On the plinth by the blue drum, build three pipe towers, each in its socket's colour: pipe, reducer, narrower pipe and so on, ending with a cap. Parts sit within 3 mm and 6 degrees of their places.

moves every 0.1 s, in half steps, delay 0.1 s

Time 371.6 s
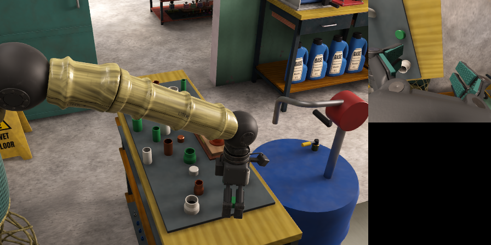C535 R530687424500600500490500401112e427577390

hold
R500496500
R500484500e500484500
R500470502e500468500
R498456502e500458500
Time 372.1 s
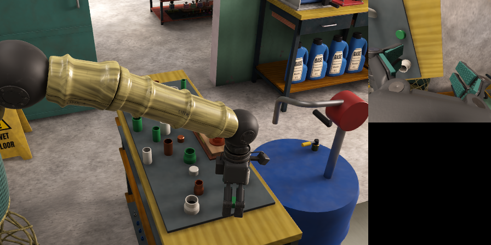C535 R530684424500600500490500401112e426576390

R498448500e496456501
R500452500e496458501
R500458500e500462500
R500462500e500462500
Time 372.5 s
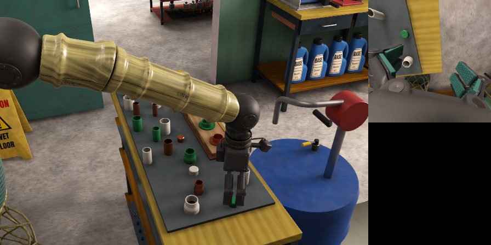C535 R530674424500600500490500401112e426566390

R500460500e500460500
R498462500e502460500
R498458500e500458500
R500460500e500460500
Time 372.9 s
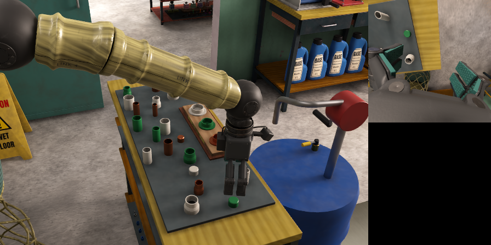C535 R530664424500600500490500401112e426555390

R500460502e500462500
R500466502e502464500
R500476500e504466501
R500488500
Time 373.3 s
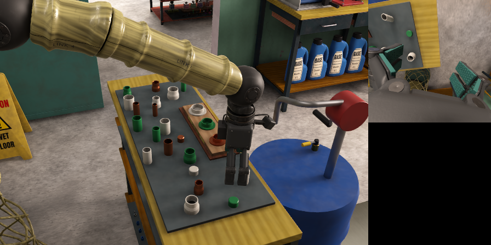C535 R530657424500600500490500401112e426549390

hold
R500502500
hold
hold
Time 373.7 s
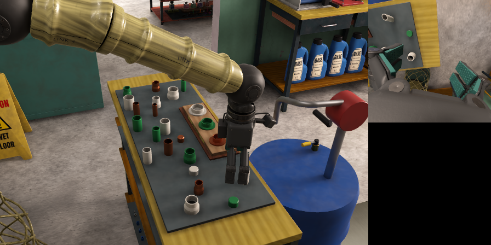C535 R530657424500600500490500401112e427547390

hold
B501500505
B502500514
B503500524
R501500506 B505500534
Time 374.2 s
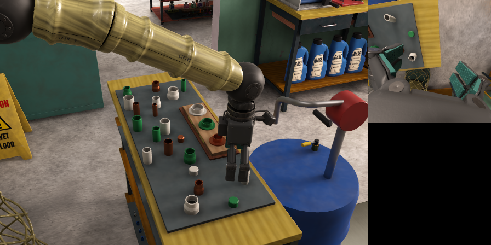C535 R531657428500600500492500400112e428547392

B506500543
R501500504 B507500551
B508500559
R499498504 B510501565
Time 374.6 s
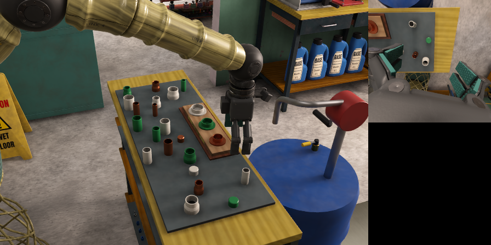C535 R534657455500600500504500400112e437547407

B511501571
B511501574
B511501578
R498498500 B511501580
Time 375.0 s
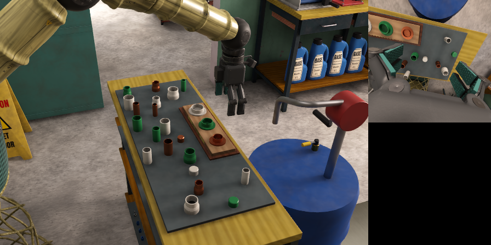C535 R532657509500600500528500404112e450547442

B511501580
B512501580
B512501578
B511501574
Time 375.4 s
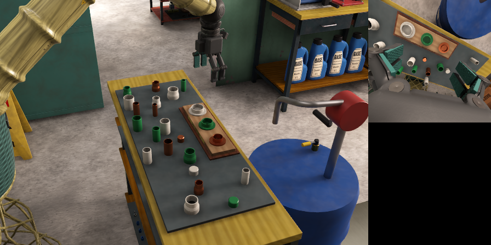C535 R518657554500600500548500412112e452547468

B510501570
B509501564
B508501557
B507501549
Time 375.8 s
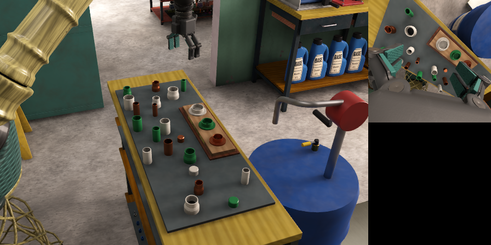C535 R493657599500600499567499426112e449547502

R502498498 B506501541
R501498496 B505500532
B503500523
B501500513
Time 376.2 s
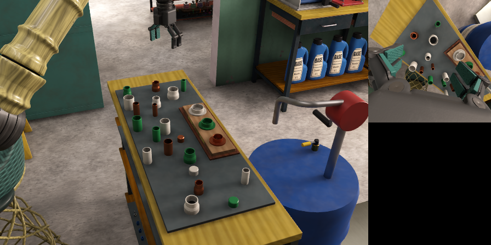C535 R477657619501600500575499434112e445547516

R503498495
hold
hold
R498500502
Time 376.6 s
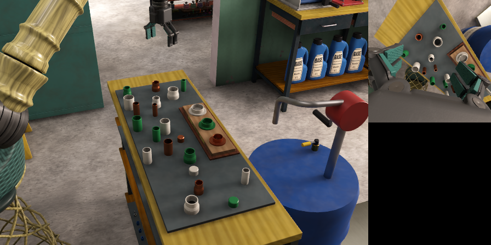C535 R476657620501600500576499435112e445547516

hold
hold
hold
R488514490500488500500
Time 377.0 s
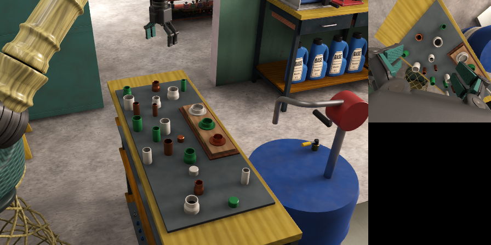C535 R476657620500600500576500435112e445547516

R472530481500476502460
R456550469500470502460
R444564457500470500460
R437572452500472500464
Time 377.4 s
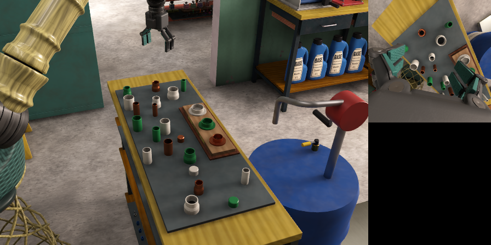C535 R469665615500600500586500450086e446545514

R435572453500472500500
R435572453500470500500
R435574453500470500500e502504502
R437574452500470500500
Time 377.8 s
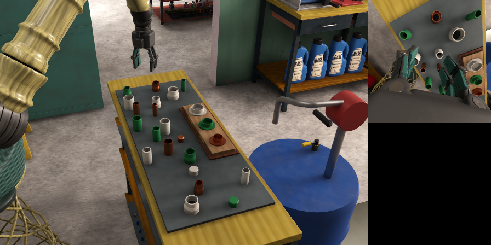C535 R456679606500600500594500467063e445545514

R439574454500472500500
R446566461500472502500
R456558467500470502500
R474542480500470500500
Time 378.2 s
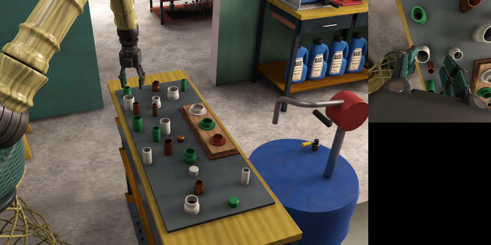C535 R444695596500600500599500489063e444547517

R486528490500474500500
R495514497500484500500
R500506498
hold
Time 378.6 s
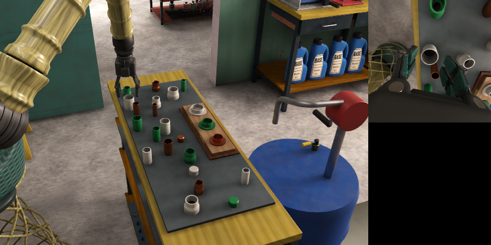C535 R440702594500600500600500507063e445550518

hold
hold
R498514502
R497530505498500500500
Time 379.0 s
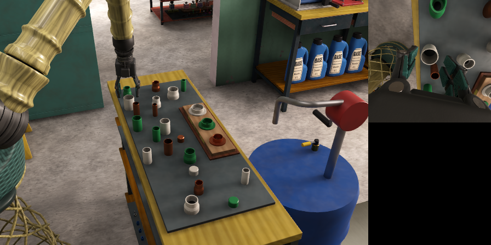C535 R440703593500600500600500507063e445550519

R497542505
R500542502
R500530498
R500518498
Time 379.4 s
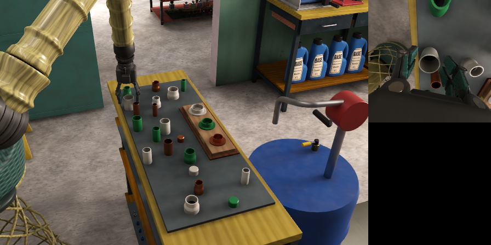C535 R440712594500600499600500507063e445556524

R500508500
hold
hold
R500498500500500500460
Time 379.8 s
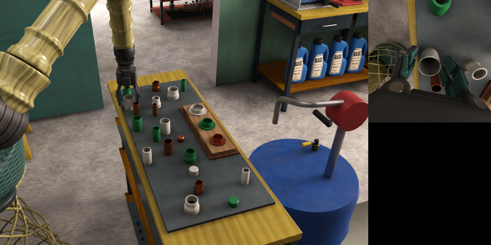C535 R440713594500600500600500507063e445557525

R500498500500500500460
R500500500500500500460
R498500500500500500460
R498502500500500500490
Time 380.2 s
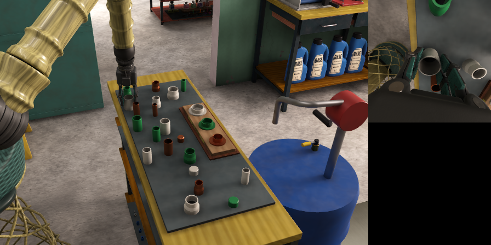C535 R440713594500600500600500507041e445557524

R500502500500500500490
R500490500500502500490
R502468500500504500500
R510440498500510500500e504462467
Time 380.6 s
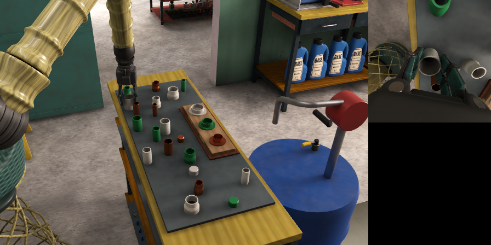C535 R440710594500600500600500506041e445555523

R525414494500514500500e511450449
R549412489500520500500e518452442
R574428485500524500500
R594452481500528500500
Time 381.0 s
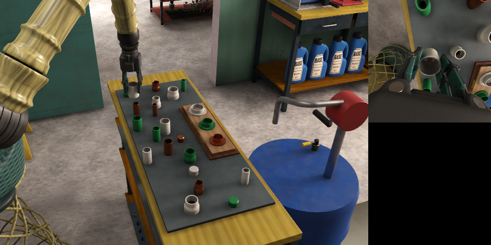C535 R447694592500600500600500494041e447547514

R604472480500530500500
R608490479498532500500
R610500477498534500500
R610504479500534498500e541516477
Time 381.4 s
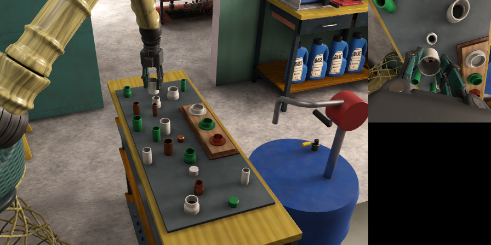C535 R473689587499600499595501468041e457546504

R610504479500534498500
R608504477500532498500
R610504477500530498500
R602504480500526498500
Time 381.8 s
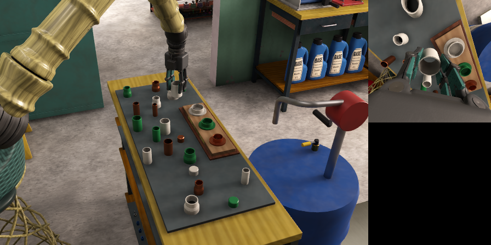C535 R494690583499600499586500448041e464549501

R590506482500522500500
R568510484500516500500
R541510491502510498500
R518512497500506498500
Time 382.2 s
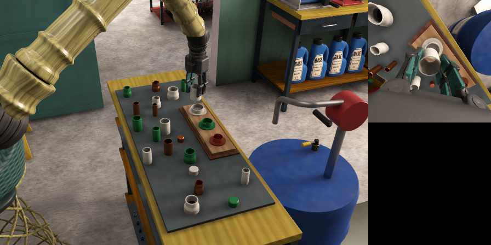C535 R512692579499600500577501436041e471555498

R502512500
R498510500
R500508500
R500506500
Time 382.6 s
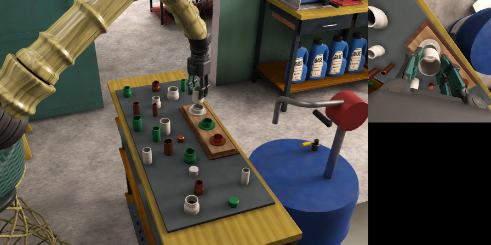C535 R514695579500600499576500435041e472557499

R498504500
hold
R498500500
hold
hold
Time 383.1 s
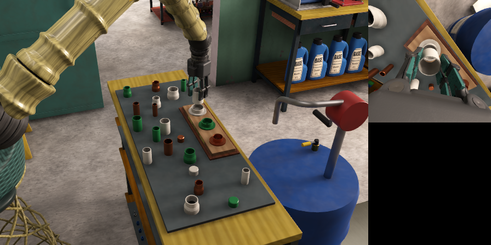C535 R514695579500600499576500435041e472558499

R498516500
R498532500502500500500
R498534500
R500526500
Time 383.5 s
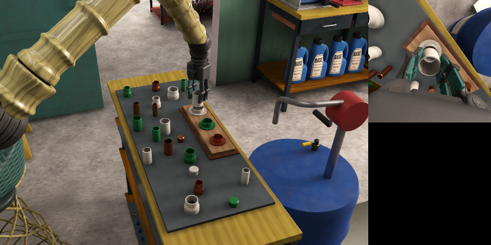C535 R513700579500600500576500435041e473559500

R498520500
R498520500
R498520500e507514505
R500518500e507514503
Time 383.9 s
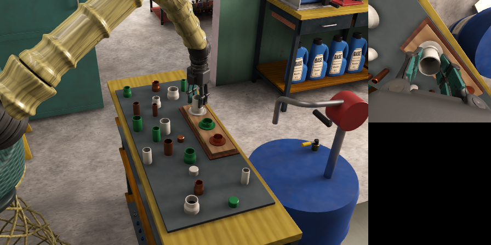C535 R513705579500600500576500435041e474562502

R500510500e503508504
Re501504504
hold
hold
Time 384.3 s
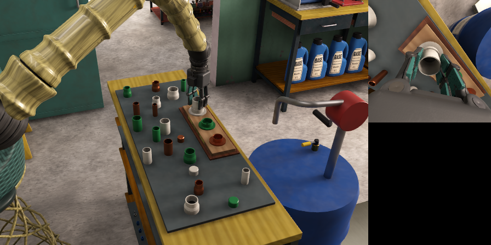C535 R513706579500600500576500435041e475564503

R500504500500500500519
hold
hold
hold
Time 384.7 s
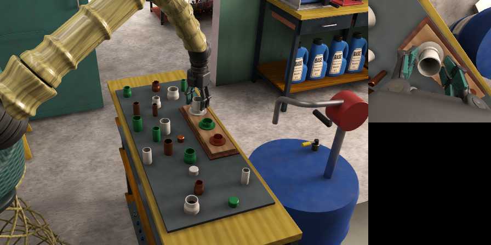C535 R513707579500600500576500435060e475564503

R498488498
R498472500
R494450499
R483430495
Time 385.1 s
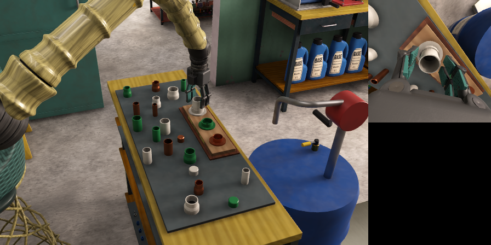C535 R513701579500600500576500435060e473561501

R461432485500500500495e474440470
R430454472e467440475
R412480463e459444485
R406498462e457452495
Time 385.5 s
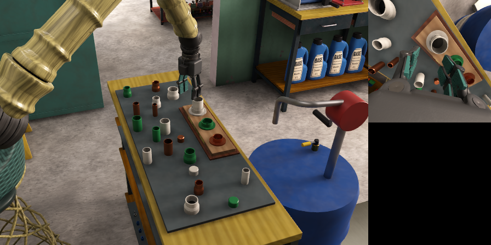C535 R502691575500600501576500435055e468550496

R404508464e458460501
R406514464e459466507
R406518462e457470510
R406518462e457474512
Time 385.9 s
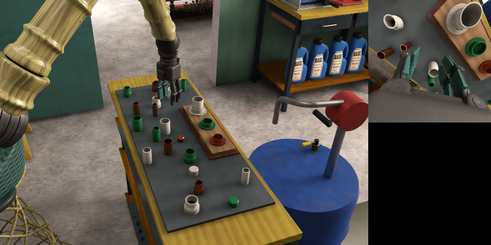C535 R482693566500600501576500435055e458541497

R406518462e456476514
R406520462e453480521
R415520466e455484522
R430520472e463492521
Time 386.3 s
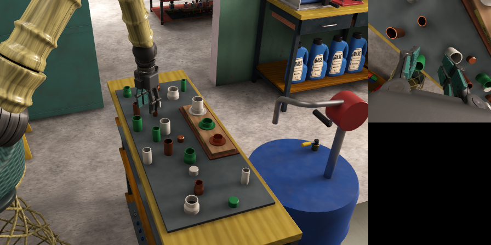C535 R460698557500600501576500435055e445534502

R449520478e475498519
R474518488e490504514
R489514496e500506510
Re503506506
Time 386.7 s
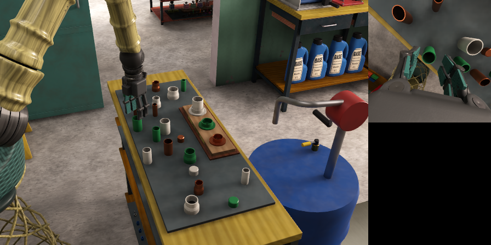C535 R452702554500600500576500435055e441535505

R500504500
hold
hold
hold
R498514500
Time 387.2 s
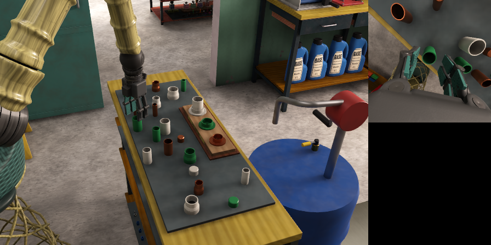C535 R453703554500600500576500435055e442535506

R498530500
R498540500
R500540500
R500532500
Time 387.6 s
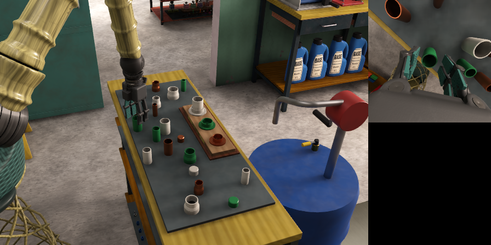C535 R452709554499600500576500435055e443540511

R500520500
R498508500
hold
hold
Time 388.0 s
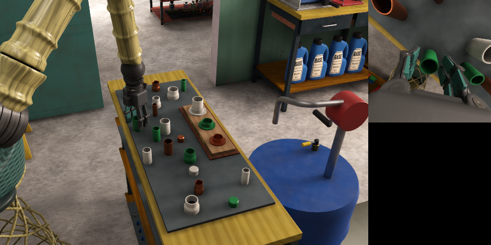C535 R452713554500600500576500435055e443542513

R500500500500500498460
R500500500500500498460
R500498500500500500460
R500498500500500500465
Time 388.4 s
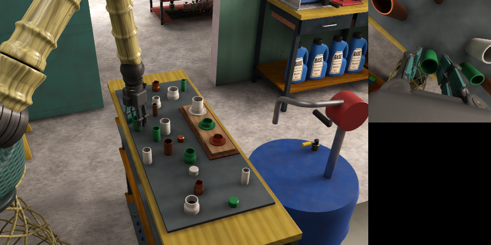C535 R452713554500600500576500435034e442542514

hold
hold
R498496500
R500482500
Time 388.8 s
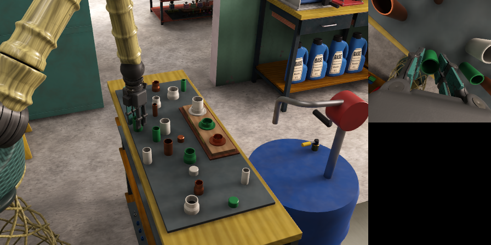C535 R452713554500600500576500435033e442542514

R504462499
R520440498
R542426499e528460428
R567436498e546474425
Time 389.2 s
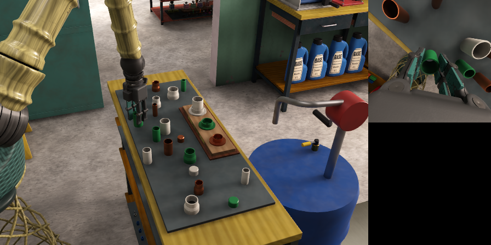C535 R455703554501600500576500435033e444535503

R587454499e552492436
R598470501e554506448
R602480500e554514458
R601488498500500500500e553520466
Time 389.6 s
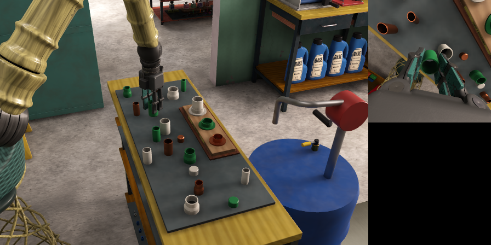C535 R472694554500600500576500435033e453534493

R601492498e552524471
R603496498e550528473
R603496498e548530475
R602496500e546532476
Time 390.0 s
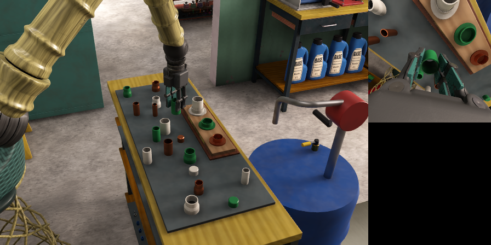C535 R497692553499600500576500435033e468541484

R597496499e545534480
R587498499e538530483
R571500500e530528489
R545506500
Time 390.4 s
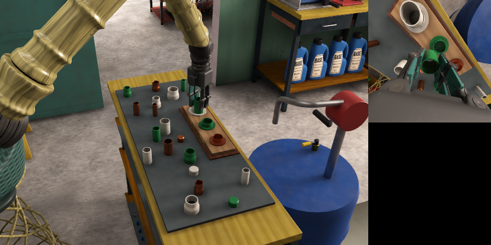C535 R517691553499600500576501435033e477548480

R522508500
R506510499
R500510500
R498510500
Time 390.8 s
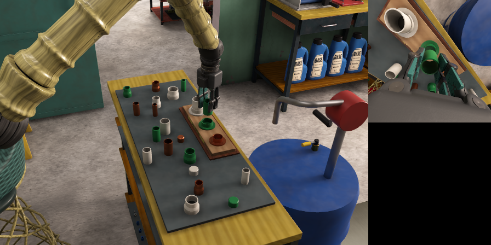C535 R522693553500600500576500435033e478550480

R500508500
R500506500
hold
R498500500
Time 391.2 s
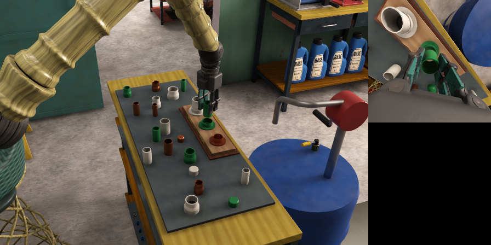C535 R522695553500600500576500435033e479551481

R498500500
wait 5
R498498502
hold
hold
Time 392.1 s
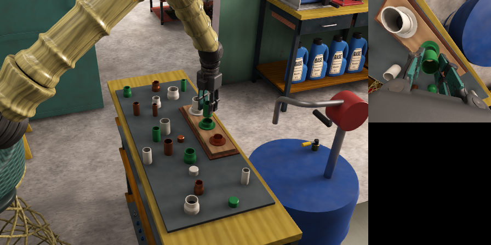C535 R522695554500600500576500435033e479551481

hold
R498518500
R496536501
R498536500
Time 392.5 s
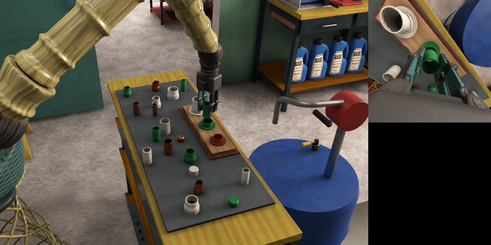C535 R522699554500600500576500435033e479554483

R500524500
R498520498
R498520500
R498520502
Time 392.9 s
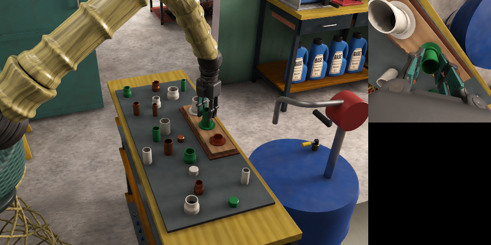C535 R522704553500600500576500435033e481557485

R500518500
R498512500
hold
hold
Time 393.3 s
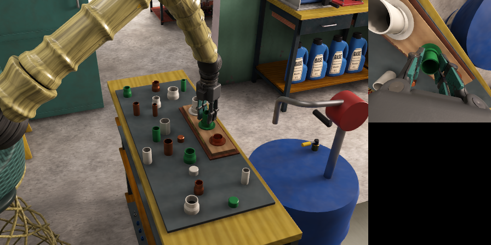C535 R522706554500600500576500435033e481558486

hold
R500504500500500500519
hold
hold
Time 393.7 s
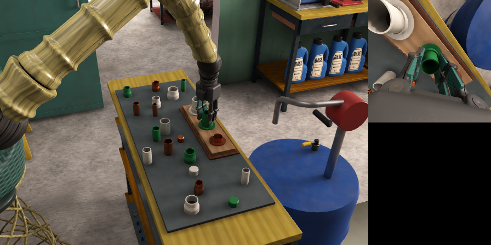C535 R522707554501600500576500435040e481558486

hold
R498494500
R498480500
R498464498
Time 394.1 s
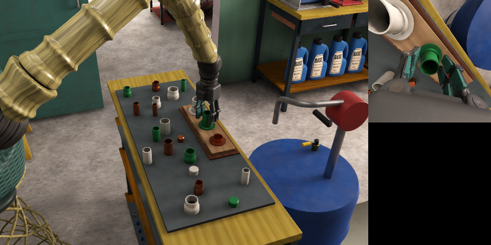C535 R522706554500600500576500435053e481558486

R491448494
R481438483500500500497
R459452463e479450461
R439476442
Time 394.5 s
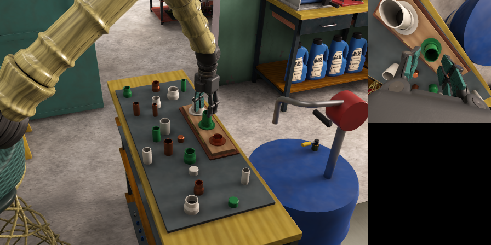C535 R519695551501600500576500435050e477550482

R431498433
R431506431
R429510433
R429512431
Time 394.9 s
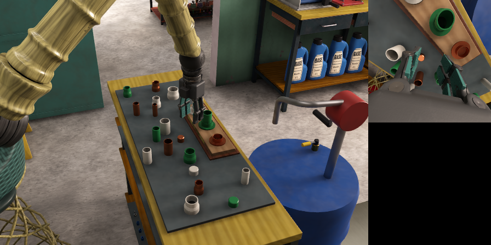C535 R502695534501600501576500435050e470538474

R429516431
R434518435
R444516445
R454516455
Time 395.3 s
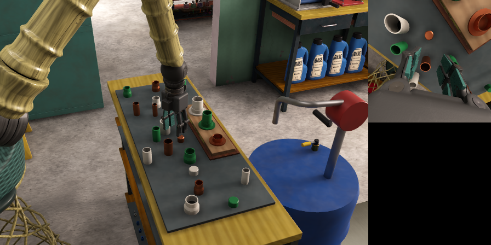C535 R490698522501600500576500435050e465533474

R470518471
R485516486
R495510497
R498506500
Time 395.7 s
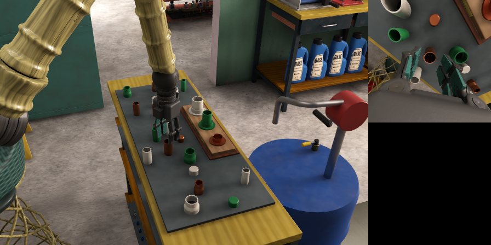C535 R484702516501600500576500435050e463533476

hold
hold
hold
R500514500
R500530498
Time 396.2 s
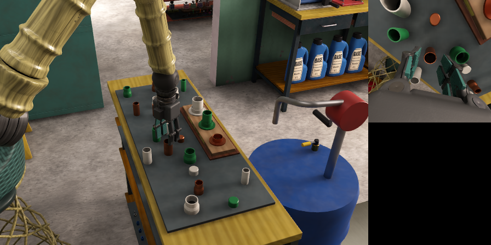C535 R484703516500600500576500435050e463533477

R500540500
R500540500
R500530500
R500518500
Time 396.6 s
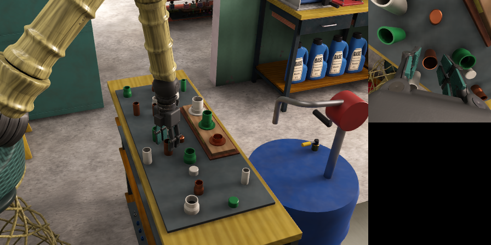C535 R484710516500600500576500435050e466538482

R500508500
hold
hold
R498498500500500500460
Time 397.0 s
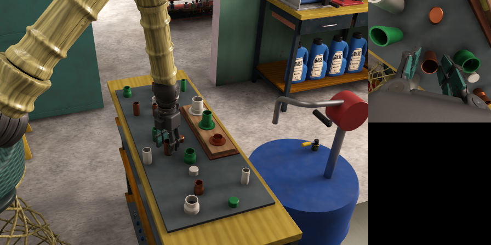C535 R484713516500600500576500435050e467541484

R498498500500500500460
R498500500500500500460
R500500500500500500468
hold
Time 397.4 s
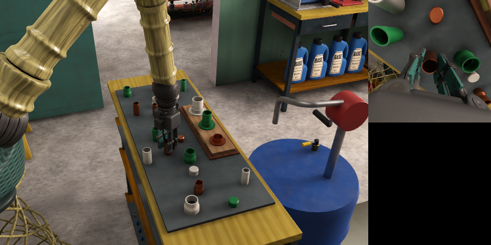C535 R484713516500600500576500435029e467540484

hold
R500498500
R502486500e504492479
R509470503e504484465
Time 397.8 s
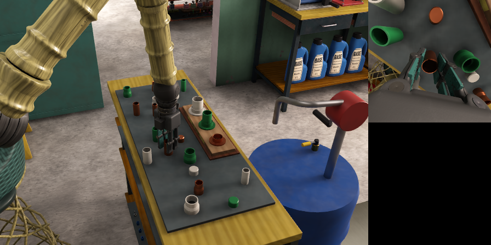C535 R485712516500600500576500435029e467540483

R536458510e510484452
R566454517e520492442
R583458522e530502442
R589464523e532510452
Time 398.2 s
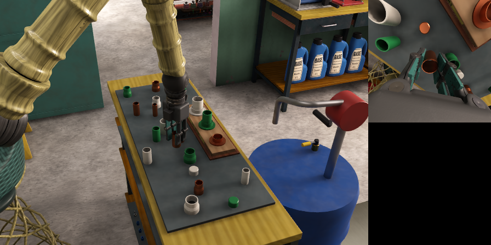C535 R494704519500600500576500435029e469538474

R589468521500500500500e530516460
R587468523
R587468523
R585470522
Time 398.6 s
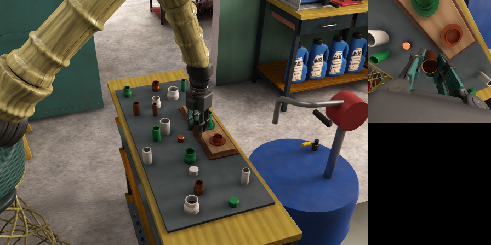C535 R514696524499600500576500435029e476541464

R574476519
R560482516
R538492510
R519502505
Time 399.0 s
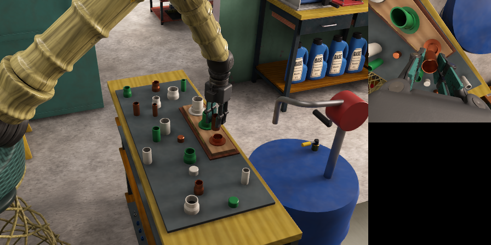C535 R530692527500600500576500435029e482546461

R505508503
R500510502
R498508500
R498506500
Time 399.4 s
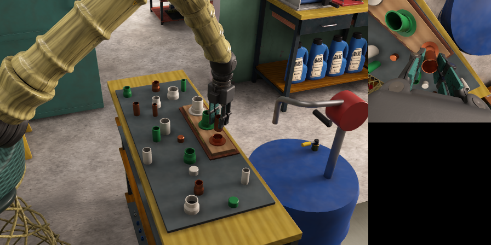C535 R531694528500600500576500435029e483547462

R498504500
R500504500
hold
hold
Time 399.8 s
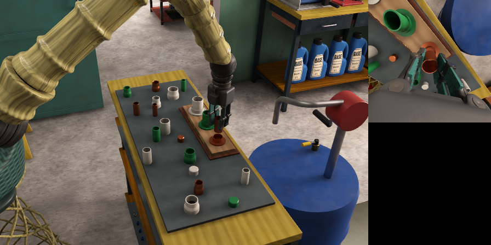C535 R531695528500600500576500435029e483548463

R498498500
hold
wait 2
R498516498
R496532499
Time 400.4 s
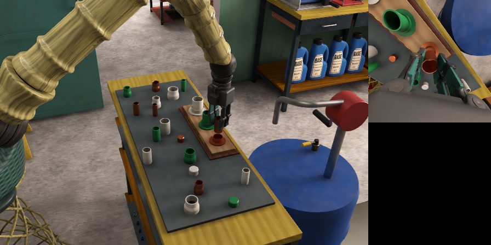C535 R531696528500600500576500435029e483548463

R498532498
R498522500
R498520500
R498518500
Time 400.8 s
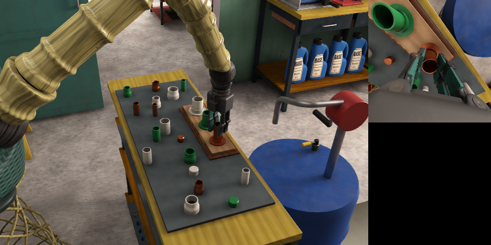C535 R530703527500600500576500435029e485552466

R498520500e511514502
R500518500
R500510500
hold
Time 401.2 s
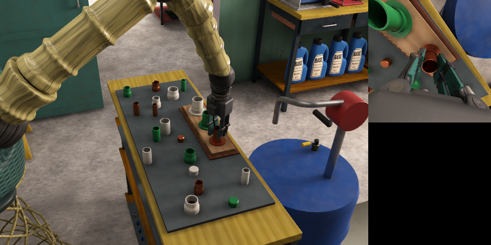C535 R530706527500600500576500435029e487554466

R498504500
hold
R498504500500500500536
hold
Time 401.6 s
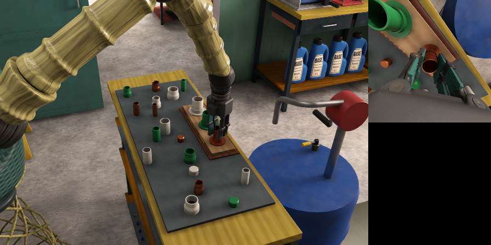C535 R530706528500600500576500435030e487554467

R500502500
hold
R498494500
R498478500
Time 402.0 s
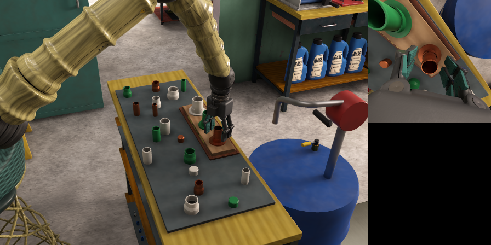C535 R530707527500600500576500435065e487555467

R497458505
R489440520
R479436540
R465454569
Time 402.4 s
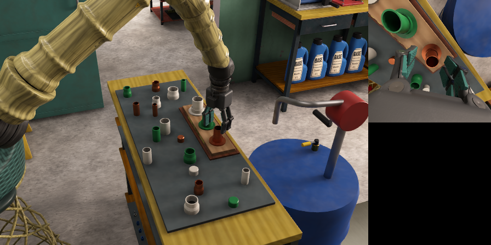C535 R529697530500600500576500435065e484550465

R457478589
R453492600e477506565
R451498600
R450502598
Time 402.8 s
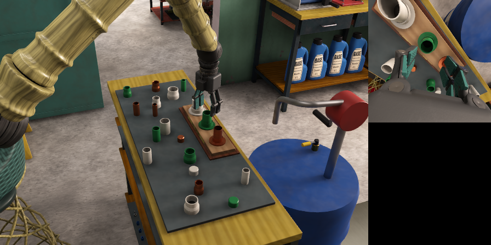C535 R519692550500600499576499435065e477547476

R451502602
R451504602
R453504600
R452504598
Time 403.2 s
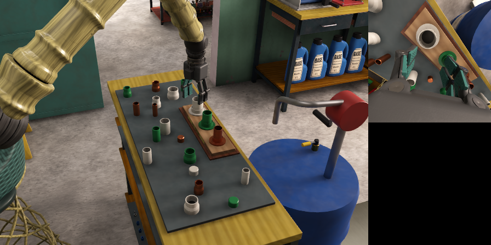C535 R509693572500600499576499435065e471551493

R453504600e475528563
R451504600e475532563
R451506600e471532564
R451510600
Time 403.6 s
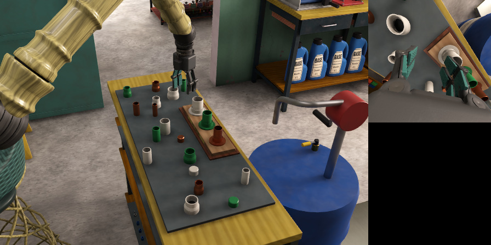C535 R498694593500600499576499435065e465557507

R452514598
R460520584
R467526567
R479528540
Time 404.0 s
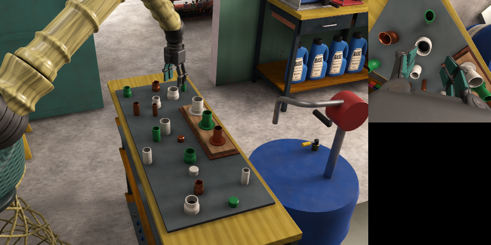C535 R488698613500600499576500435065e458566522

R493524517
R501514504
R500506498
hold
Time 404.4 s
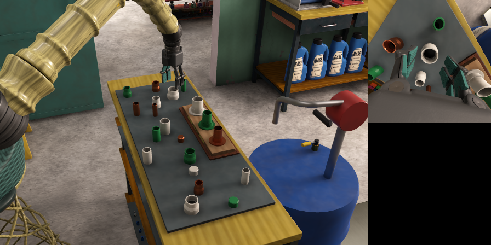C535 R487702617500600500576500435065e456571527

hold
R500500500
hold
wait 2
R500514500
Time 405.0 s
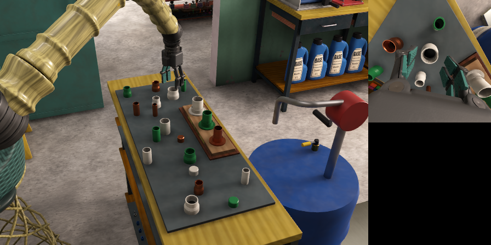C535 R487703617500600500576500435065e456571527

R500528502
R500538502
R500538502
R500530500
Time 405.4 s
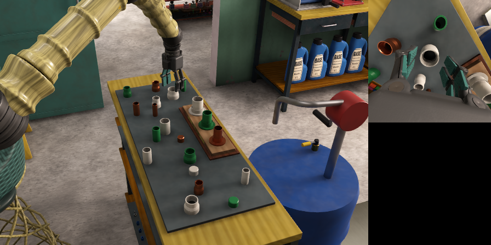C535 R487709617500600500576500435065e457576529

R498518498
R500506500
hold
hold
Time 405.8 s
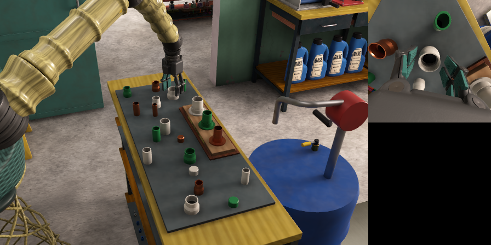C535 R487712617500600500576500435065e457578529

R498500500500500500460
R498500500500500500460
R498500500500500500460
R500500500500500500460
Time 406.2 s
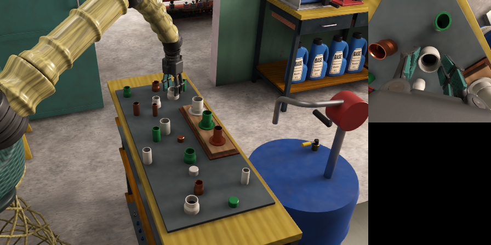C535 R487712617500600500576500435044e457578529

R500498498500500500490
R503482495500500500490
R506462491500500500490
R521444470e514456463
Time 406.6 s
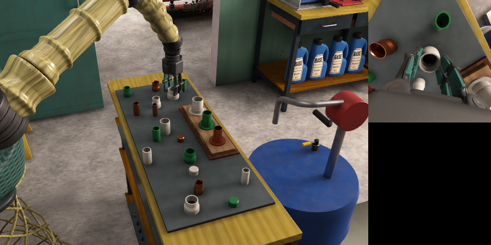C535 R487710617500600500576500435043e457575528

R535436445e525444445
R545434433
R548436429
R546440429
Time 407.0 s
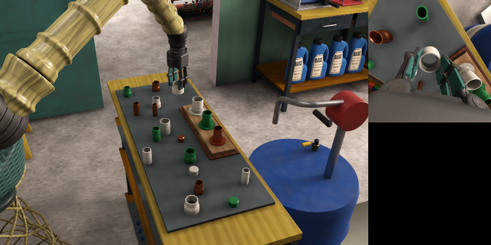C535 R494698607500600501576500435043e461565518

R548440429
R550442428
R549444430
R544452437e519468438
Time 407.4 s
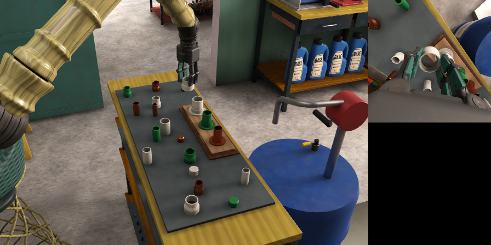C535 R506684590500600500576500435043e466552501

R534462449
R524478465
R513494481
R503508493
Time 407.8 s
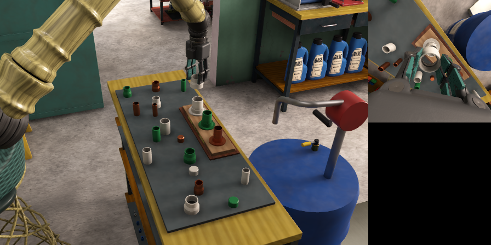C535 R513677580500600500576500435043e469548493

R500512500
R498510500
R500506500
R500504500
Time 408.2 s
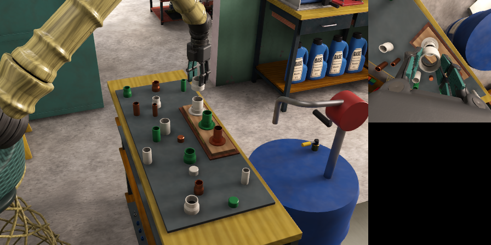C535 R513679579500600500576500435043e469549493

hold
R498502500
hold
hold
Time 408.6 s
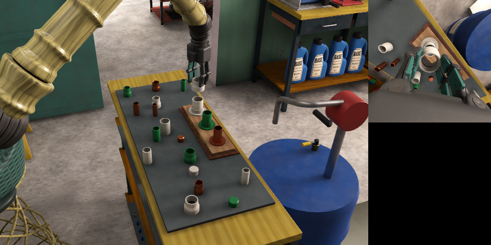C535 R513680579500600500576500435043e469549494

hold
R500520500
R500540500
R500546500
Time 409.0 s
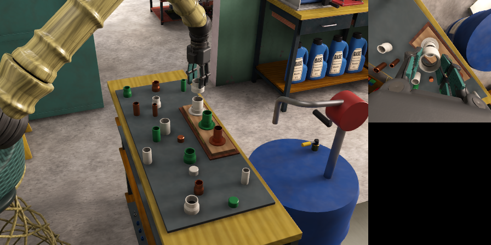C535 R513683579500600500576500435043e470550494

R500540500
R500532498
R500522498
R500520500
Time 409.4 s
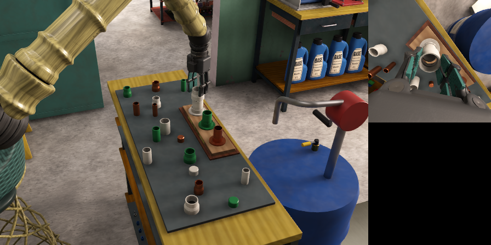C535 R513691579500600500576500435043e472555498

R498522500
R498522500
R500530500
R500536500
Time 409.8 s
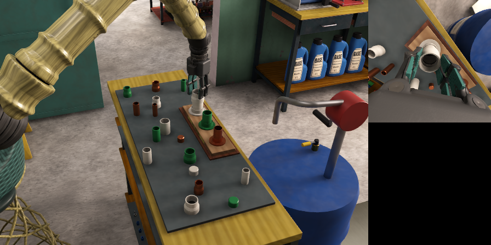C535 R513694579500600500576500435043e472557499

R500538500
hold
hold
R500512500
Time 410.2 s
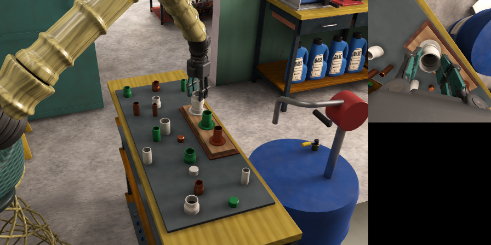C535 R513696579500600500576500435043e473559500

R500502500500500500519
R500500500
hold
hold
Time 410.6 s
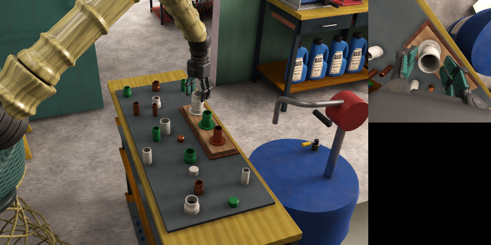C535 R513696579500600500576500435063e472558500

R498494500e505498493
R500480500
R501462494500500500494
R495448470
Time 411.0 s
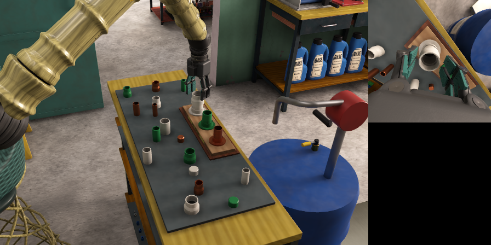C535 R514692579500600500576500435062e472556497

R490448441500498500500
R487468417500496500500
R487494401
R486514397500498502500
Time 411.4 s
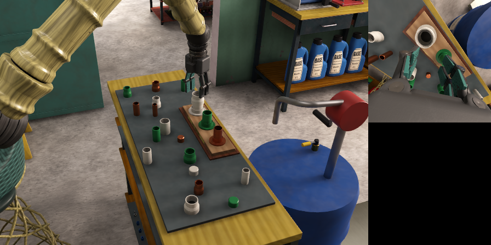C535 R511685565501600500577500436057e471547488

R484520397498496502500e511476437
R484524395498496500500e510480441
R486526395498496500500
R484526399500496500500
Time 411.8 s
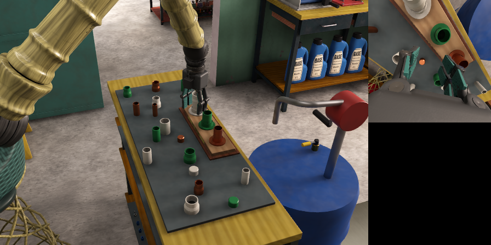C535 R508690542500600500579500438057e472541474

R484526397500496500500
R486526399498496500500
R487528401
R487528413498498500500
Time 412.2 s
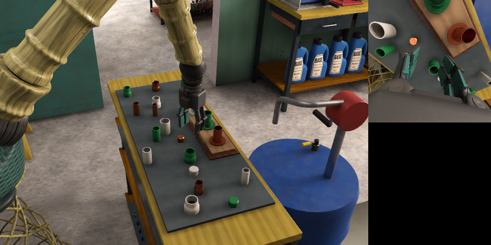C535 R505696517500600501580500440057e474537461

R487528429
R492522457
R496518478498498500500
R499512492
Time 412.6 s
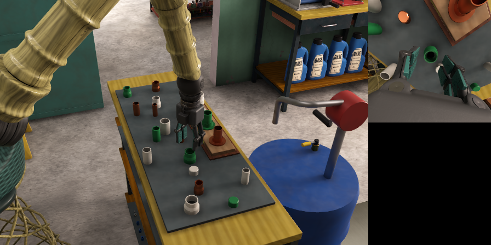C535 R504702506500600500581500441057e475538459

hold
R500500502
hold
hold
R500514500
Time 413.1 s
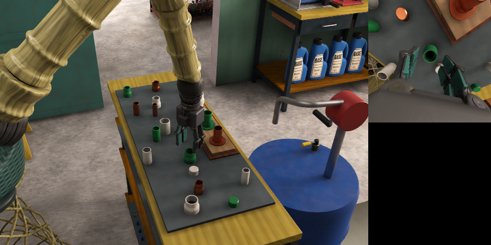C535 R504702506500600500581500442057e475538459

R502528498
R502538498e517524515
R500538500e517524517
R498528498
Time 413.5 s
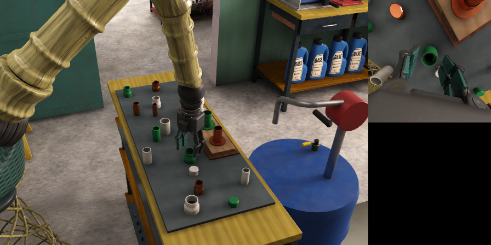C535 R504710506499600500581500442057e479543463

R498516500
R498508500
hold
hold
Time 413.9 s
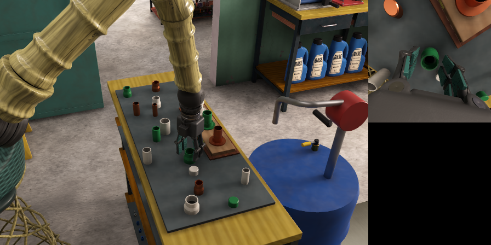C535 R504712506500600500581500442057e480545464

R500498500502500500460
R500498500502500500460
R498498500500500500460
R498500500498500500465
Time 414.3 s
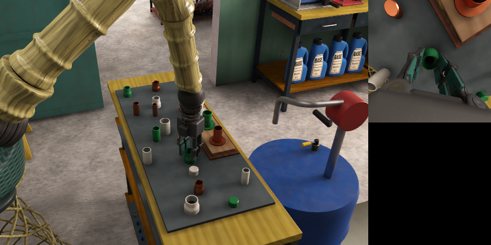C535 R504712506500600500581500442035e480544464

hold
hold
R500490502
R503472508
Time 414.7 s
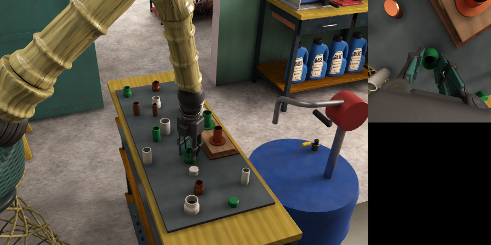C535 R504712506499600500581500442034e480544464

R509454527500502500500
R518440556500504500500
R528436576500504498500
R531438586500504500500
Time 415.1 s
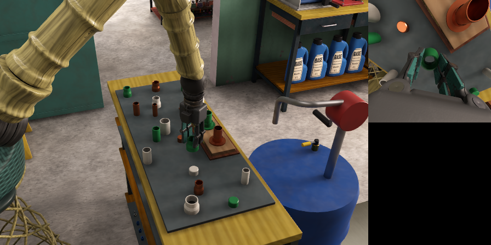C535 R508700517500600500580500440034e476540463

R532440588500504500500e495498509
R533442586500504500500
R533444586502504500500
R532444588502504500500
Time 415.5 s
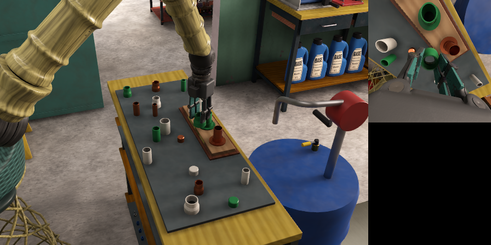C535 R515687536500600500578500437034e475540466

R529450584500504500500
R527456574500504500500
R522470555
R512488532502502498500
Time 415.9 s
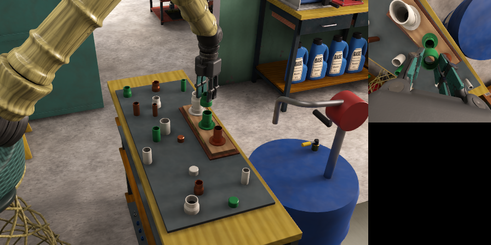C535 R521678550499600499576500435034e474541472

R505502515
R501508506
R500510500
R500510498
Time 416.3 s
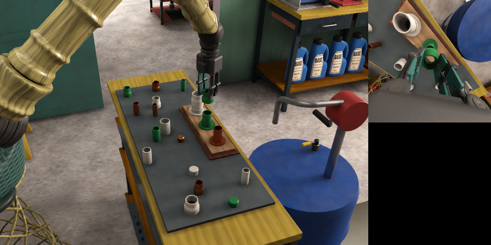C535 R522679554500600500576500435034e474543475

R500506500
R500502500
R498500500
hold
hold
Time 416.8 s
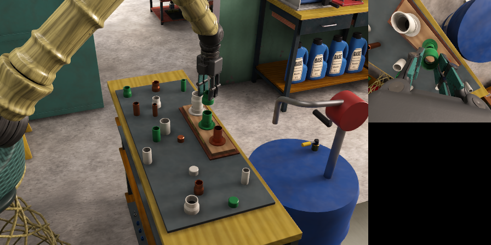C535 R522680554500600500576500435034e474543476

R500500500
hold
R500510500
R500528498
R500542498
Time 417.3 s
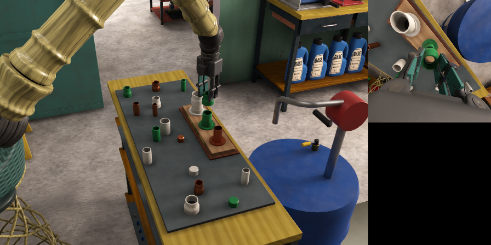C535 R522683553500600500576500435034e475545477

R500542500e518524509
R498536500e516522507
R498528500e510516508
R498522500e506512509
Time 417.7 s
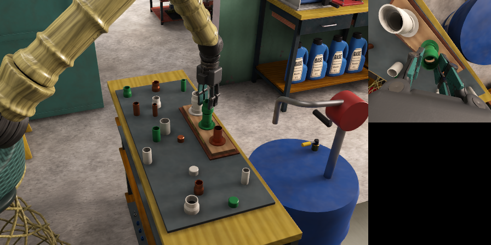C535 R522691553500600500576500435034e478549479

R498520500e505512507
R500520500e505512507
R500524498e506514509
R500530500e508516513
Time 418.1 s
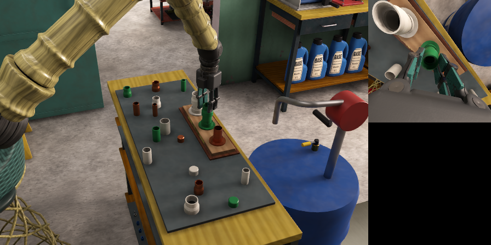C535 R522694554500600500576500435034e479551480

R502534500e508518513
R502528500e506516511
Re502512510
hold
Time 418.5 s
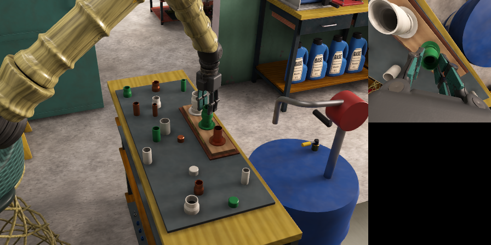C535 R522696554500600501576500435034e480553481

hold
hold
R502514498
R502504498498500500519
R500500500
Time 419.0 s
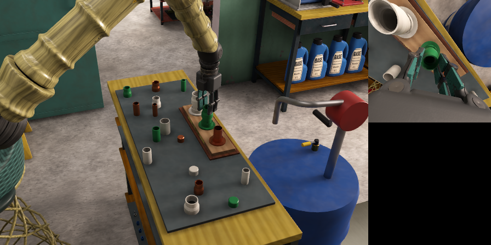C535 R522696554500600501576500435034e479552481

R500500500
hold
R498494500
R498480500
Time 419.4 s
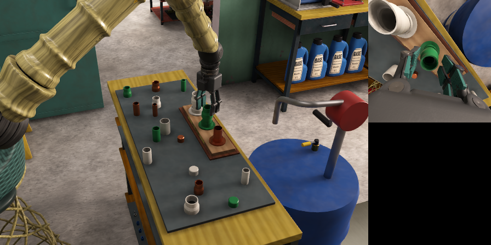C535 R522696553500600500576500435053e479552481

R497462505500500500497
R482448524
R464446549
R450466572
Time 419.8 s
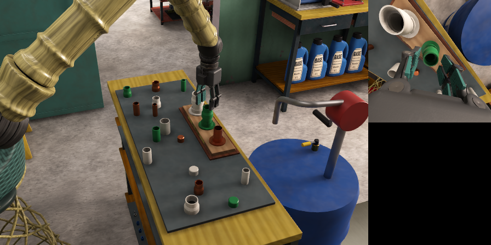C535 R521689555500600500576500435050e476548480

R442488585
R440506588
R440514586e475518563
R440518586
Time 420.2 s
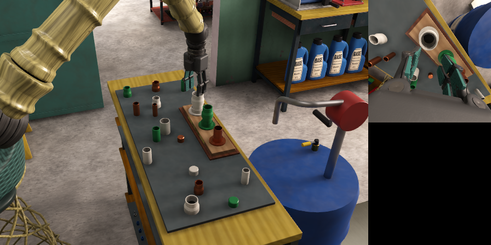C535 R507685575500600499576499435050e467548495

R440518586
R438520586
R440520586
R440520586
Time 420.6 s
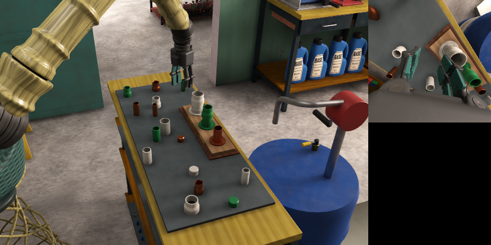C535 R495689591500600499576499435050e462553507

R440520586
R440520586e467538557
R440520586e469540554
R440520586
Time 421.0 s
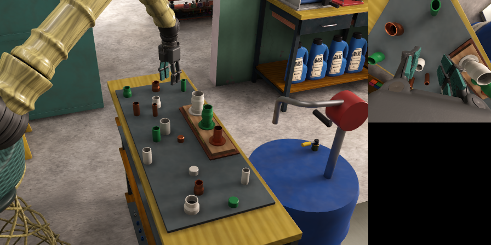C535 R482694610500600499576500435050e454560521

R442522583
R448524574
R459522558
R476520537
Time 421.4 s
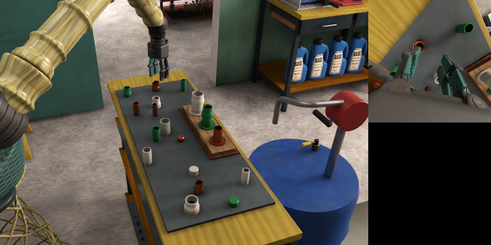C535 R470698628500600499576500435050e446570533

R489518518
R497510505
R498504500
hold
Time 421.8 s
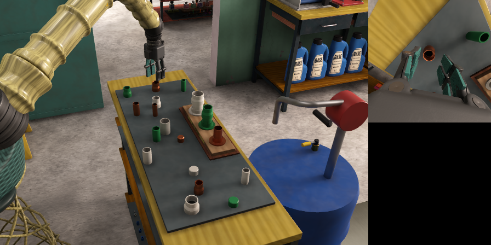C535 R466702633500600500576500435050e443575537

hold
hold
R498514500
R496528503
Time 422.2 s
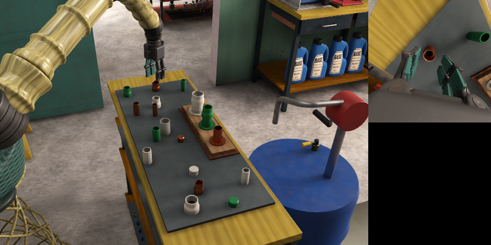C535 R466703633500600500576500435050e443575537

R498540502
R500540500
R500530498
R500518498
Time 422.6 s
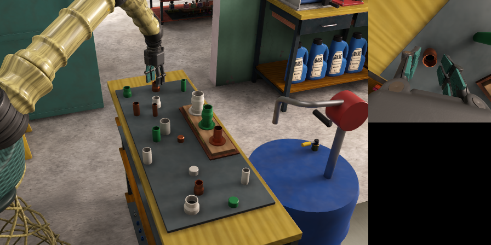C535 R466711633500600500576500435050e444581540

hold
hold
R500498502500502500460
R500500500500502500460
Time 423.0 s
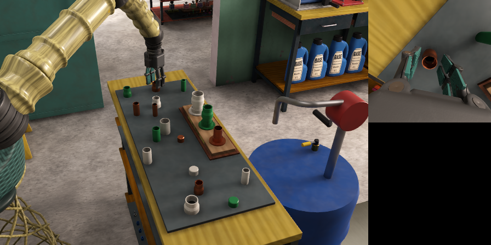C535 R466712633500600500576500435046e444582540

R498500500500500500460
R498500500500498500469
R500496500
R500478498
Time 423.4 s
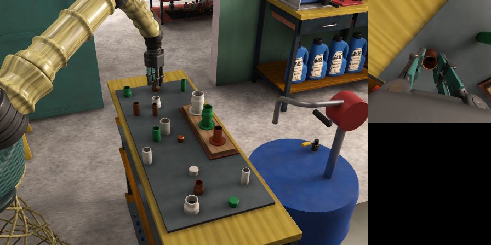C535 R466712633500600500576500435030e444582540

R503456495
R512430478e511446468
R525416455e518428452
R539422434e524424441
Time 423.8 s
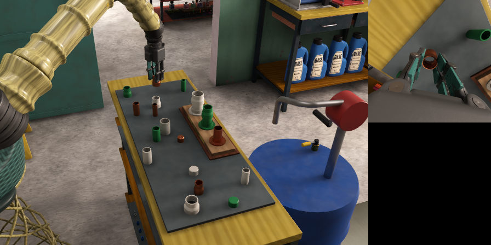C535 R469699629500600500576500435030e445570534

R547440419e531432436
R553458411e535440433
R557468409e537448433
R556476405e537454433
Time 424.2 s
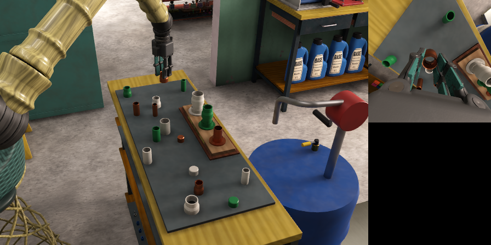C535 R480689610500600500576500435030e452557519

R556478405e537458431
R556478405
R556480405
R557480407
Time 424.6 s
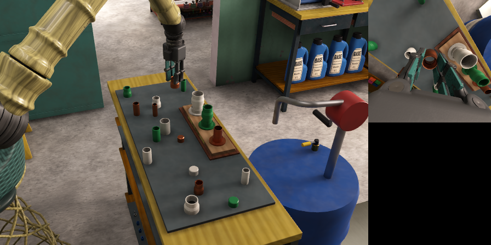C535 R491685592500600500576500435030e458550508

R557478407
R556478405
R556480405e531476421
R556480405e530480419
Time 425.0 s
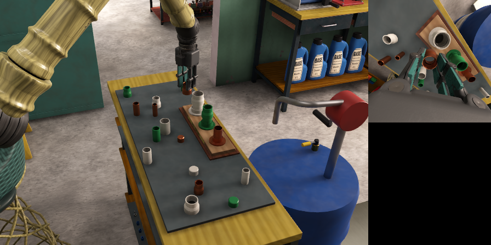C535 R504681571500600500576500435030e465543492

R557480407
R555480407
R555480407500500500500
R557482407
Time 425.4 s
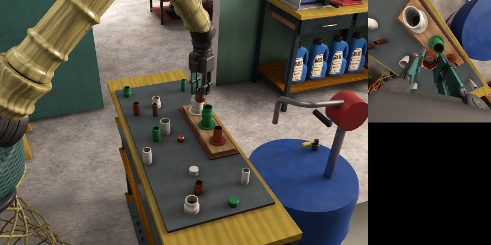C535 R518676548500600500576500435030e472539470

R555486407e521494423
R550496416e521500433
R541502432e518504450
R525510457e512506476
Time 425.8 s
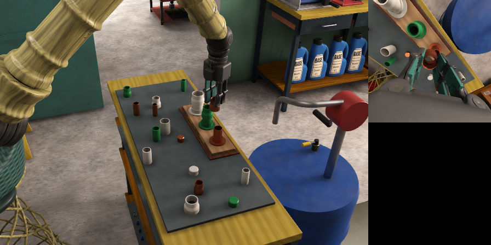C535 R528675532499600501576501435030e476538458

R511516482e507508495
R501516496e507508505
R498514500
R498508500
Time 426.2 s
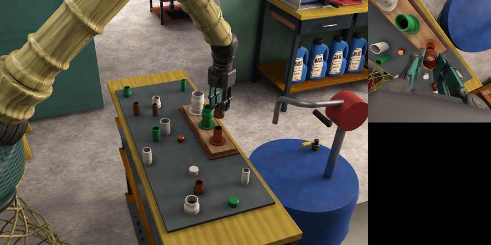C535 R530678527500600500576500435030e478540455

R498506500
R498504502
hold
hold
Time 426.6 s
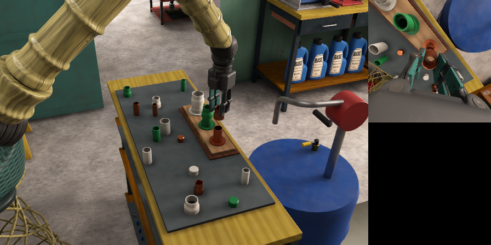C535 R530680527500600500576500435030e479540455

hold
R500518498
R500536498
R500544500
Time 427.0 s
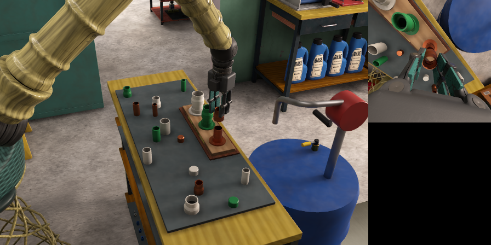C535 R530683527500600500576500435030e479541456

R500540502
R498530500
R498522500
R498520500
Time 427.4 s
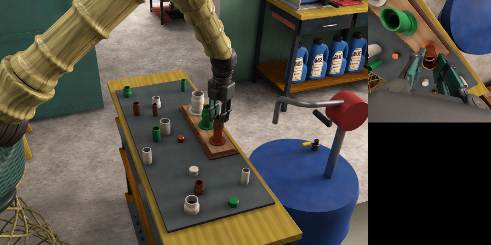C535 R531691527500600500576500435030e482546460

R498520500
R500522500
R500532498
R500536500
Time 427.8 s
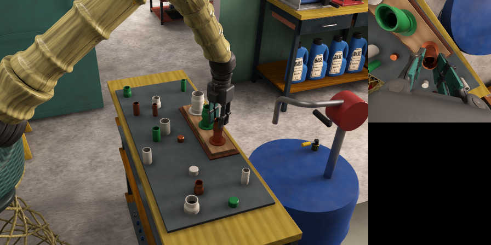C535 R530693527500600500576500435030e483547462

R502538500
R502532500
hold
hold
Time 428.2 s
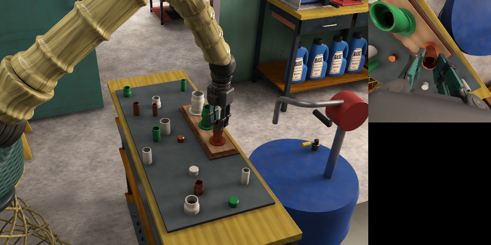C535 R530696528500600500576500435030e484549463

R502514498
R500504498500500500527e503500491
R500500500
hold
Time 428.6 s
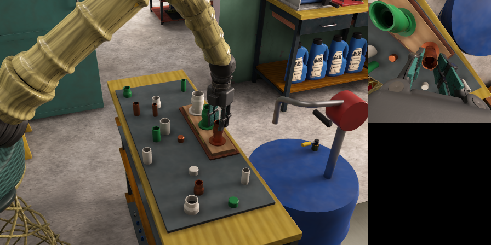C535 R531696527500600500576500435042e484549462

R498496500
R498494500
R500482500
R496468501
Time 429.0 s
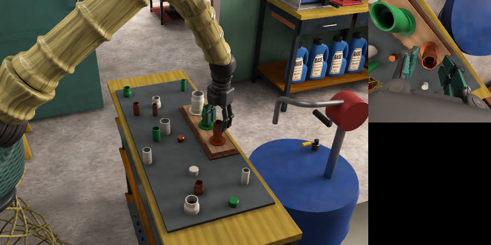C535 R531695527500600500576500435057e484548462

R477454508
R453450521
R428470531
R415496537
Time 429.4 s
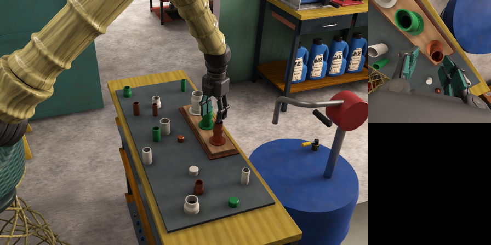C535 R524686530501600500576500435057e479542460

R411518538
R413526538e472492550
R411528538
R413530536
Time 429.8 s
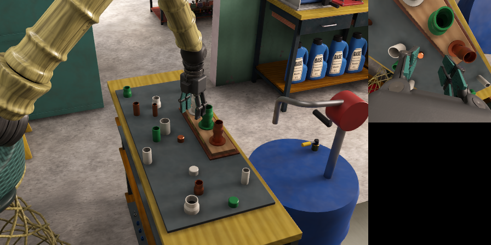C535 R505690538501600500576500435057e471538471

R415532537
R417534537
R430532529
R445528522
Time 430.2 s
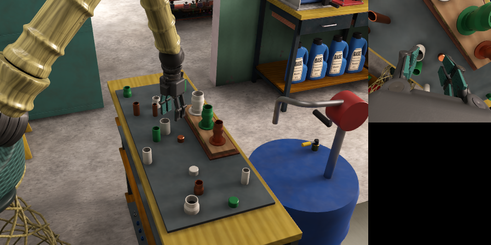C535 R487697546501600500576499435057e463537485

R466522514
R485518507
R494512503
hold
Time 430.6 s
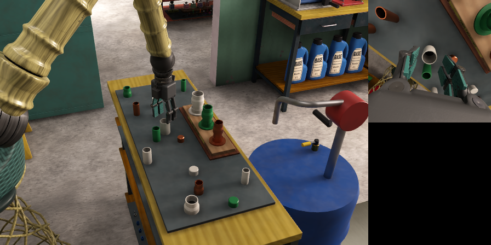C535 R480702549500600500576500435057e460539493

R500500500
hold
hold
R500514500
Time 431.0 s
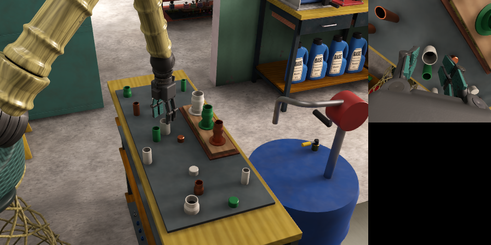C535 R480702549500600500576500435057e460540493

R500530500
R500540500
R500540500500502500500
R498530500
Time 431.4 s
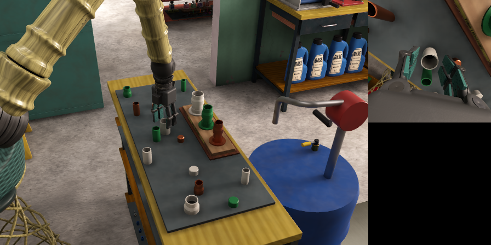C535 R480709549500600500576500435057e461543497

R498518500
R500508500
R500502500
hold
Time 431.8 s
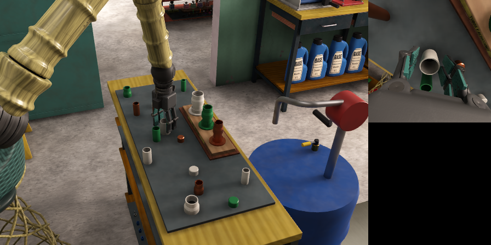C535 R480713549500600500575500434057e462547500

R498500500500500500460
R498500500500500500460
R500498500500500500460
R500498500500500500460
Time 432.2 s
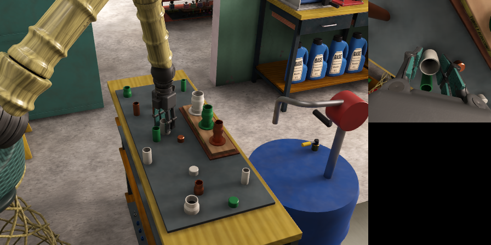C535 R480713549500600500575500434036e462547500

R500500500500500500490
R500500500500500500490
R500490502500500500490
R503472504
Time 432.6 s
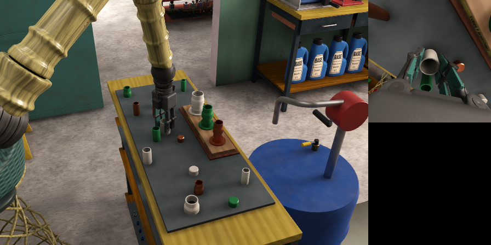C535 R480713549500600500575500434035e462547500

R517452515e503478469
R536436532e511480459
R551430548
R558428555
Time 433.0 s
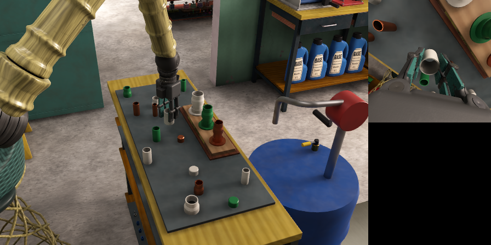C535 R487699555500600500575500434035e463542492

R561430556
R561432556
R560434554
R563436556
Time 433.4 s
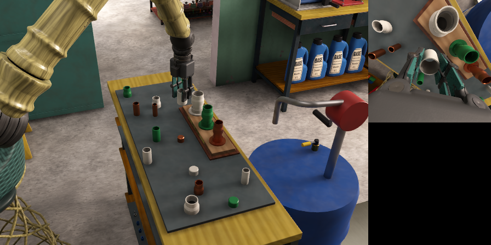C535 R499686566500600500575500434035e465542489

R558444555e515518503
R551458550e516522507
R541478537
R524498522
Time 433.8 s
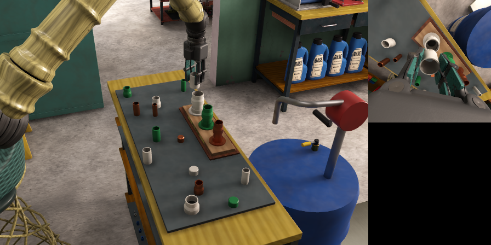C535 R511675577500600500575500434035e468545490

R508512509
R500514502
R498512500
R498510500
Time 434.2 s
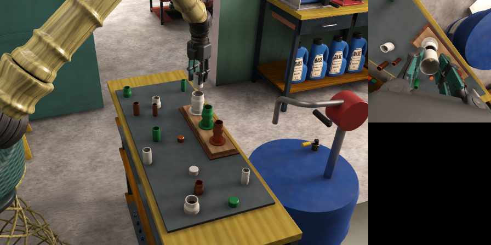C535 R513678579500600500575500434035e470549492

hold
R500504500
hold
hold
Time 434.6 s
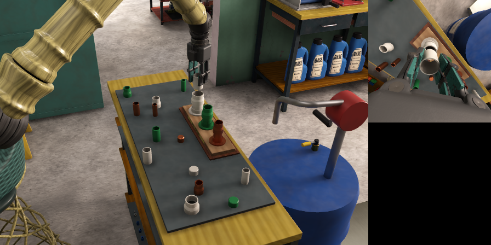C535 R513679579500600500575500434035e470549493

hold
R498518500
R500534498
R502536500
R500524500
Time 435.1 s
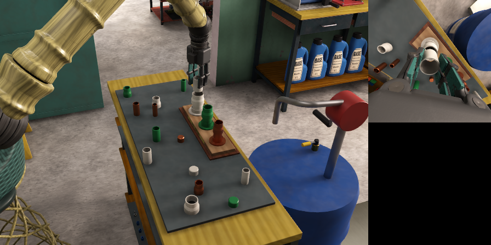C535 R513683579500600500575500434035e471551494

R498520498
R498520498
R500522500
R500528500
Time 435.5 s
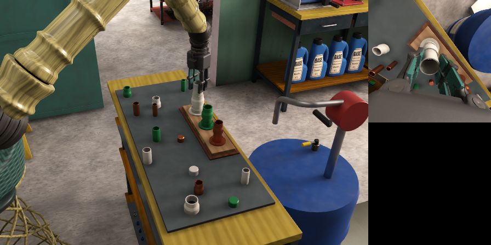C535 R513687579500600500575500434035e472553496

R502530500
R502526500
R502526500
hold
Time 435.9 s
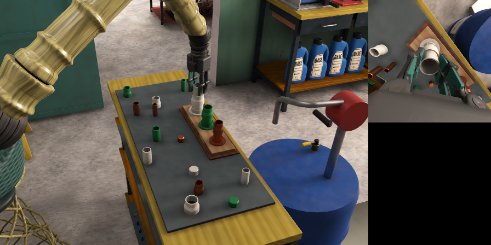C535 R513690579500600500575500434035e472555497

hold
R502514500
R502504500500500500519
R502500500
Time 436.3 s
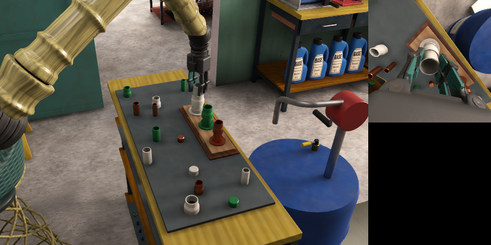C535 R513690579500600500575500434039e472555497

hold
hold
R498494498
R500482500
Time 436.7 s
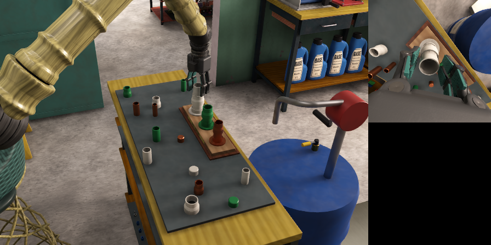C535 R513690579500600500575500434055e472555496

R500466500
R491444494e491468473
R481434483500500500493
R461456462
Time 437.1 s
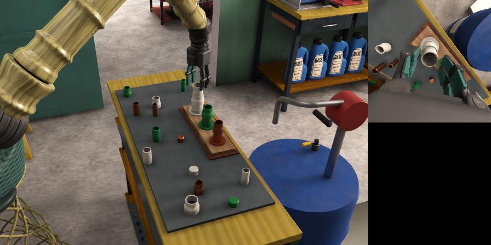C535 R512681578500600500575500434055e471551493

R443490443
R433518433
R433530433
R434538435
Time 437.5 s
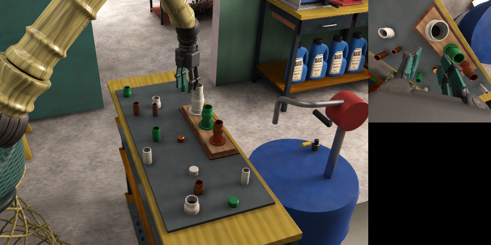C535 R501680565500600500575500434048e465540486

R436540434e486480488
R436542434
R438544436
R438544438
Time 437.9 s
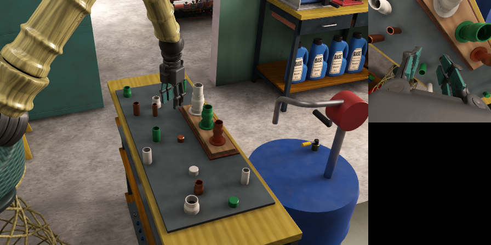C535 R487689551500600500576500434048e461535484

R439544440
R448540448
R460534458
R475528474
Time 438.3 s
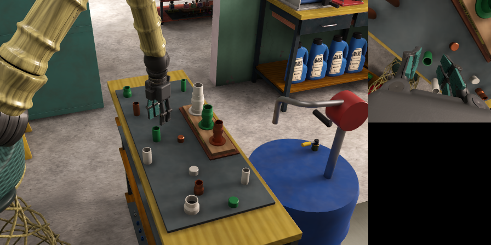C535 R475698539500600500575500434048e457533487

R488522488
R495512497
R498504500
R500500500
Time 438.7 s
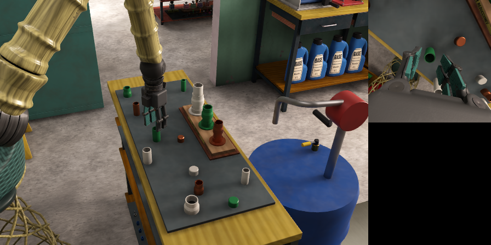C535 R472702536500600500575500434048e456535490

hold
R500500500
hold
R500502500
R500514500
R500528500
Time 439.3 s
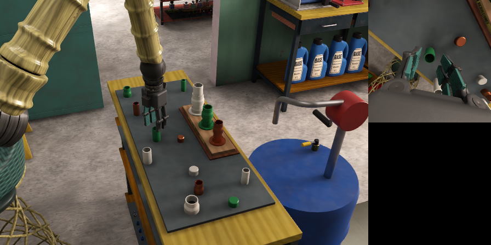C535 R472704536500600500576500434048e456536491

R500540500
R500542500
R498530500
R498518500
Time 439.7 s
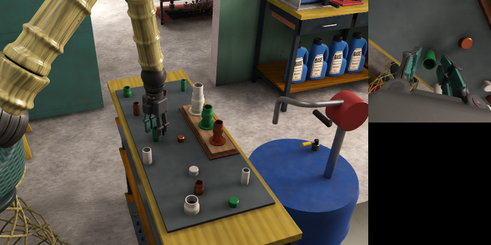C535 R472711536500600500576500434048e458540496

hold
R500502500
R500500500500500500460
R500500500500500500460
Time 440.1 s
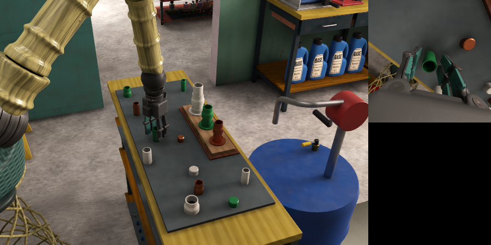C535 R472713536500600500576500434043e458542498

R498500500500500500460
R498500500500500500473
R500496500
R506480501
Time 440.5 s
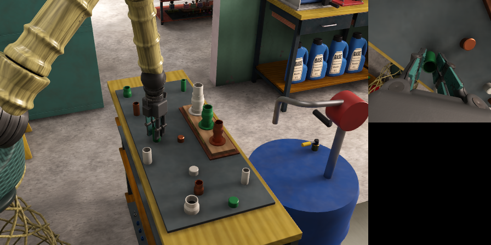C535 R472713536500600500576500434026e458542498

R515460505e506478462
R541444515
R569434524
R586434529
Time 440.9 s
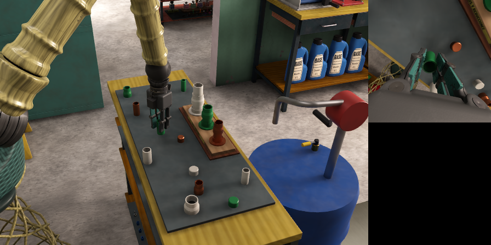C535 R479703538500600500576500435026e460538491

R589438531
R589440531
R589440531
R589440533e529512468
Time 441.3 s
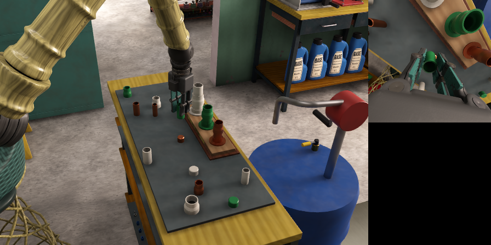C535 R498690545499600500575500434026e467537479

R589444531
R582450528
R569460524
R546478516
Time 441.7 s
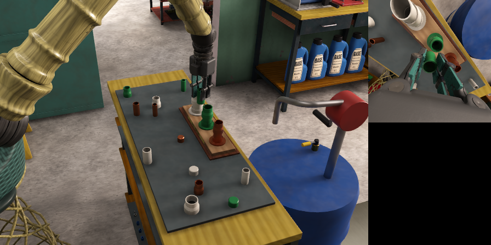C535 R519677552499600500575500434026e473541473

R524494510
R509504505
R500510502
R498510500
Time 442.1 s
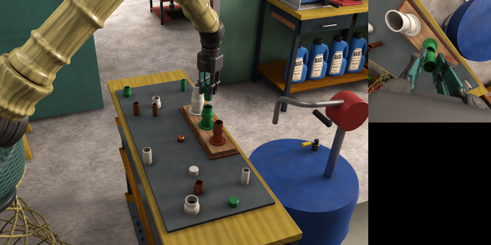C535 R522677553500600500575500434026e474542473

R498508500
hold
R498502500
hold
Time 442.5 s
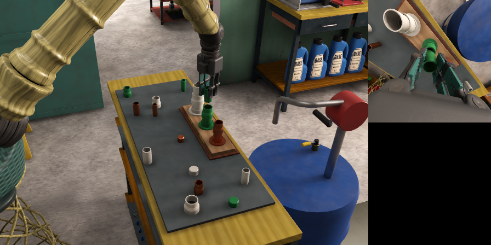C535 R522678553500600500575500434026e475543474

hold
R500500500
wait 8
R498518500
R500534502
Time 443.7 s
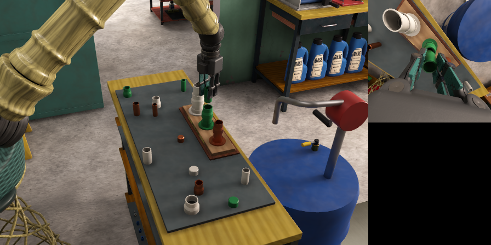C535 R522679553500600500575500434026e475543474

R500536502
R500524500
R498520498
R498520500
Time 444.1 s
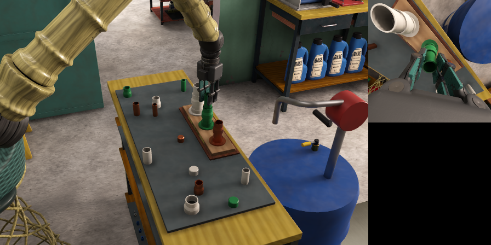C535 R522686553500600500575500434026e477546477

R500522500
R500526500
R502528500
R502526500
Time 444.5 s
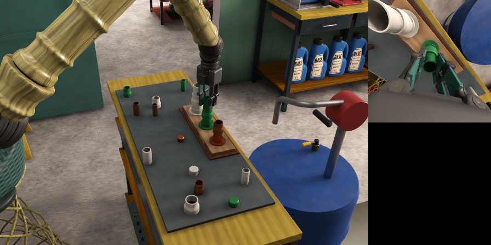C535 R522690554500600500575500434026e478549479

Re511514502
R502526500
hold
hold
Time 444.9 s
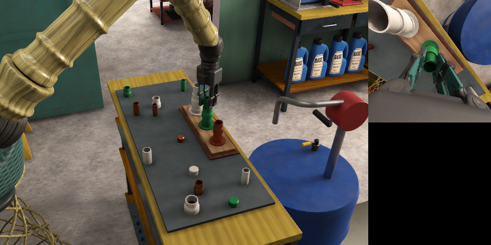C535 R522690554500600500575500434026e479550479

R500514500
R502504500500498500519
R502500500
hold
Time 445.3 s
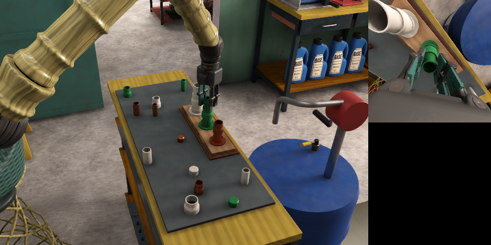C535 R522690554500600500576500435046e478549478

hold
R496494501
R498480500
R498458500
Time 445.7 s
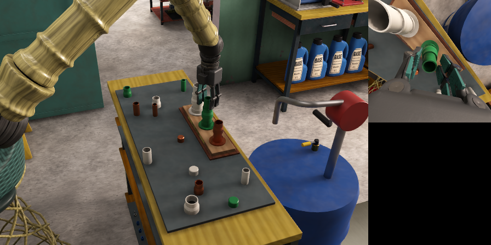C535 R522688554500600500576500435045e478548478

R489430504
R471416511
R441438523e460458495
R414474533e458468517
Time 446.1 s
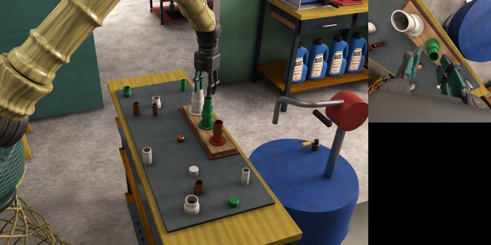C535 R518675555500600500576500435045e473541474

R405508537e458478538
R401526538e460488550
R401538536e461496554
R405540535e461500558
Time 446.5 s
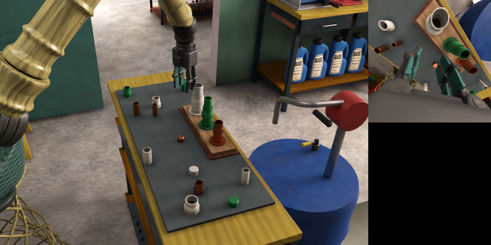C535 R497677563500600500576500435045e464536481

R405540537e461504558
R405542537e462506560
R405544535e460510560
R407542537e456510561
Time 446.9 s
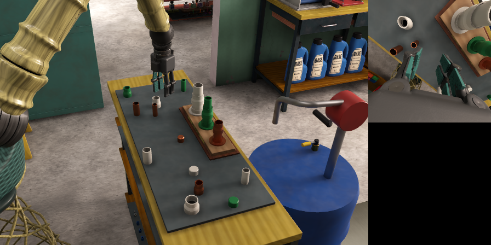C535 R476686571500600500576500435045e455536495

R407542535e454514561
R409542534e454516561
R420542530e459518556
R435538524e466518547
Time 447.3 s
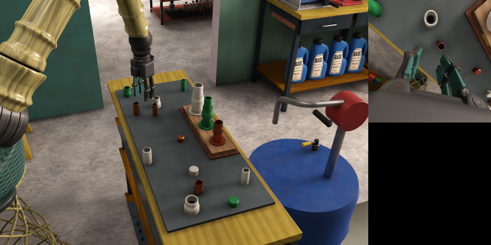C535 R454697579500600500576500435045e442540512

R460530515e479516532
R479522506e493514519
R492514503e501508508
Re502504502
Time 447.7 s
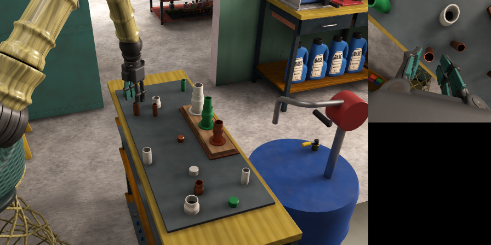C535 R448702581500600500576500435045e439543517

hold
hold
R500500498
hold
hold
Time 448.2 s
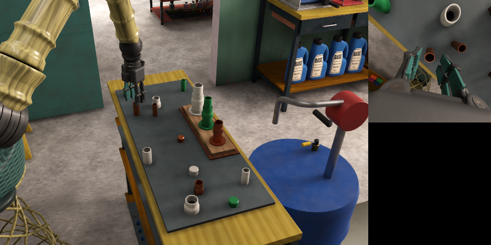C535 R448703581500600500576500435045e439543517

hold
R500514500
R500530500
R500540502
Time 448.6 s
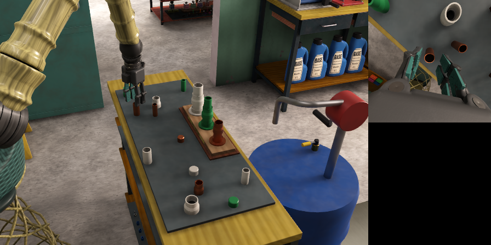C535 R448706581500600500576500435045e439545519

R500542502
R500532500
R498518498
R498506500
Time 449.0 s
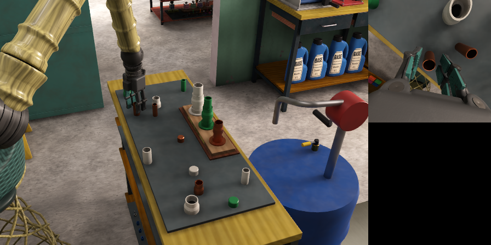C535 R449712581500600500576500435045e440550522

hold
R500500500
R500500500500502500460
R500500500500502500460
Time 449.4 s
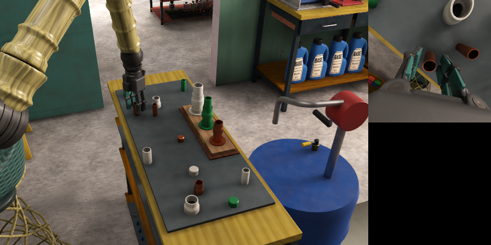C535 R449713581500600500576500435040e440550523

R500500500500500500460
hold
hold
hold
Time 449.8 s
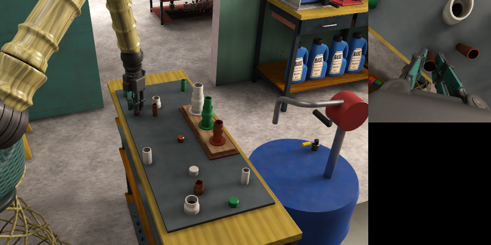C535 R449713581500600500576500435023e440550523

R500488500
R502470500
R514448489
R538432473e522456441
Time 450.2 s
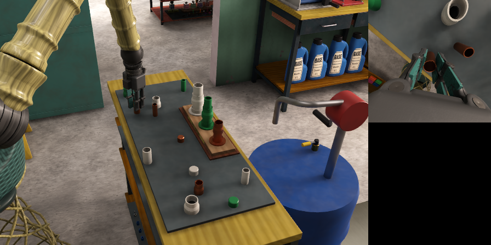C535 R449709581500600500576500435023e439548521

R560432459e538456428
R575444450e546466427
R582458447e546476429
R586466444e547482431
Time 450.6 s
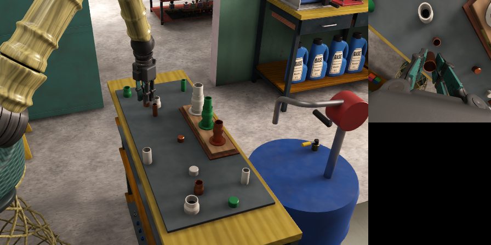C535 R465695570500600500576501435023e449538503

R585470442e547486433
R585472442e545488433
R585472442e541492434
R585472442e539494434
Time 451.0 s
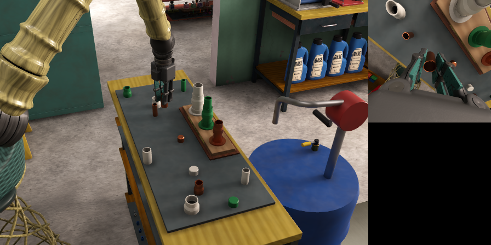C535 R484688558499600500576501435023e459536488

R587472442e539496432
R586472444e537498433
R587474442e533502435
R587474442e531504436
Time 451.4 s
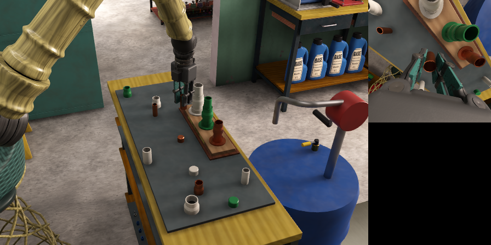C535 R504682545499600500576501435023e468536472

R586472444e531506436
R586474444
R580476447
R571482453
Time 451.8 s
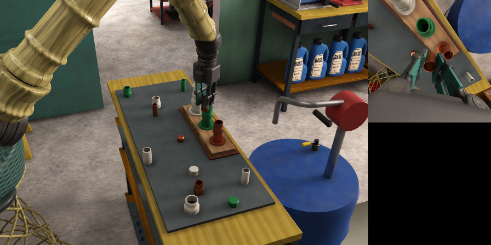C535 R520677534499600500576501435023e473537461

R553488466
R529498481
R513506492
R504510497
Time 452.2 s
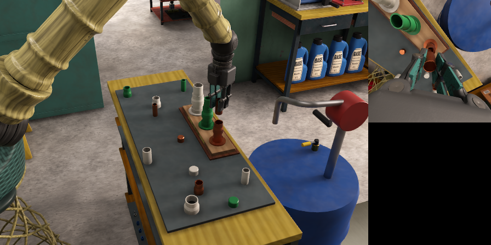C535 R530676527500600500576500435023e477539454

R498510500
R498508500
R498504500
R498502502
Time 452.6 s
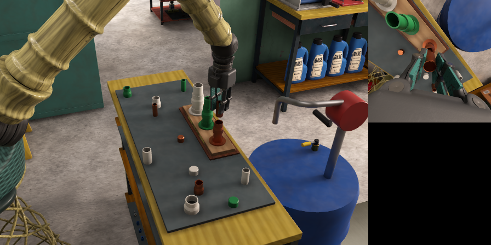C535 R531678527500600500576500435023e478540455

hold
hold
hold
R498518498
R498534498
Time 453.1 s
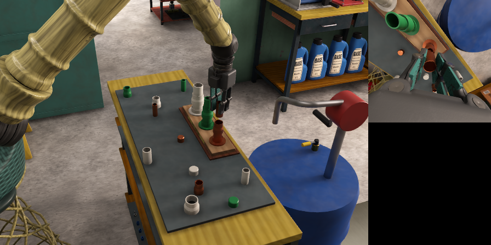C535 R531679528500600500576500435023e479541456

R500534500
R500524500e513514504
R498520500
R498520498
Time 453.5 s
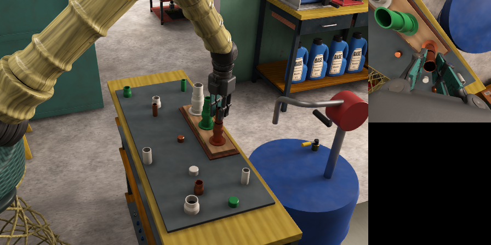C535 R531685527500600500576500435023e481543457

R500522500
R500524500
R500524500
R500524498
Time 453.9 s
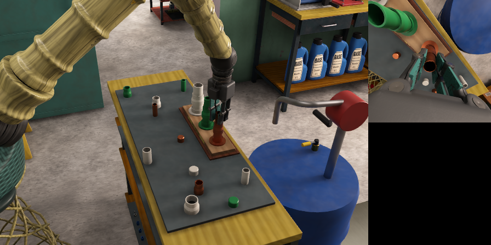C535 R531690528500600500576500435023e482546459

R500526498
hold
hold
R500514498
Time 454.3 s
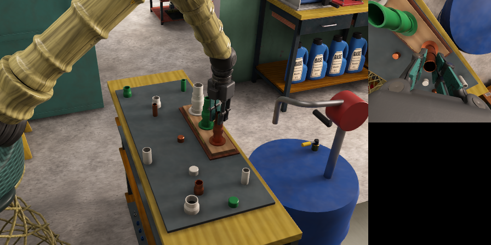C535 R531690527500600500576500435023e482546459

R500504498500500500534
R500500500
R500500500
hold
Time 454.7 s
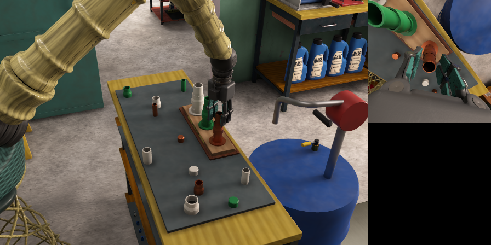C535 R531690527500600500576500435056e482546459

R498494500
R498478500
R498458498
R493438483
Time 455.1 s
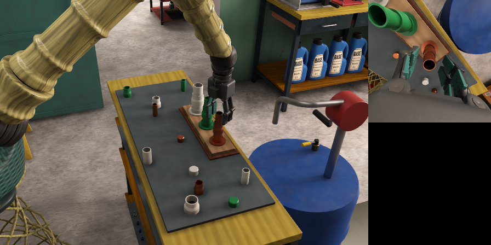C535 R531687527500600500576500435057e481544458

R486432464e474460446
R476456433e478464433
R470492408e480470430
R466518398e485478436
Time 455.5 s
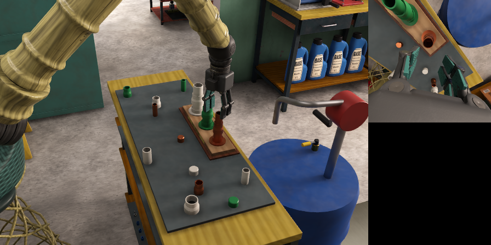C535 R526676514501600501576500435057e475535444

R464528399e488484443
R465532403e491488449
R465534403
R466534400
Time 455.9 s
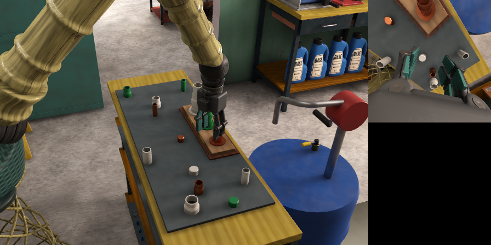C535 R519683492500600501576500435057e473532432

R466536400
R467536402
R465536403e495500458
R465536403
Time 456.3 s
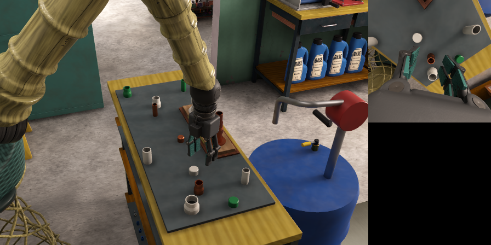C535 R513690472500600501576500435057e471531425

R467536404
R471536416
R476534431
R484528456
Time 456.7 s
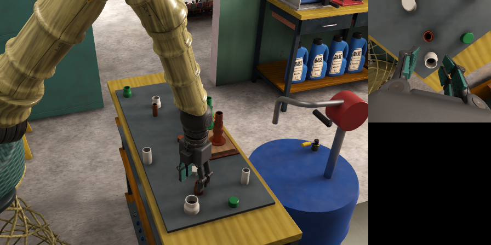C535 R506698453500600501576500435057e471531417

R492520477
R497512492
hold
hold
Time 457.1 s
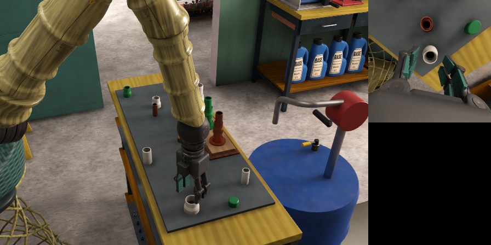C535 R505703448500600500576500435057e473533418

hold
hold
R500514498
R499528494
R499536494
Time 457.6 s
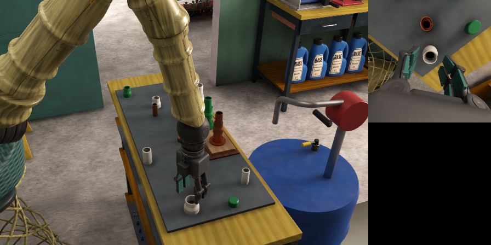C535 R505704448500600500576500435057e475535420

R500536498
R498528500
R498516500
R500506500
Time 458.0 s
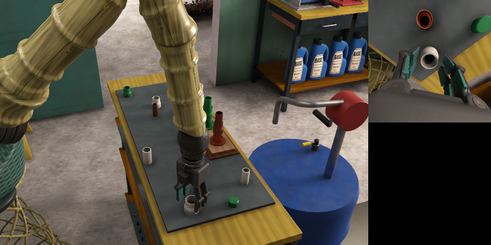C535 R505711447500600500576500435057e479538424

hold
hold
R498500500500500500460
R498500500500500500460
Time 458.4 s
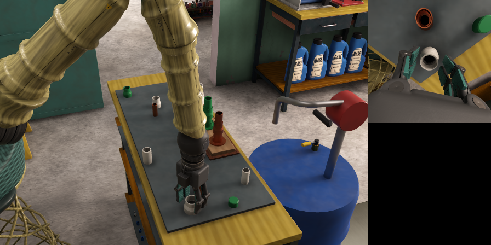C535 R505712447500600500576500435057e479539425

R498500500500500500460
R500498500500500500460
hold
hold
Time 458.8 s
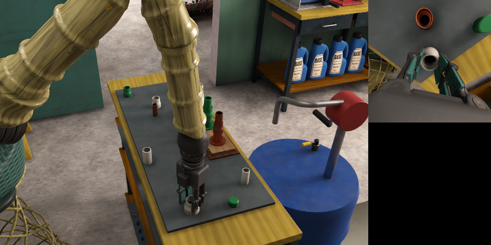C535 R505712447500600500576500435035e480539424

R498496502
R499480504
R499458508e472476466
R500438533
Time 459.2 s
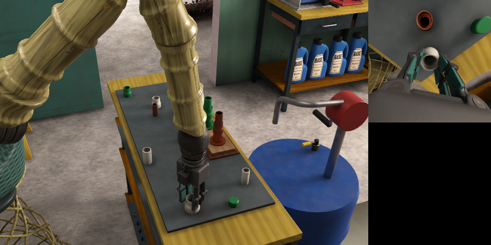C535 R505709448500600500576500435035e478538423

R503426560
R505430584
R505444595
R508456600
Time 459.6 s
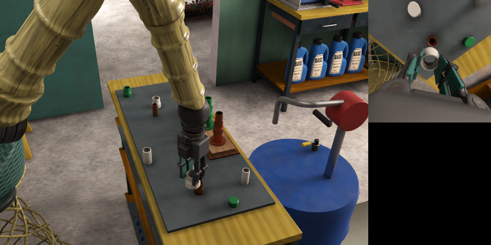C535 R506693464500600499576499435035e469529423

R508462602e498494533
R508464604
R508464604
R507464606
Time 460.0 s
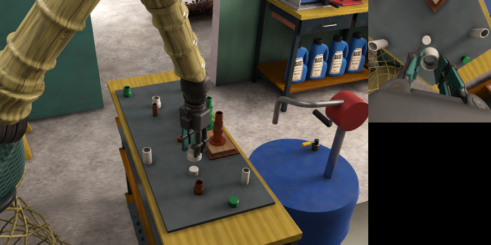C535 R507685487500600500576500435035e468528433

R507464606
R506466605
R508466604e502506544
R508466602
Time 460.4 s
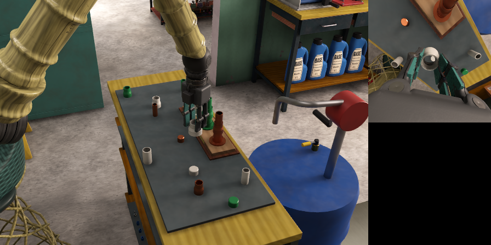C535 R509679507500600500576500435035e467527442

R508466602
R506466605
R506466605
R506466605
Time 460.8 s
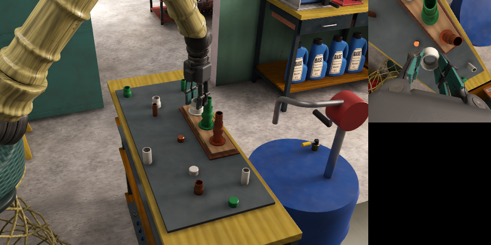C535 R510671530500600500576500435035e467529454

R508464604e500516555
R508466604e502518555
R506466605e498520559
R507468606e497522563
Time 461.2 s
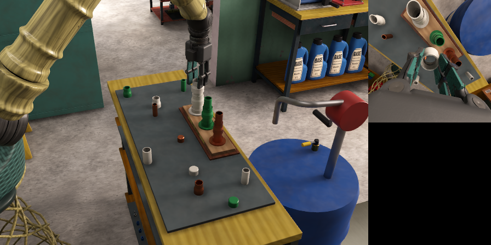C535 R512664553500600500576500435035e466532467

R508472604
R506482594
R506492578
R503506550
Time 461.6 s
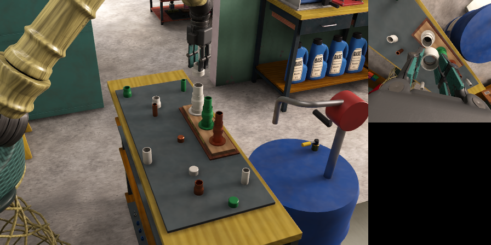C535 R513659574500600500576500435035e466538481

R502514522
R501516504
R500514500
R500510500
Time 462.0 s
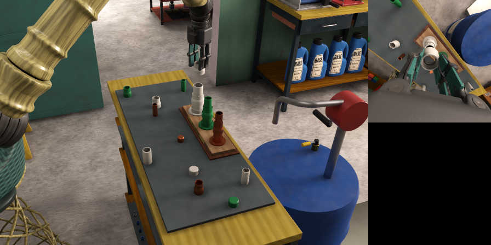C535 R513662579500600500576500435035e466542487

R500508500
hold
R498502500
R498500500
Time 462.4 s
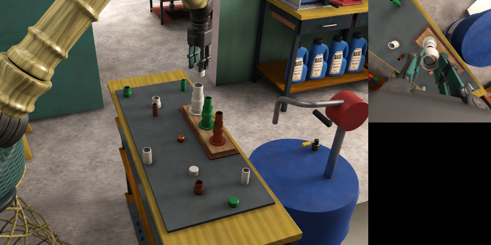C535 R513663579500600500576500435035e466542488

hold
hold
R498520498
R498540498
R500548500
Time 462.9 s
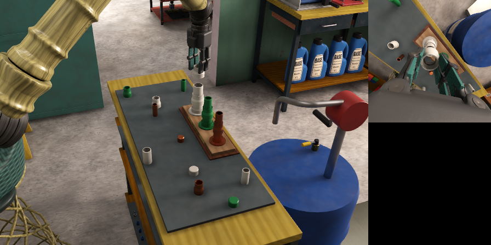C535 R513666579500600500576500435035e467543488

R500542500
R498532498
R498522498
R498520500
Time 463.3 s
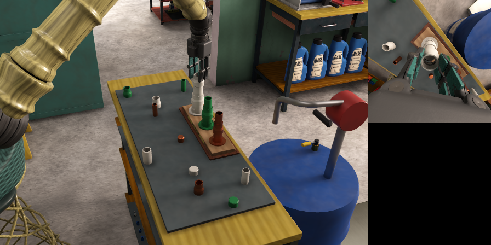C535 R513675579500600500576500435035e468546491

R498522500e509512505
R500524500e509514505
R500528498e508516509
R500534500e506516511
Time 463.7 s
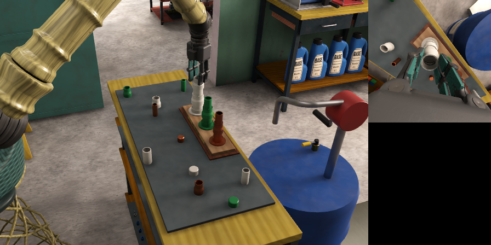C535 R513678579500600501576501435035e470548492

R500534500e506516511
R500528498
hold
hold
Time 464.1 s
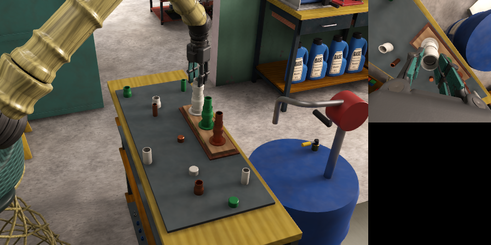C535 R513680579500600501576501435035e470550493

R502514498
R500504498498500500518
R500500500
hold
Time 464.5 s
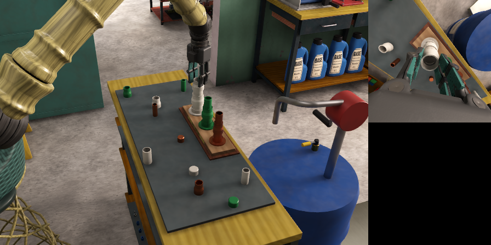C535 R513680579500600500576500435054e470550493

hold
R498494500
R500480500
R496462501500500500496
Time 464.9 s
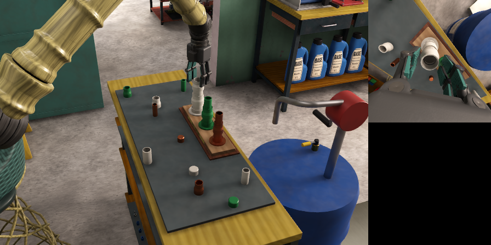C535 R513679579500600500576500435053e470549493

R479440510
R457432522
R433458536
R415494546e461486531
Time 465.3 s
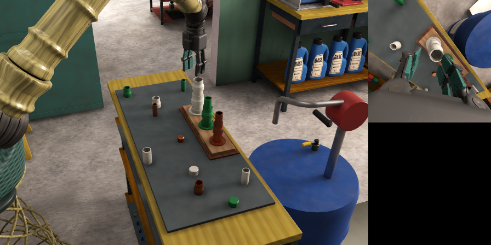C535 R507667582500600501576500435049e465543491

R409522549e463498543
R411534546e462504549
R413540546e463508553
R411542546e463512553
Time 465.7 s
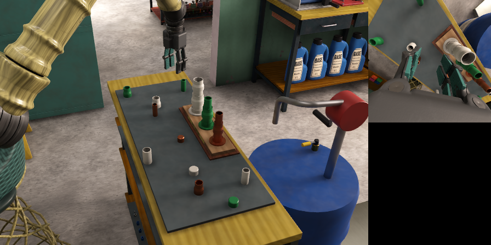C535 R488672592500600500576500435049e456541500

R413544546e463516553
R415544546e461518554
R415542546e459518554
R413542546e457522554
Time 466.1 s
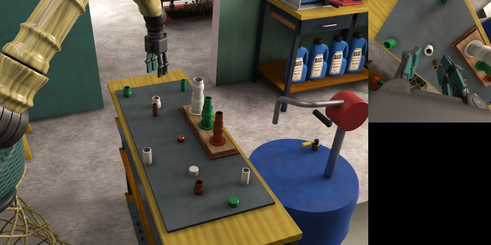C535 R469681602500600500576500435049e447545512

R413542546e454524553
R415544546e454526553
R414544544e454528551
R416544543e454532549
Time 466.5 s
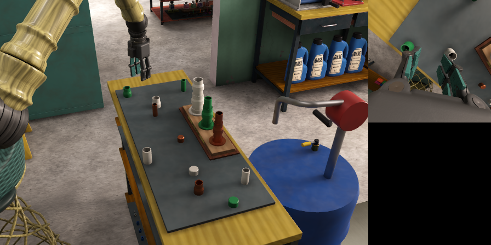C535 R447692613500600500576500435049e434551527

R427542537e459532544
R440538531e468528536
R465530518
R483522509
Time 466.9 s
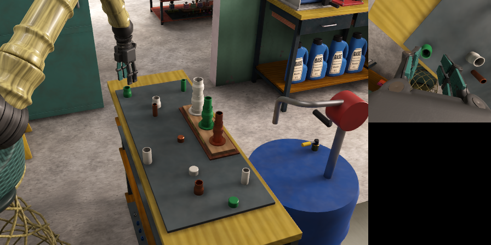C535 R434701620500600500576500435049e427558535

R496512503
R500504500
hold
hold
R498514502
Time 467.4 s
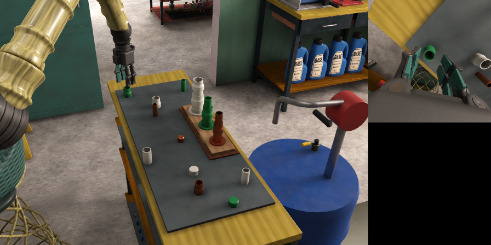C535 R434702620500600500576500435049e427559536

R498530502
R498542502
R500540500
R500530498
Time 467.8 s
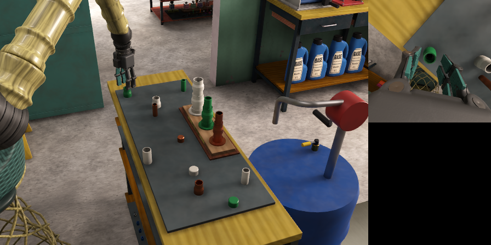C535 R434708621500600500576500435049e427563538

R500518498
R500508500
hold
hold
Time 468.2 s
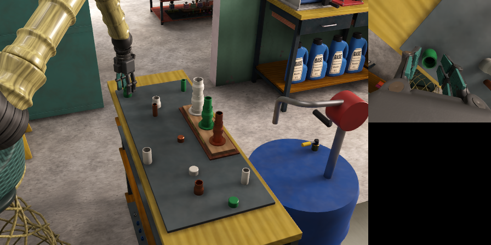C535 R434713621500600500576500435049e427566540

R500500500500500500460
R500500500500500500460
R500500500500500500460
R498500500500500500470
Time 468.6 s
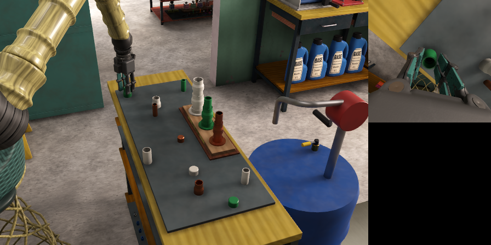C535 R434713621500600500576500435030e427566540

hold
hold
R504488497
R507472493
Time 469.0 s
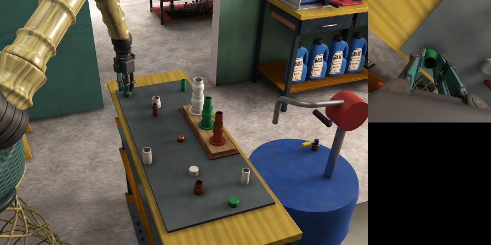C535 R434713621500600500576500435029e427566540

R525456479
R550448459
R571446445
R579450439e552456440
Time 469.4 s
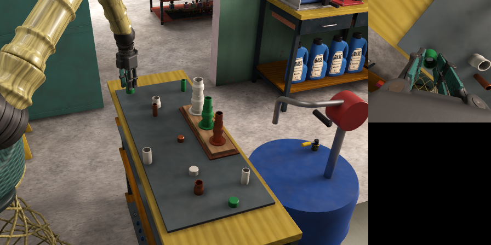C535 R439705616500600501576500435029e430558534

R581454439e552460440
R579456439e548464441
R578456437e546466439
R580456437e544468437
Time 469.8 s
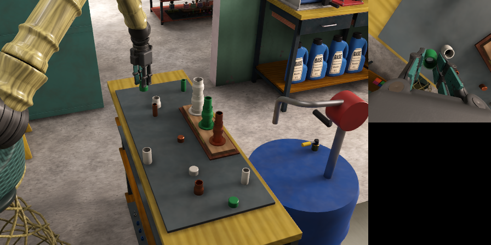C535 R459693601500600501576501435029e444547517

R580454437e541470436
R579456439e539472434
R579456439e539476434
R579456439e537476435
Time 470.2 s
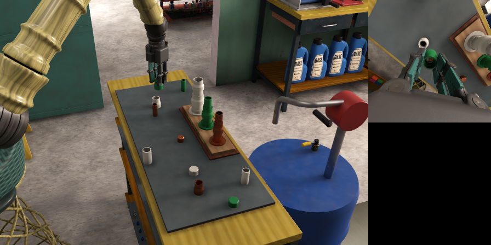C535 R477683588500600500576501435029e453541502

R579458439e535480435
R578458437e533482433
R579456439e531484434
R579456439e529486434
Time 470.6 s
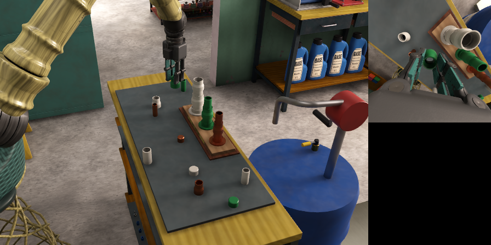C535 R492675576500600501576501435029e459538491

R579456439e527490436
R580458437e527492436
R575460444
R566468450
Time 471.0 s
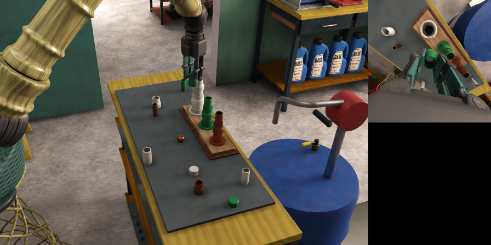C535 R510665562500600500576501435029e466535476

R548480463
R529492479
R514504489
R504510497
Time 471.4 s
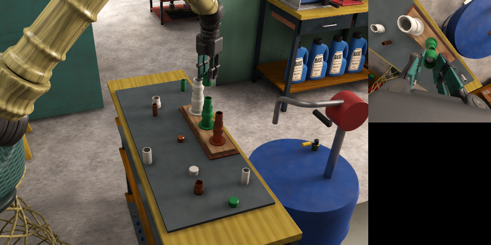C535 R521660554500600500576500435029e470535468

R500510500
R498508500
R498506500
hold
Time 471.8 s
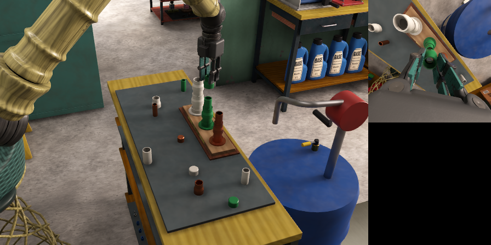C535 R522663553500600500576500435029e470536469

hold
hold
R498520500
R500542500
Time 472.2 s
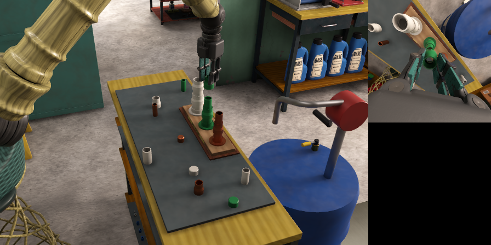C535 R522663553500600500576500435029e470536469

R500550500
R500542500
R498530500e511516506
R498522498
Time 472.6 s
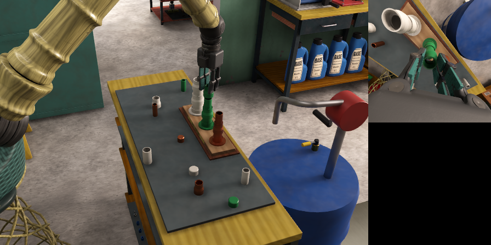C535 R522674553500600500576500435029e473541473

R500522500
R500522502
R498522500
R500526498
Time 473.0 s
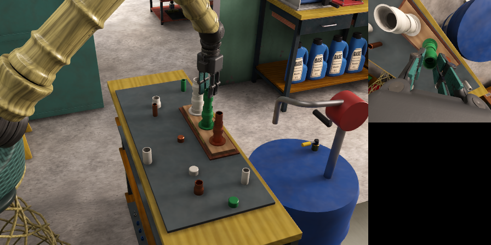C535 R522678553500600500576500435029e475543474

R500530498
R500530500
R500528500
hold
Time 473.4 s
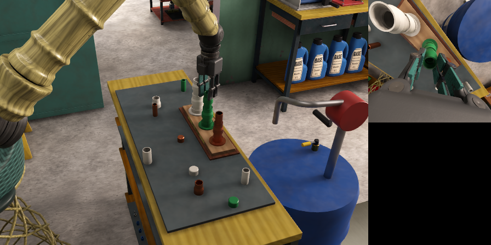C535 R522680553500600500576500435029e475544475

hold
R502514498
R502504498500500500518
R502502500
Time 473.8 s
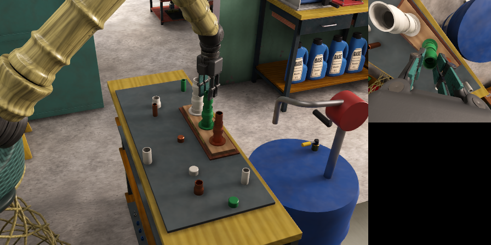C535 R522680553500600500576500435029e475544475

R500500500
hold
R498494500
R498480500
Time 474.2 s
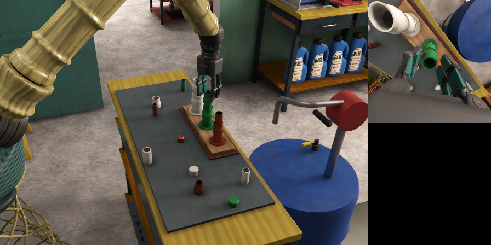C535 R522679553500600500576500435047e475544475

R499462496
R497440480500500500497
R493432459e486460442
R487458429
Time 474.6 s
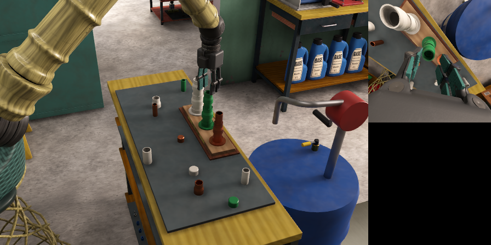C535 R522670550500600500576500435044e472539471

R486494407
R487522401
R487534403
R485540403
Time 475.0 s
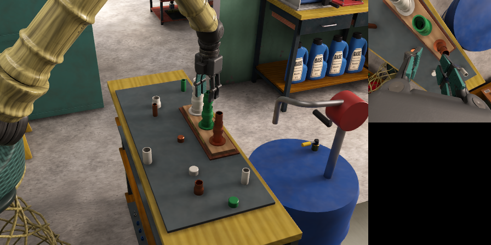C535 R519670531500600501576500435044e470532456

R485540405
R485542405e507500450
R485544405
R485546405
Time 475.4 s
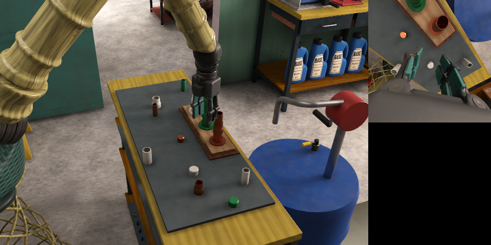C535 R516679510500600500576500435044e471531445

R486544407
R486542407
R486542407
R486544407e510510462
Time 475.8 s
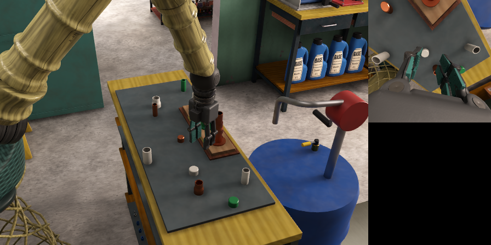C535 R514689489500600500576500435044e472532436

R486546409
R488544421
R491538437
R493528463
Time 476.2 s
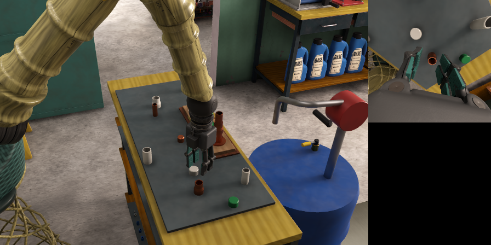C535 R511698470500600501576500435044e475534428

R495520483
R497512494
R500506498
hold
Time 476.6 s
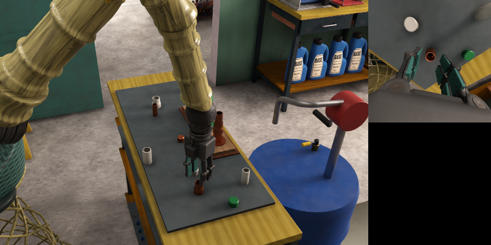C535 R511703466500600500576500435044e477536428

hold
hold
R500512498
R501526496
R501536496
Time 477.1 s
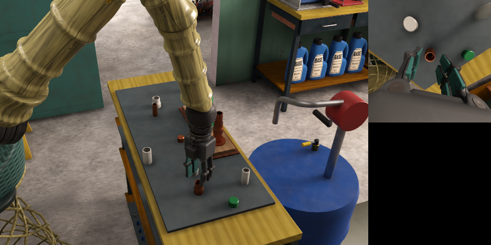C535 R511704466500600500576500435044e477537429

R500538500
R498528500
R498516500
hold
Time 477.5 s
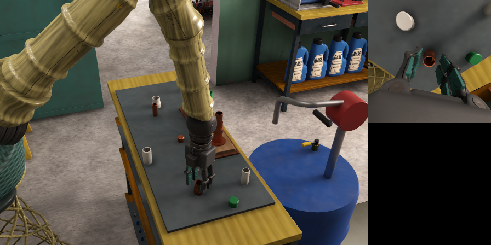C535 R511711466500600500576500435044e482541434

hold
R498500500500500500460
R498500500500500500460
R500498502500500500460
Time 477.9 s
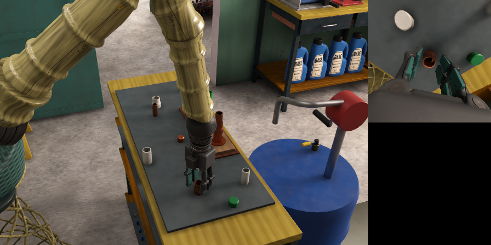C535 R511712466500600500576500435030e482542435

R500498502
R498496500
R499480504
R502462514
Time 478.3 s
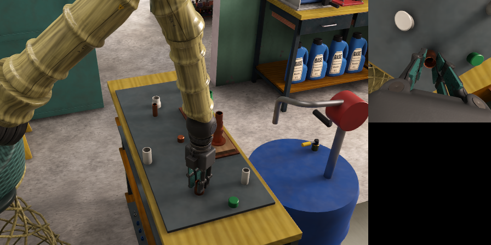C535 R511712466500600500576500435024e482542435

R511444537
R519432562e476476482
R524430577
R526432581
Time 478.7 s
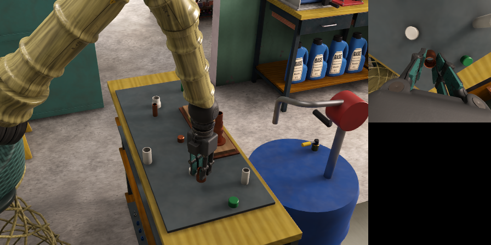C535 R513701473500600500576500435024e477537431

R526434581
R526436581
R526436581
R527436583
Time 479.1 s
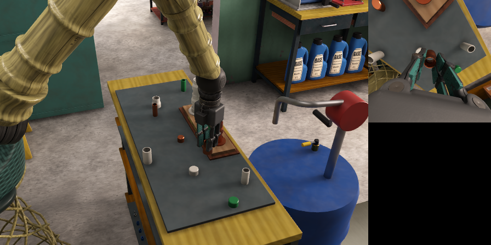C535 R520685493500600499576500435024e473533435

R525436583e497498519
R525436583e500500520
R526438581
R526440581
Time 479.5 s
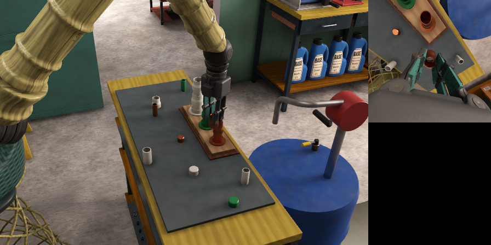C535 R525671511500600500576500435024e473532441

R523448571
R519456560
R511476541
R506492523
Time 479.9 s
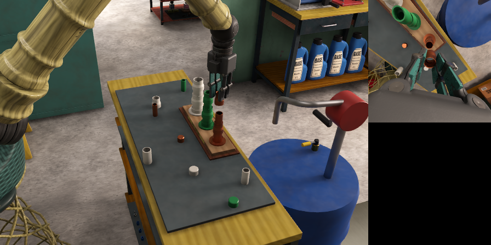C535 R530661524500600499576500435024e472532447

R503504508
R500510500
R498510498
R498508500
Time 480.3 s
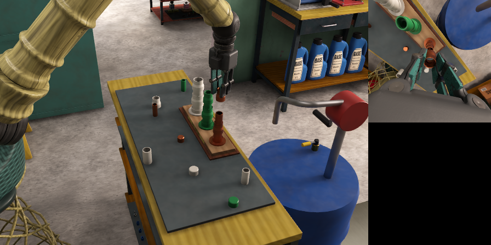C535 R531662527500600500576500435024e473533449

hold
R500502500
hold
hold
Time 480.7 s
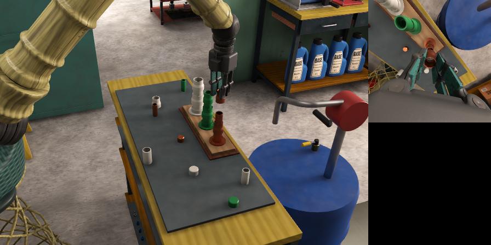C535 R531663528500600500576500435024e473534450

hold
hold
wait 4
R498520498
R497540496
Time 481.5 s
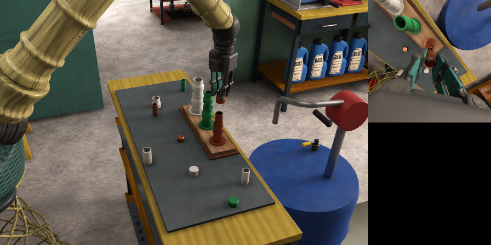C535 R531663527500600500576500435024e473534450

R500546498
R500540500
R498532500e515516505
R496522501
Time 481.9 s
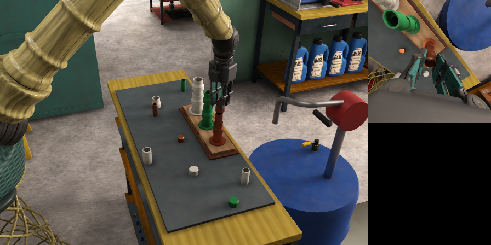C535 R531673527500600500576500435024e476537453

R498520500
R500520500
R500522500
R500530498
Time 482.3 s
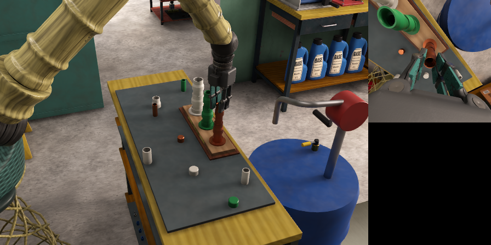C535 R530677527500600500576500435024e478540454

R502534498
R502536498
R502530498
hold
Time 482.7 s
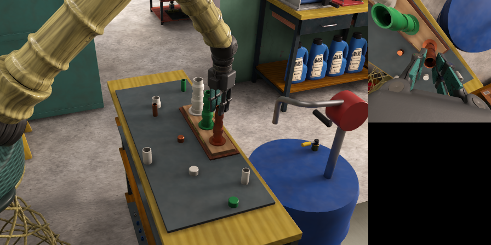C535 R530679527500600500576500435024e479541455

hold
R502512498
R502502498498500500525
R502500498
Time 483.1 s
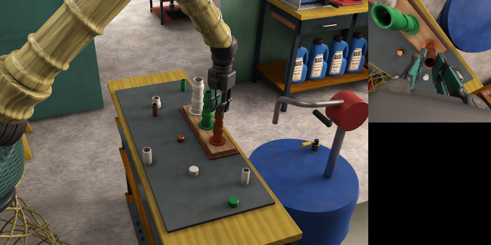C535 R531679527500600500576500435024e479541455

hold
R498498500500500500500
R496494503
R498478500
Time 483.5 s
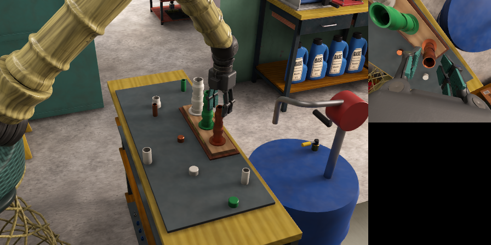C535 R531679527500600500576500435049e479541455

R496462499
R470454491
R442458480
R418484472e461458474
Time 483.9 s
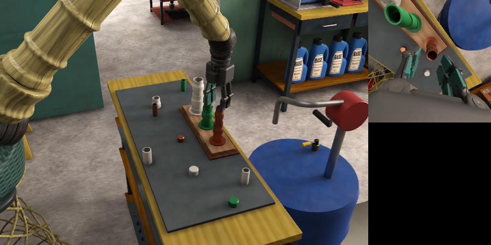C535 R527672525500600500576500435049e475536452

R405514468e465466486
R403534466e468472502
R405542468e470476511
R405544468e471480519
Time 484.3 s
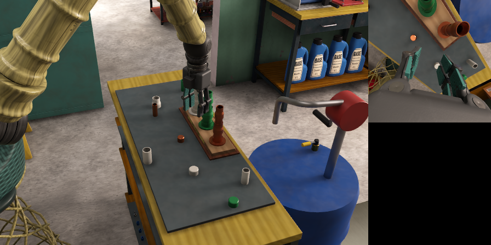C535 R507676518500600500576500435049e467528449

R405542466e472482527
R405544466e472484535
R407548468e471490546
R409550469e473496555
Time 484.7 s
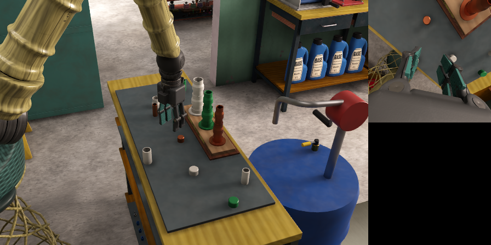C535 R486685511500600500576500435049e460524456

R412552471e475500565
R426552474
R444550479
R467538487
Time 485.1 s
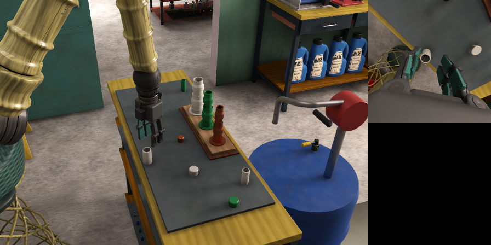C535 R468698505500600500576500435049e454525474

R485528495
R496516499
hold
hold
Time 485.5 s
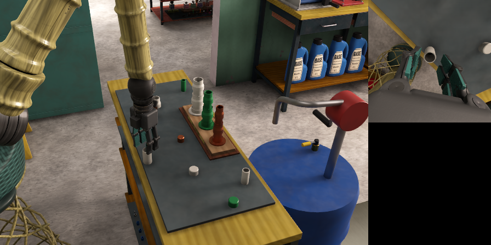C535 R466703504500600500576500435049e454528479

R500500500
hold
hold
R500514500
R498528500
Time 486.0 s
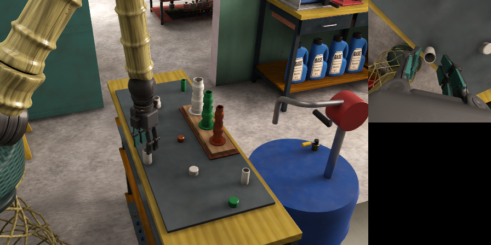C535 R466703504500600500576500435049e455529480

R500540500
R500540500
R500532500
R500518500
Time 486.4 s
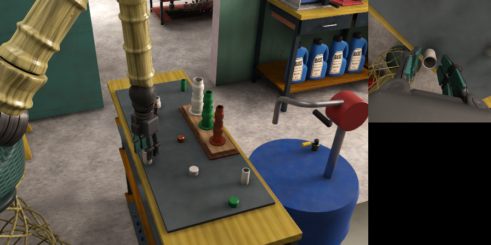C535 R466711504500600500576500435049e458535489

R500508500
hold
hold
R498498500500500500460
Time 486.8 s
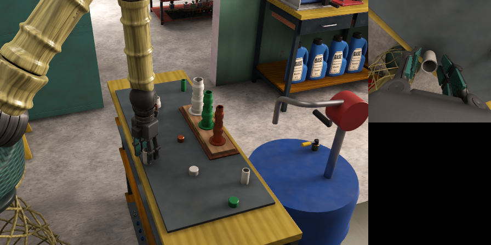C535 R466713504500600500576500435049e458536490

R498498500500500500460
R500500500500500500460
R500500500500500500471
R500498500
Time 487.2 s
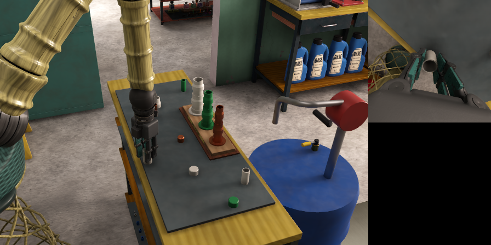C535 R466713504500600500576500435027e458536490

R501484504
R506466511
R520450535
R537442559
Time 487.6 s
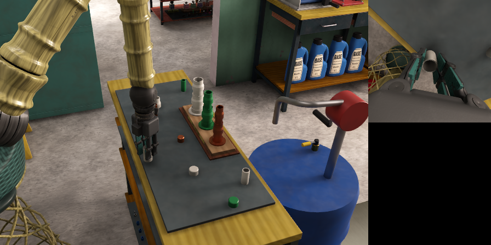C535 R467709505500600500576500435027e457533486

R545442571
R548444577e513488457
R548448577e514496467
R548448577e512500478
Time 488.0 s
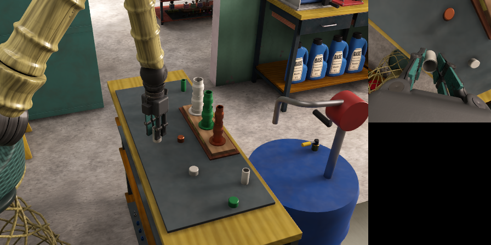C535 R476697519500600500576500435027e458528475

R548450577e512504486
R548450579e511506494
R548450577e510510500
R550448578e509510506
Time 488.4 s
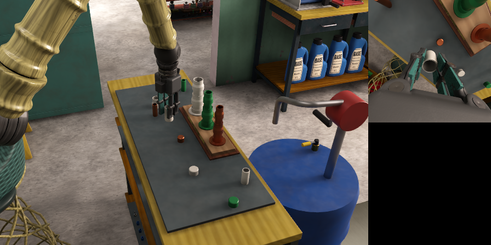C535 R486686536500600500576500435027e461529472

R548450577e510512512
R548452577e511516516
R548452577e510518521
R548448579e510518525
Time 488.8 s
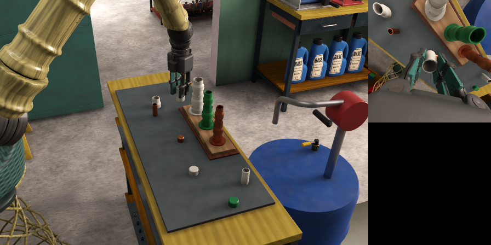C535 R498673555500600500576500435027e464533476

R548450579e509520529
R548452575e508524531
R542460568e508524531
R534468557e507522529
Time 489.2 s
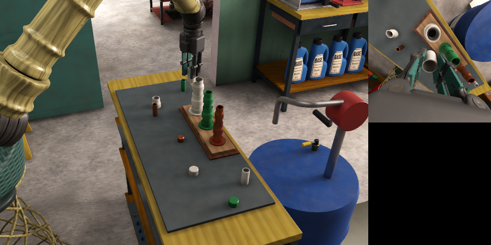C535 R507664570499600499576500435027e465537481

R523484537
R512496520
R503506508
R500512502
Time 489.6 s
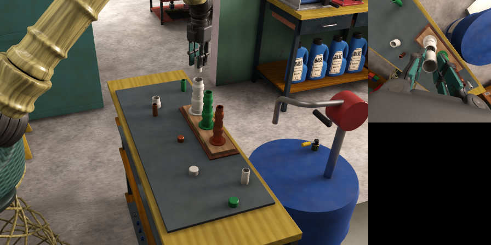C535 R513659579500600500576500435027e467541486

R500512500
R500508498
hold
R498500500
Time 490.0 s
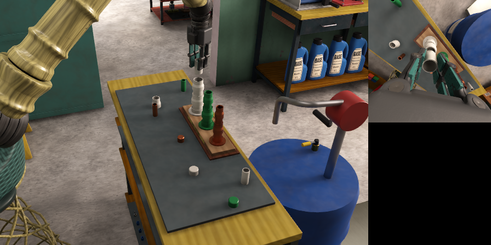C535 R513662579500600500576500435027e467542486

hold
R500500500
hold
hold
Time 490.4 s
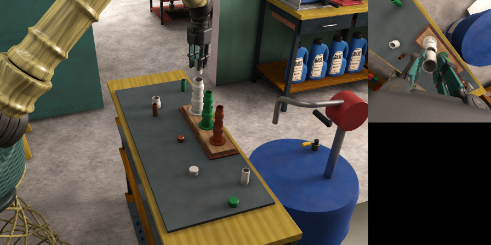C535 R513662579500600500576500435027e467542486

R500516500
R500534500
R500536500
R500526500
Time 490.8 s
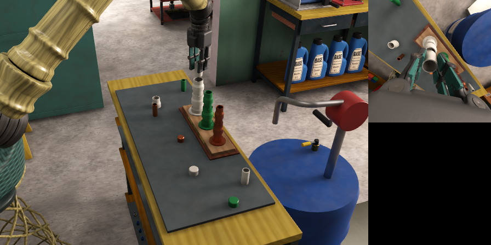C535 R513665579500600500576500435027e468543488

R498520498
R498520498
R500522500
R500528500
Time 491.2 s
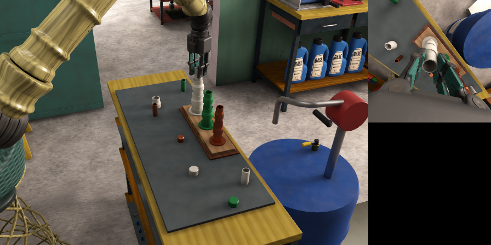C535 R513671579500600500576500435027e469546490

R500532498
R502530498
R502526498
hold
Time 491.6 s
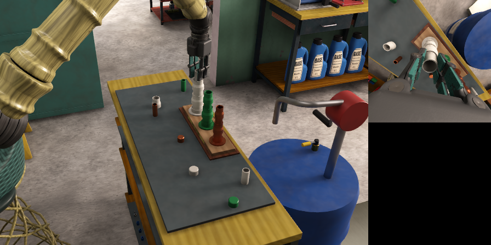C535 R513673579500600501576500435027e470547490

R502526500
hold
R500524498
R502514498
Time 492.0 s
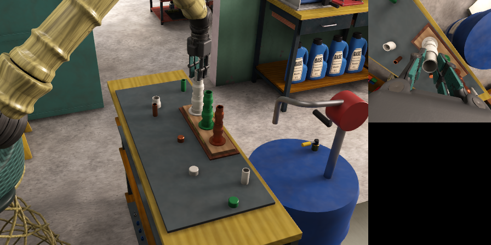C535 R513673579500600500576500435027e469547490

R502502500498500500519
R502500500
R500500498500500498500
hold
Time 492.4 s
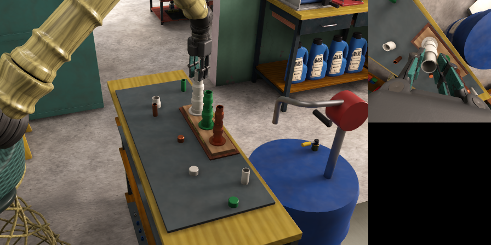C535 R514673579499600500576500435041e469547490

R496494501
R498478502e500494490
R498458502
R496432511
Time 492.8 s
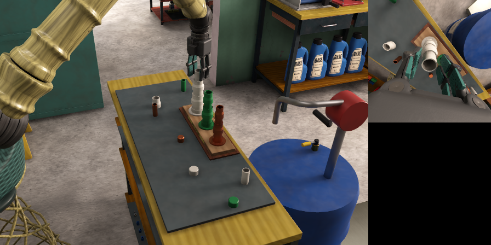C535 R513671579500600500576500435046e469546489

R491420528500500500495
R482454560
R475502588
R473538600
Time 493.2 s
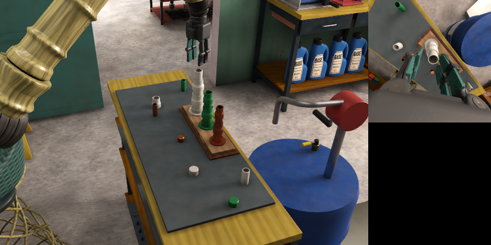C535 R511658585500600501576500435041e465542490

R475554598
R474558592
R475562588e495570574
R475570586e494576572
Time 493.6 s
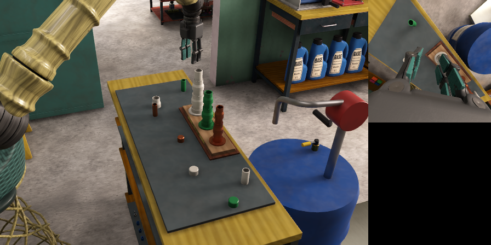C535 R506668606500600500576500435041e462555508

R478576583e490580571
R479582575e490586569
R481586566
R486586547
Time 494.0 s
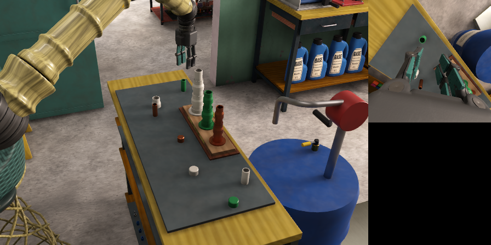C535 R501684624500600499576500435041e460573524

R491580530
R498558514
R499536504
R500516500
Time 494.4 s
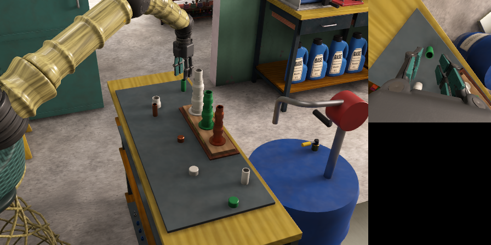C535 R498700632500600500576500435041e459587532

R498508498
R500502500
hold
hold
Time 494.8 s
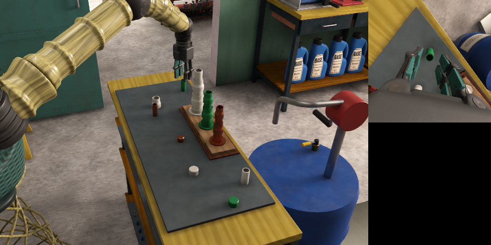C535 R498703632500600500576500435041e459588533

hold
R498514500
R498528502
R500540502
R500540502
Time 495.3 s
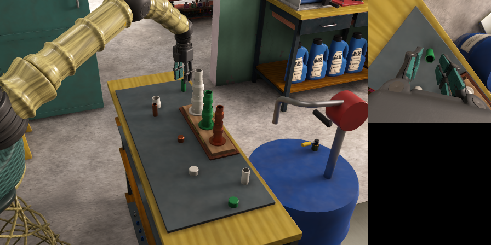C535 R498706632500600500576500435041e459590533

R500532500
R500518500
hold
hold
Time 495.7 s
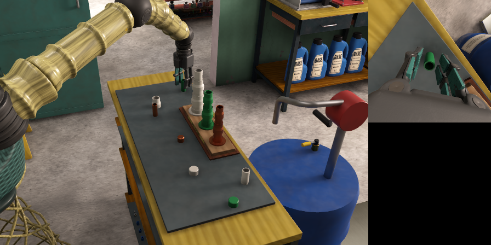C535 R498712632500600500576500435041e460595535

R500500500500500500460
R500500500500500500460
R498500500500500500463
hold
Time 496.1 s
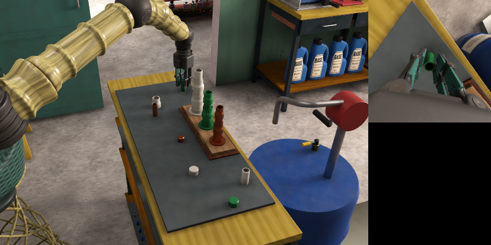C535 R498713632500600500576500435019e459595535

R500496500
R500478500
R500456498
R499424494
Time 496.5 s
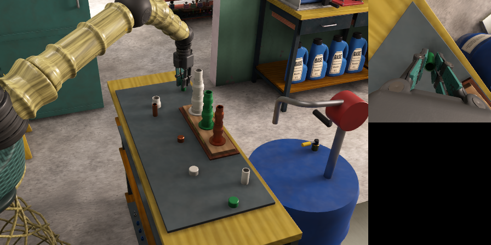C535 R498711632500600500576500435019e459594534

R503400491e499436474
R505390483e502428467
R506394475e502426463
R510400462e503424457
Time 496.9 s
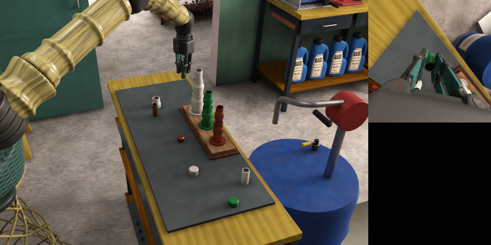C535 R499692630500600501576500435019e459580529

R514404451e503424449
R518412438e508424440
R521422423
R525438412
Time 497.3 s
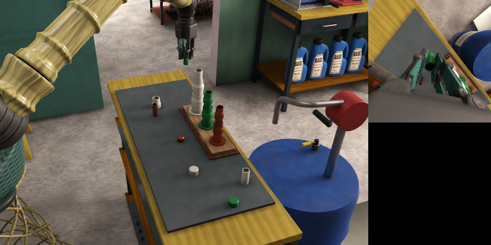C535 R502669618500600501576500435019e460559514

R528452406
R529462401
R529466399
R529468397
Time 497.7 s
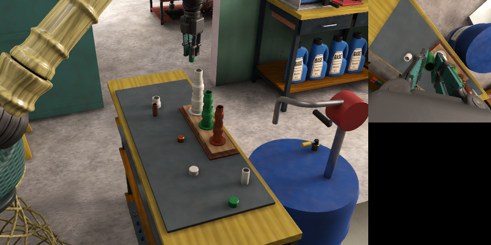C535 R508660600500600501576500435019e463548501

R529468397e518458416
R531470399e517464414
R531474397
R530484395
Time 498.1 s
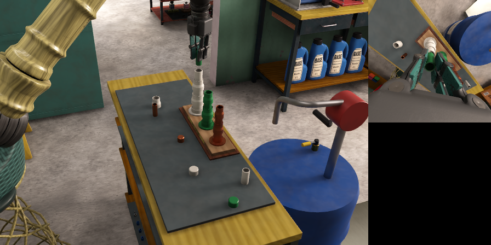C535 R515652575500600501576500435019e466536478

R529498399
R523524421
R517544444
R509542472
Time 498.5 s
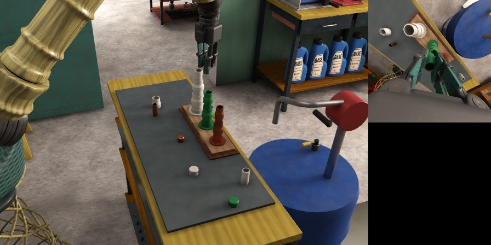C535 R520652557500600501576500435019e468534467

R503530491
R498520498e511510502
R498514500
R500510500
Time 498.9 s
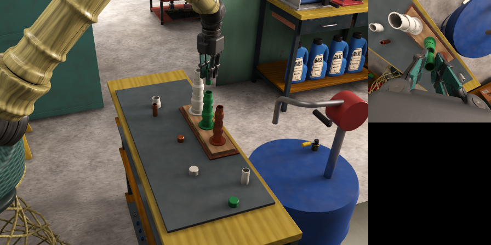C535 R522660553500600500576500435019e471536466

R500508500
R498504502
R498502500
hold
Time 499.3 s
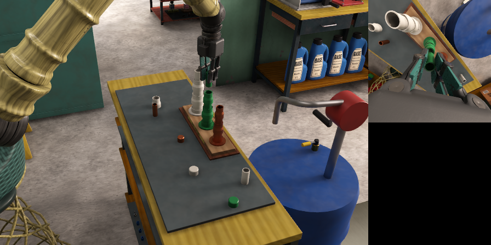C535 R522662553500600500576500435019e472537466

hold
hold
hold
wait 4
R500516502
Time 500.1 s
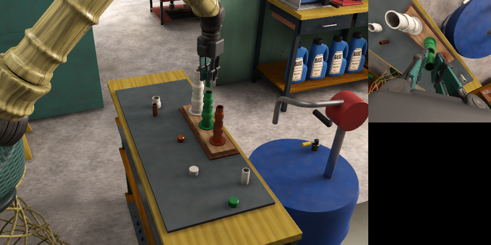C535 R522662553500600500576500435019e472537466

R500534502
R500536502
R500526502
R498520500
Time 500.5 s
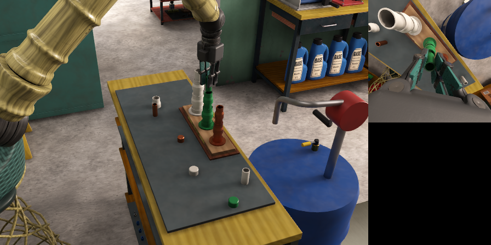C535 R522667553500600500576500435019e473539469

R498520498
R500522500
R500526500
R500528498
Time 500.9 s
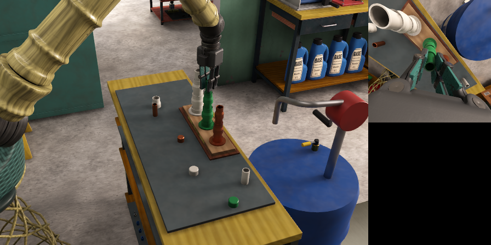C535 R522672553500600500576500435019e474541470

R502526498
hold
hold
R502512500
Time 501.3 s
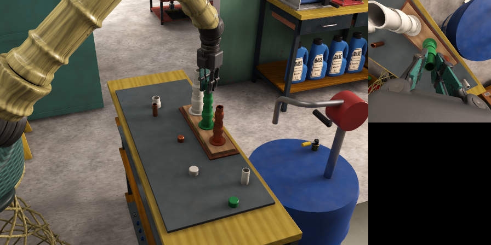C535 R522673553501600500576500435019e475542471

R502502500500500500519
R500500500
hold
hold
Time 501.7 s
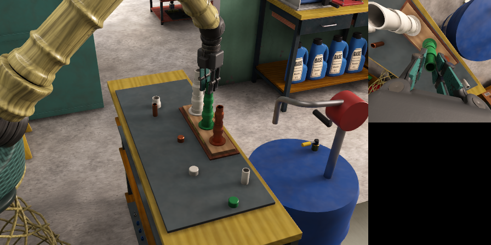C535 R522673553500600500576500435039e474541471

R500496500
R500482500
R498462500
R492436503e486476478
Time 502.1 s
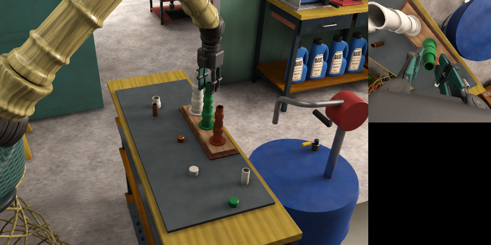C535 R522672553500600500576500435038e474541470

R483424507
R458450517
R435490532
R424526540
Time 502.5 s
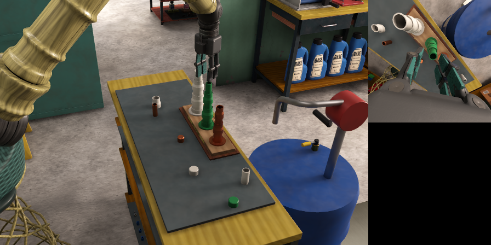C535 R518659555501600501576500435038e469534467

R424548540
R425560534
R427564533e487516553
R429564533
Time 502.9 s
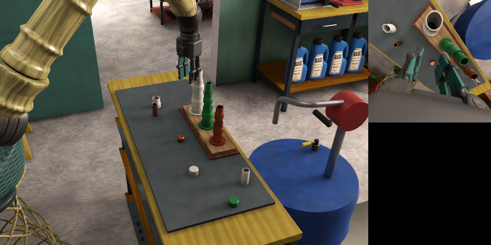C535 R502668563501600500576500435038e463534478

R429564535
R429564535
R429564533
R431564533
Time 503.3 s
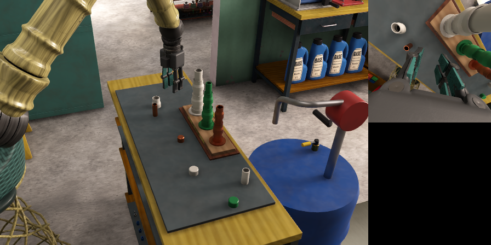C535 R486682570501600500576500435038e459538491

R435564532
R444558528
R455550520
R471536511
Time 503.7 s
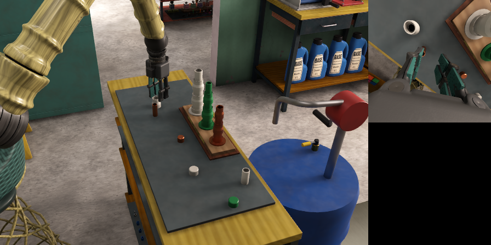C535 R471698578500600500576500435038e452545508

R487524504
R496512503
hold
R500500500
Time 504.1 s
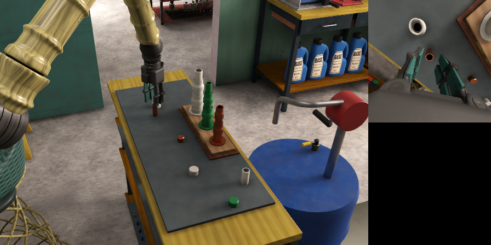C535 R468703579500600500576500435038e452547510

hold
hold
R500514500
R498530502e511522514
R498540502498500500500
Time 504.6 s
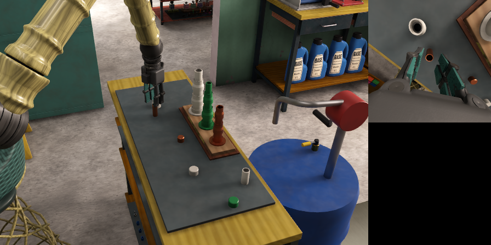C535 R468704579500600501576500435038e452547511

R500540500
R500532498
R498518500
R500508500
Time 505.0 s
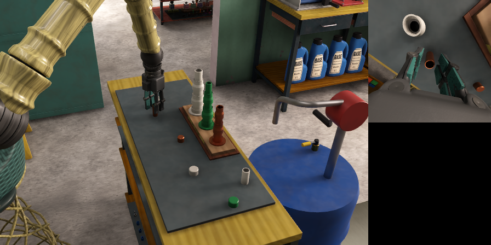C535 R468712579500600499576500435038e454554515

hold
hold
R498498500500500500462
hold
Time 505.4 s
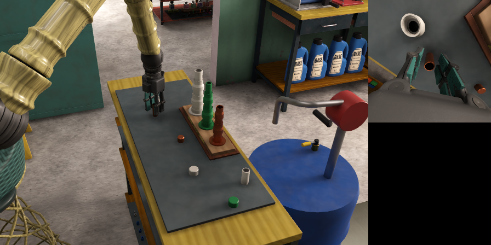C535 R468713579500600500576500435038e454554516

hold
hold
hold
hold
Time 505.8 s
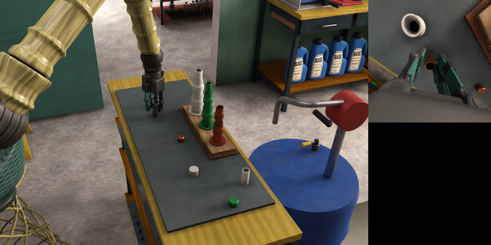C535 R468713579500600500576500435020e454554516

hold
hold
R500496498
R503482495
R512462490
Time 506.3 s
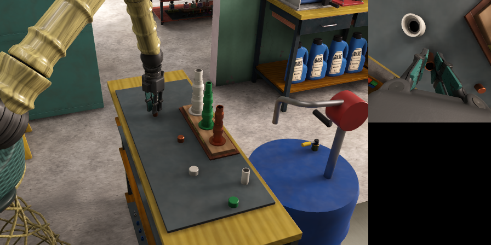C535 R468712579500600500576500435017e454553515

R534444474
R555436454
R565436444
R569440441
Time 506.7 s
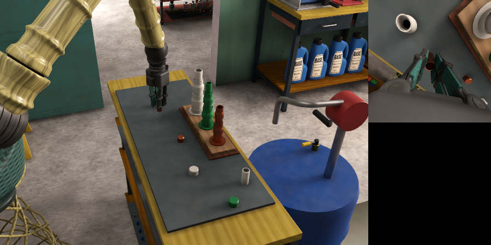C535 R475702573500600500576500435017e456546506

R569442441500500500500e534470415
R571442441e534474415
R571442441e528476418
R571442441
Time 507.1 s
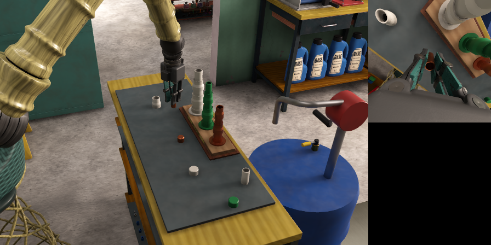C535 R493687559500600500576500435017e465538482

R571444441
R571442441
R571444441
R571444441
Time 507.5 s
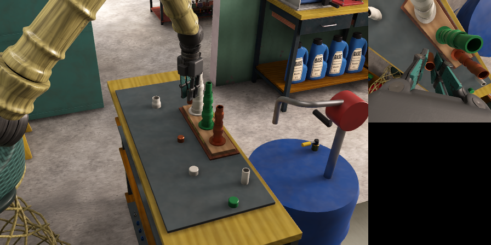C535 R506677547500600500576500435017e468535469

R569444441e515492426
R569446443
R564452446
R551462456
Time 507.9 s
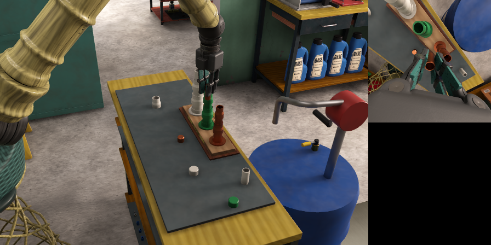C535 R522664534500600500576500435017e472533453

R534478472
R518494487
R508504497
R500510500
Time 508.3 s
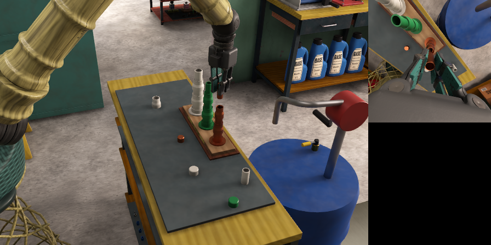C535 R531659527500600500576500435017e473533447

R498510500
R498508500
hold
R498502500
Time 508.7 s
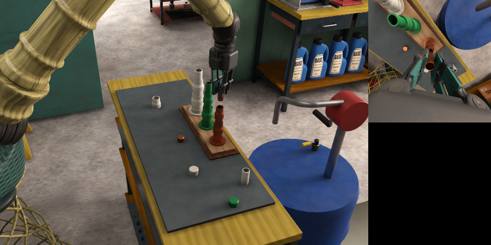C535 R531661527500600500576500435017e474534447

hold
hold
hold
R500516500
R500532500
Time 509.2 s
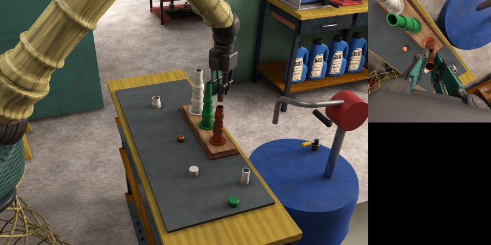C535 R531662527500600500576500435017e474534447

R500534500
R500524500
R498520500
R496520501e511512502
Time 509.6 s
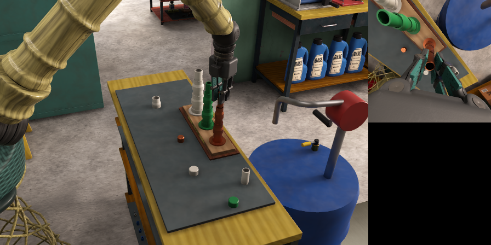C535 R531669527500600500576500435017e476537450

R498522500
R500524500
R502524500
R500524498
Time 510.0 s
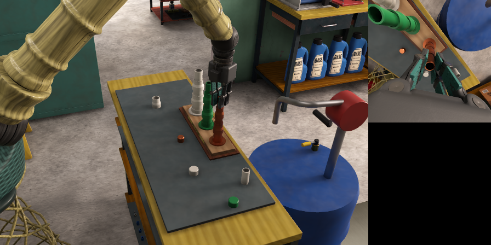C535 R531673527500600500576500435017e478539451

hold
R502526498
hold
hold
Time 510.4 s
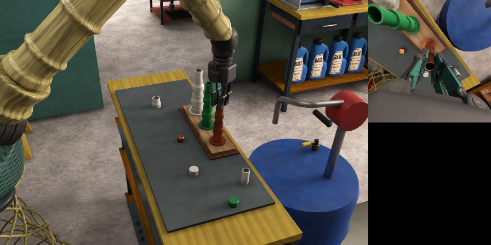C535 R531673527501600500576500435017e478539451

R502512498
R502502498500500502533
R502500498
hold
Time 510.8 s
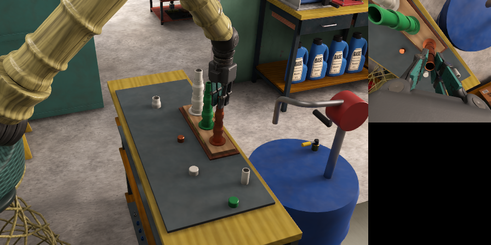C535 R531673527500600500576500435017e478539450

hold
R496498503
hold
R500496500
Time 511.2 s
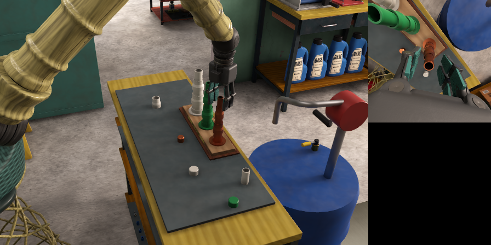C535 R531673527500600500576500435050e478539450

R500478500
R496454503
R488426512
R476414527e466466492
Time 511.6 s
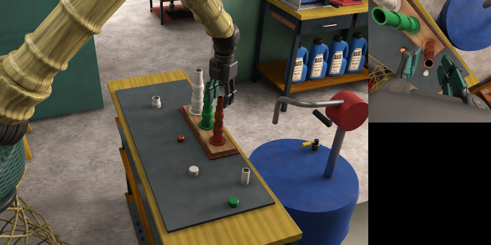C535 R531666527500600501576501435050e474535448

R454438551e467472518
R436474572e470480548
R429504584498500500500e475490565
R428520586e478498571
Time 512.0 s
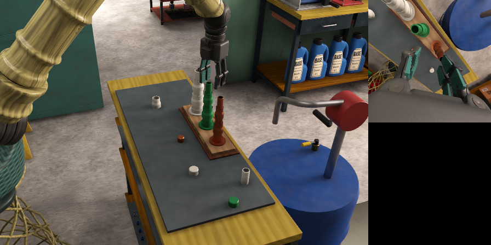C535 R522656537500600500576500435050e469530453

R427530582e480504573
R429532580e478508573
R428534578e479510575
R427534582e477512575
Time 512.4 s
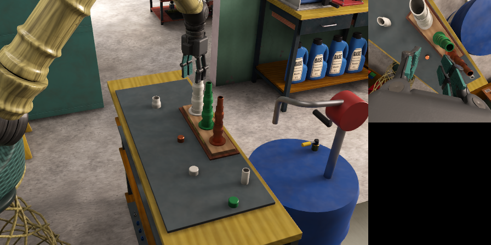C535 R506661555500600499576500435050e464531469

R429536580e477516575
R429536580e475518576
R431536579e472520574
R432540577e473526576
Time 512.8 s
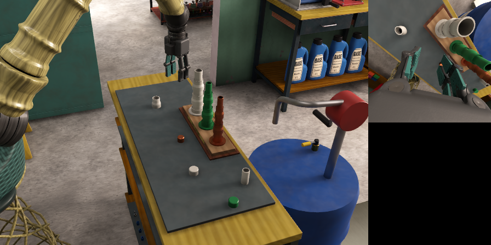C535 R489670575500600500576500435050e456535491

R434548575e475532576
R438556572e477538575
R444572563e481546574
R456582550e486552571
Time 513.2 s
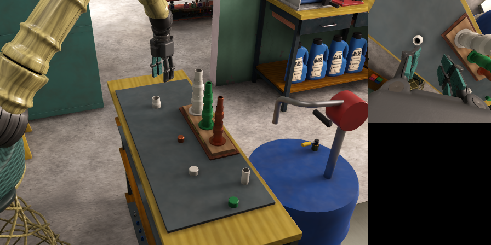C535 R474682591500600499576500435050e451544508

R469584534e494552558
R483578519e502548544
R493556507e505534528
R498534500e505520515
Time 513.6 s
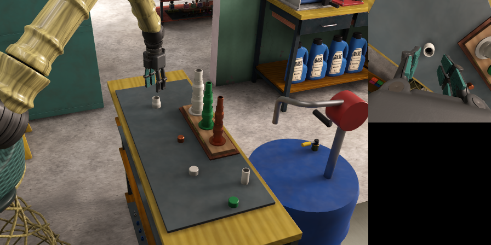C535 R469698597500600499576500435050e450552517

R500516498e503510506
R500506498e500504502
hold
R500500500
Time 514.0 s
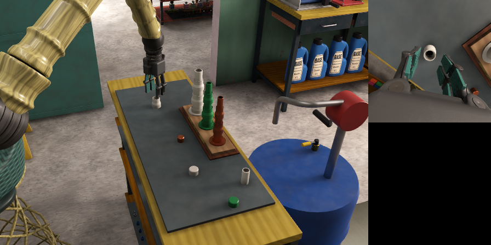C535 R468703597500600500576500435050e451555519

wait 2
R500514500
R500528502
R500538502
R500538502500500498500
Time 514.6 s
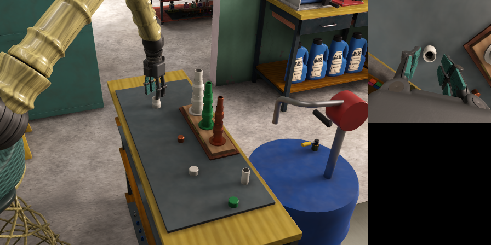C535 R468706597500600500576500435050e451557520

R498530500
R498516500
R498506498
R500502498
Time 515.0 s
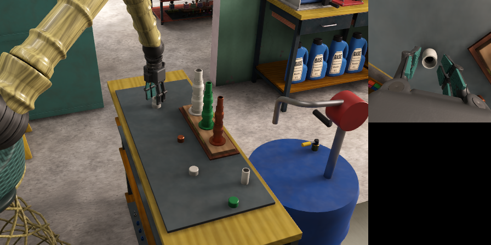C535 R468712598500600500576500435050e451561524

R500500500
R500500500500500500460
R498500500500500500460
R500500500500500500460
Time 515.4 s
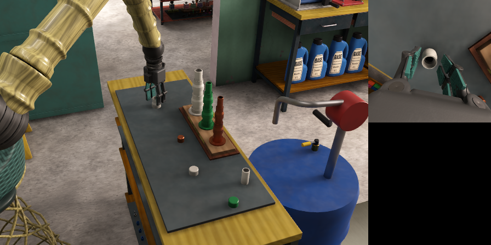C535 R468712598500600500576500435046e451561524

R500500500500500500470
R500496500
R500480500
R502458498e506476477
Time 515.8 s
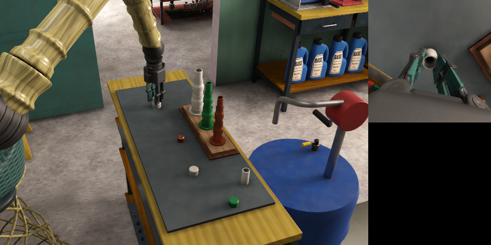C535 R468712598500600500576500435029e451560523

R515430493e509460460
R530408487
R543404480
R551408479
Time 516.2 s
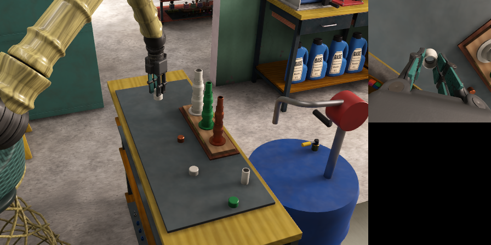C535 R473696596501600500576500435029e452550513

R559412477
R563414475
R562416473
R562418473
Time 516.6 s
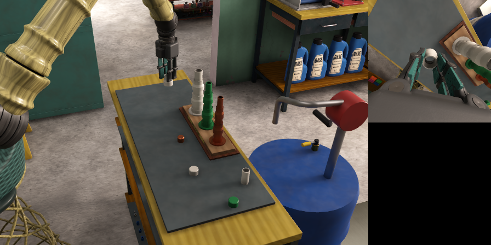C535 R486677590500600500576500435029e456542500

R565418474e524478443
R565420474e525482445
R566420472e518482450
R564422472500500500500
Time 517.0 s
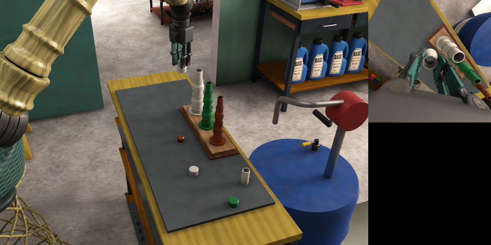C535 R500659584500600500576500435029e461537488

R555430476
R547444479
R532466488
R519488495
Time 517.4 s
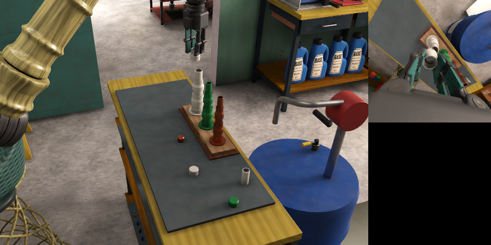C535 R511646580500600500576500435029e463536482

R508504499
R500510500
R498510500
R498506500
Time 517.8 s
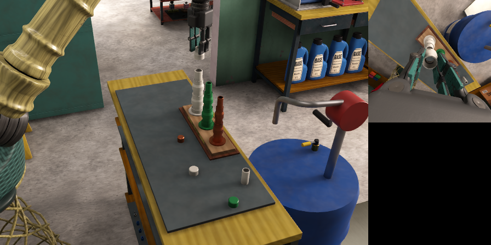C535 R513645579500600500576500435029e464536482

R498504500
hold
hold
hold
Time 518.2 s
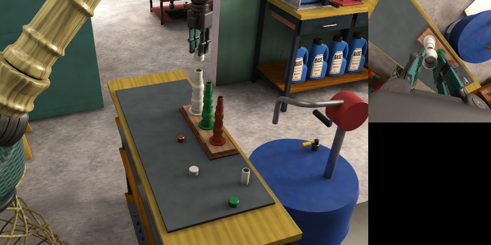C535 R513647579500600500576500435029e464536482

R500520500
R500540500
R498548500
R498542500
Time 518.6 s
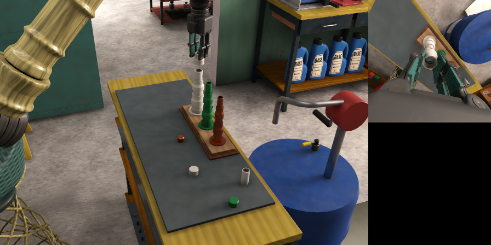C535 R513652579500600500576500435029e465538483

R498532498
R498524498
R500520500
R500520500
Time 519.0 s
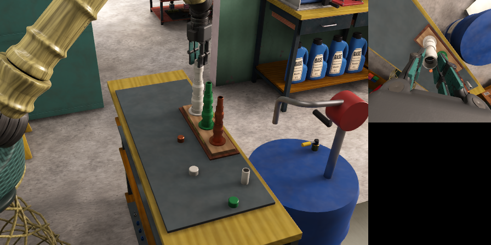C535 R513659579500600500576500435029e466540486

R500524500
R500528498
R502530500
R502528500
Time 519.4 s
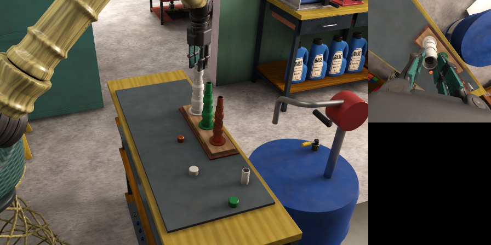C535 R513663579500600500576500435029e467542487

hold
hold
hold
R502514498e510508496
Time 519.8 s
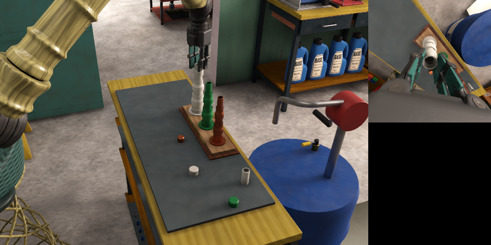C535 R513663579501600500576500435029e467542487

R502504498500500500520e507502493
R502500500
hold
hold
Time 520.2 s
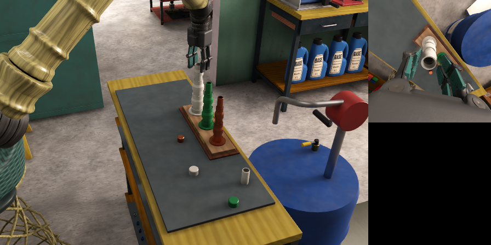C535 R514663579500600500576500435049e468542486

R498494500
R500480500
R501460496
R502438477
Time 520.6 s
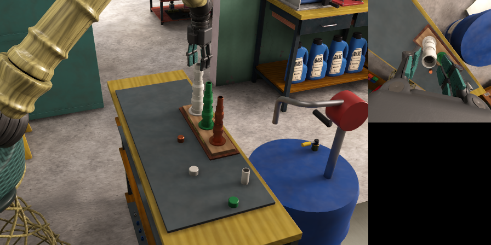C535 R514660579500600500576500435049e467542486

R506430454
R511452425
R518486403
R520512397498500502500
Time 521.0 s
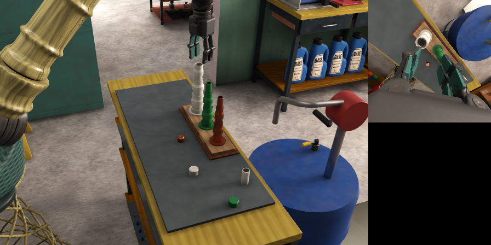C535 R516649563501600501576500435049e465532471

R519524399e519492426
R515530402
R515532402
R517534402
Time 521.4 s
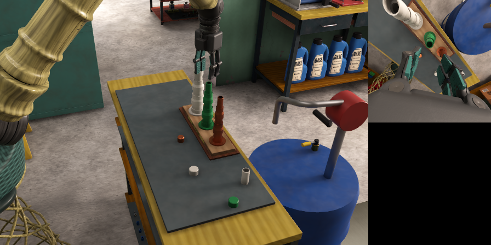C535 R520655541500600500576500435049e469531455

R517534402
R517534402e515502434
R517534402e514506432
R517534402
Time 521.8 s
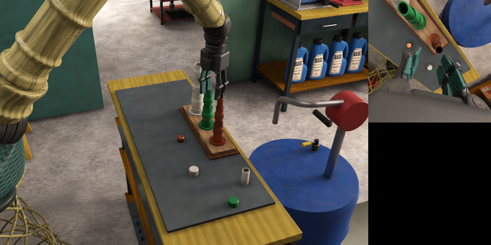C535 R525663520500600500576500435049e472531440

R518534403
R518532403
R517534402
R515534402
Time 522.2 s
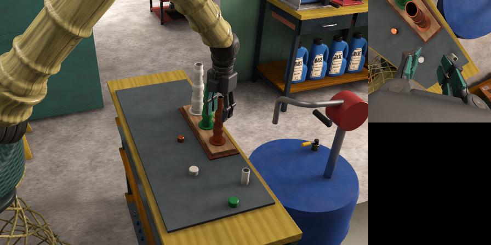C535 R528669501500600500576500435049e473532430

R517534402e507514436
R518534403
R518536403
R516540406
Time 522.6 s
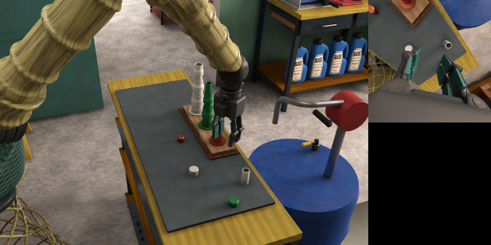C535 R533677479500600500576500435049e475536416

R514548408e511524447
R514556416
R513566425
R511570445
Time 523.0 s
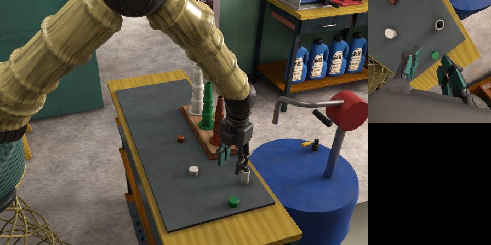C535 R536688459500600500576500435049e477541404

R507566468
R502548486
R497530494
R498512500
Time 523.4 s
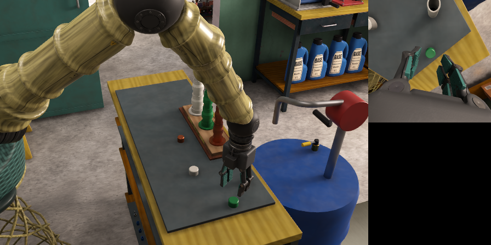C535 R538701453500600500576500435049e483548404

R498504502
hold
hold
R499510496e505510491
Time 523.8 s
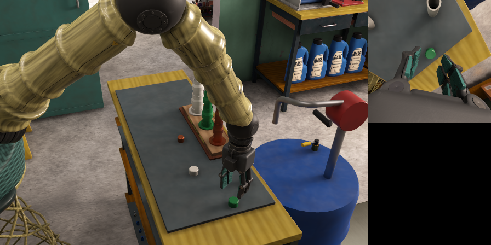C535 R538703453500600500576500435049e484549405

R501526494e513520494
R501542494e521526506
R500552498
R498548502
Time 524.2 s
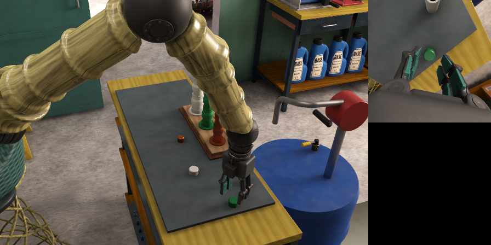C535 R538709452500600500576500435049e487552405

R498538500
R498526498
R498516500
hold
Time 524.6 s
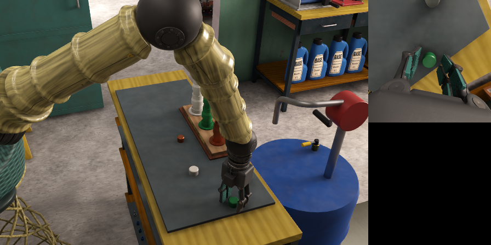C535 R538717452500600500576500435049e491557409

R498500502
R498498500500500500460
R498498500500500500460
R500500500500500500460
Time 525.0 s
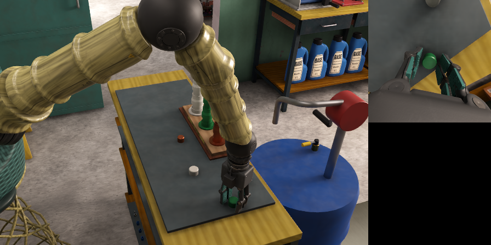C535 R538718452500600500576500435029e492558409

R498500500500500500490
R498496500500500500490
R498480502500500500490
R499456504
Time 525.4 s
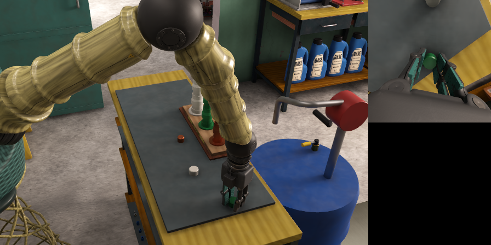C535 R538717452500600500576500435028e491557409

R498426513e466460480
R496406523e458450479
R493402540500500500500e458448493
R490408559e463452509
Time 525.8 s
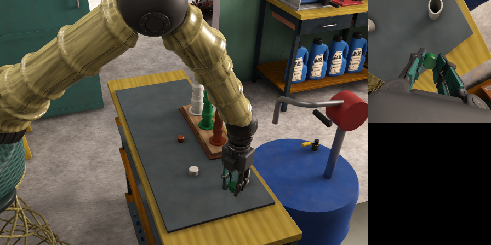C535 R537698457500600500576500435028e482547406

R489420573e472460523
R488430581e479466532
R487438588e485472539
R486444592e488478545
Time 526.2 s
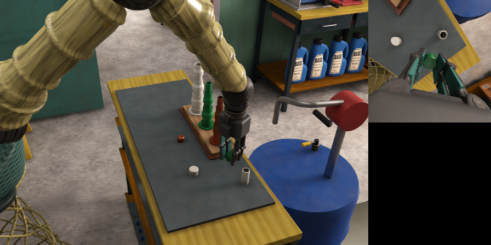C535 R535684472500600500576500435028e478540410

R484448596e490480548
R484452596
R484452596
R484452596
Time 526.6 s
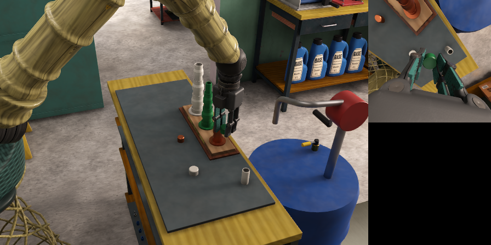C535 R531673492500600499576500435028e475535422

R484452596
R486452596e491492550
R486452596e493494550
R484452594e491492554
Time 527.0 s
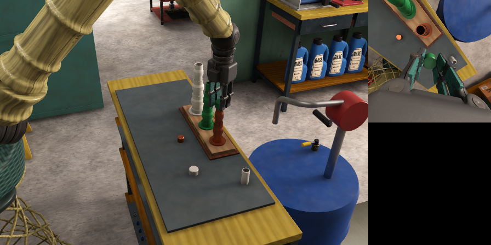C535 R528661516500600500576500435028e472532438

R484452596e488492557
R485454598e488498559
R485458600e489500563
R485466598e491504565
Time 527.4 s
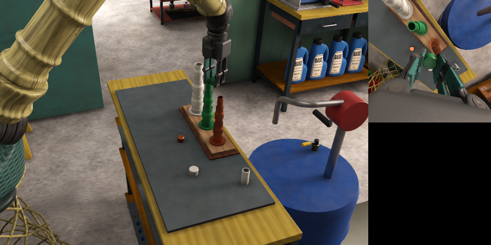C535 R525652535500600500576500435028e470531447

R487484588e495510562
R488504571e500514555
R493518542e504514536
R498524514e507510517
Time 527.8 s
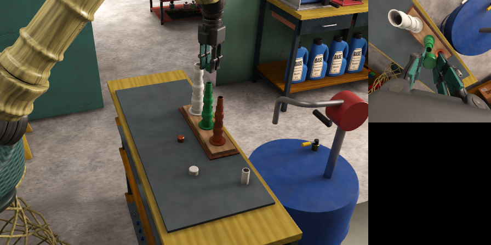C535 R522651552500600499576500435028e469532461

R500518500e507508505
R500514498e505506503
R498510500e503504504
R498508500e502502502
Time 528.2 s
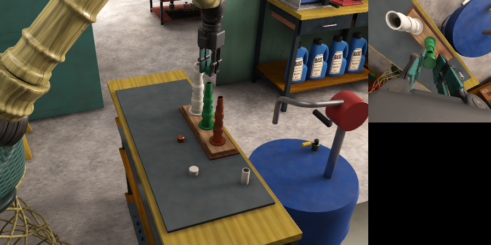C535 R522655553500600500576500435028e470534464

Re502502502
R500502500
R500500500
hold
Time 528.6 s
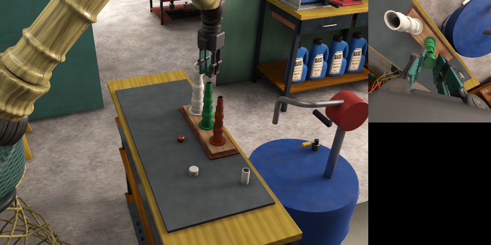C535 R522656553500600500576500435028e470535464

hold
R498526500
R500550500
R500548500
R500530502
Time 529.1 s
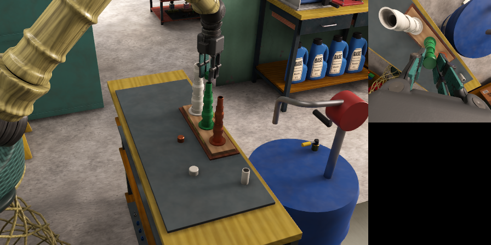C535 R522661553500600500576500435028e472537466

R498520498
R498520498
R500522500
R500526500
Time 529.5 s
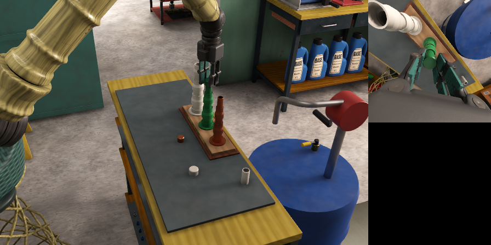C535 R522667553500600500576500435028e473539469

R500526500
R500524498
R502526498
hold
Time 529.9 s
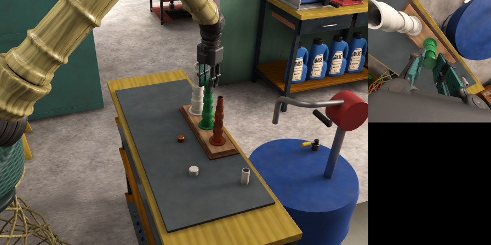C535 R522669553500600501576500435028e474540470

hold
hold
R502514500e506506499
R502504500498500500518e503502495
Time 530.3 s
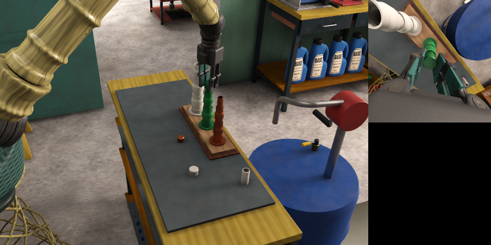C535 R522669553500600501576500435028e474540469

R502500500
hold
hold
R496494501
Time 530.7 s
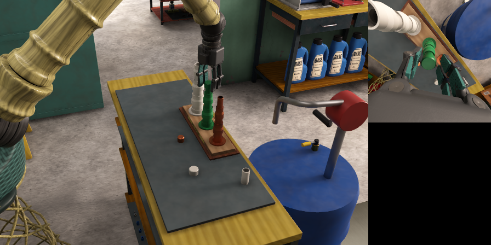C535 R522669553500600500576500435047e474540469

R498480500
R498464498
R484450489500500500497
R463452476
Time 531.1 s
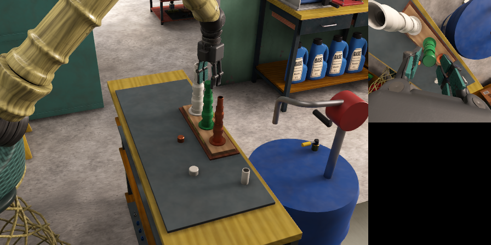C535 R522665553500600500576500435047e473538467

R442482461
R429522452
R427552452e483482485
R434566457
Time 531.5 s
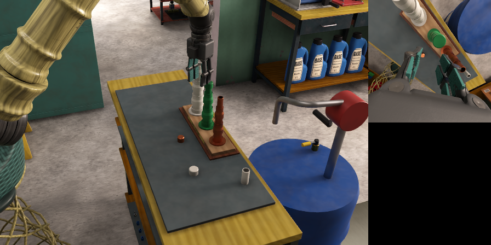C535 R509663544500600500576500435044e466529461

R447580463
R456588471
R468596481
R479598485
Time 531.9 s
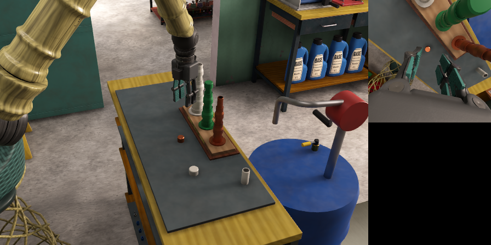C535 R498681536500600500576500435044e466532468

R488588492e526540546
R493574495e523538539
R496550499e515528528
R498530500
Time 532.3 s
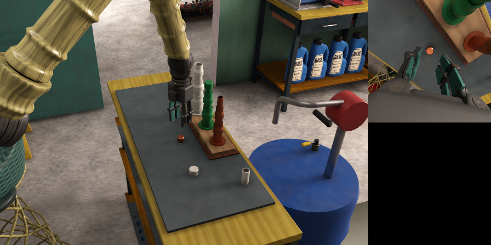C535 R496698535500600500576500435044e470539475

R500514500
hold
R500500500
hold
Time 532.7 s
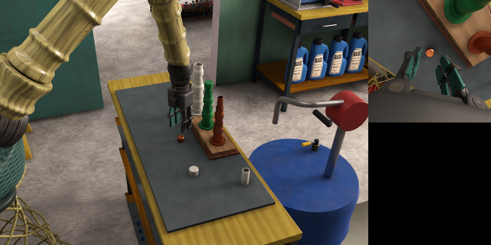C535 R496703535500600500576500435044e472542478

hold
R500512500
R500528500
R500544500
R500552500
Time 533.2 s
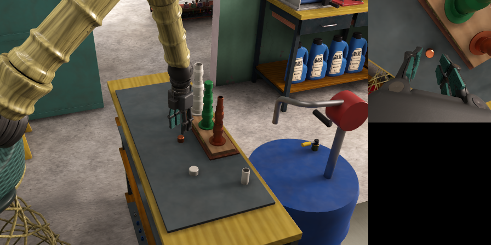C535 R496705535500600500576500435044e473544479

R500550498
R500540498
R500526500
R500516502
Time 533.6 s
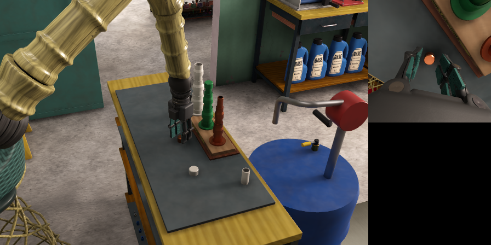C535 R496716534500600500576500435044e475550486

R498508500
hold
hold
R500498500500500500460
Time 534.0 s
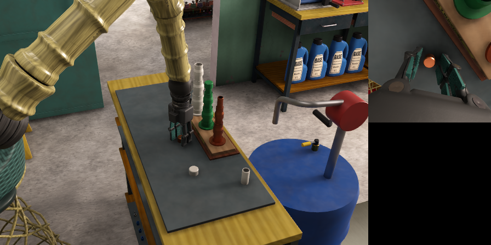C535 R496718535500600500576500435044e476552487

R500498500500500500460
R500500502500500500460
hold
R498496500
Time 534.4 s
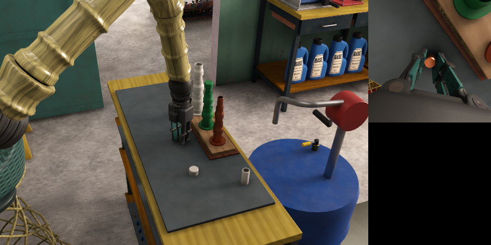C535 R496718535500600500576500435024e476552487

R498482500
R500462500
R502432500
R506410499e483446440
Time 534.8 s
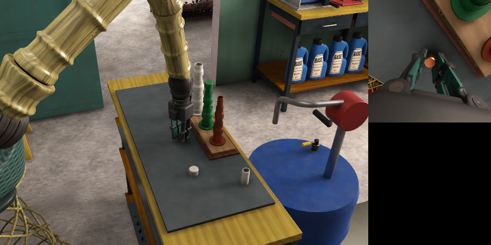C535 R496713535500600500576500435023e473546482

R511400496500500500500e484446430
R519400495e483450428
R528402495e486458429
R535406494e490466433
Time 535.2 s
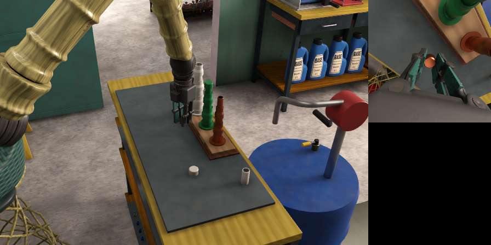C535 R499694534500600500576500435023e470537471

R543410490e492472434
R549414489e495480440
R557418488
R565422487
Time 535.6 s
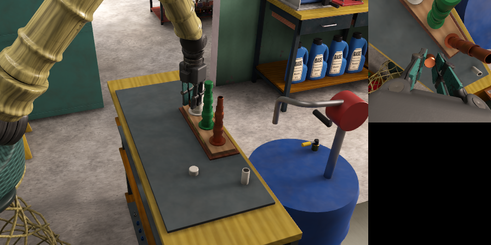C535 R509671532500600500576500435023e469530453

R567426486
R569430486
R563444487
R553460489
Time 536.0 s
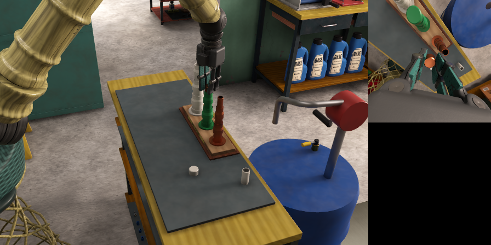C535 R524655528500600500576500435023e470530445

R535484494
R516504499
R504514501
R500514500e508508499
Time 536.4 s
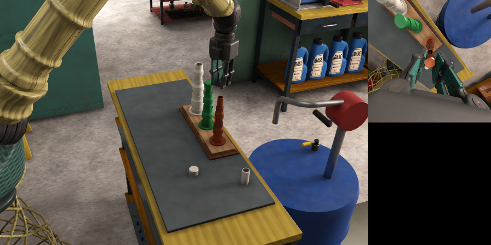C535 R531653527500600500576500435023e471531444

R498510500
R498508500
R498504500
R498502500
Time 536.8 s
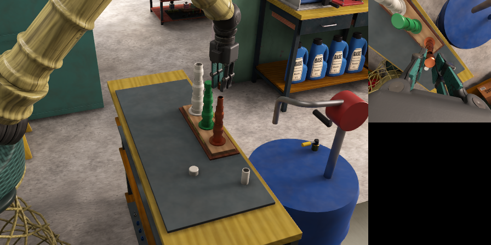C535 R531655527500600500576500435023e472532444

hold
hold
R498524500
R498546500
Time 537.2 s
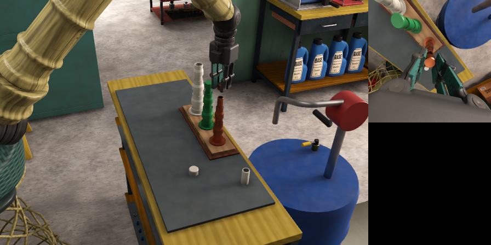C535 R531656527500600500576500435023e472532444

R500546500
R500528500
R498520498
R498518500
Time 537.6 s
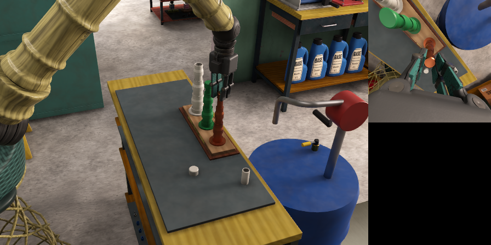C535 R531665527500600500576500435023e475535447

R498522500
R500524500
R500524500
R500524498
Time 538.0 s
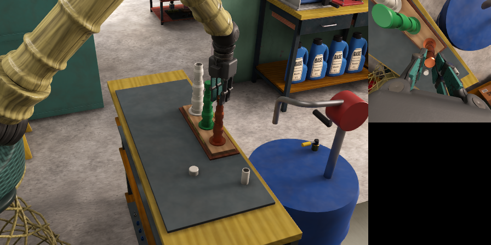C535 R531668527500600500576500435023e476537449

R502526498
hold
R502526498
hold
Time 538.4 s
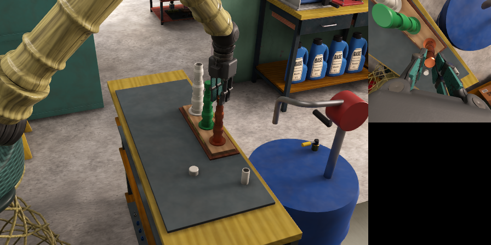C535 R531668527500600500576500435023e477537449

hold
R502528498
R502532498
R502534498
hold
R502536498
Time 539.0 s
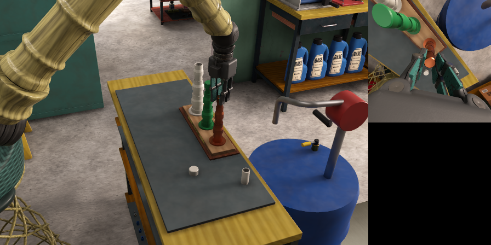C535 R531668527501600500576500435023e477537449

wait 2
R502518498e508508497
R502504498498500502519
R502500498
hold
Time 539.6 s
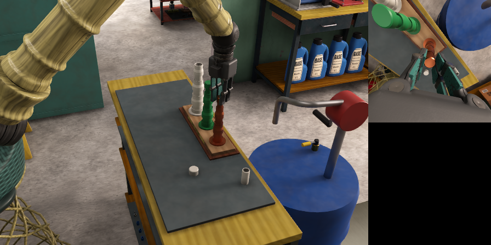C535 R531668527500600500576500435024e477537448

hold
R498494502
R500480500
R501462496
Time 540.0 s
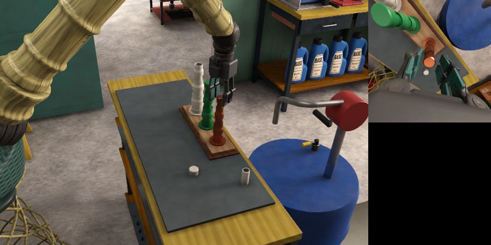C535 R531668527500600500576500435043e477537448

R505444481
R511442461
R521476435
R532518415500500500500e514508439
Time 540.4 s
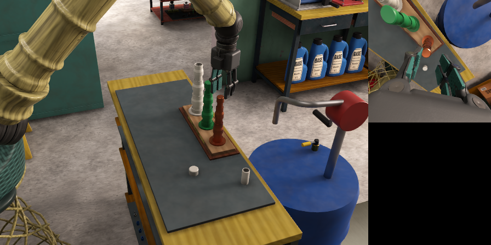C535 R532658522500600500576500435043e473533442

R535548413e522520441
R532558415e524526451
R528562418e523528457
R527562420e526528461
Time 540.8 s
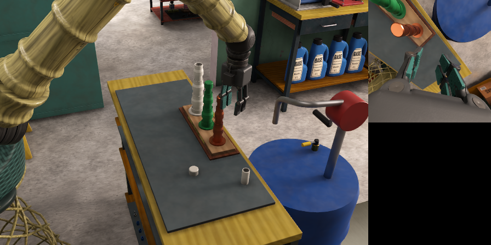C535 R540666504499600500576501435043e477537429

R527568424e527532467
R526574428e527536471
R523582435e531540478
R519584444e532542486
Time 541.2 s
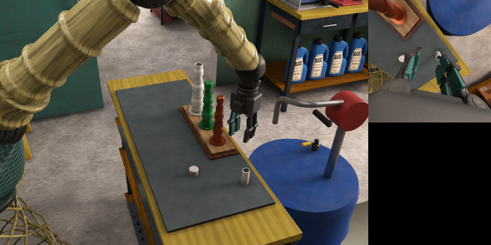C535 R547683485499600500576501435043e485547420

R513578459e530540497
R508570474e527536505
R502550489e520526509
R500530498
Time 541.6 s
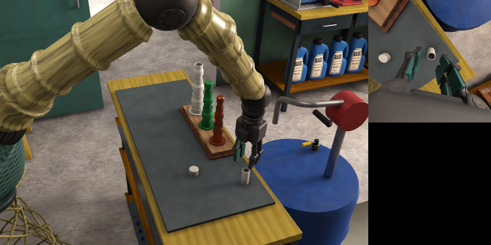C535 R550699477499600500576501435043e491555420

R498514500
R498504500
hold
hold
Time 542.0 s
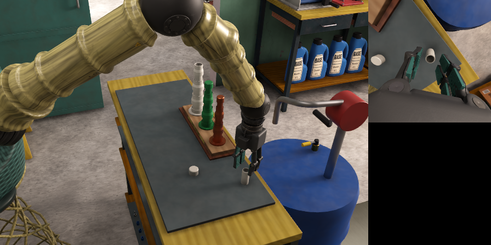C535 R550703477500600500576500435043e492556421

R500512498
R499528496
R499538496
R500540498
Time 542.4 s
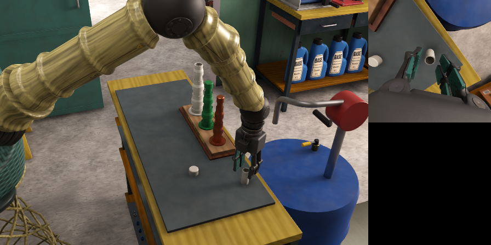C535 R550708476500600500576500435042e494559422

R498530500
R498518500
R498506500
hold
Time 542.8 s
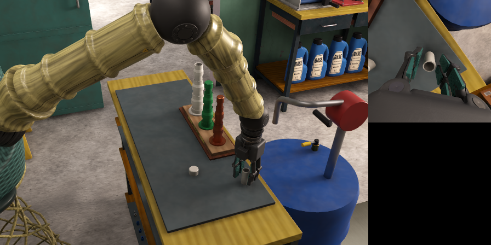C535 R550713476500600500576500435043e496561424

R498500500500500500460
R498500500500500500460
R498498500500500498460
R498498500
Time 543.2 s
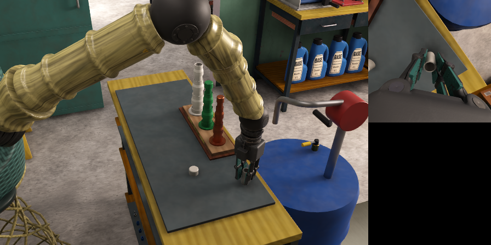C535 R550713476500600500576500435023e496561424

R498496502500500500500
R498478502
R498454500e484478478
R497424505
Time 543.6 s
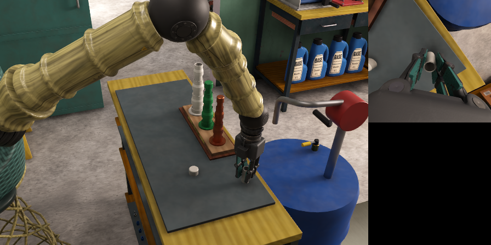C535 R550710476500600500576500435022e495560424

R496400511
R493388519
R489390528e458448483
R485396539
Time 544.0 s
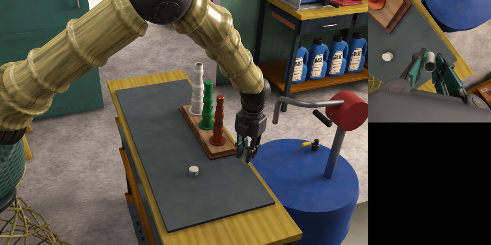C535 R548686480501600500576500435022e485547418

R482402550
R479412563
R473422576
R469436587e479474540
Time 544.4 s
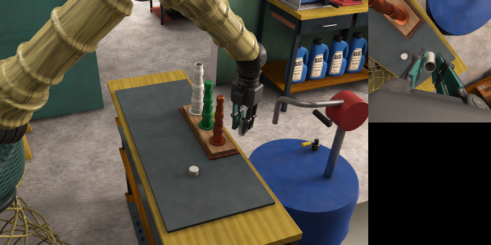C535 R544666493500600500576500435022e477537423

R468450593
R466458597
R465460600
R462464598
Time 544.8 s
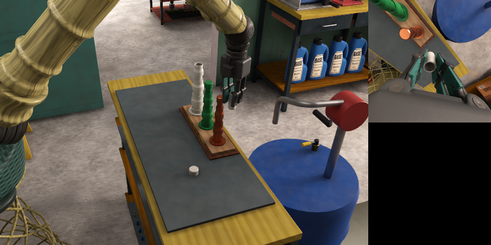C535 R536657514500600499576500435022e473533436

R464462598e488490559
R465462600e488494559
R467464599
R464464598
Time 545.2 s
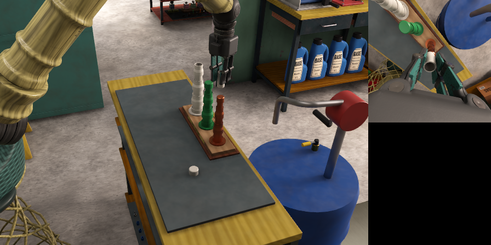C535 R530649533500600500576499435022e471531446

R465462600
R465462600
R465466600e483504564
R465470600e485508566
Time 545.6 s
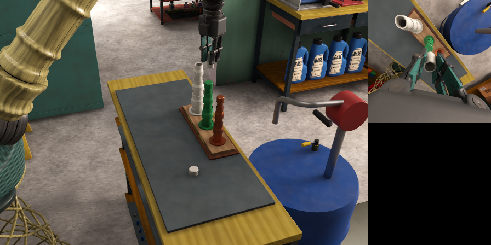C535 R522642555500600500576500435022e466530461

R465478600e484512570
R467496589e487516565
R472514572
R485522541
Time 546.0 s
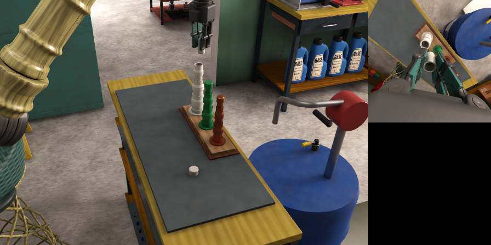C535 R514639575500600499576500435022e463532476

R497524515
R500520500
R500516498
R500510500
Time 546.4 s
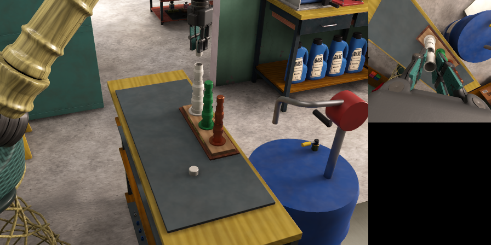C535 R513644578500600500576500435022e463535481

R500506500
R500504500
hold
hold
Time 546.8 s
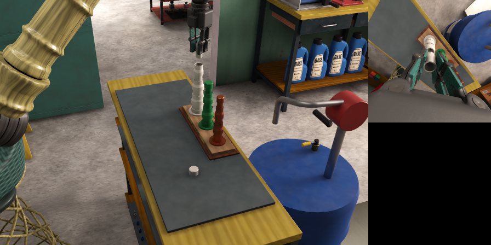C535 R513645579500600500576500435022e463536482

hold
R498518498
R497538496
R500538498
R500528500
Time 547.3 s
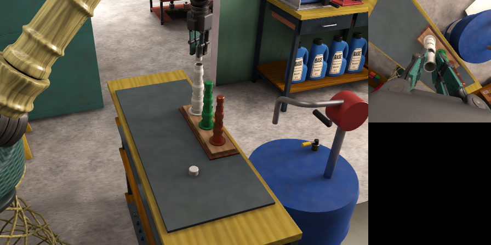C535 R513651578500600500576500435022e464537483

R500522500
R498520500
R500522500
R500526498
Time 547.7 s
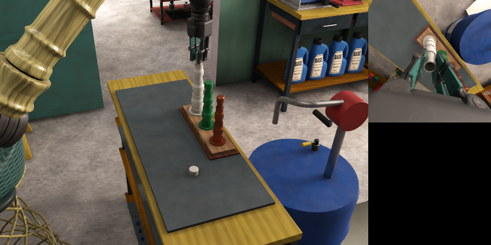C535 R513655578500600500576500435022e465539485

R502528498
R502526500
R502524498
hold
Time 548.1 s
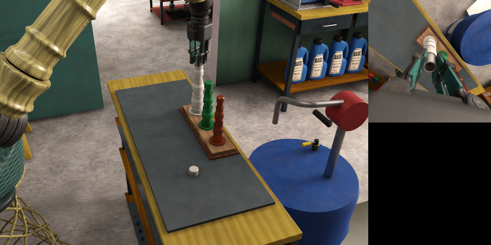C535 R513657578500600501576501435022e466540485

hold
R502512498
R502502498498500500528
R502500498
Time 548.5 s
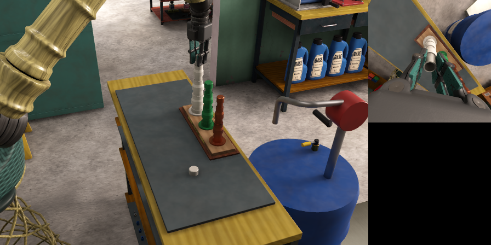C535 R513657578500600501576501435022e466540485

hold
hold
R500496500
R500478502
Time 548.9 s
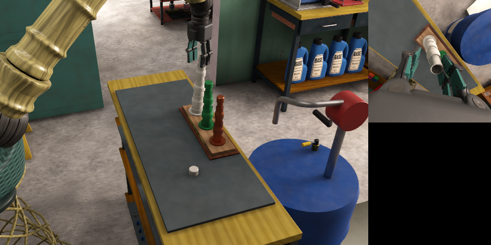C535 R513657578500600500576500435050e465540485

R500456500e493484485
R498428490e489472470
R495418474e483464458
R492450445e486462444
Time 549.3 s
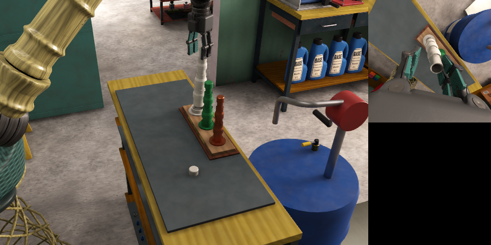C535 R514647577500600500576500435050e464536482

R491496416e496468434
R494534406e505478434
R494552406e508486442
R492560408e509492450
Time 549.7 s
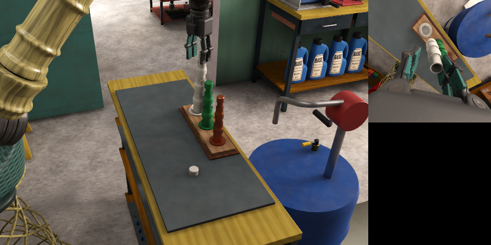C535 R512648559500600500576500435050e463530468

R488564411e510496454
R491566412e513498457
R493566412e513500461
R493566412e514502463
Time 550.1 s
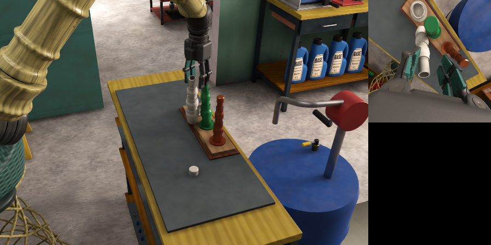C535 R511663537500600501576500435050e466529456

R490564410e512504465
R490564410e513506467
R491564412e516508473
R493566412e516510475
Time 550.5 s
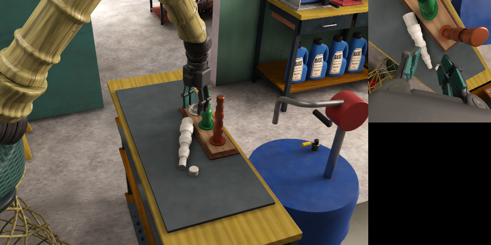C535 R509676520500600500576500435050e468529450

R493566414e517512479
R491566414e517514483
R491566414e520516488
R493562424e519518495
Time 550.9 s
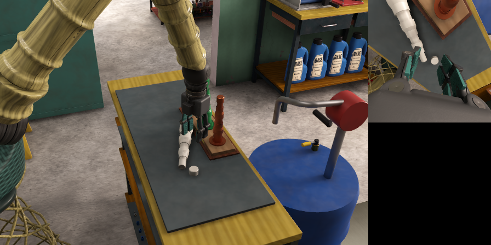C535 R508691501500600500576500435050e472532444

R494552440e518518499
R496538464
R497526482
R499514494
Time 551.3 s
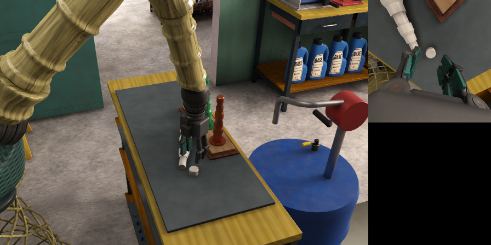C535 R507702489500600500576500435050e477537444

R500504500
R500500500
hold
hold
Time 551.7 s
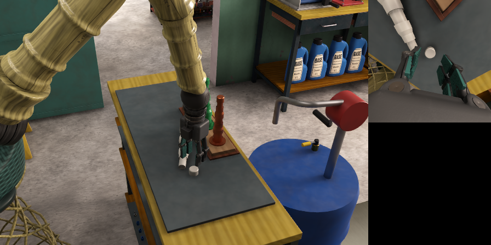C535 R507703489500600500576500435050e477537445

hold
R500512498
R499528496
R502544498
R502552500
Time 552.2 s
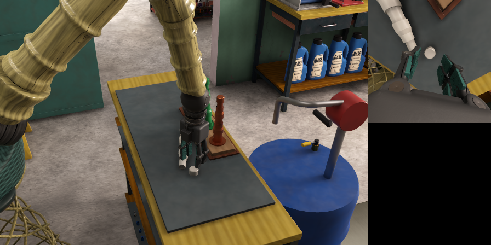C535 R507705488500600500576500435050e479539446

R500548500
R498540500
R498526500
R496520499500500500460
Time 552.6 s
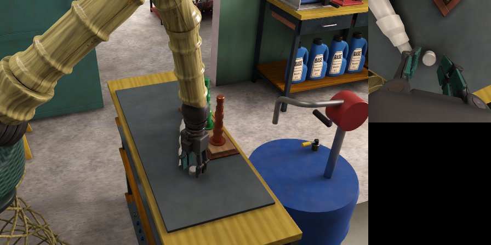C535 R508716489500600500576500435050e483545453

R500510500500500498460
R500502500500500498460
R498498500500500500469
R498496500
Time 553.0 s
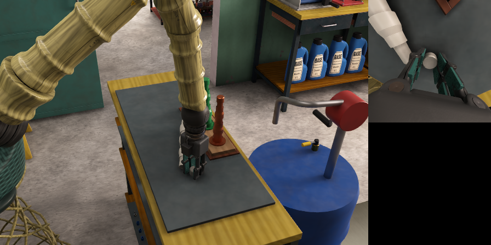C535 R507718488500600500576500435030e484547456

R501480506
R500460514
R501438538e475466476
R503426562e473464483
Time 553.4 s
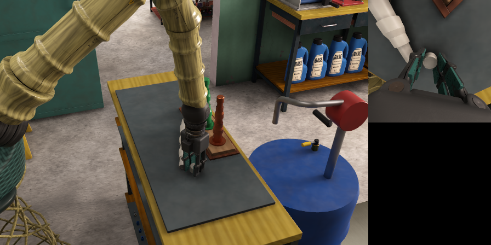C535 R508713491500600500576500435030e481542452

R503424577e472468493
R504426582e475472498
R507426584e476476502
R506428582e479480506
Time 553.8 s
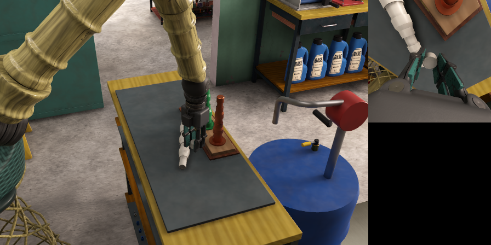C535 R508696507500600499576500435030e475536452

R504428582e479484510
R505428584e482484515
R507430584e483488519
R507430584e483490521
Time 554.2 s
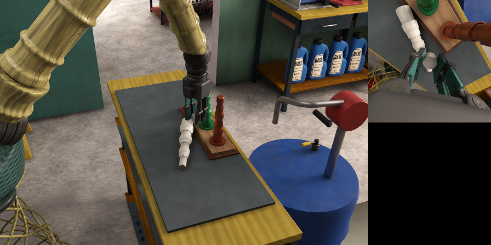C535 R509682523500600500576500435030e472533455

R506430582e484492523
R506428582e484492525
R504430582e485496529
R505428584e486496533
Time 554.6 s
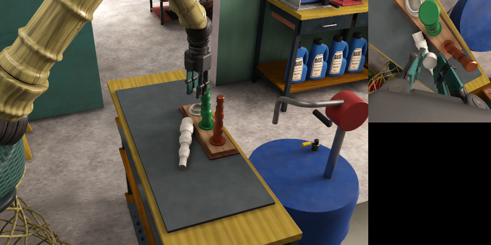C535 R511667541500600500576500435030e468531460

R507430584e486498535
R507430584e487502539
R506430582e487504539
R506430580e487504541
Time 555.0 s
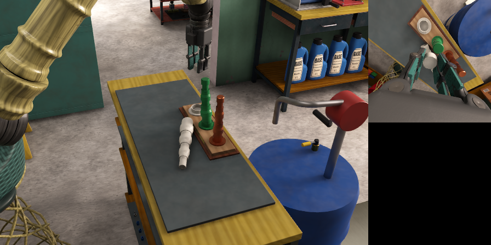C535 R512649562500600500576500435030e464531470

R505440572e489508541
R503452562
R503472542
R502490524
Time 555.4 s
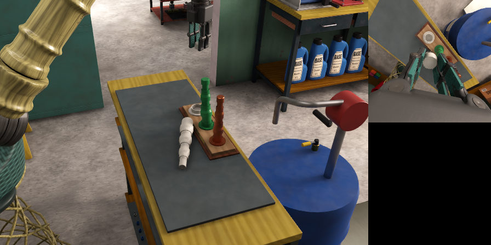C535 R513637577500600500576500435030e462533478

R499504508
R500510502
R500512500
R500508500
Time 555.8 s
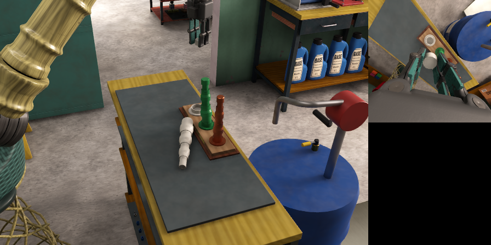C535 R513638579500600500576500435030e462534480

R500504500
R498502498
hold
hold
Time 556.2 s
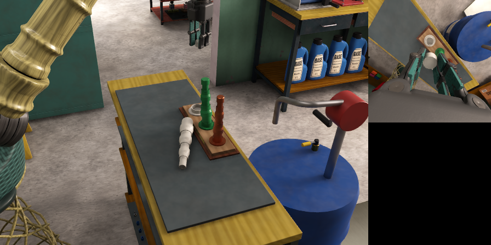C535 R513639579500600500576500435030e462534480

hold
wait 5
R500526500
R500550500
R500550500
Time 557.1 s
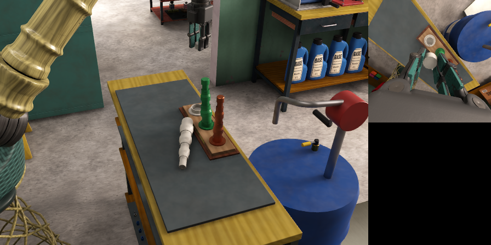C535 R513643578500600500576500435030e463535480

R500530500
R498518498
R496518499
R498524500
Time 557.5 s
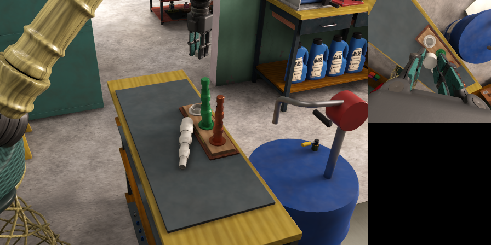C535 R513650578500600500576500435030e464537483

R500526502
R502524500
R500518498
R500510498
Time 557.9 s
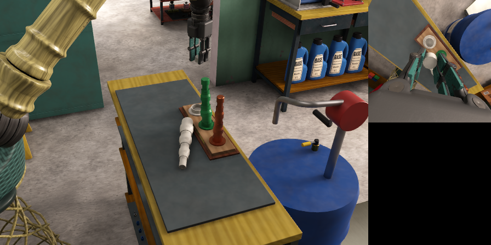C535 R513656578500600500576500435030e465539484

hold
hold
hold
R489514496e506502497
R478532492500496500500
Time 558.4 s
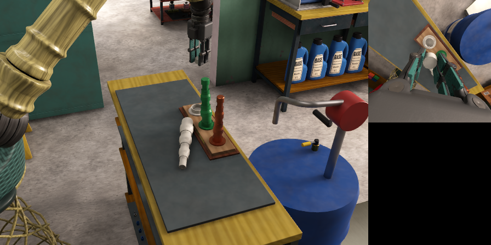C535 R513656578500600500576500435030e466540484

R465556484500492500500
R453576478500490500500
R447584477500490500500
R447584477500488500500
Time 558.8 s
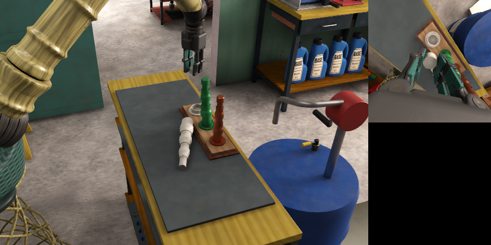C535 R505670574500600500580500439030e466541486

R449584475500484500500e507516515
R446586473500484500500e509520517
R447586475500484500500
R447586475500484500500
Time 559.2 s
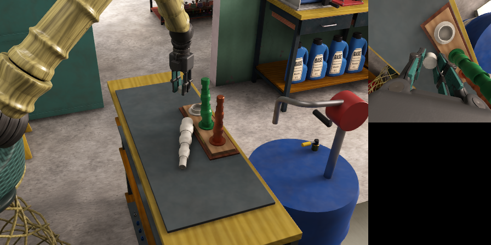C535 R495687569500600500585500447030e467544489

R447584477500484500500
R449584476500486500500
R458572479500488500500
R464560482500490500500
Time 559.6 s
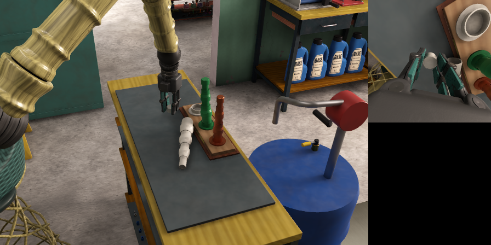C535 R483708563500600500591500459030e467551499

R478542488500492500500
R489528494500494500500
R496516499
R498514500
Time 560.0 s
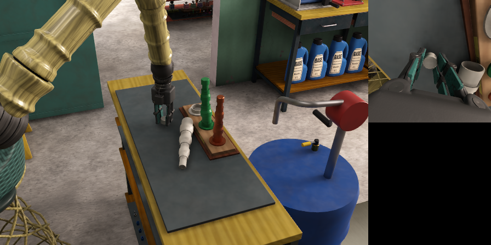C535 R479716561500600500593500464030e466554503

R500510500
R500506500500500500526
R500502500
hold
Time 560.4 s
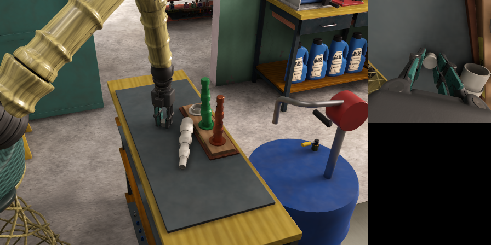C535 R479718561500600500593500464034e467555504

hold
hold
hold
R500482500
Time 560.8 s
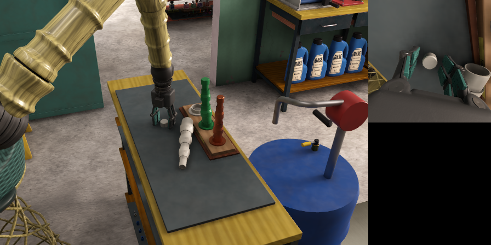C535 R479718561500600500593500464056e467555504

R500462500502500500500e501476473
R503436491504496499500
R508420476506492499508
R518426454508490499500
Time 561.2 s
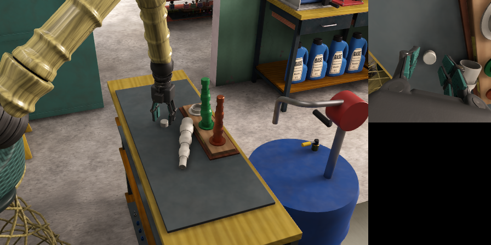C535 R479711561500600501594500465056e467550499

R529444432510490498500
R536464418510488498500
R537480412510488498500
R537492412510488498500e532488403
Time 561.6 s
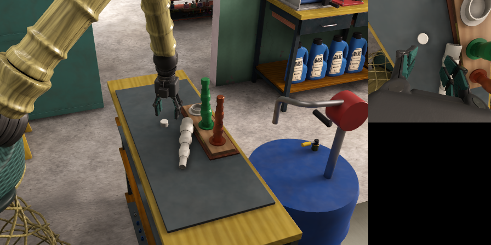C535 R485698547502600509596501473064e469539479

R537498412510488498500e533496401
R537506410510488496500e532502403
R538512414510488496500e529508410
R530522430510488498500
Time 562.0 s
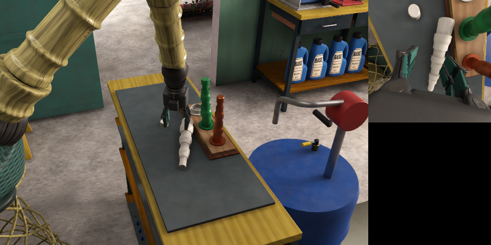C535 R494697528502599517598501482064e476538457

R522528449508490499500
R513528471508490497500
R504520489508492497500
R498512498
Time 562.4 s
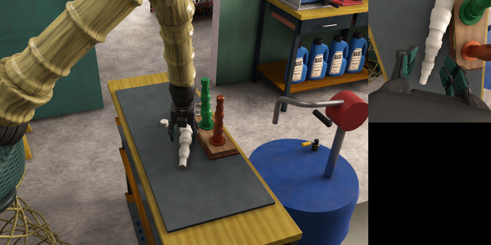C535 R499703516502597525600500491064e483543444

R498506500500498500500
hold
hold
hold
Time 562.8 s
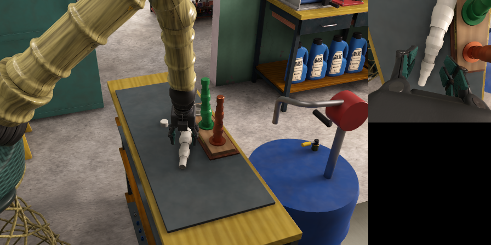C535 R499705516502597526600500493064e483544444

hold
R502516500
R506534497
R506548499
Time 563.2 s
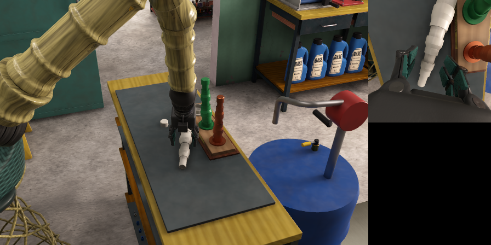C535 R500708515502597526600500493064e485546447

R502552500
R498540500
R498522500
R500508498
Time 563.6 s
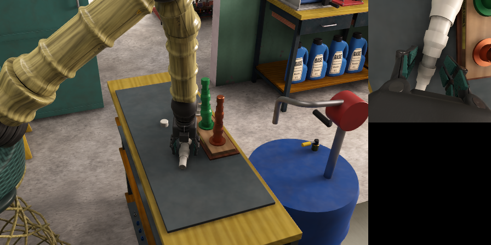C535 R500717516501597526600500493064e487551455

hold
R498500500
R498500502500500498460
R498500500500500498460
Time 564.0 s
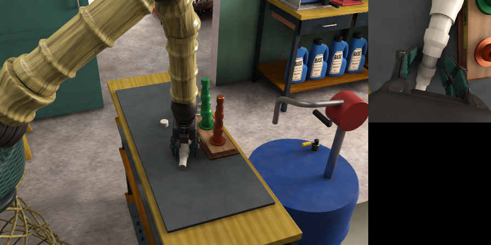C535 R500717515502597526600500493064e487551455

R498498500500500500460
R500498500500500500460
R500500500500500500490
R498500500500500500490
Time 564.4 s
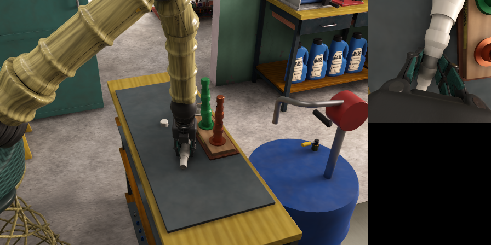C535 R500717515502597525600500493037e486550457

R498498502502500500490
R498488500
R496478501
R492468501
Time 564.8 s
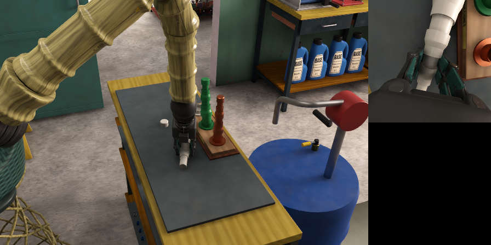C535 R500715515502597526600500493037e486549455

R492462501
R494468501
R496478501
hold
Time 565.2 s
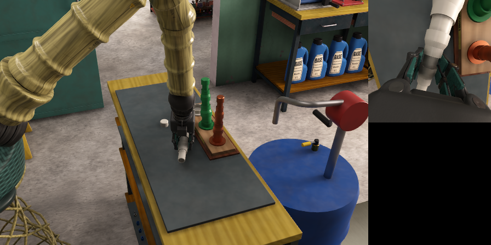C535 R499709515502597526600500493037e484545451

hold
hold
hold
R498492500493496495500
R498486502484490491500
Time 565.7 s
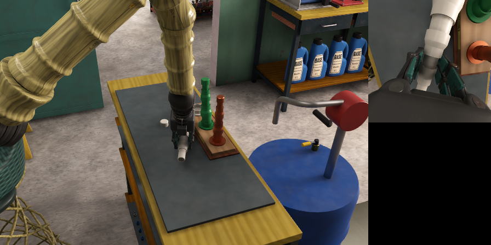C535 R499709516502597526600500493037e483545450

R495476509479488487500
R493468516478488488500
R491458518478486488500e443464559
R493452519478486488500e442464551
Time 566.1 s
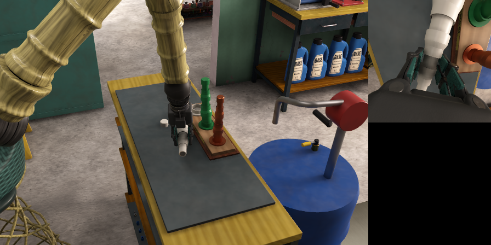C535 R498703518509599510599490503037e470536467

R494450523477486486500e442468551
R493452528475486486500e442472551
R491452532475484486500e440478553
R493454532475484484500e441482555
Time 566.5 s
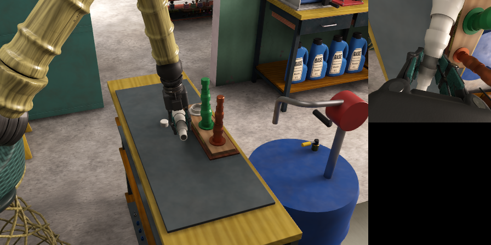C535 R496694522518598496597483514037e461531475

R496456533475484484500e441486557
R498458535475484484500
R499458539475484484500
R499460541473484484500
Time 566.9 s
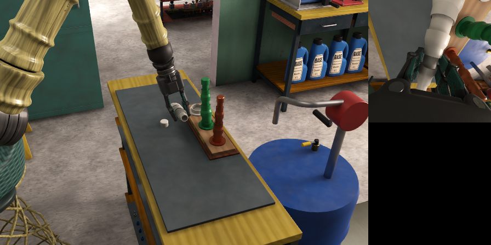C535 R496683530532592478591475532037e444527491

R499464541473484484500
R501464542473484484500
R504464544473484484500
R504466546473484484500
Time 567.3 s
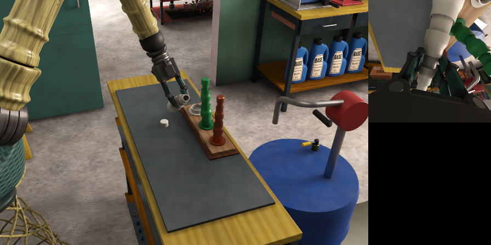C535 R496677538544583466585474546037e436528501

R506470546473484484500e453522557
R506472548475482482500e455526557
R509474549475482482500e459530556
R509476549473484484500e478532547
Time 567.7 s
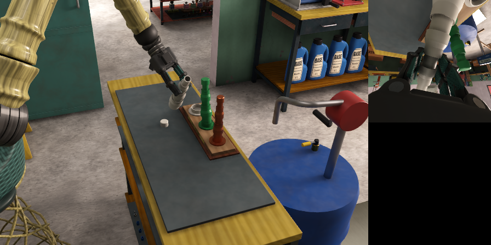C535 R497670548558569457575475562037e425533513

R511480551473484486500e500534536
R515482552475484484500e511536530
R517486550477484484500e517538529
R517488550477484486500e521540529
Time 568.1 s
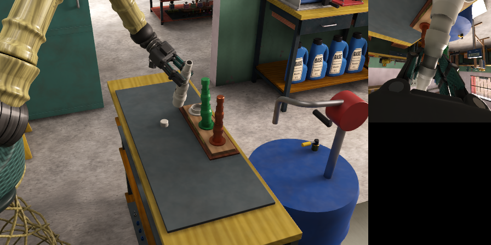C535 R499665560571552452564481574037e424540522

R521492549475486486500e525544528
R525496548477486486500e527548526
R526502546477486486500e525548526
R525504538479486487500e513544528
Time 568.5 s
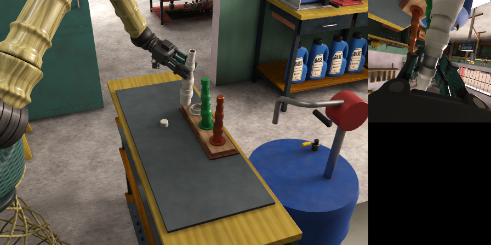C535 R504664572581534452553490584037e431552529

R524506532479486487500e514540524
R521506525482486489500e523538516
R519506517489492494500e522528508
R516506509e513518506
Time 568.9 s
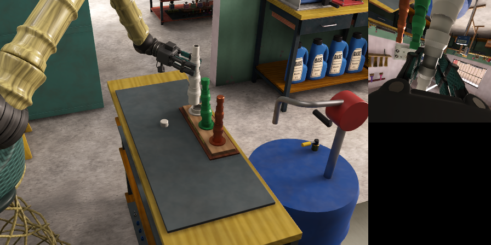C535 R509665578587521456545498589037e434559532

R509504506
R505502505
hold
hold
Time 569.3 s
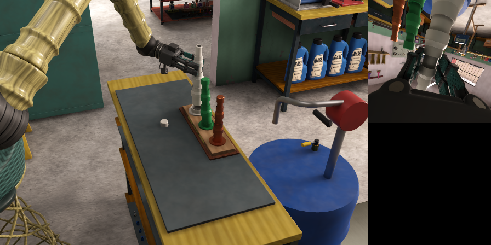C535 R511666580588519456545499590037e436561533

hold
hold
R498508500
R500520500
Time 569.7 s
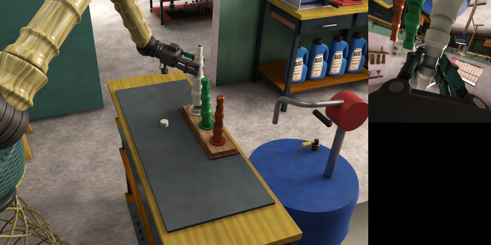C535 R512666580588520457544499590037e436561533

R500522500
R500520500
R498516500
R498516500
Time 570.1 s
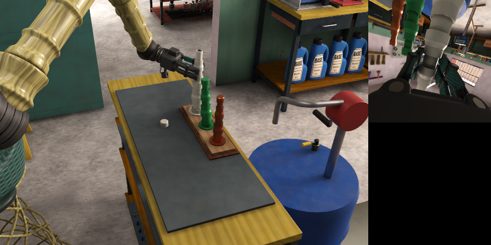C535 R512672580588520457545499590037e436565535

R498514500
R498514500e509512503
R498510500
R500508500
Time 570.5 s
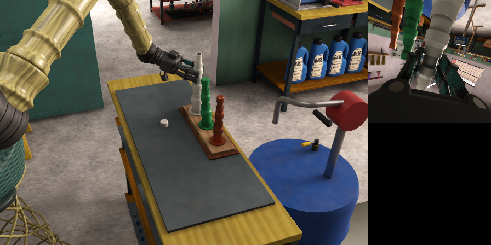C535 R511675580588520456545499590037e438568536

hold
hold
hold
R500500500498500500529
hold
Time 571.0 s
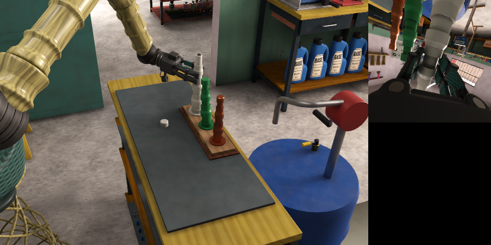C535 R512675580588520457544499590037e438568536

R500500500500500500500
hold
hold
hold
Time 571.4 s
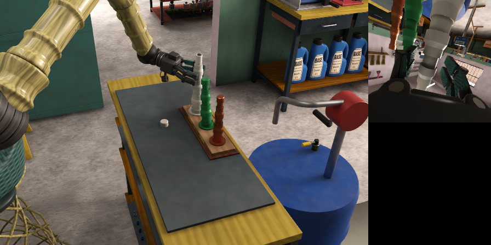C535 R512675581588519456545499590066e438568537

R494500501
R490500504
R485498507
R477498510
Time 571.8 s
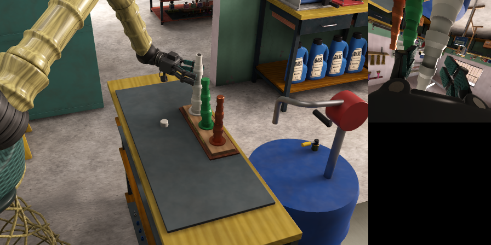C535 R510675581588519457544499590066e436568537

R468500516507504507500
R462502517514510512500
R458502514519512515500e515484483
R457506510521512517500e521484480
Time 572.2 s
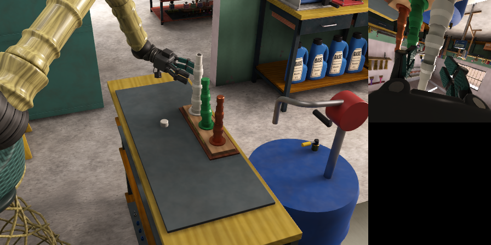C535 R503676584585527454549496587066e435567537

R456508502521514517500e521482478
R456514492522514519500
R460518483522514521500
R463520474522516521485
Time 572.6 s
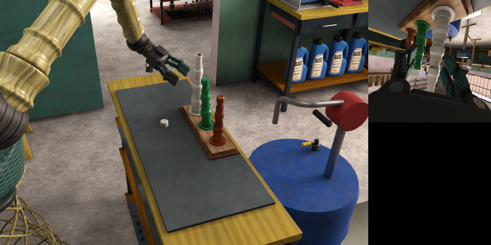C535 R494678584575546452558489581066e440563532

R468522469524516520500
R472524468524516520500e547478453
R474524466524516520500e554482448
R478526465524516522500
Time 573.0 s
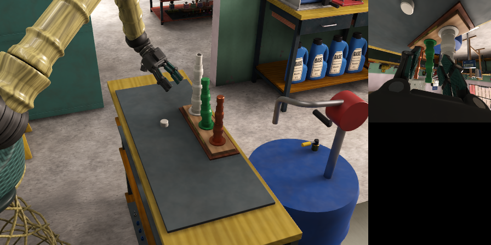C535 R486684576560566455569485570051e450557521

R480528465526518522500
R482528465526518522500
R484528464524516520500
R486530466524516520500
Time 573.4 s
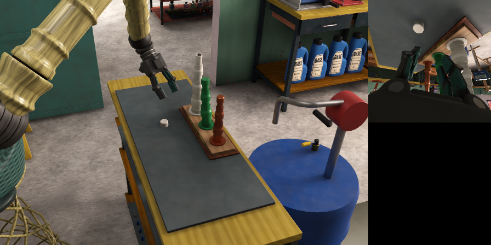C535 R483689570545581461579484559051e459554512

R487532470524516522500e562506434
R487532474524516522500e563510432
R490530477524514520500e558512437
R493528483524514520500e552514440
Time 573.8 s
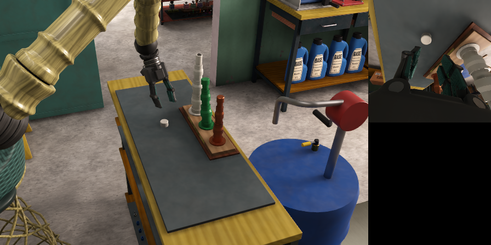C535 R480697563526593475588488546051e473555495

R494526487522514519500e550518440
R494524491522514519500
R497518496522514519500
R498514498521514517500
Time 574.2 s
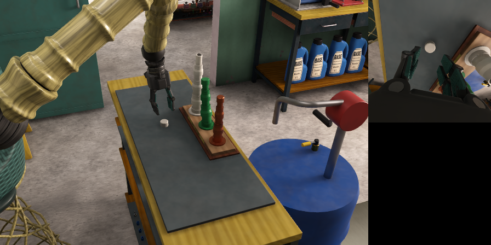C535 R479702561511599489594494535051e484560483

R498510500519512515500
R498506500517510515500
R500502500510506510500
R500502500
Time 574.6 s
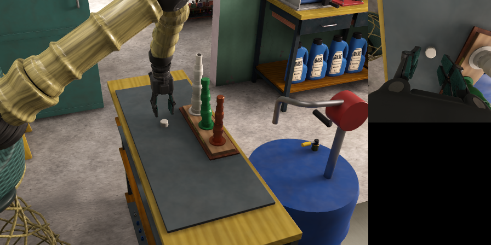C535 R479704561500600500596500527051e490563474

hold
hold
R498500500
hold
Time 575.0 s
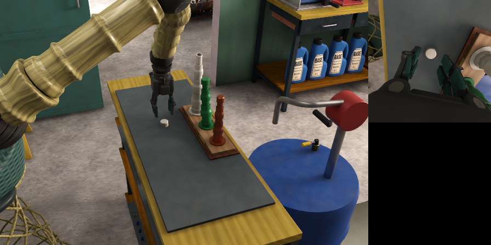C535 R479704561500600500596500527051e490563474

hold
hold
R502510500
R506524499e507516507
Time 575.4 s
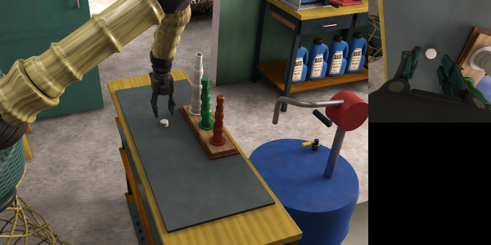C535 R479704561500600500596500527051e490563474

R506540499e508524513
R502548502e506526521
R498546500e504524522
R498538498e503518518
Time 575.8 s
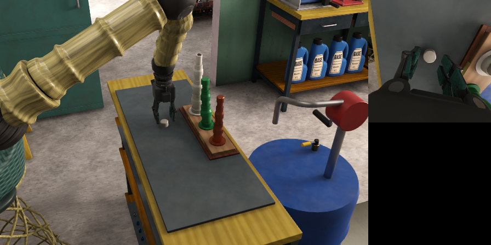C535 R480713561500600499596500527051e491568477

R500526498e502512512
R500516500e501508508
Re501504504
hold
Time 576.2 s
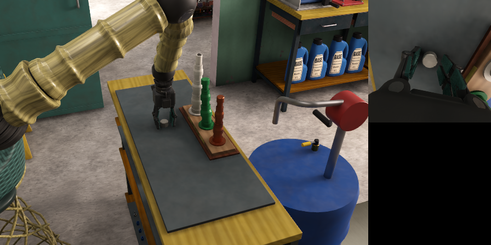C535 R480719561500600500596500527051e492572480

hold
R500500500502500500460
R500500500502500500460
R500500500500500500460
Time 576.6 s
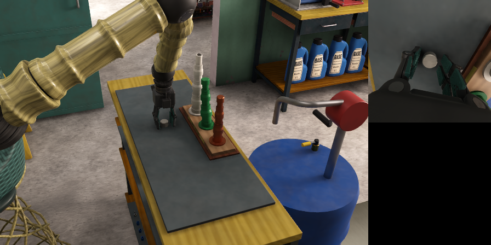C535 R480719561500600500596500527043e492572480

R498498500500500500467
hold
hold
R500488500500506500500
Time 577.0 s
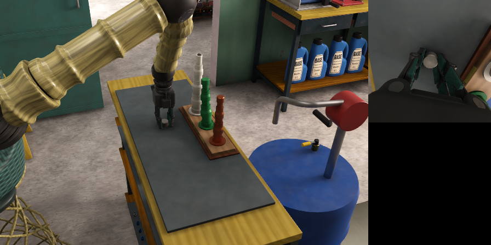C535 R479718561500600500596500527030e492571480

R500468500500518500500
R498438500498524500500
R498410500498524500500e484448464
R502392502500526500500e483442452
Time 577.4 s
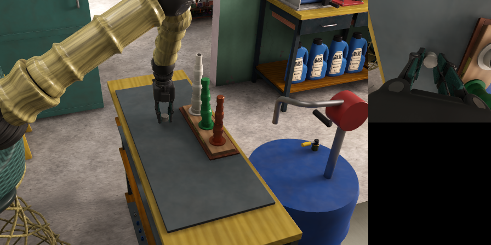C535 R480706561500600500599500512030e489563476

R505386503500526500500e479442453
R507388505498526500500e478444455
R507388507498526500500e476448457
R512388508498526500500e475452460
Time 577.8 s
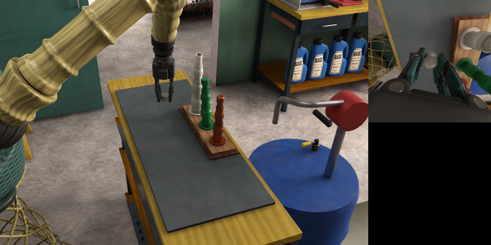C535 R481681562500600500600500492030e484550465

R516390509500526500500e475456464
R520392511500526500500e476460470
R527396514498526500500e475464476
R538400520498526500500e479472485
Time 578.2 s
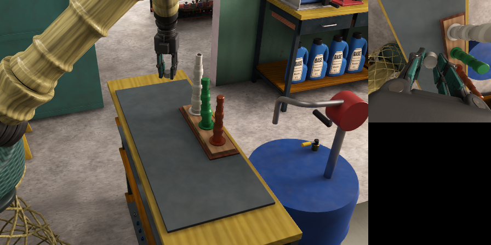C535 R485660563500600500597500475030e480543459

R550406528500526500500e483480497
R565422535500526500500e490492514
R581444543500526500500e497508531
R585462546500524498500e501516540
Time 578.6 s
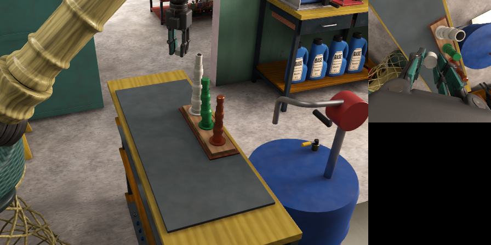C535 R497641570499600500590501456030e477539458

R581472543500524498500e501518542
R560484532500526498500e500512536
R536496518500526498500
R517506507500520498500
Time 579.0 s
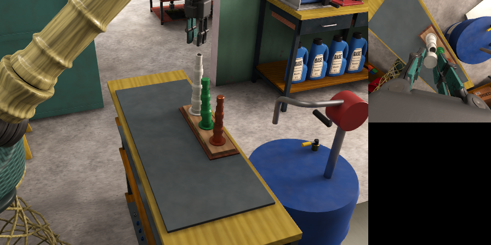C535 R512636578499600500580500440030e477543467

R505512503
R498512502
R498510500
R500506500
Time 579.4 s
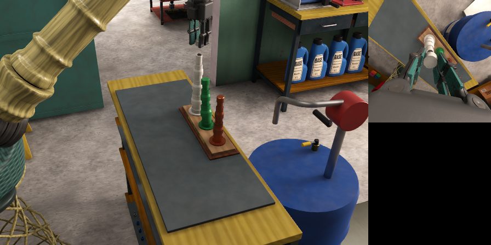C535 R513638578500600500576500435030e477543470

R500504500
hold
R498502500500502500500
hold
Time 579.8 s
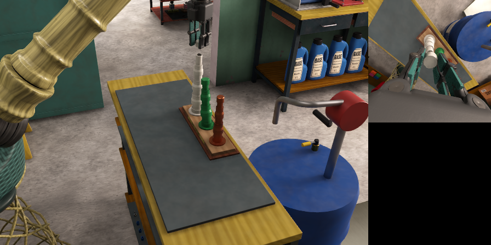C535 R513639578500600500576500435030e477544470

hold
hold
R498512498
R495526497
R497532496
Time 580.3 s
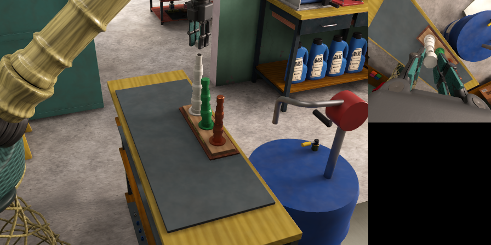C535 R513641578500600500576500434030e477544470

R500530500
R500526500
R498520500
R498518500
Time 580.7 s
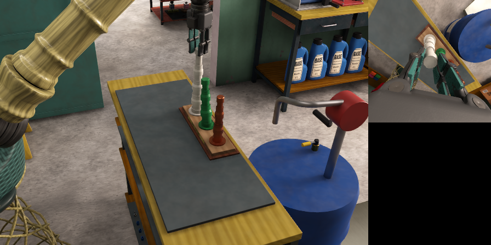C535 R513647578500600499576500434030e478545471

R498520500e508512499
R498524500
R500528500
R500524502500500500500
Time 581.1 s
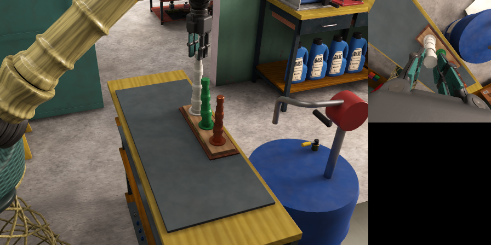C535 R513652578500600500576500435030e480548472

R498520500
R500526500
R502528500
R502530500
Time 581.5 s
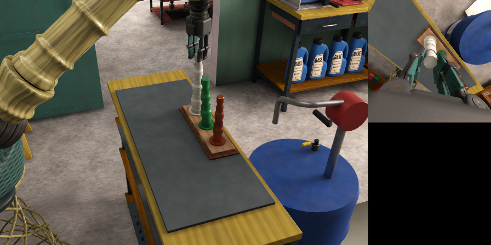C535 R512652578501600501576500435030e480548472

hold
hold
R500516498
R498504500498500502519
R498500500
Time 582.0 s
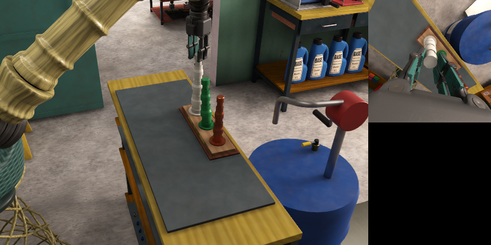C535 R512652578501600501576500435030e479548472

hold
hold
hold
hold
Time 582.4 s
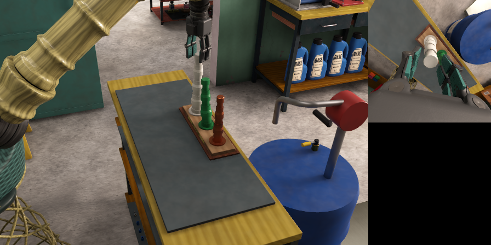C535 R512653578500600500576500435049e479548472

hold
hold
hold
R500480500
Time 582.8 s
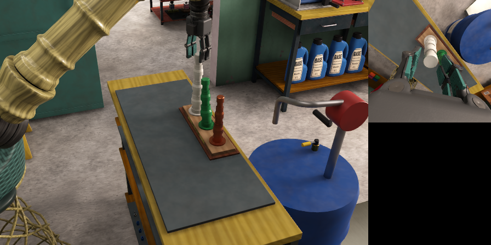C535 R512653578500600500576500435050e479548472

R500462498
R502442489498506498500e489478482
R506436475495512497500
R512448455497514496500
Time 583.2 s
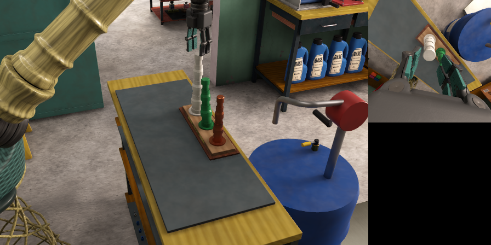C535 R513641576501600499573499431049e477543469

R515474436495514497500
R520506431495516497500
R518534440495518497500e505496469
R512558455495518497500
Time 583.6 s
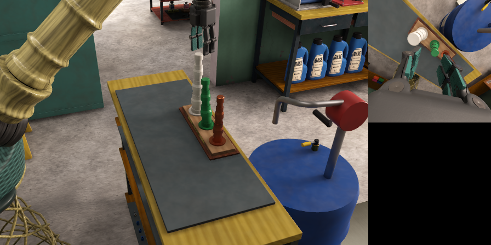C535 R517640564503600497565495424049e475539461

R507570472495518497500
R504572487495516497500
R499566496495516497500
R498550500495516497500e504512532
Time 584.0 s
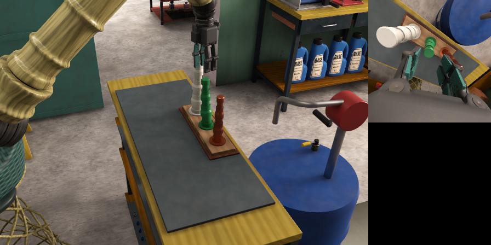C535 R518655558505600493555492417049e476540462

R498530500495514497500e502508524
R498512502e498504514
R498506500e499502506
Re500502500
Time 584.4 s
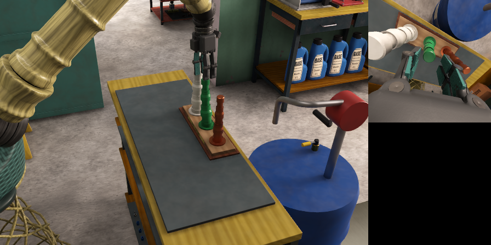C535 R518661558506599490548489413050e477542468

hold
hold
hold
R498510500
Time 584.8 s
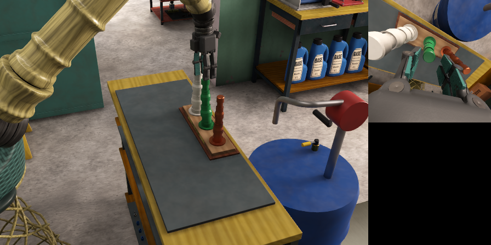C535 R518661558506599490548489413049e476542468

R500522500
R502530500
R502530498
R500522498
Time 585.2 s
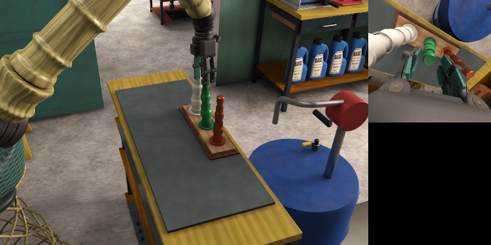C535 R519666558506599490548489413049e477544469

R500514498
hold
R498502500
R498500500500500500460
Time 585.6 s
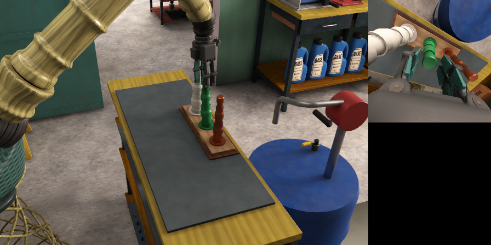C535 R519669558506599490548489413049e478545470

R498500500500500500460
R500498500500500500460
R500498500500500500469
hold
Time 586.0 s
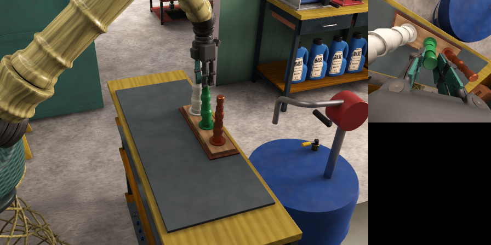C535 R519669558506599490548489413029e478545470

hold
hold
R501498496502500502500
R505498491507500503500
R507500484509500505500
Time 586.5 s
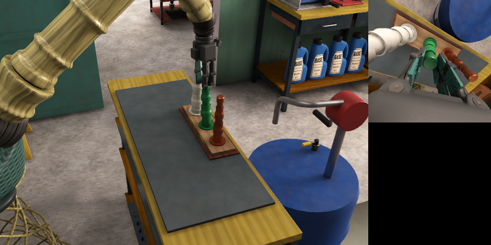C535 R519669557505600492548490413029e478545469

R507500483509500505500
R507500484509500505500
R506498489507500505500
R505498493505500503500
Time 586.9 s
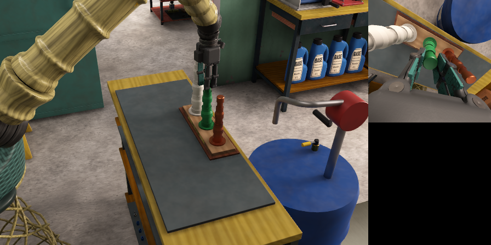C535 R521669554501600498548498412029e482546462

R501498496
hold
hold
R500502500
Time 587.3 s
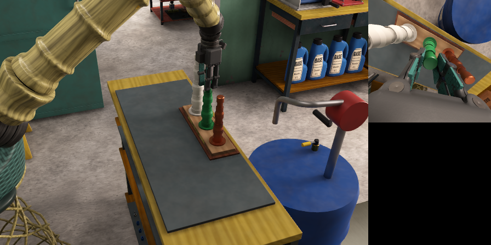C535 R521669553500600500548500412029e483547459

R500506500
R500510500
R500512500
R500516500
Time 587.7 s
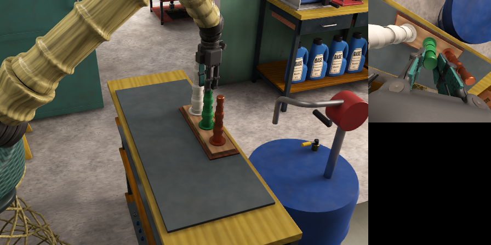C535 R522670553501600500548499412029e483547459

R500522500e512514498
R500526500500500502500e514516498
R502530498
hold
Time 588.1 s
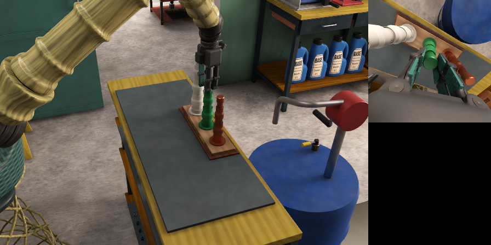C535 R522670553501600500548499412029e484547459

R500530500
hold
hold
R500516500
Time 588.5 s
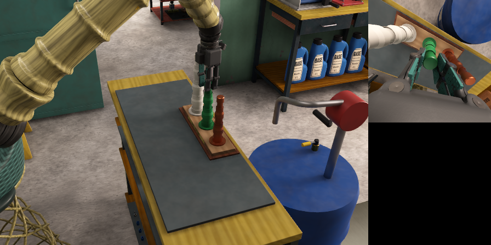C535 R522670553501600500548499412029e484548459

R498502500500500502520
R498500500
hold
hold
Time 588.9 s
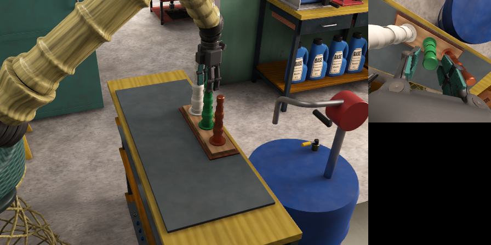C535 R522670553500600499548499412049e483547459

hold
hold
hold
R500482500
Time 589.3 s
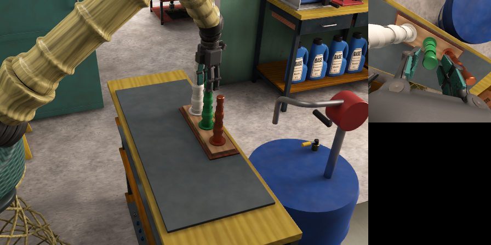C535 R522670553500600500548500412049e484547459

R496462499
R480442491
R462434478e476462457
R441442466
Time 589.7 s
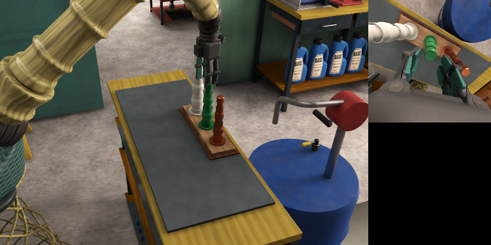C535 R519661552500600500548500412049e481543456

R425460454
R414474450
R410482451500500502500e464460447
R412488449e469468449
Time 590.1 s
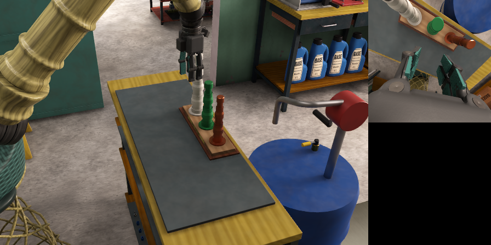C535 R503653542501600500548500412049e473533445

R416492448e466468455
R425496456e469472465
R437498466e475480474
R457500477e482488481
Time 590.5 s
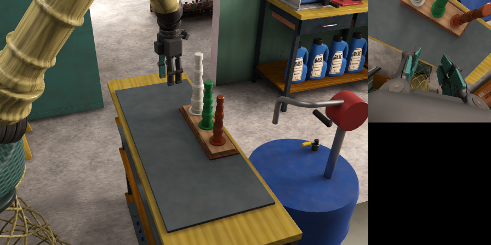C535 R486651531501600501548500412049e466526435

R475500484e490494490
Re497498494
R496500499
hold
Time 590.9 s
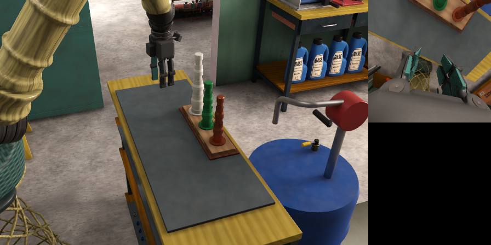C535 R481651528500600500548500412049e463524432

hold
hold
hold
hold
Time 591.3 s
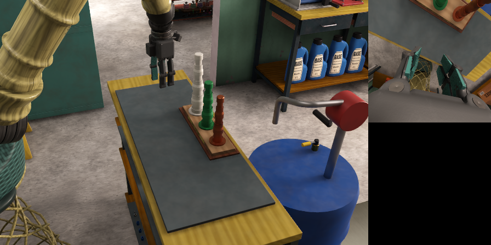C535 R481651528500600500548500412049e463524432

hold
hold
hold
hold
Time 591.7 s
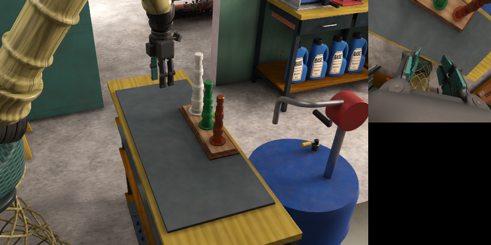C535 R481651528500600500548500412049e463524432

done
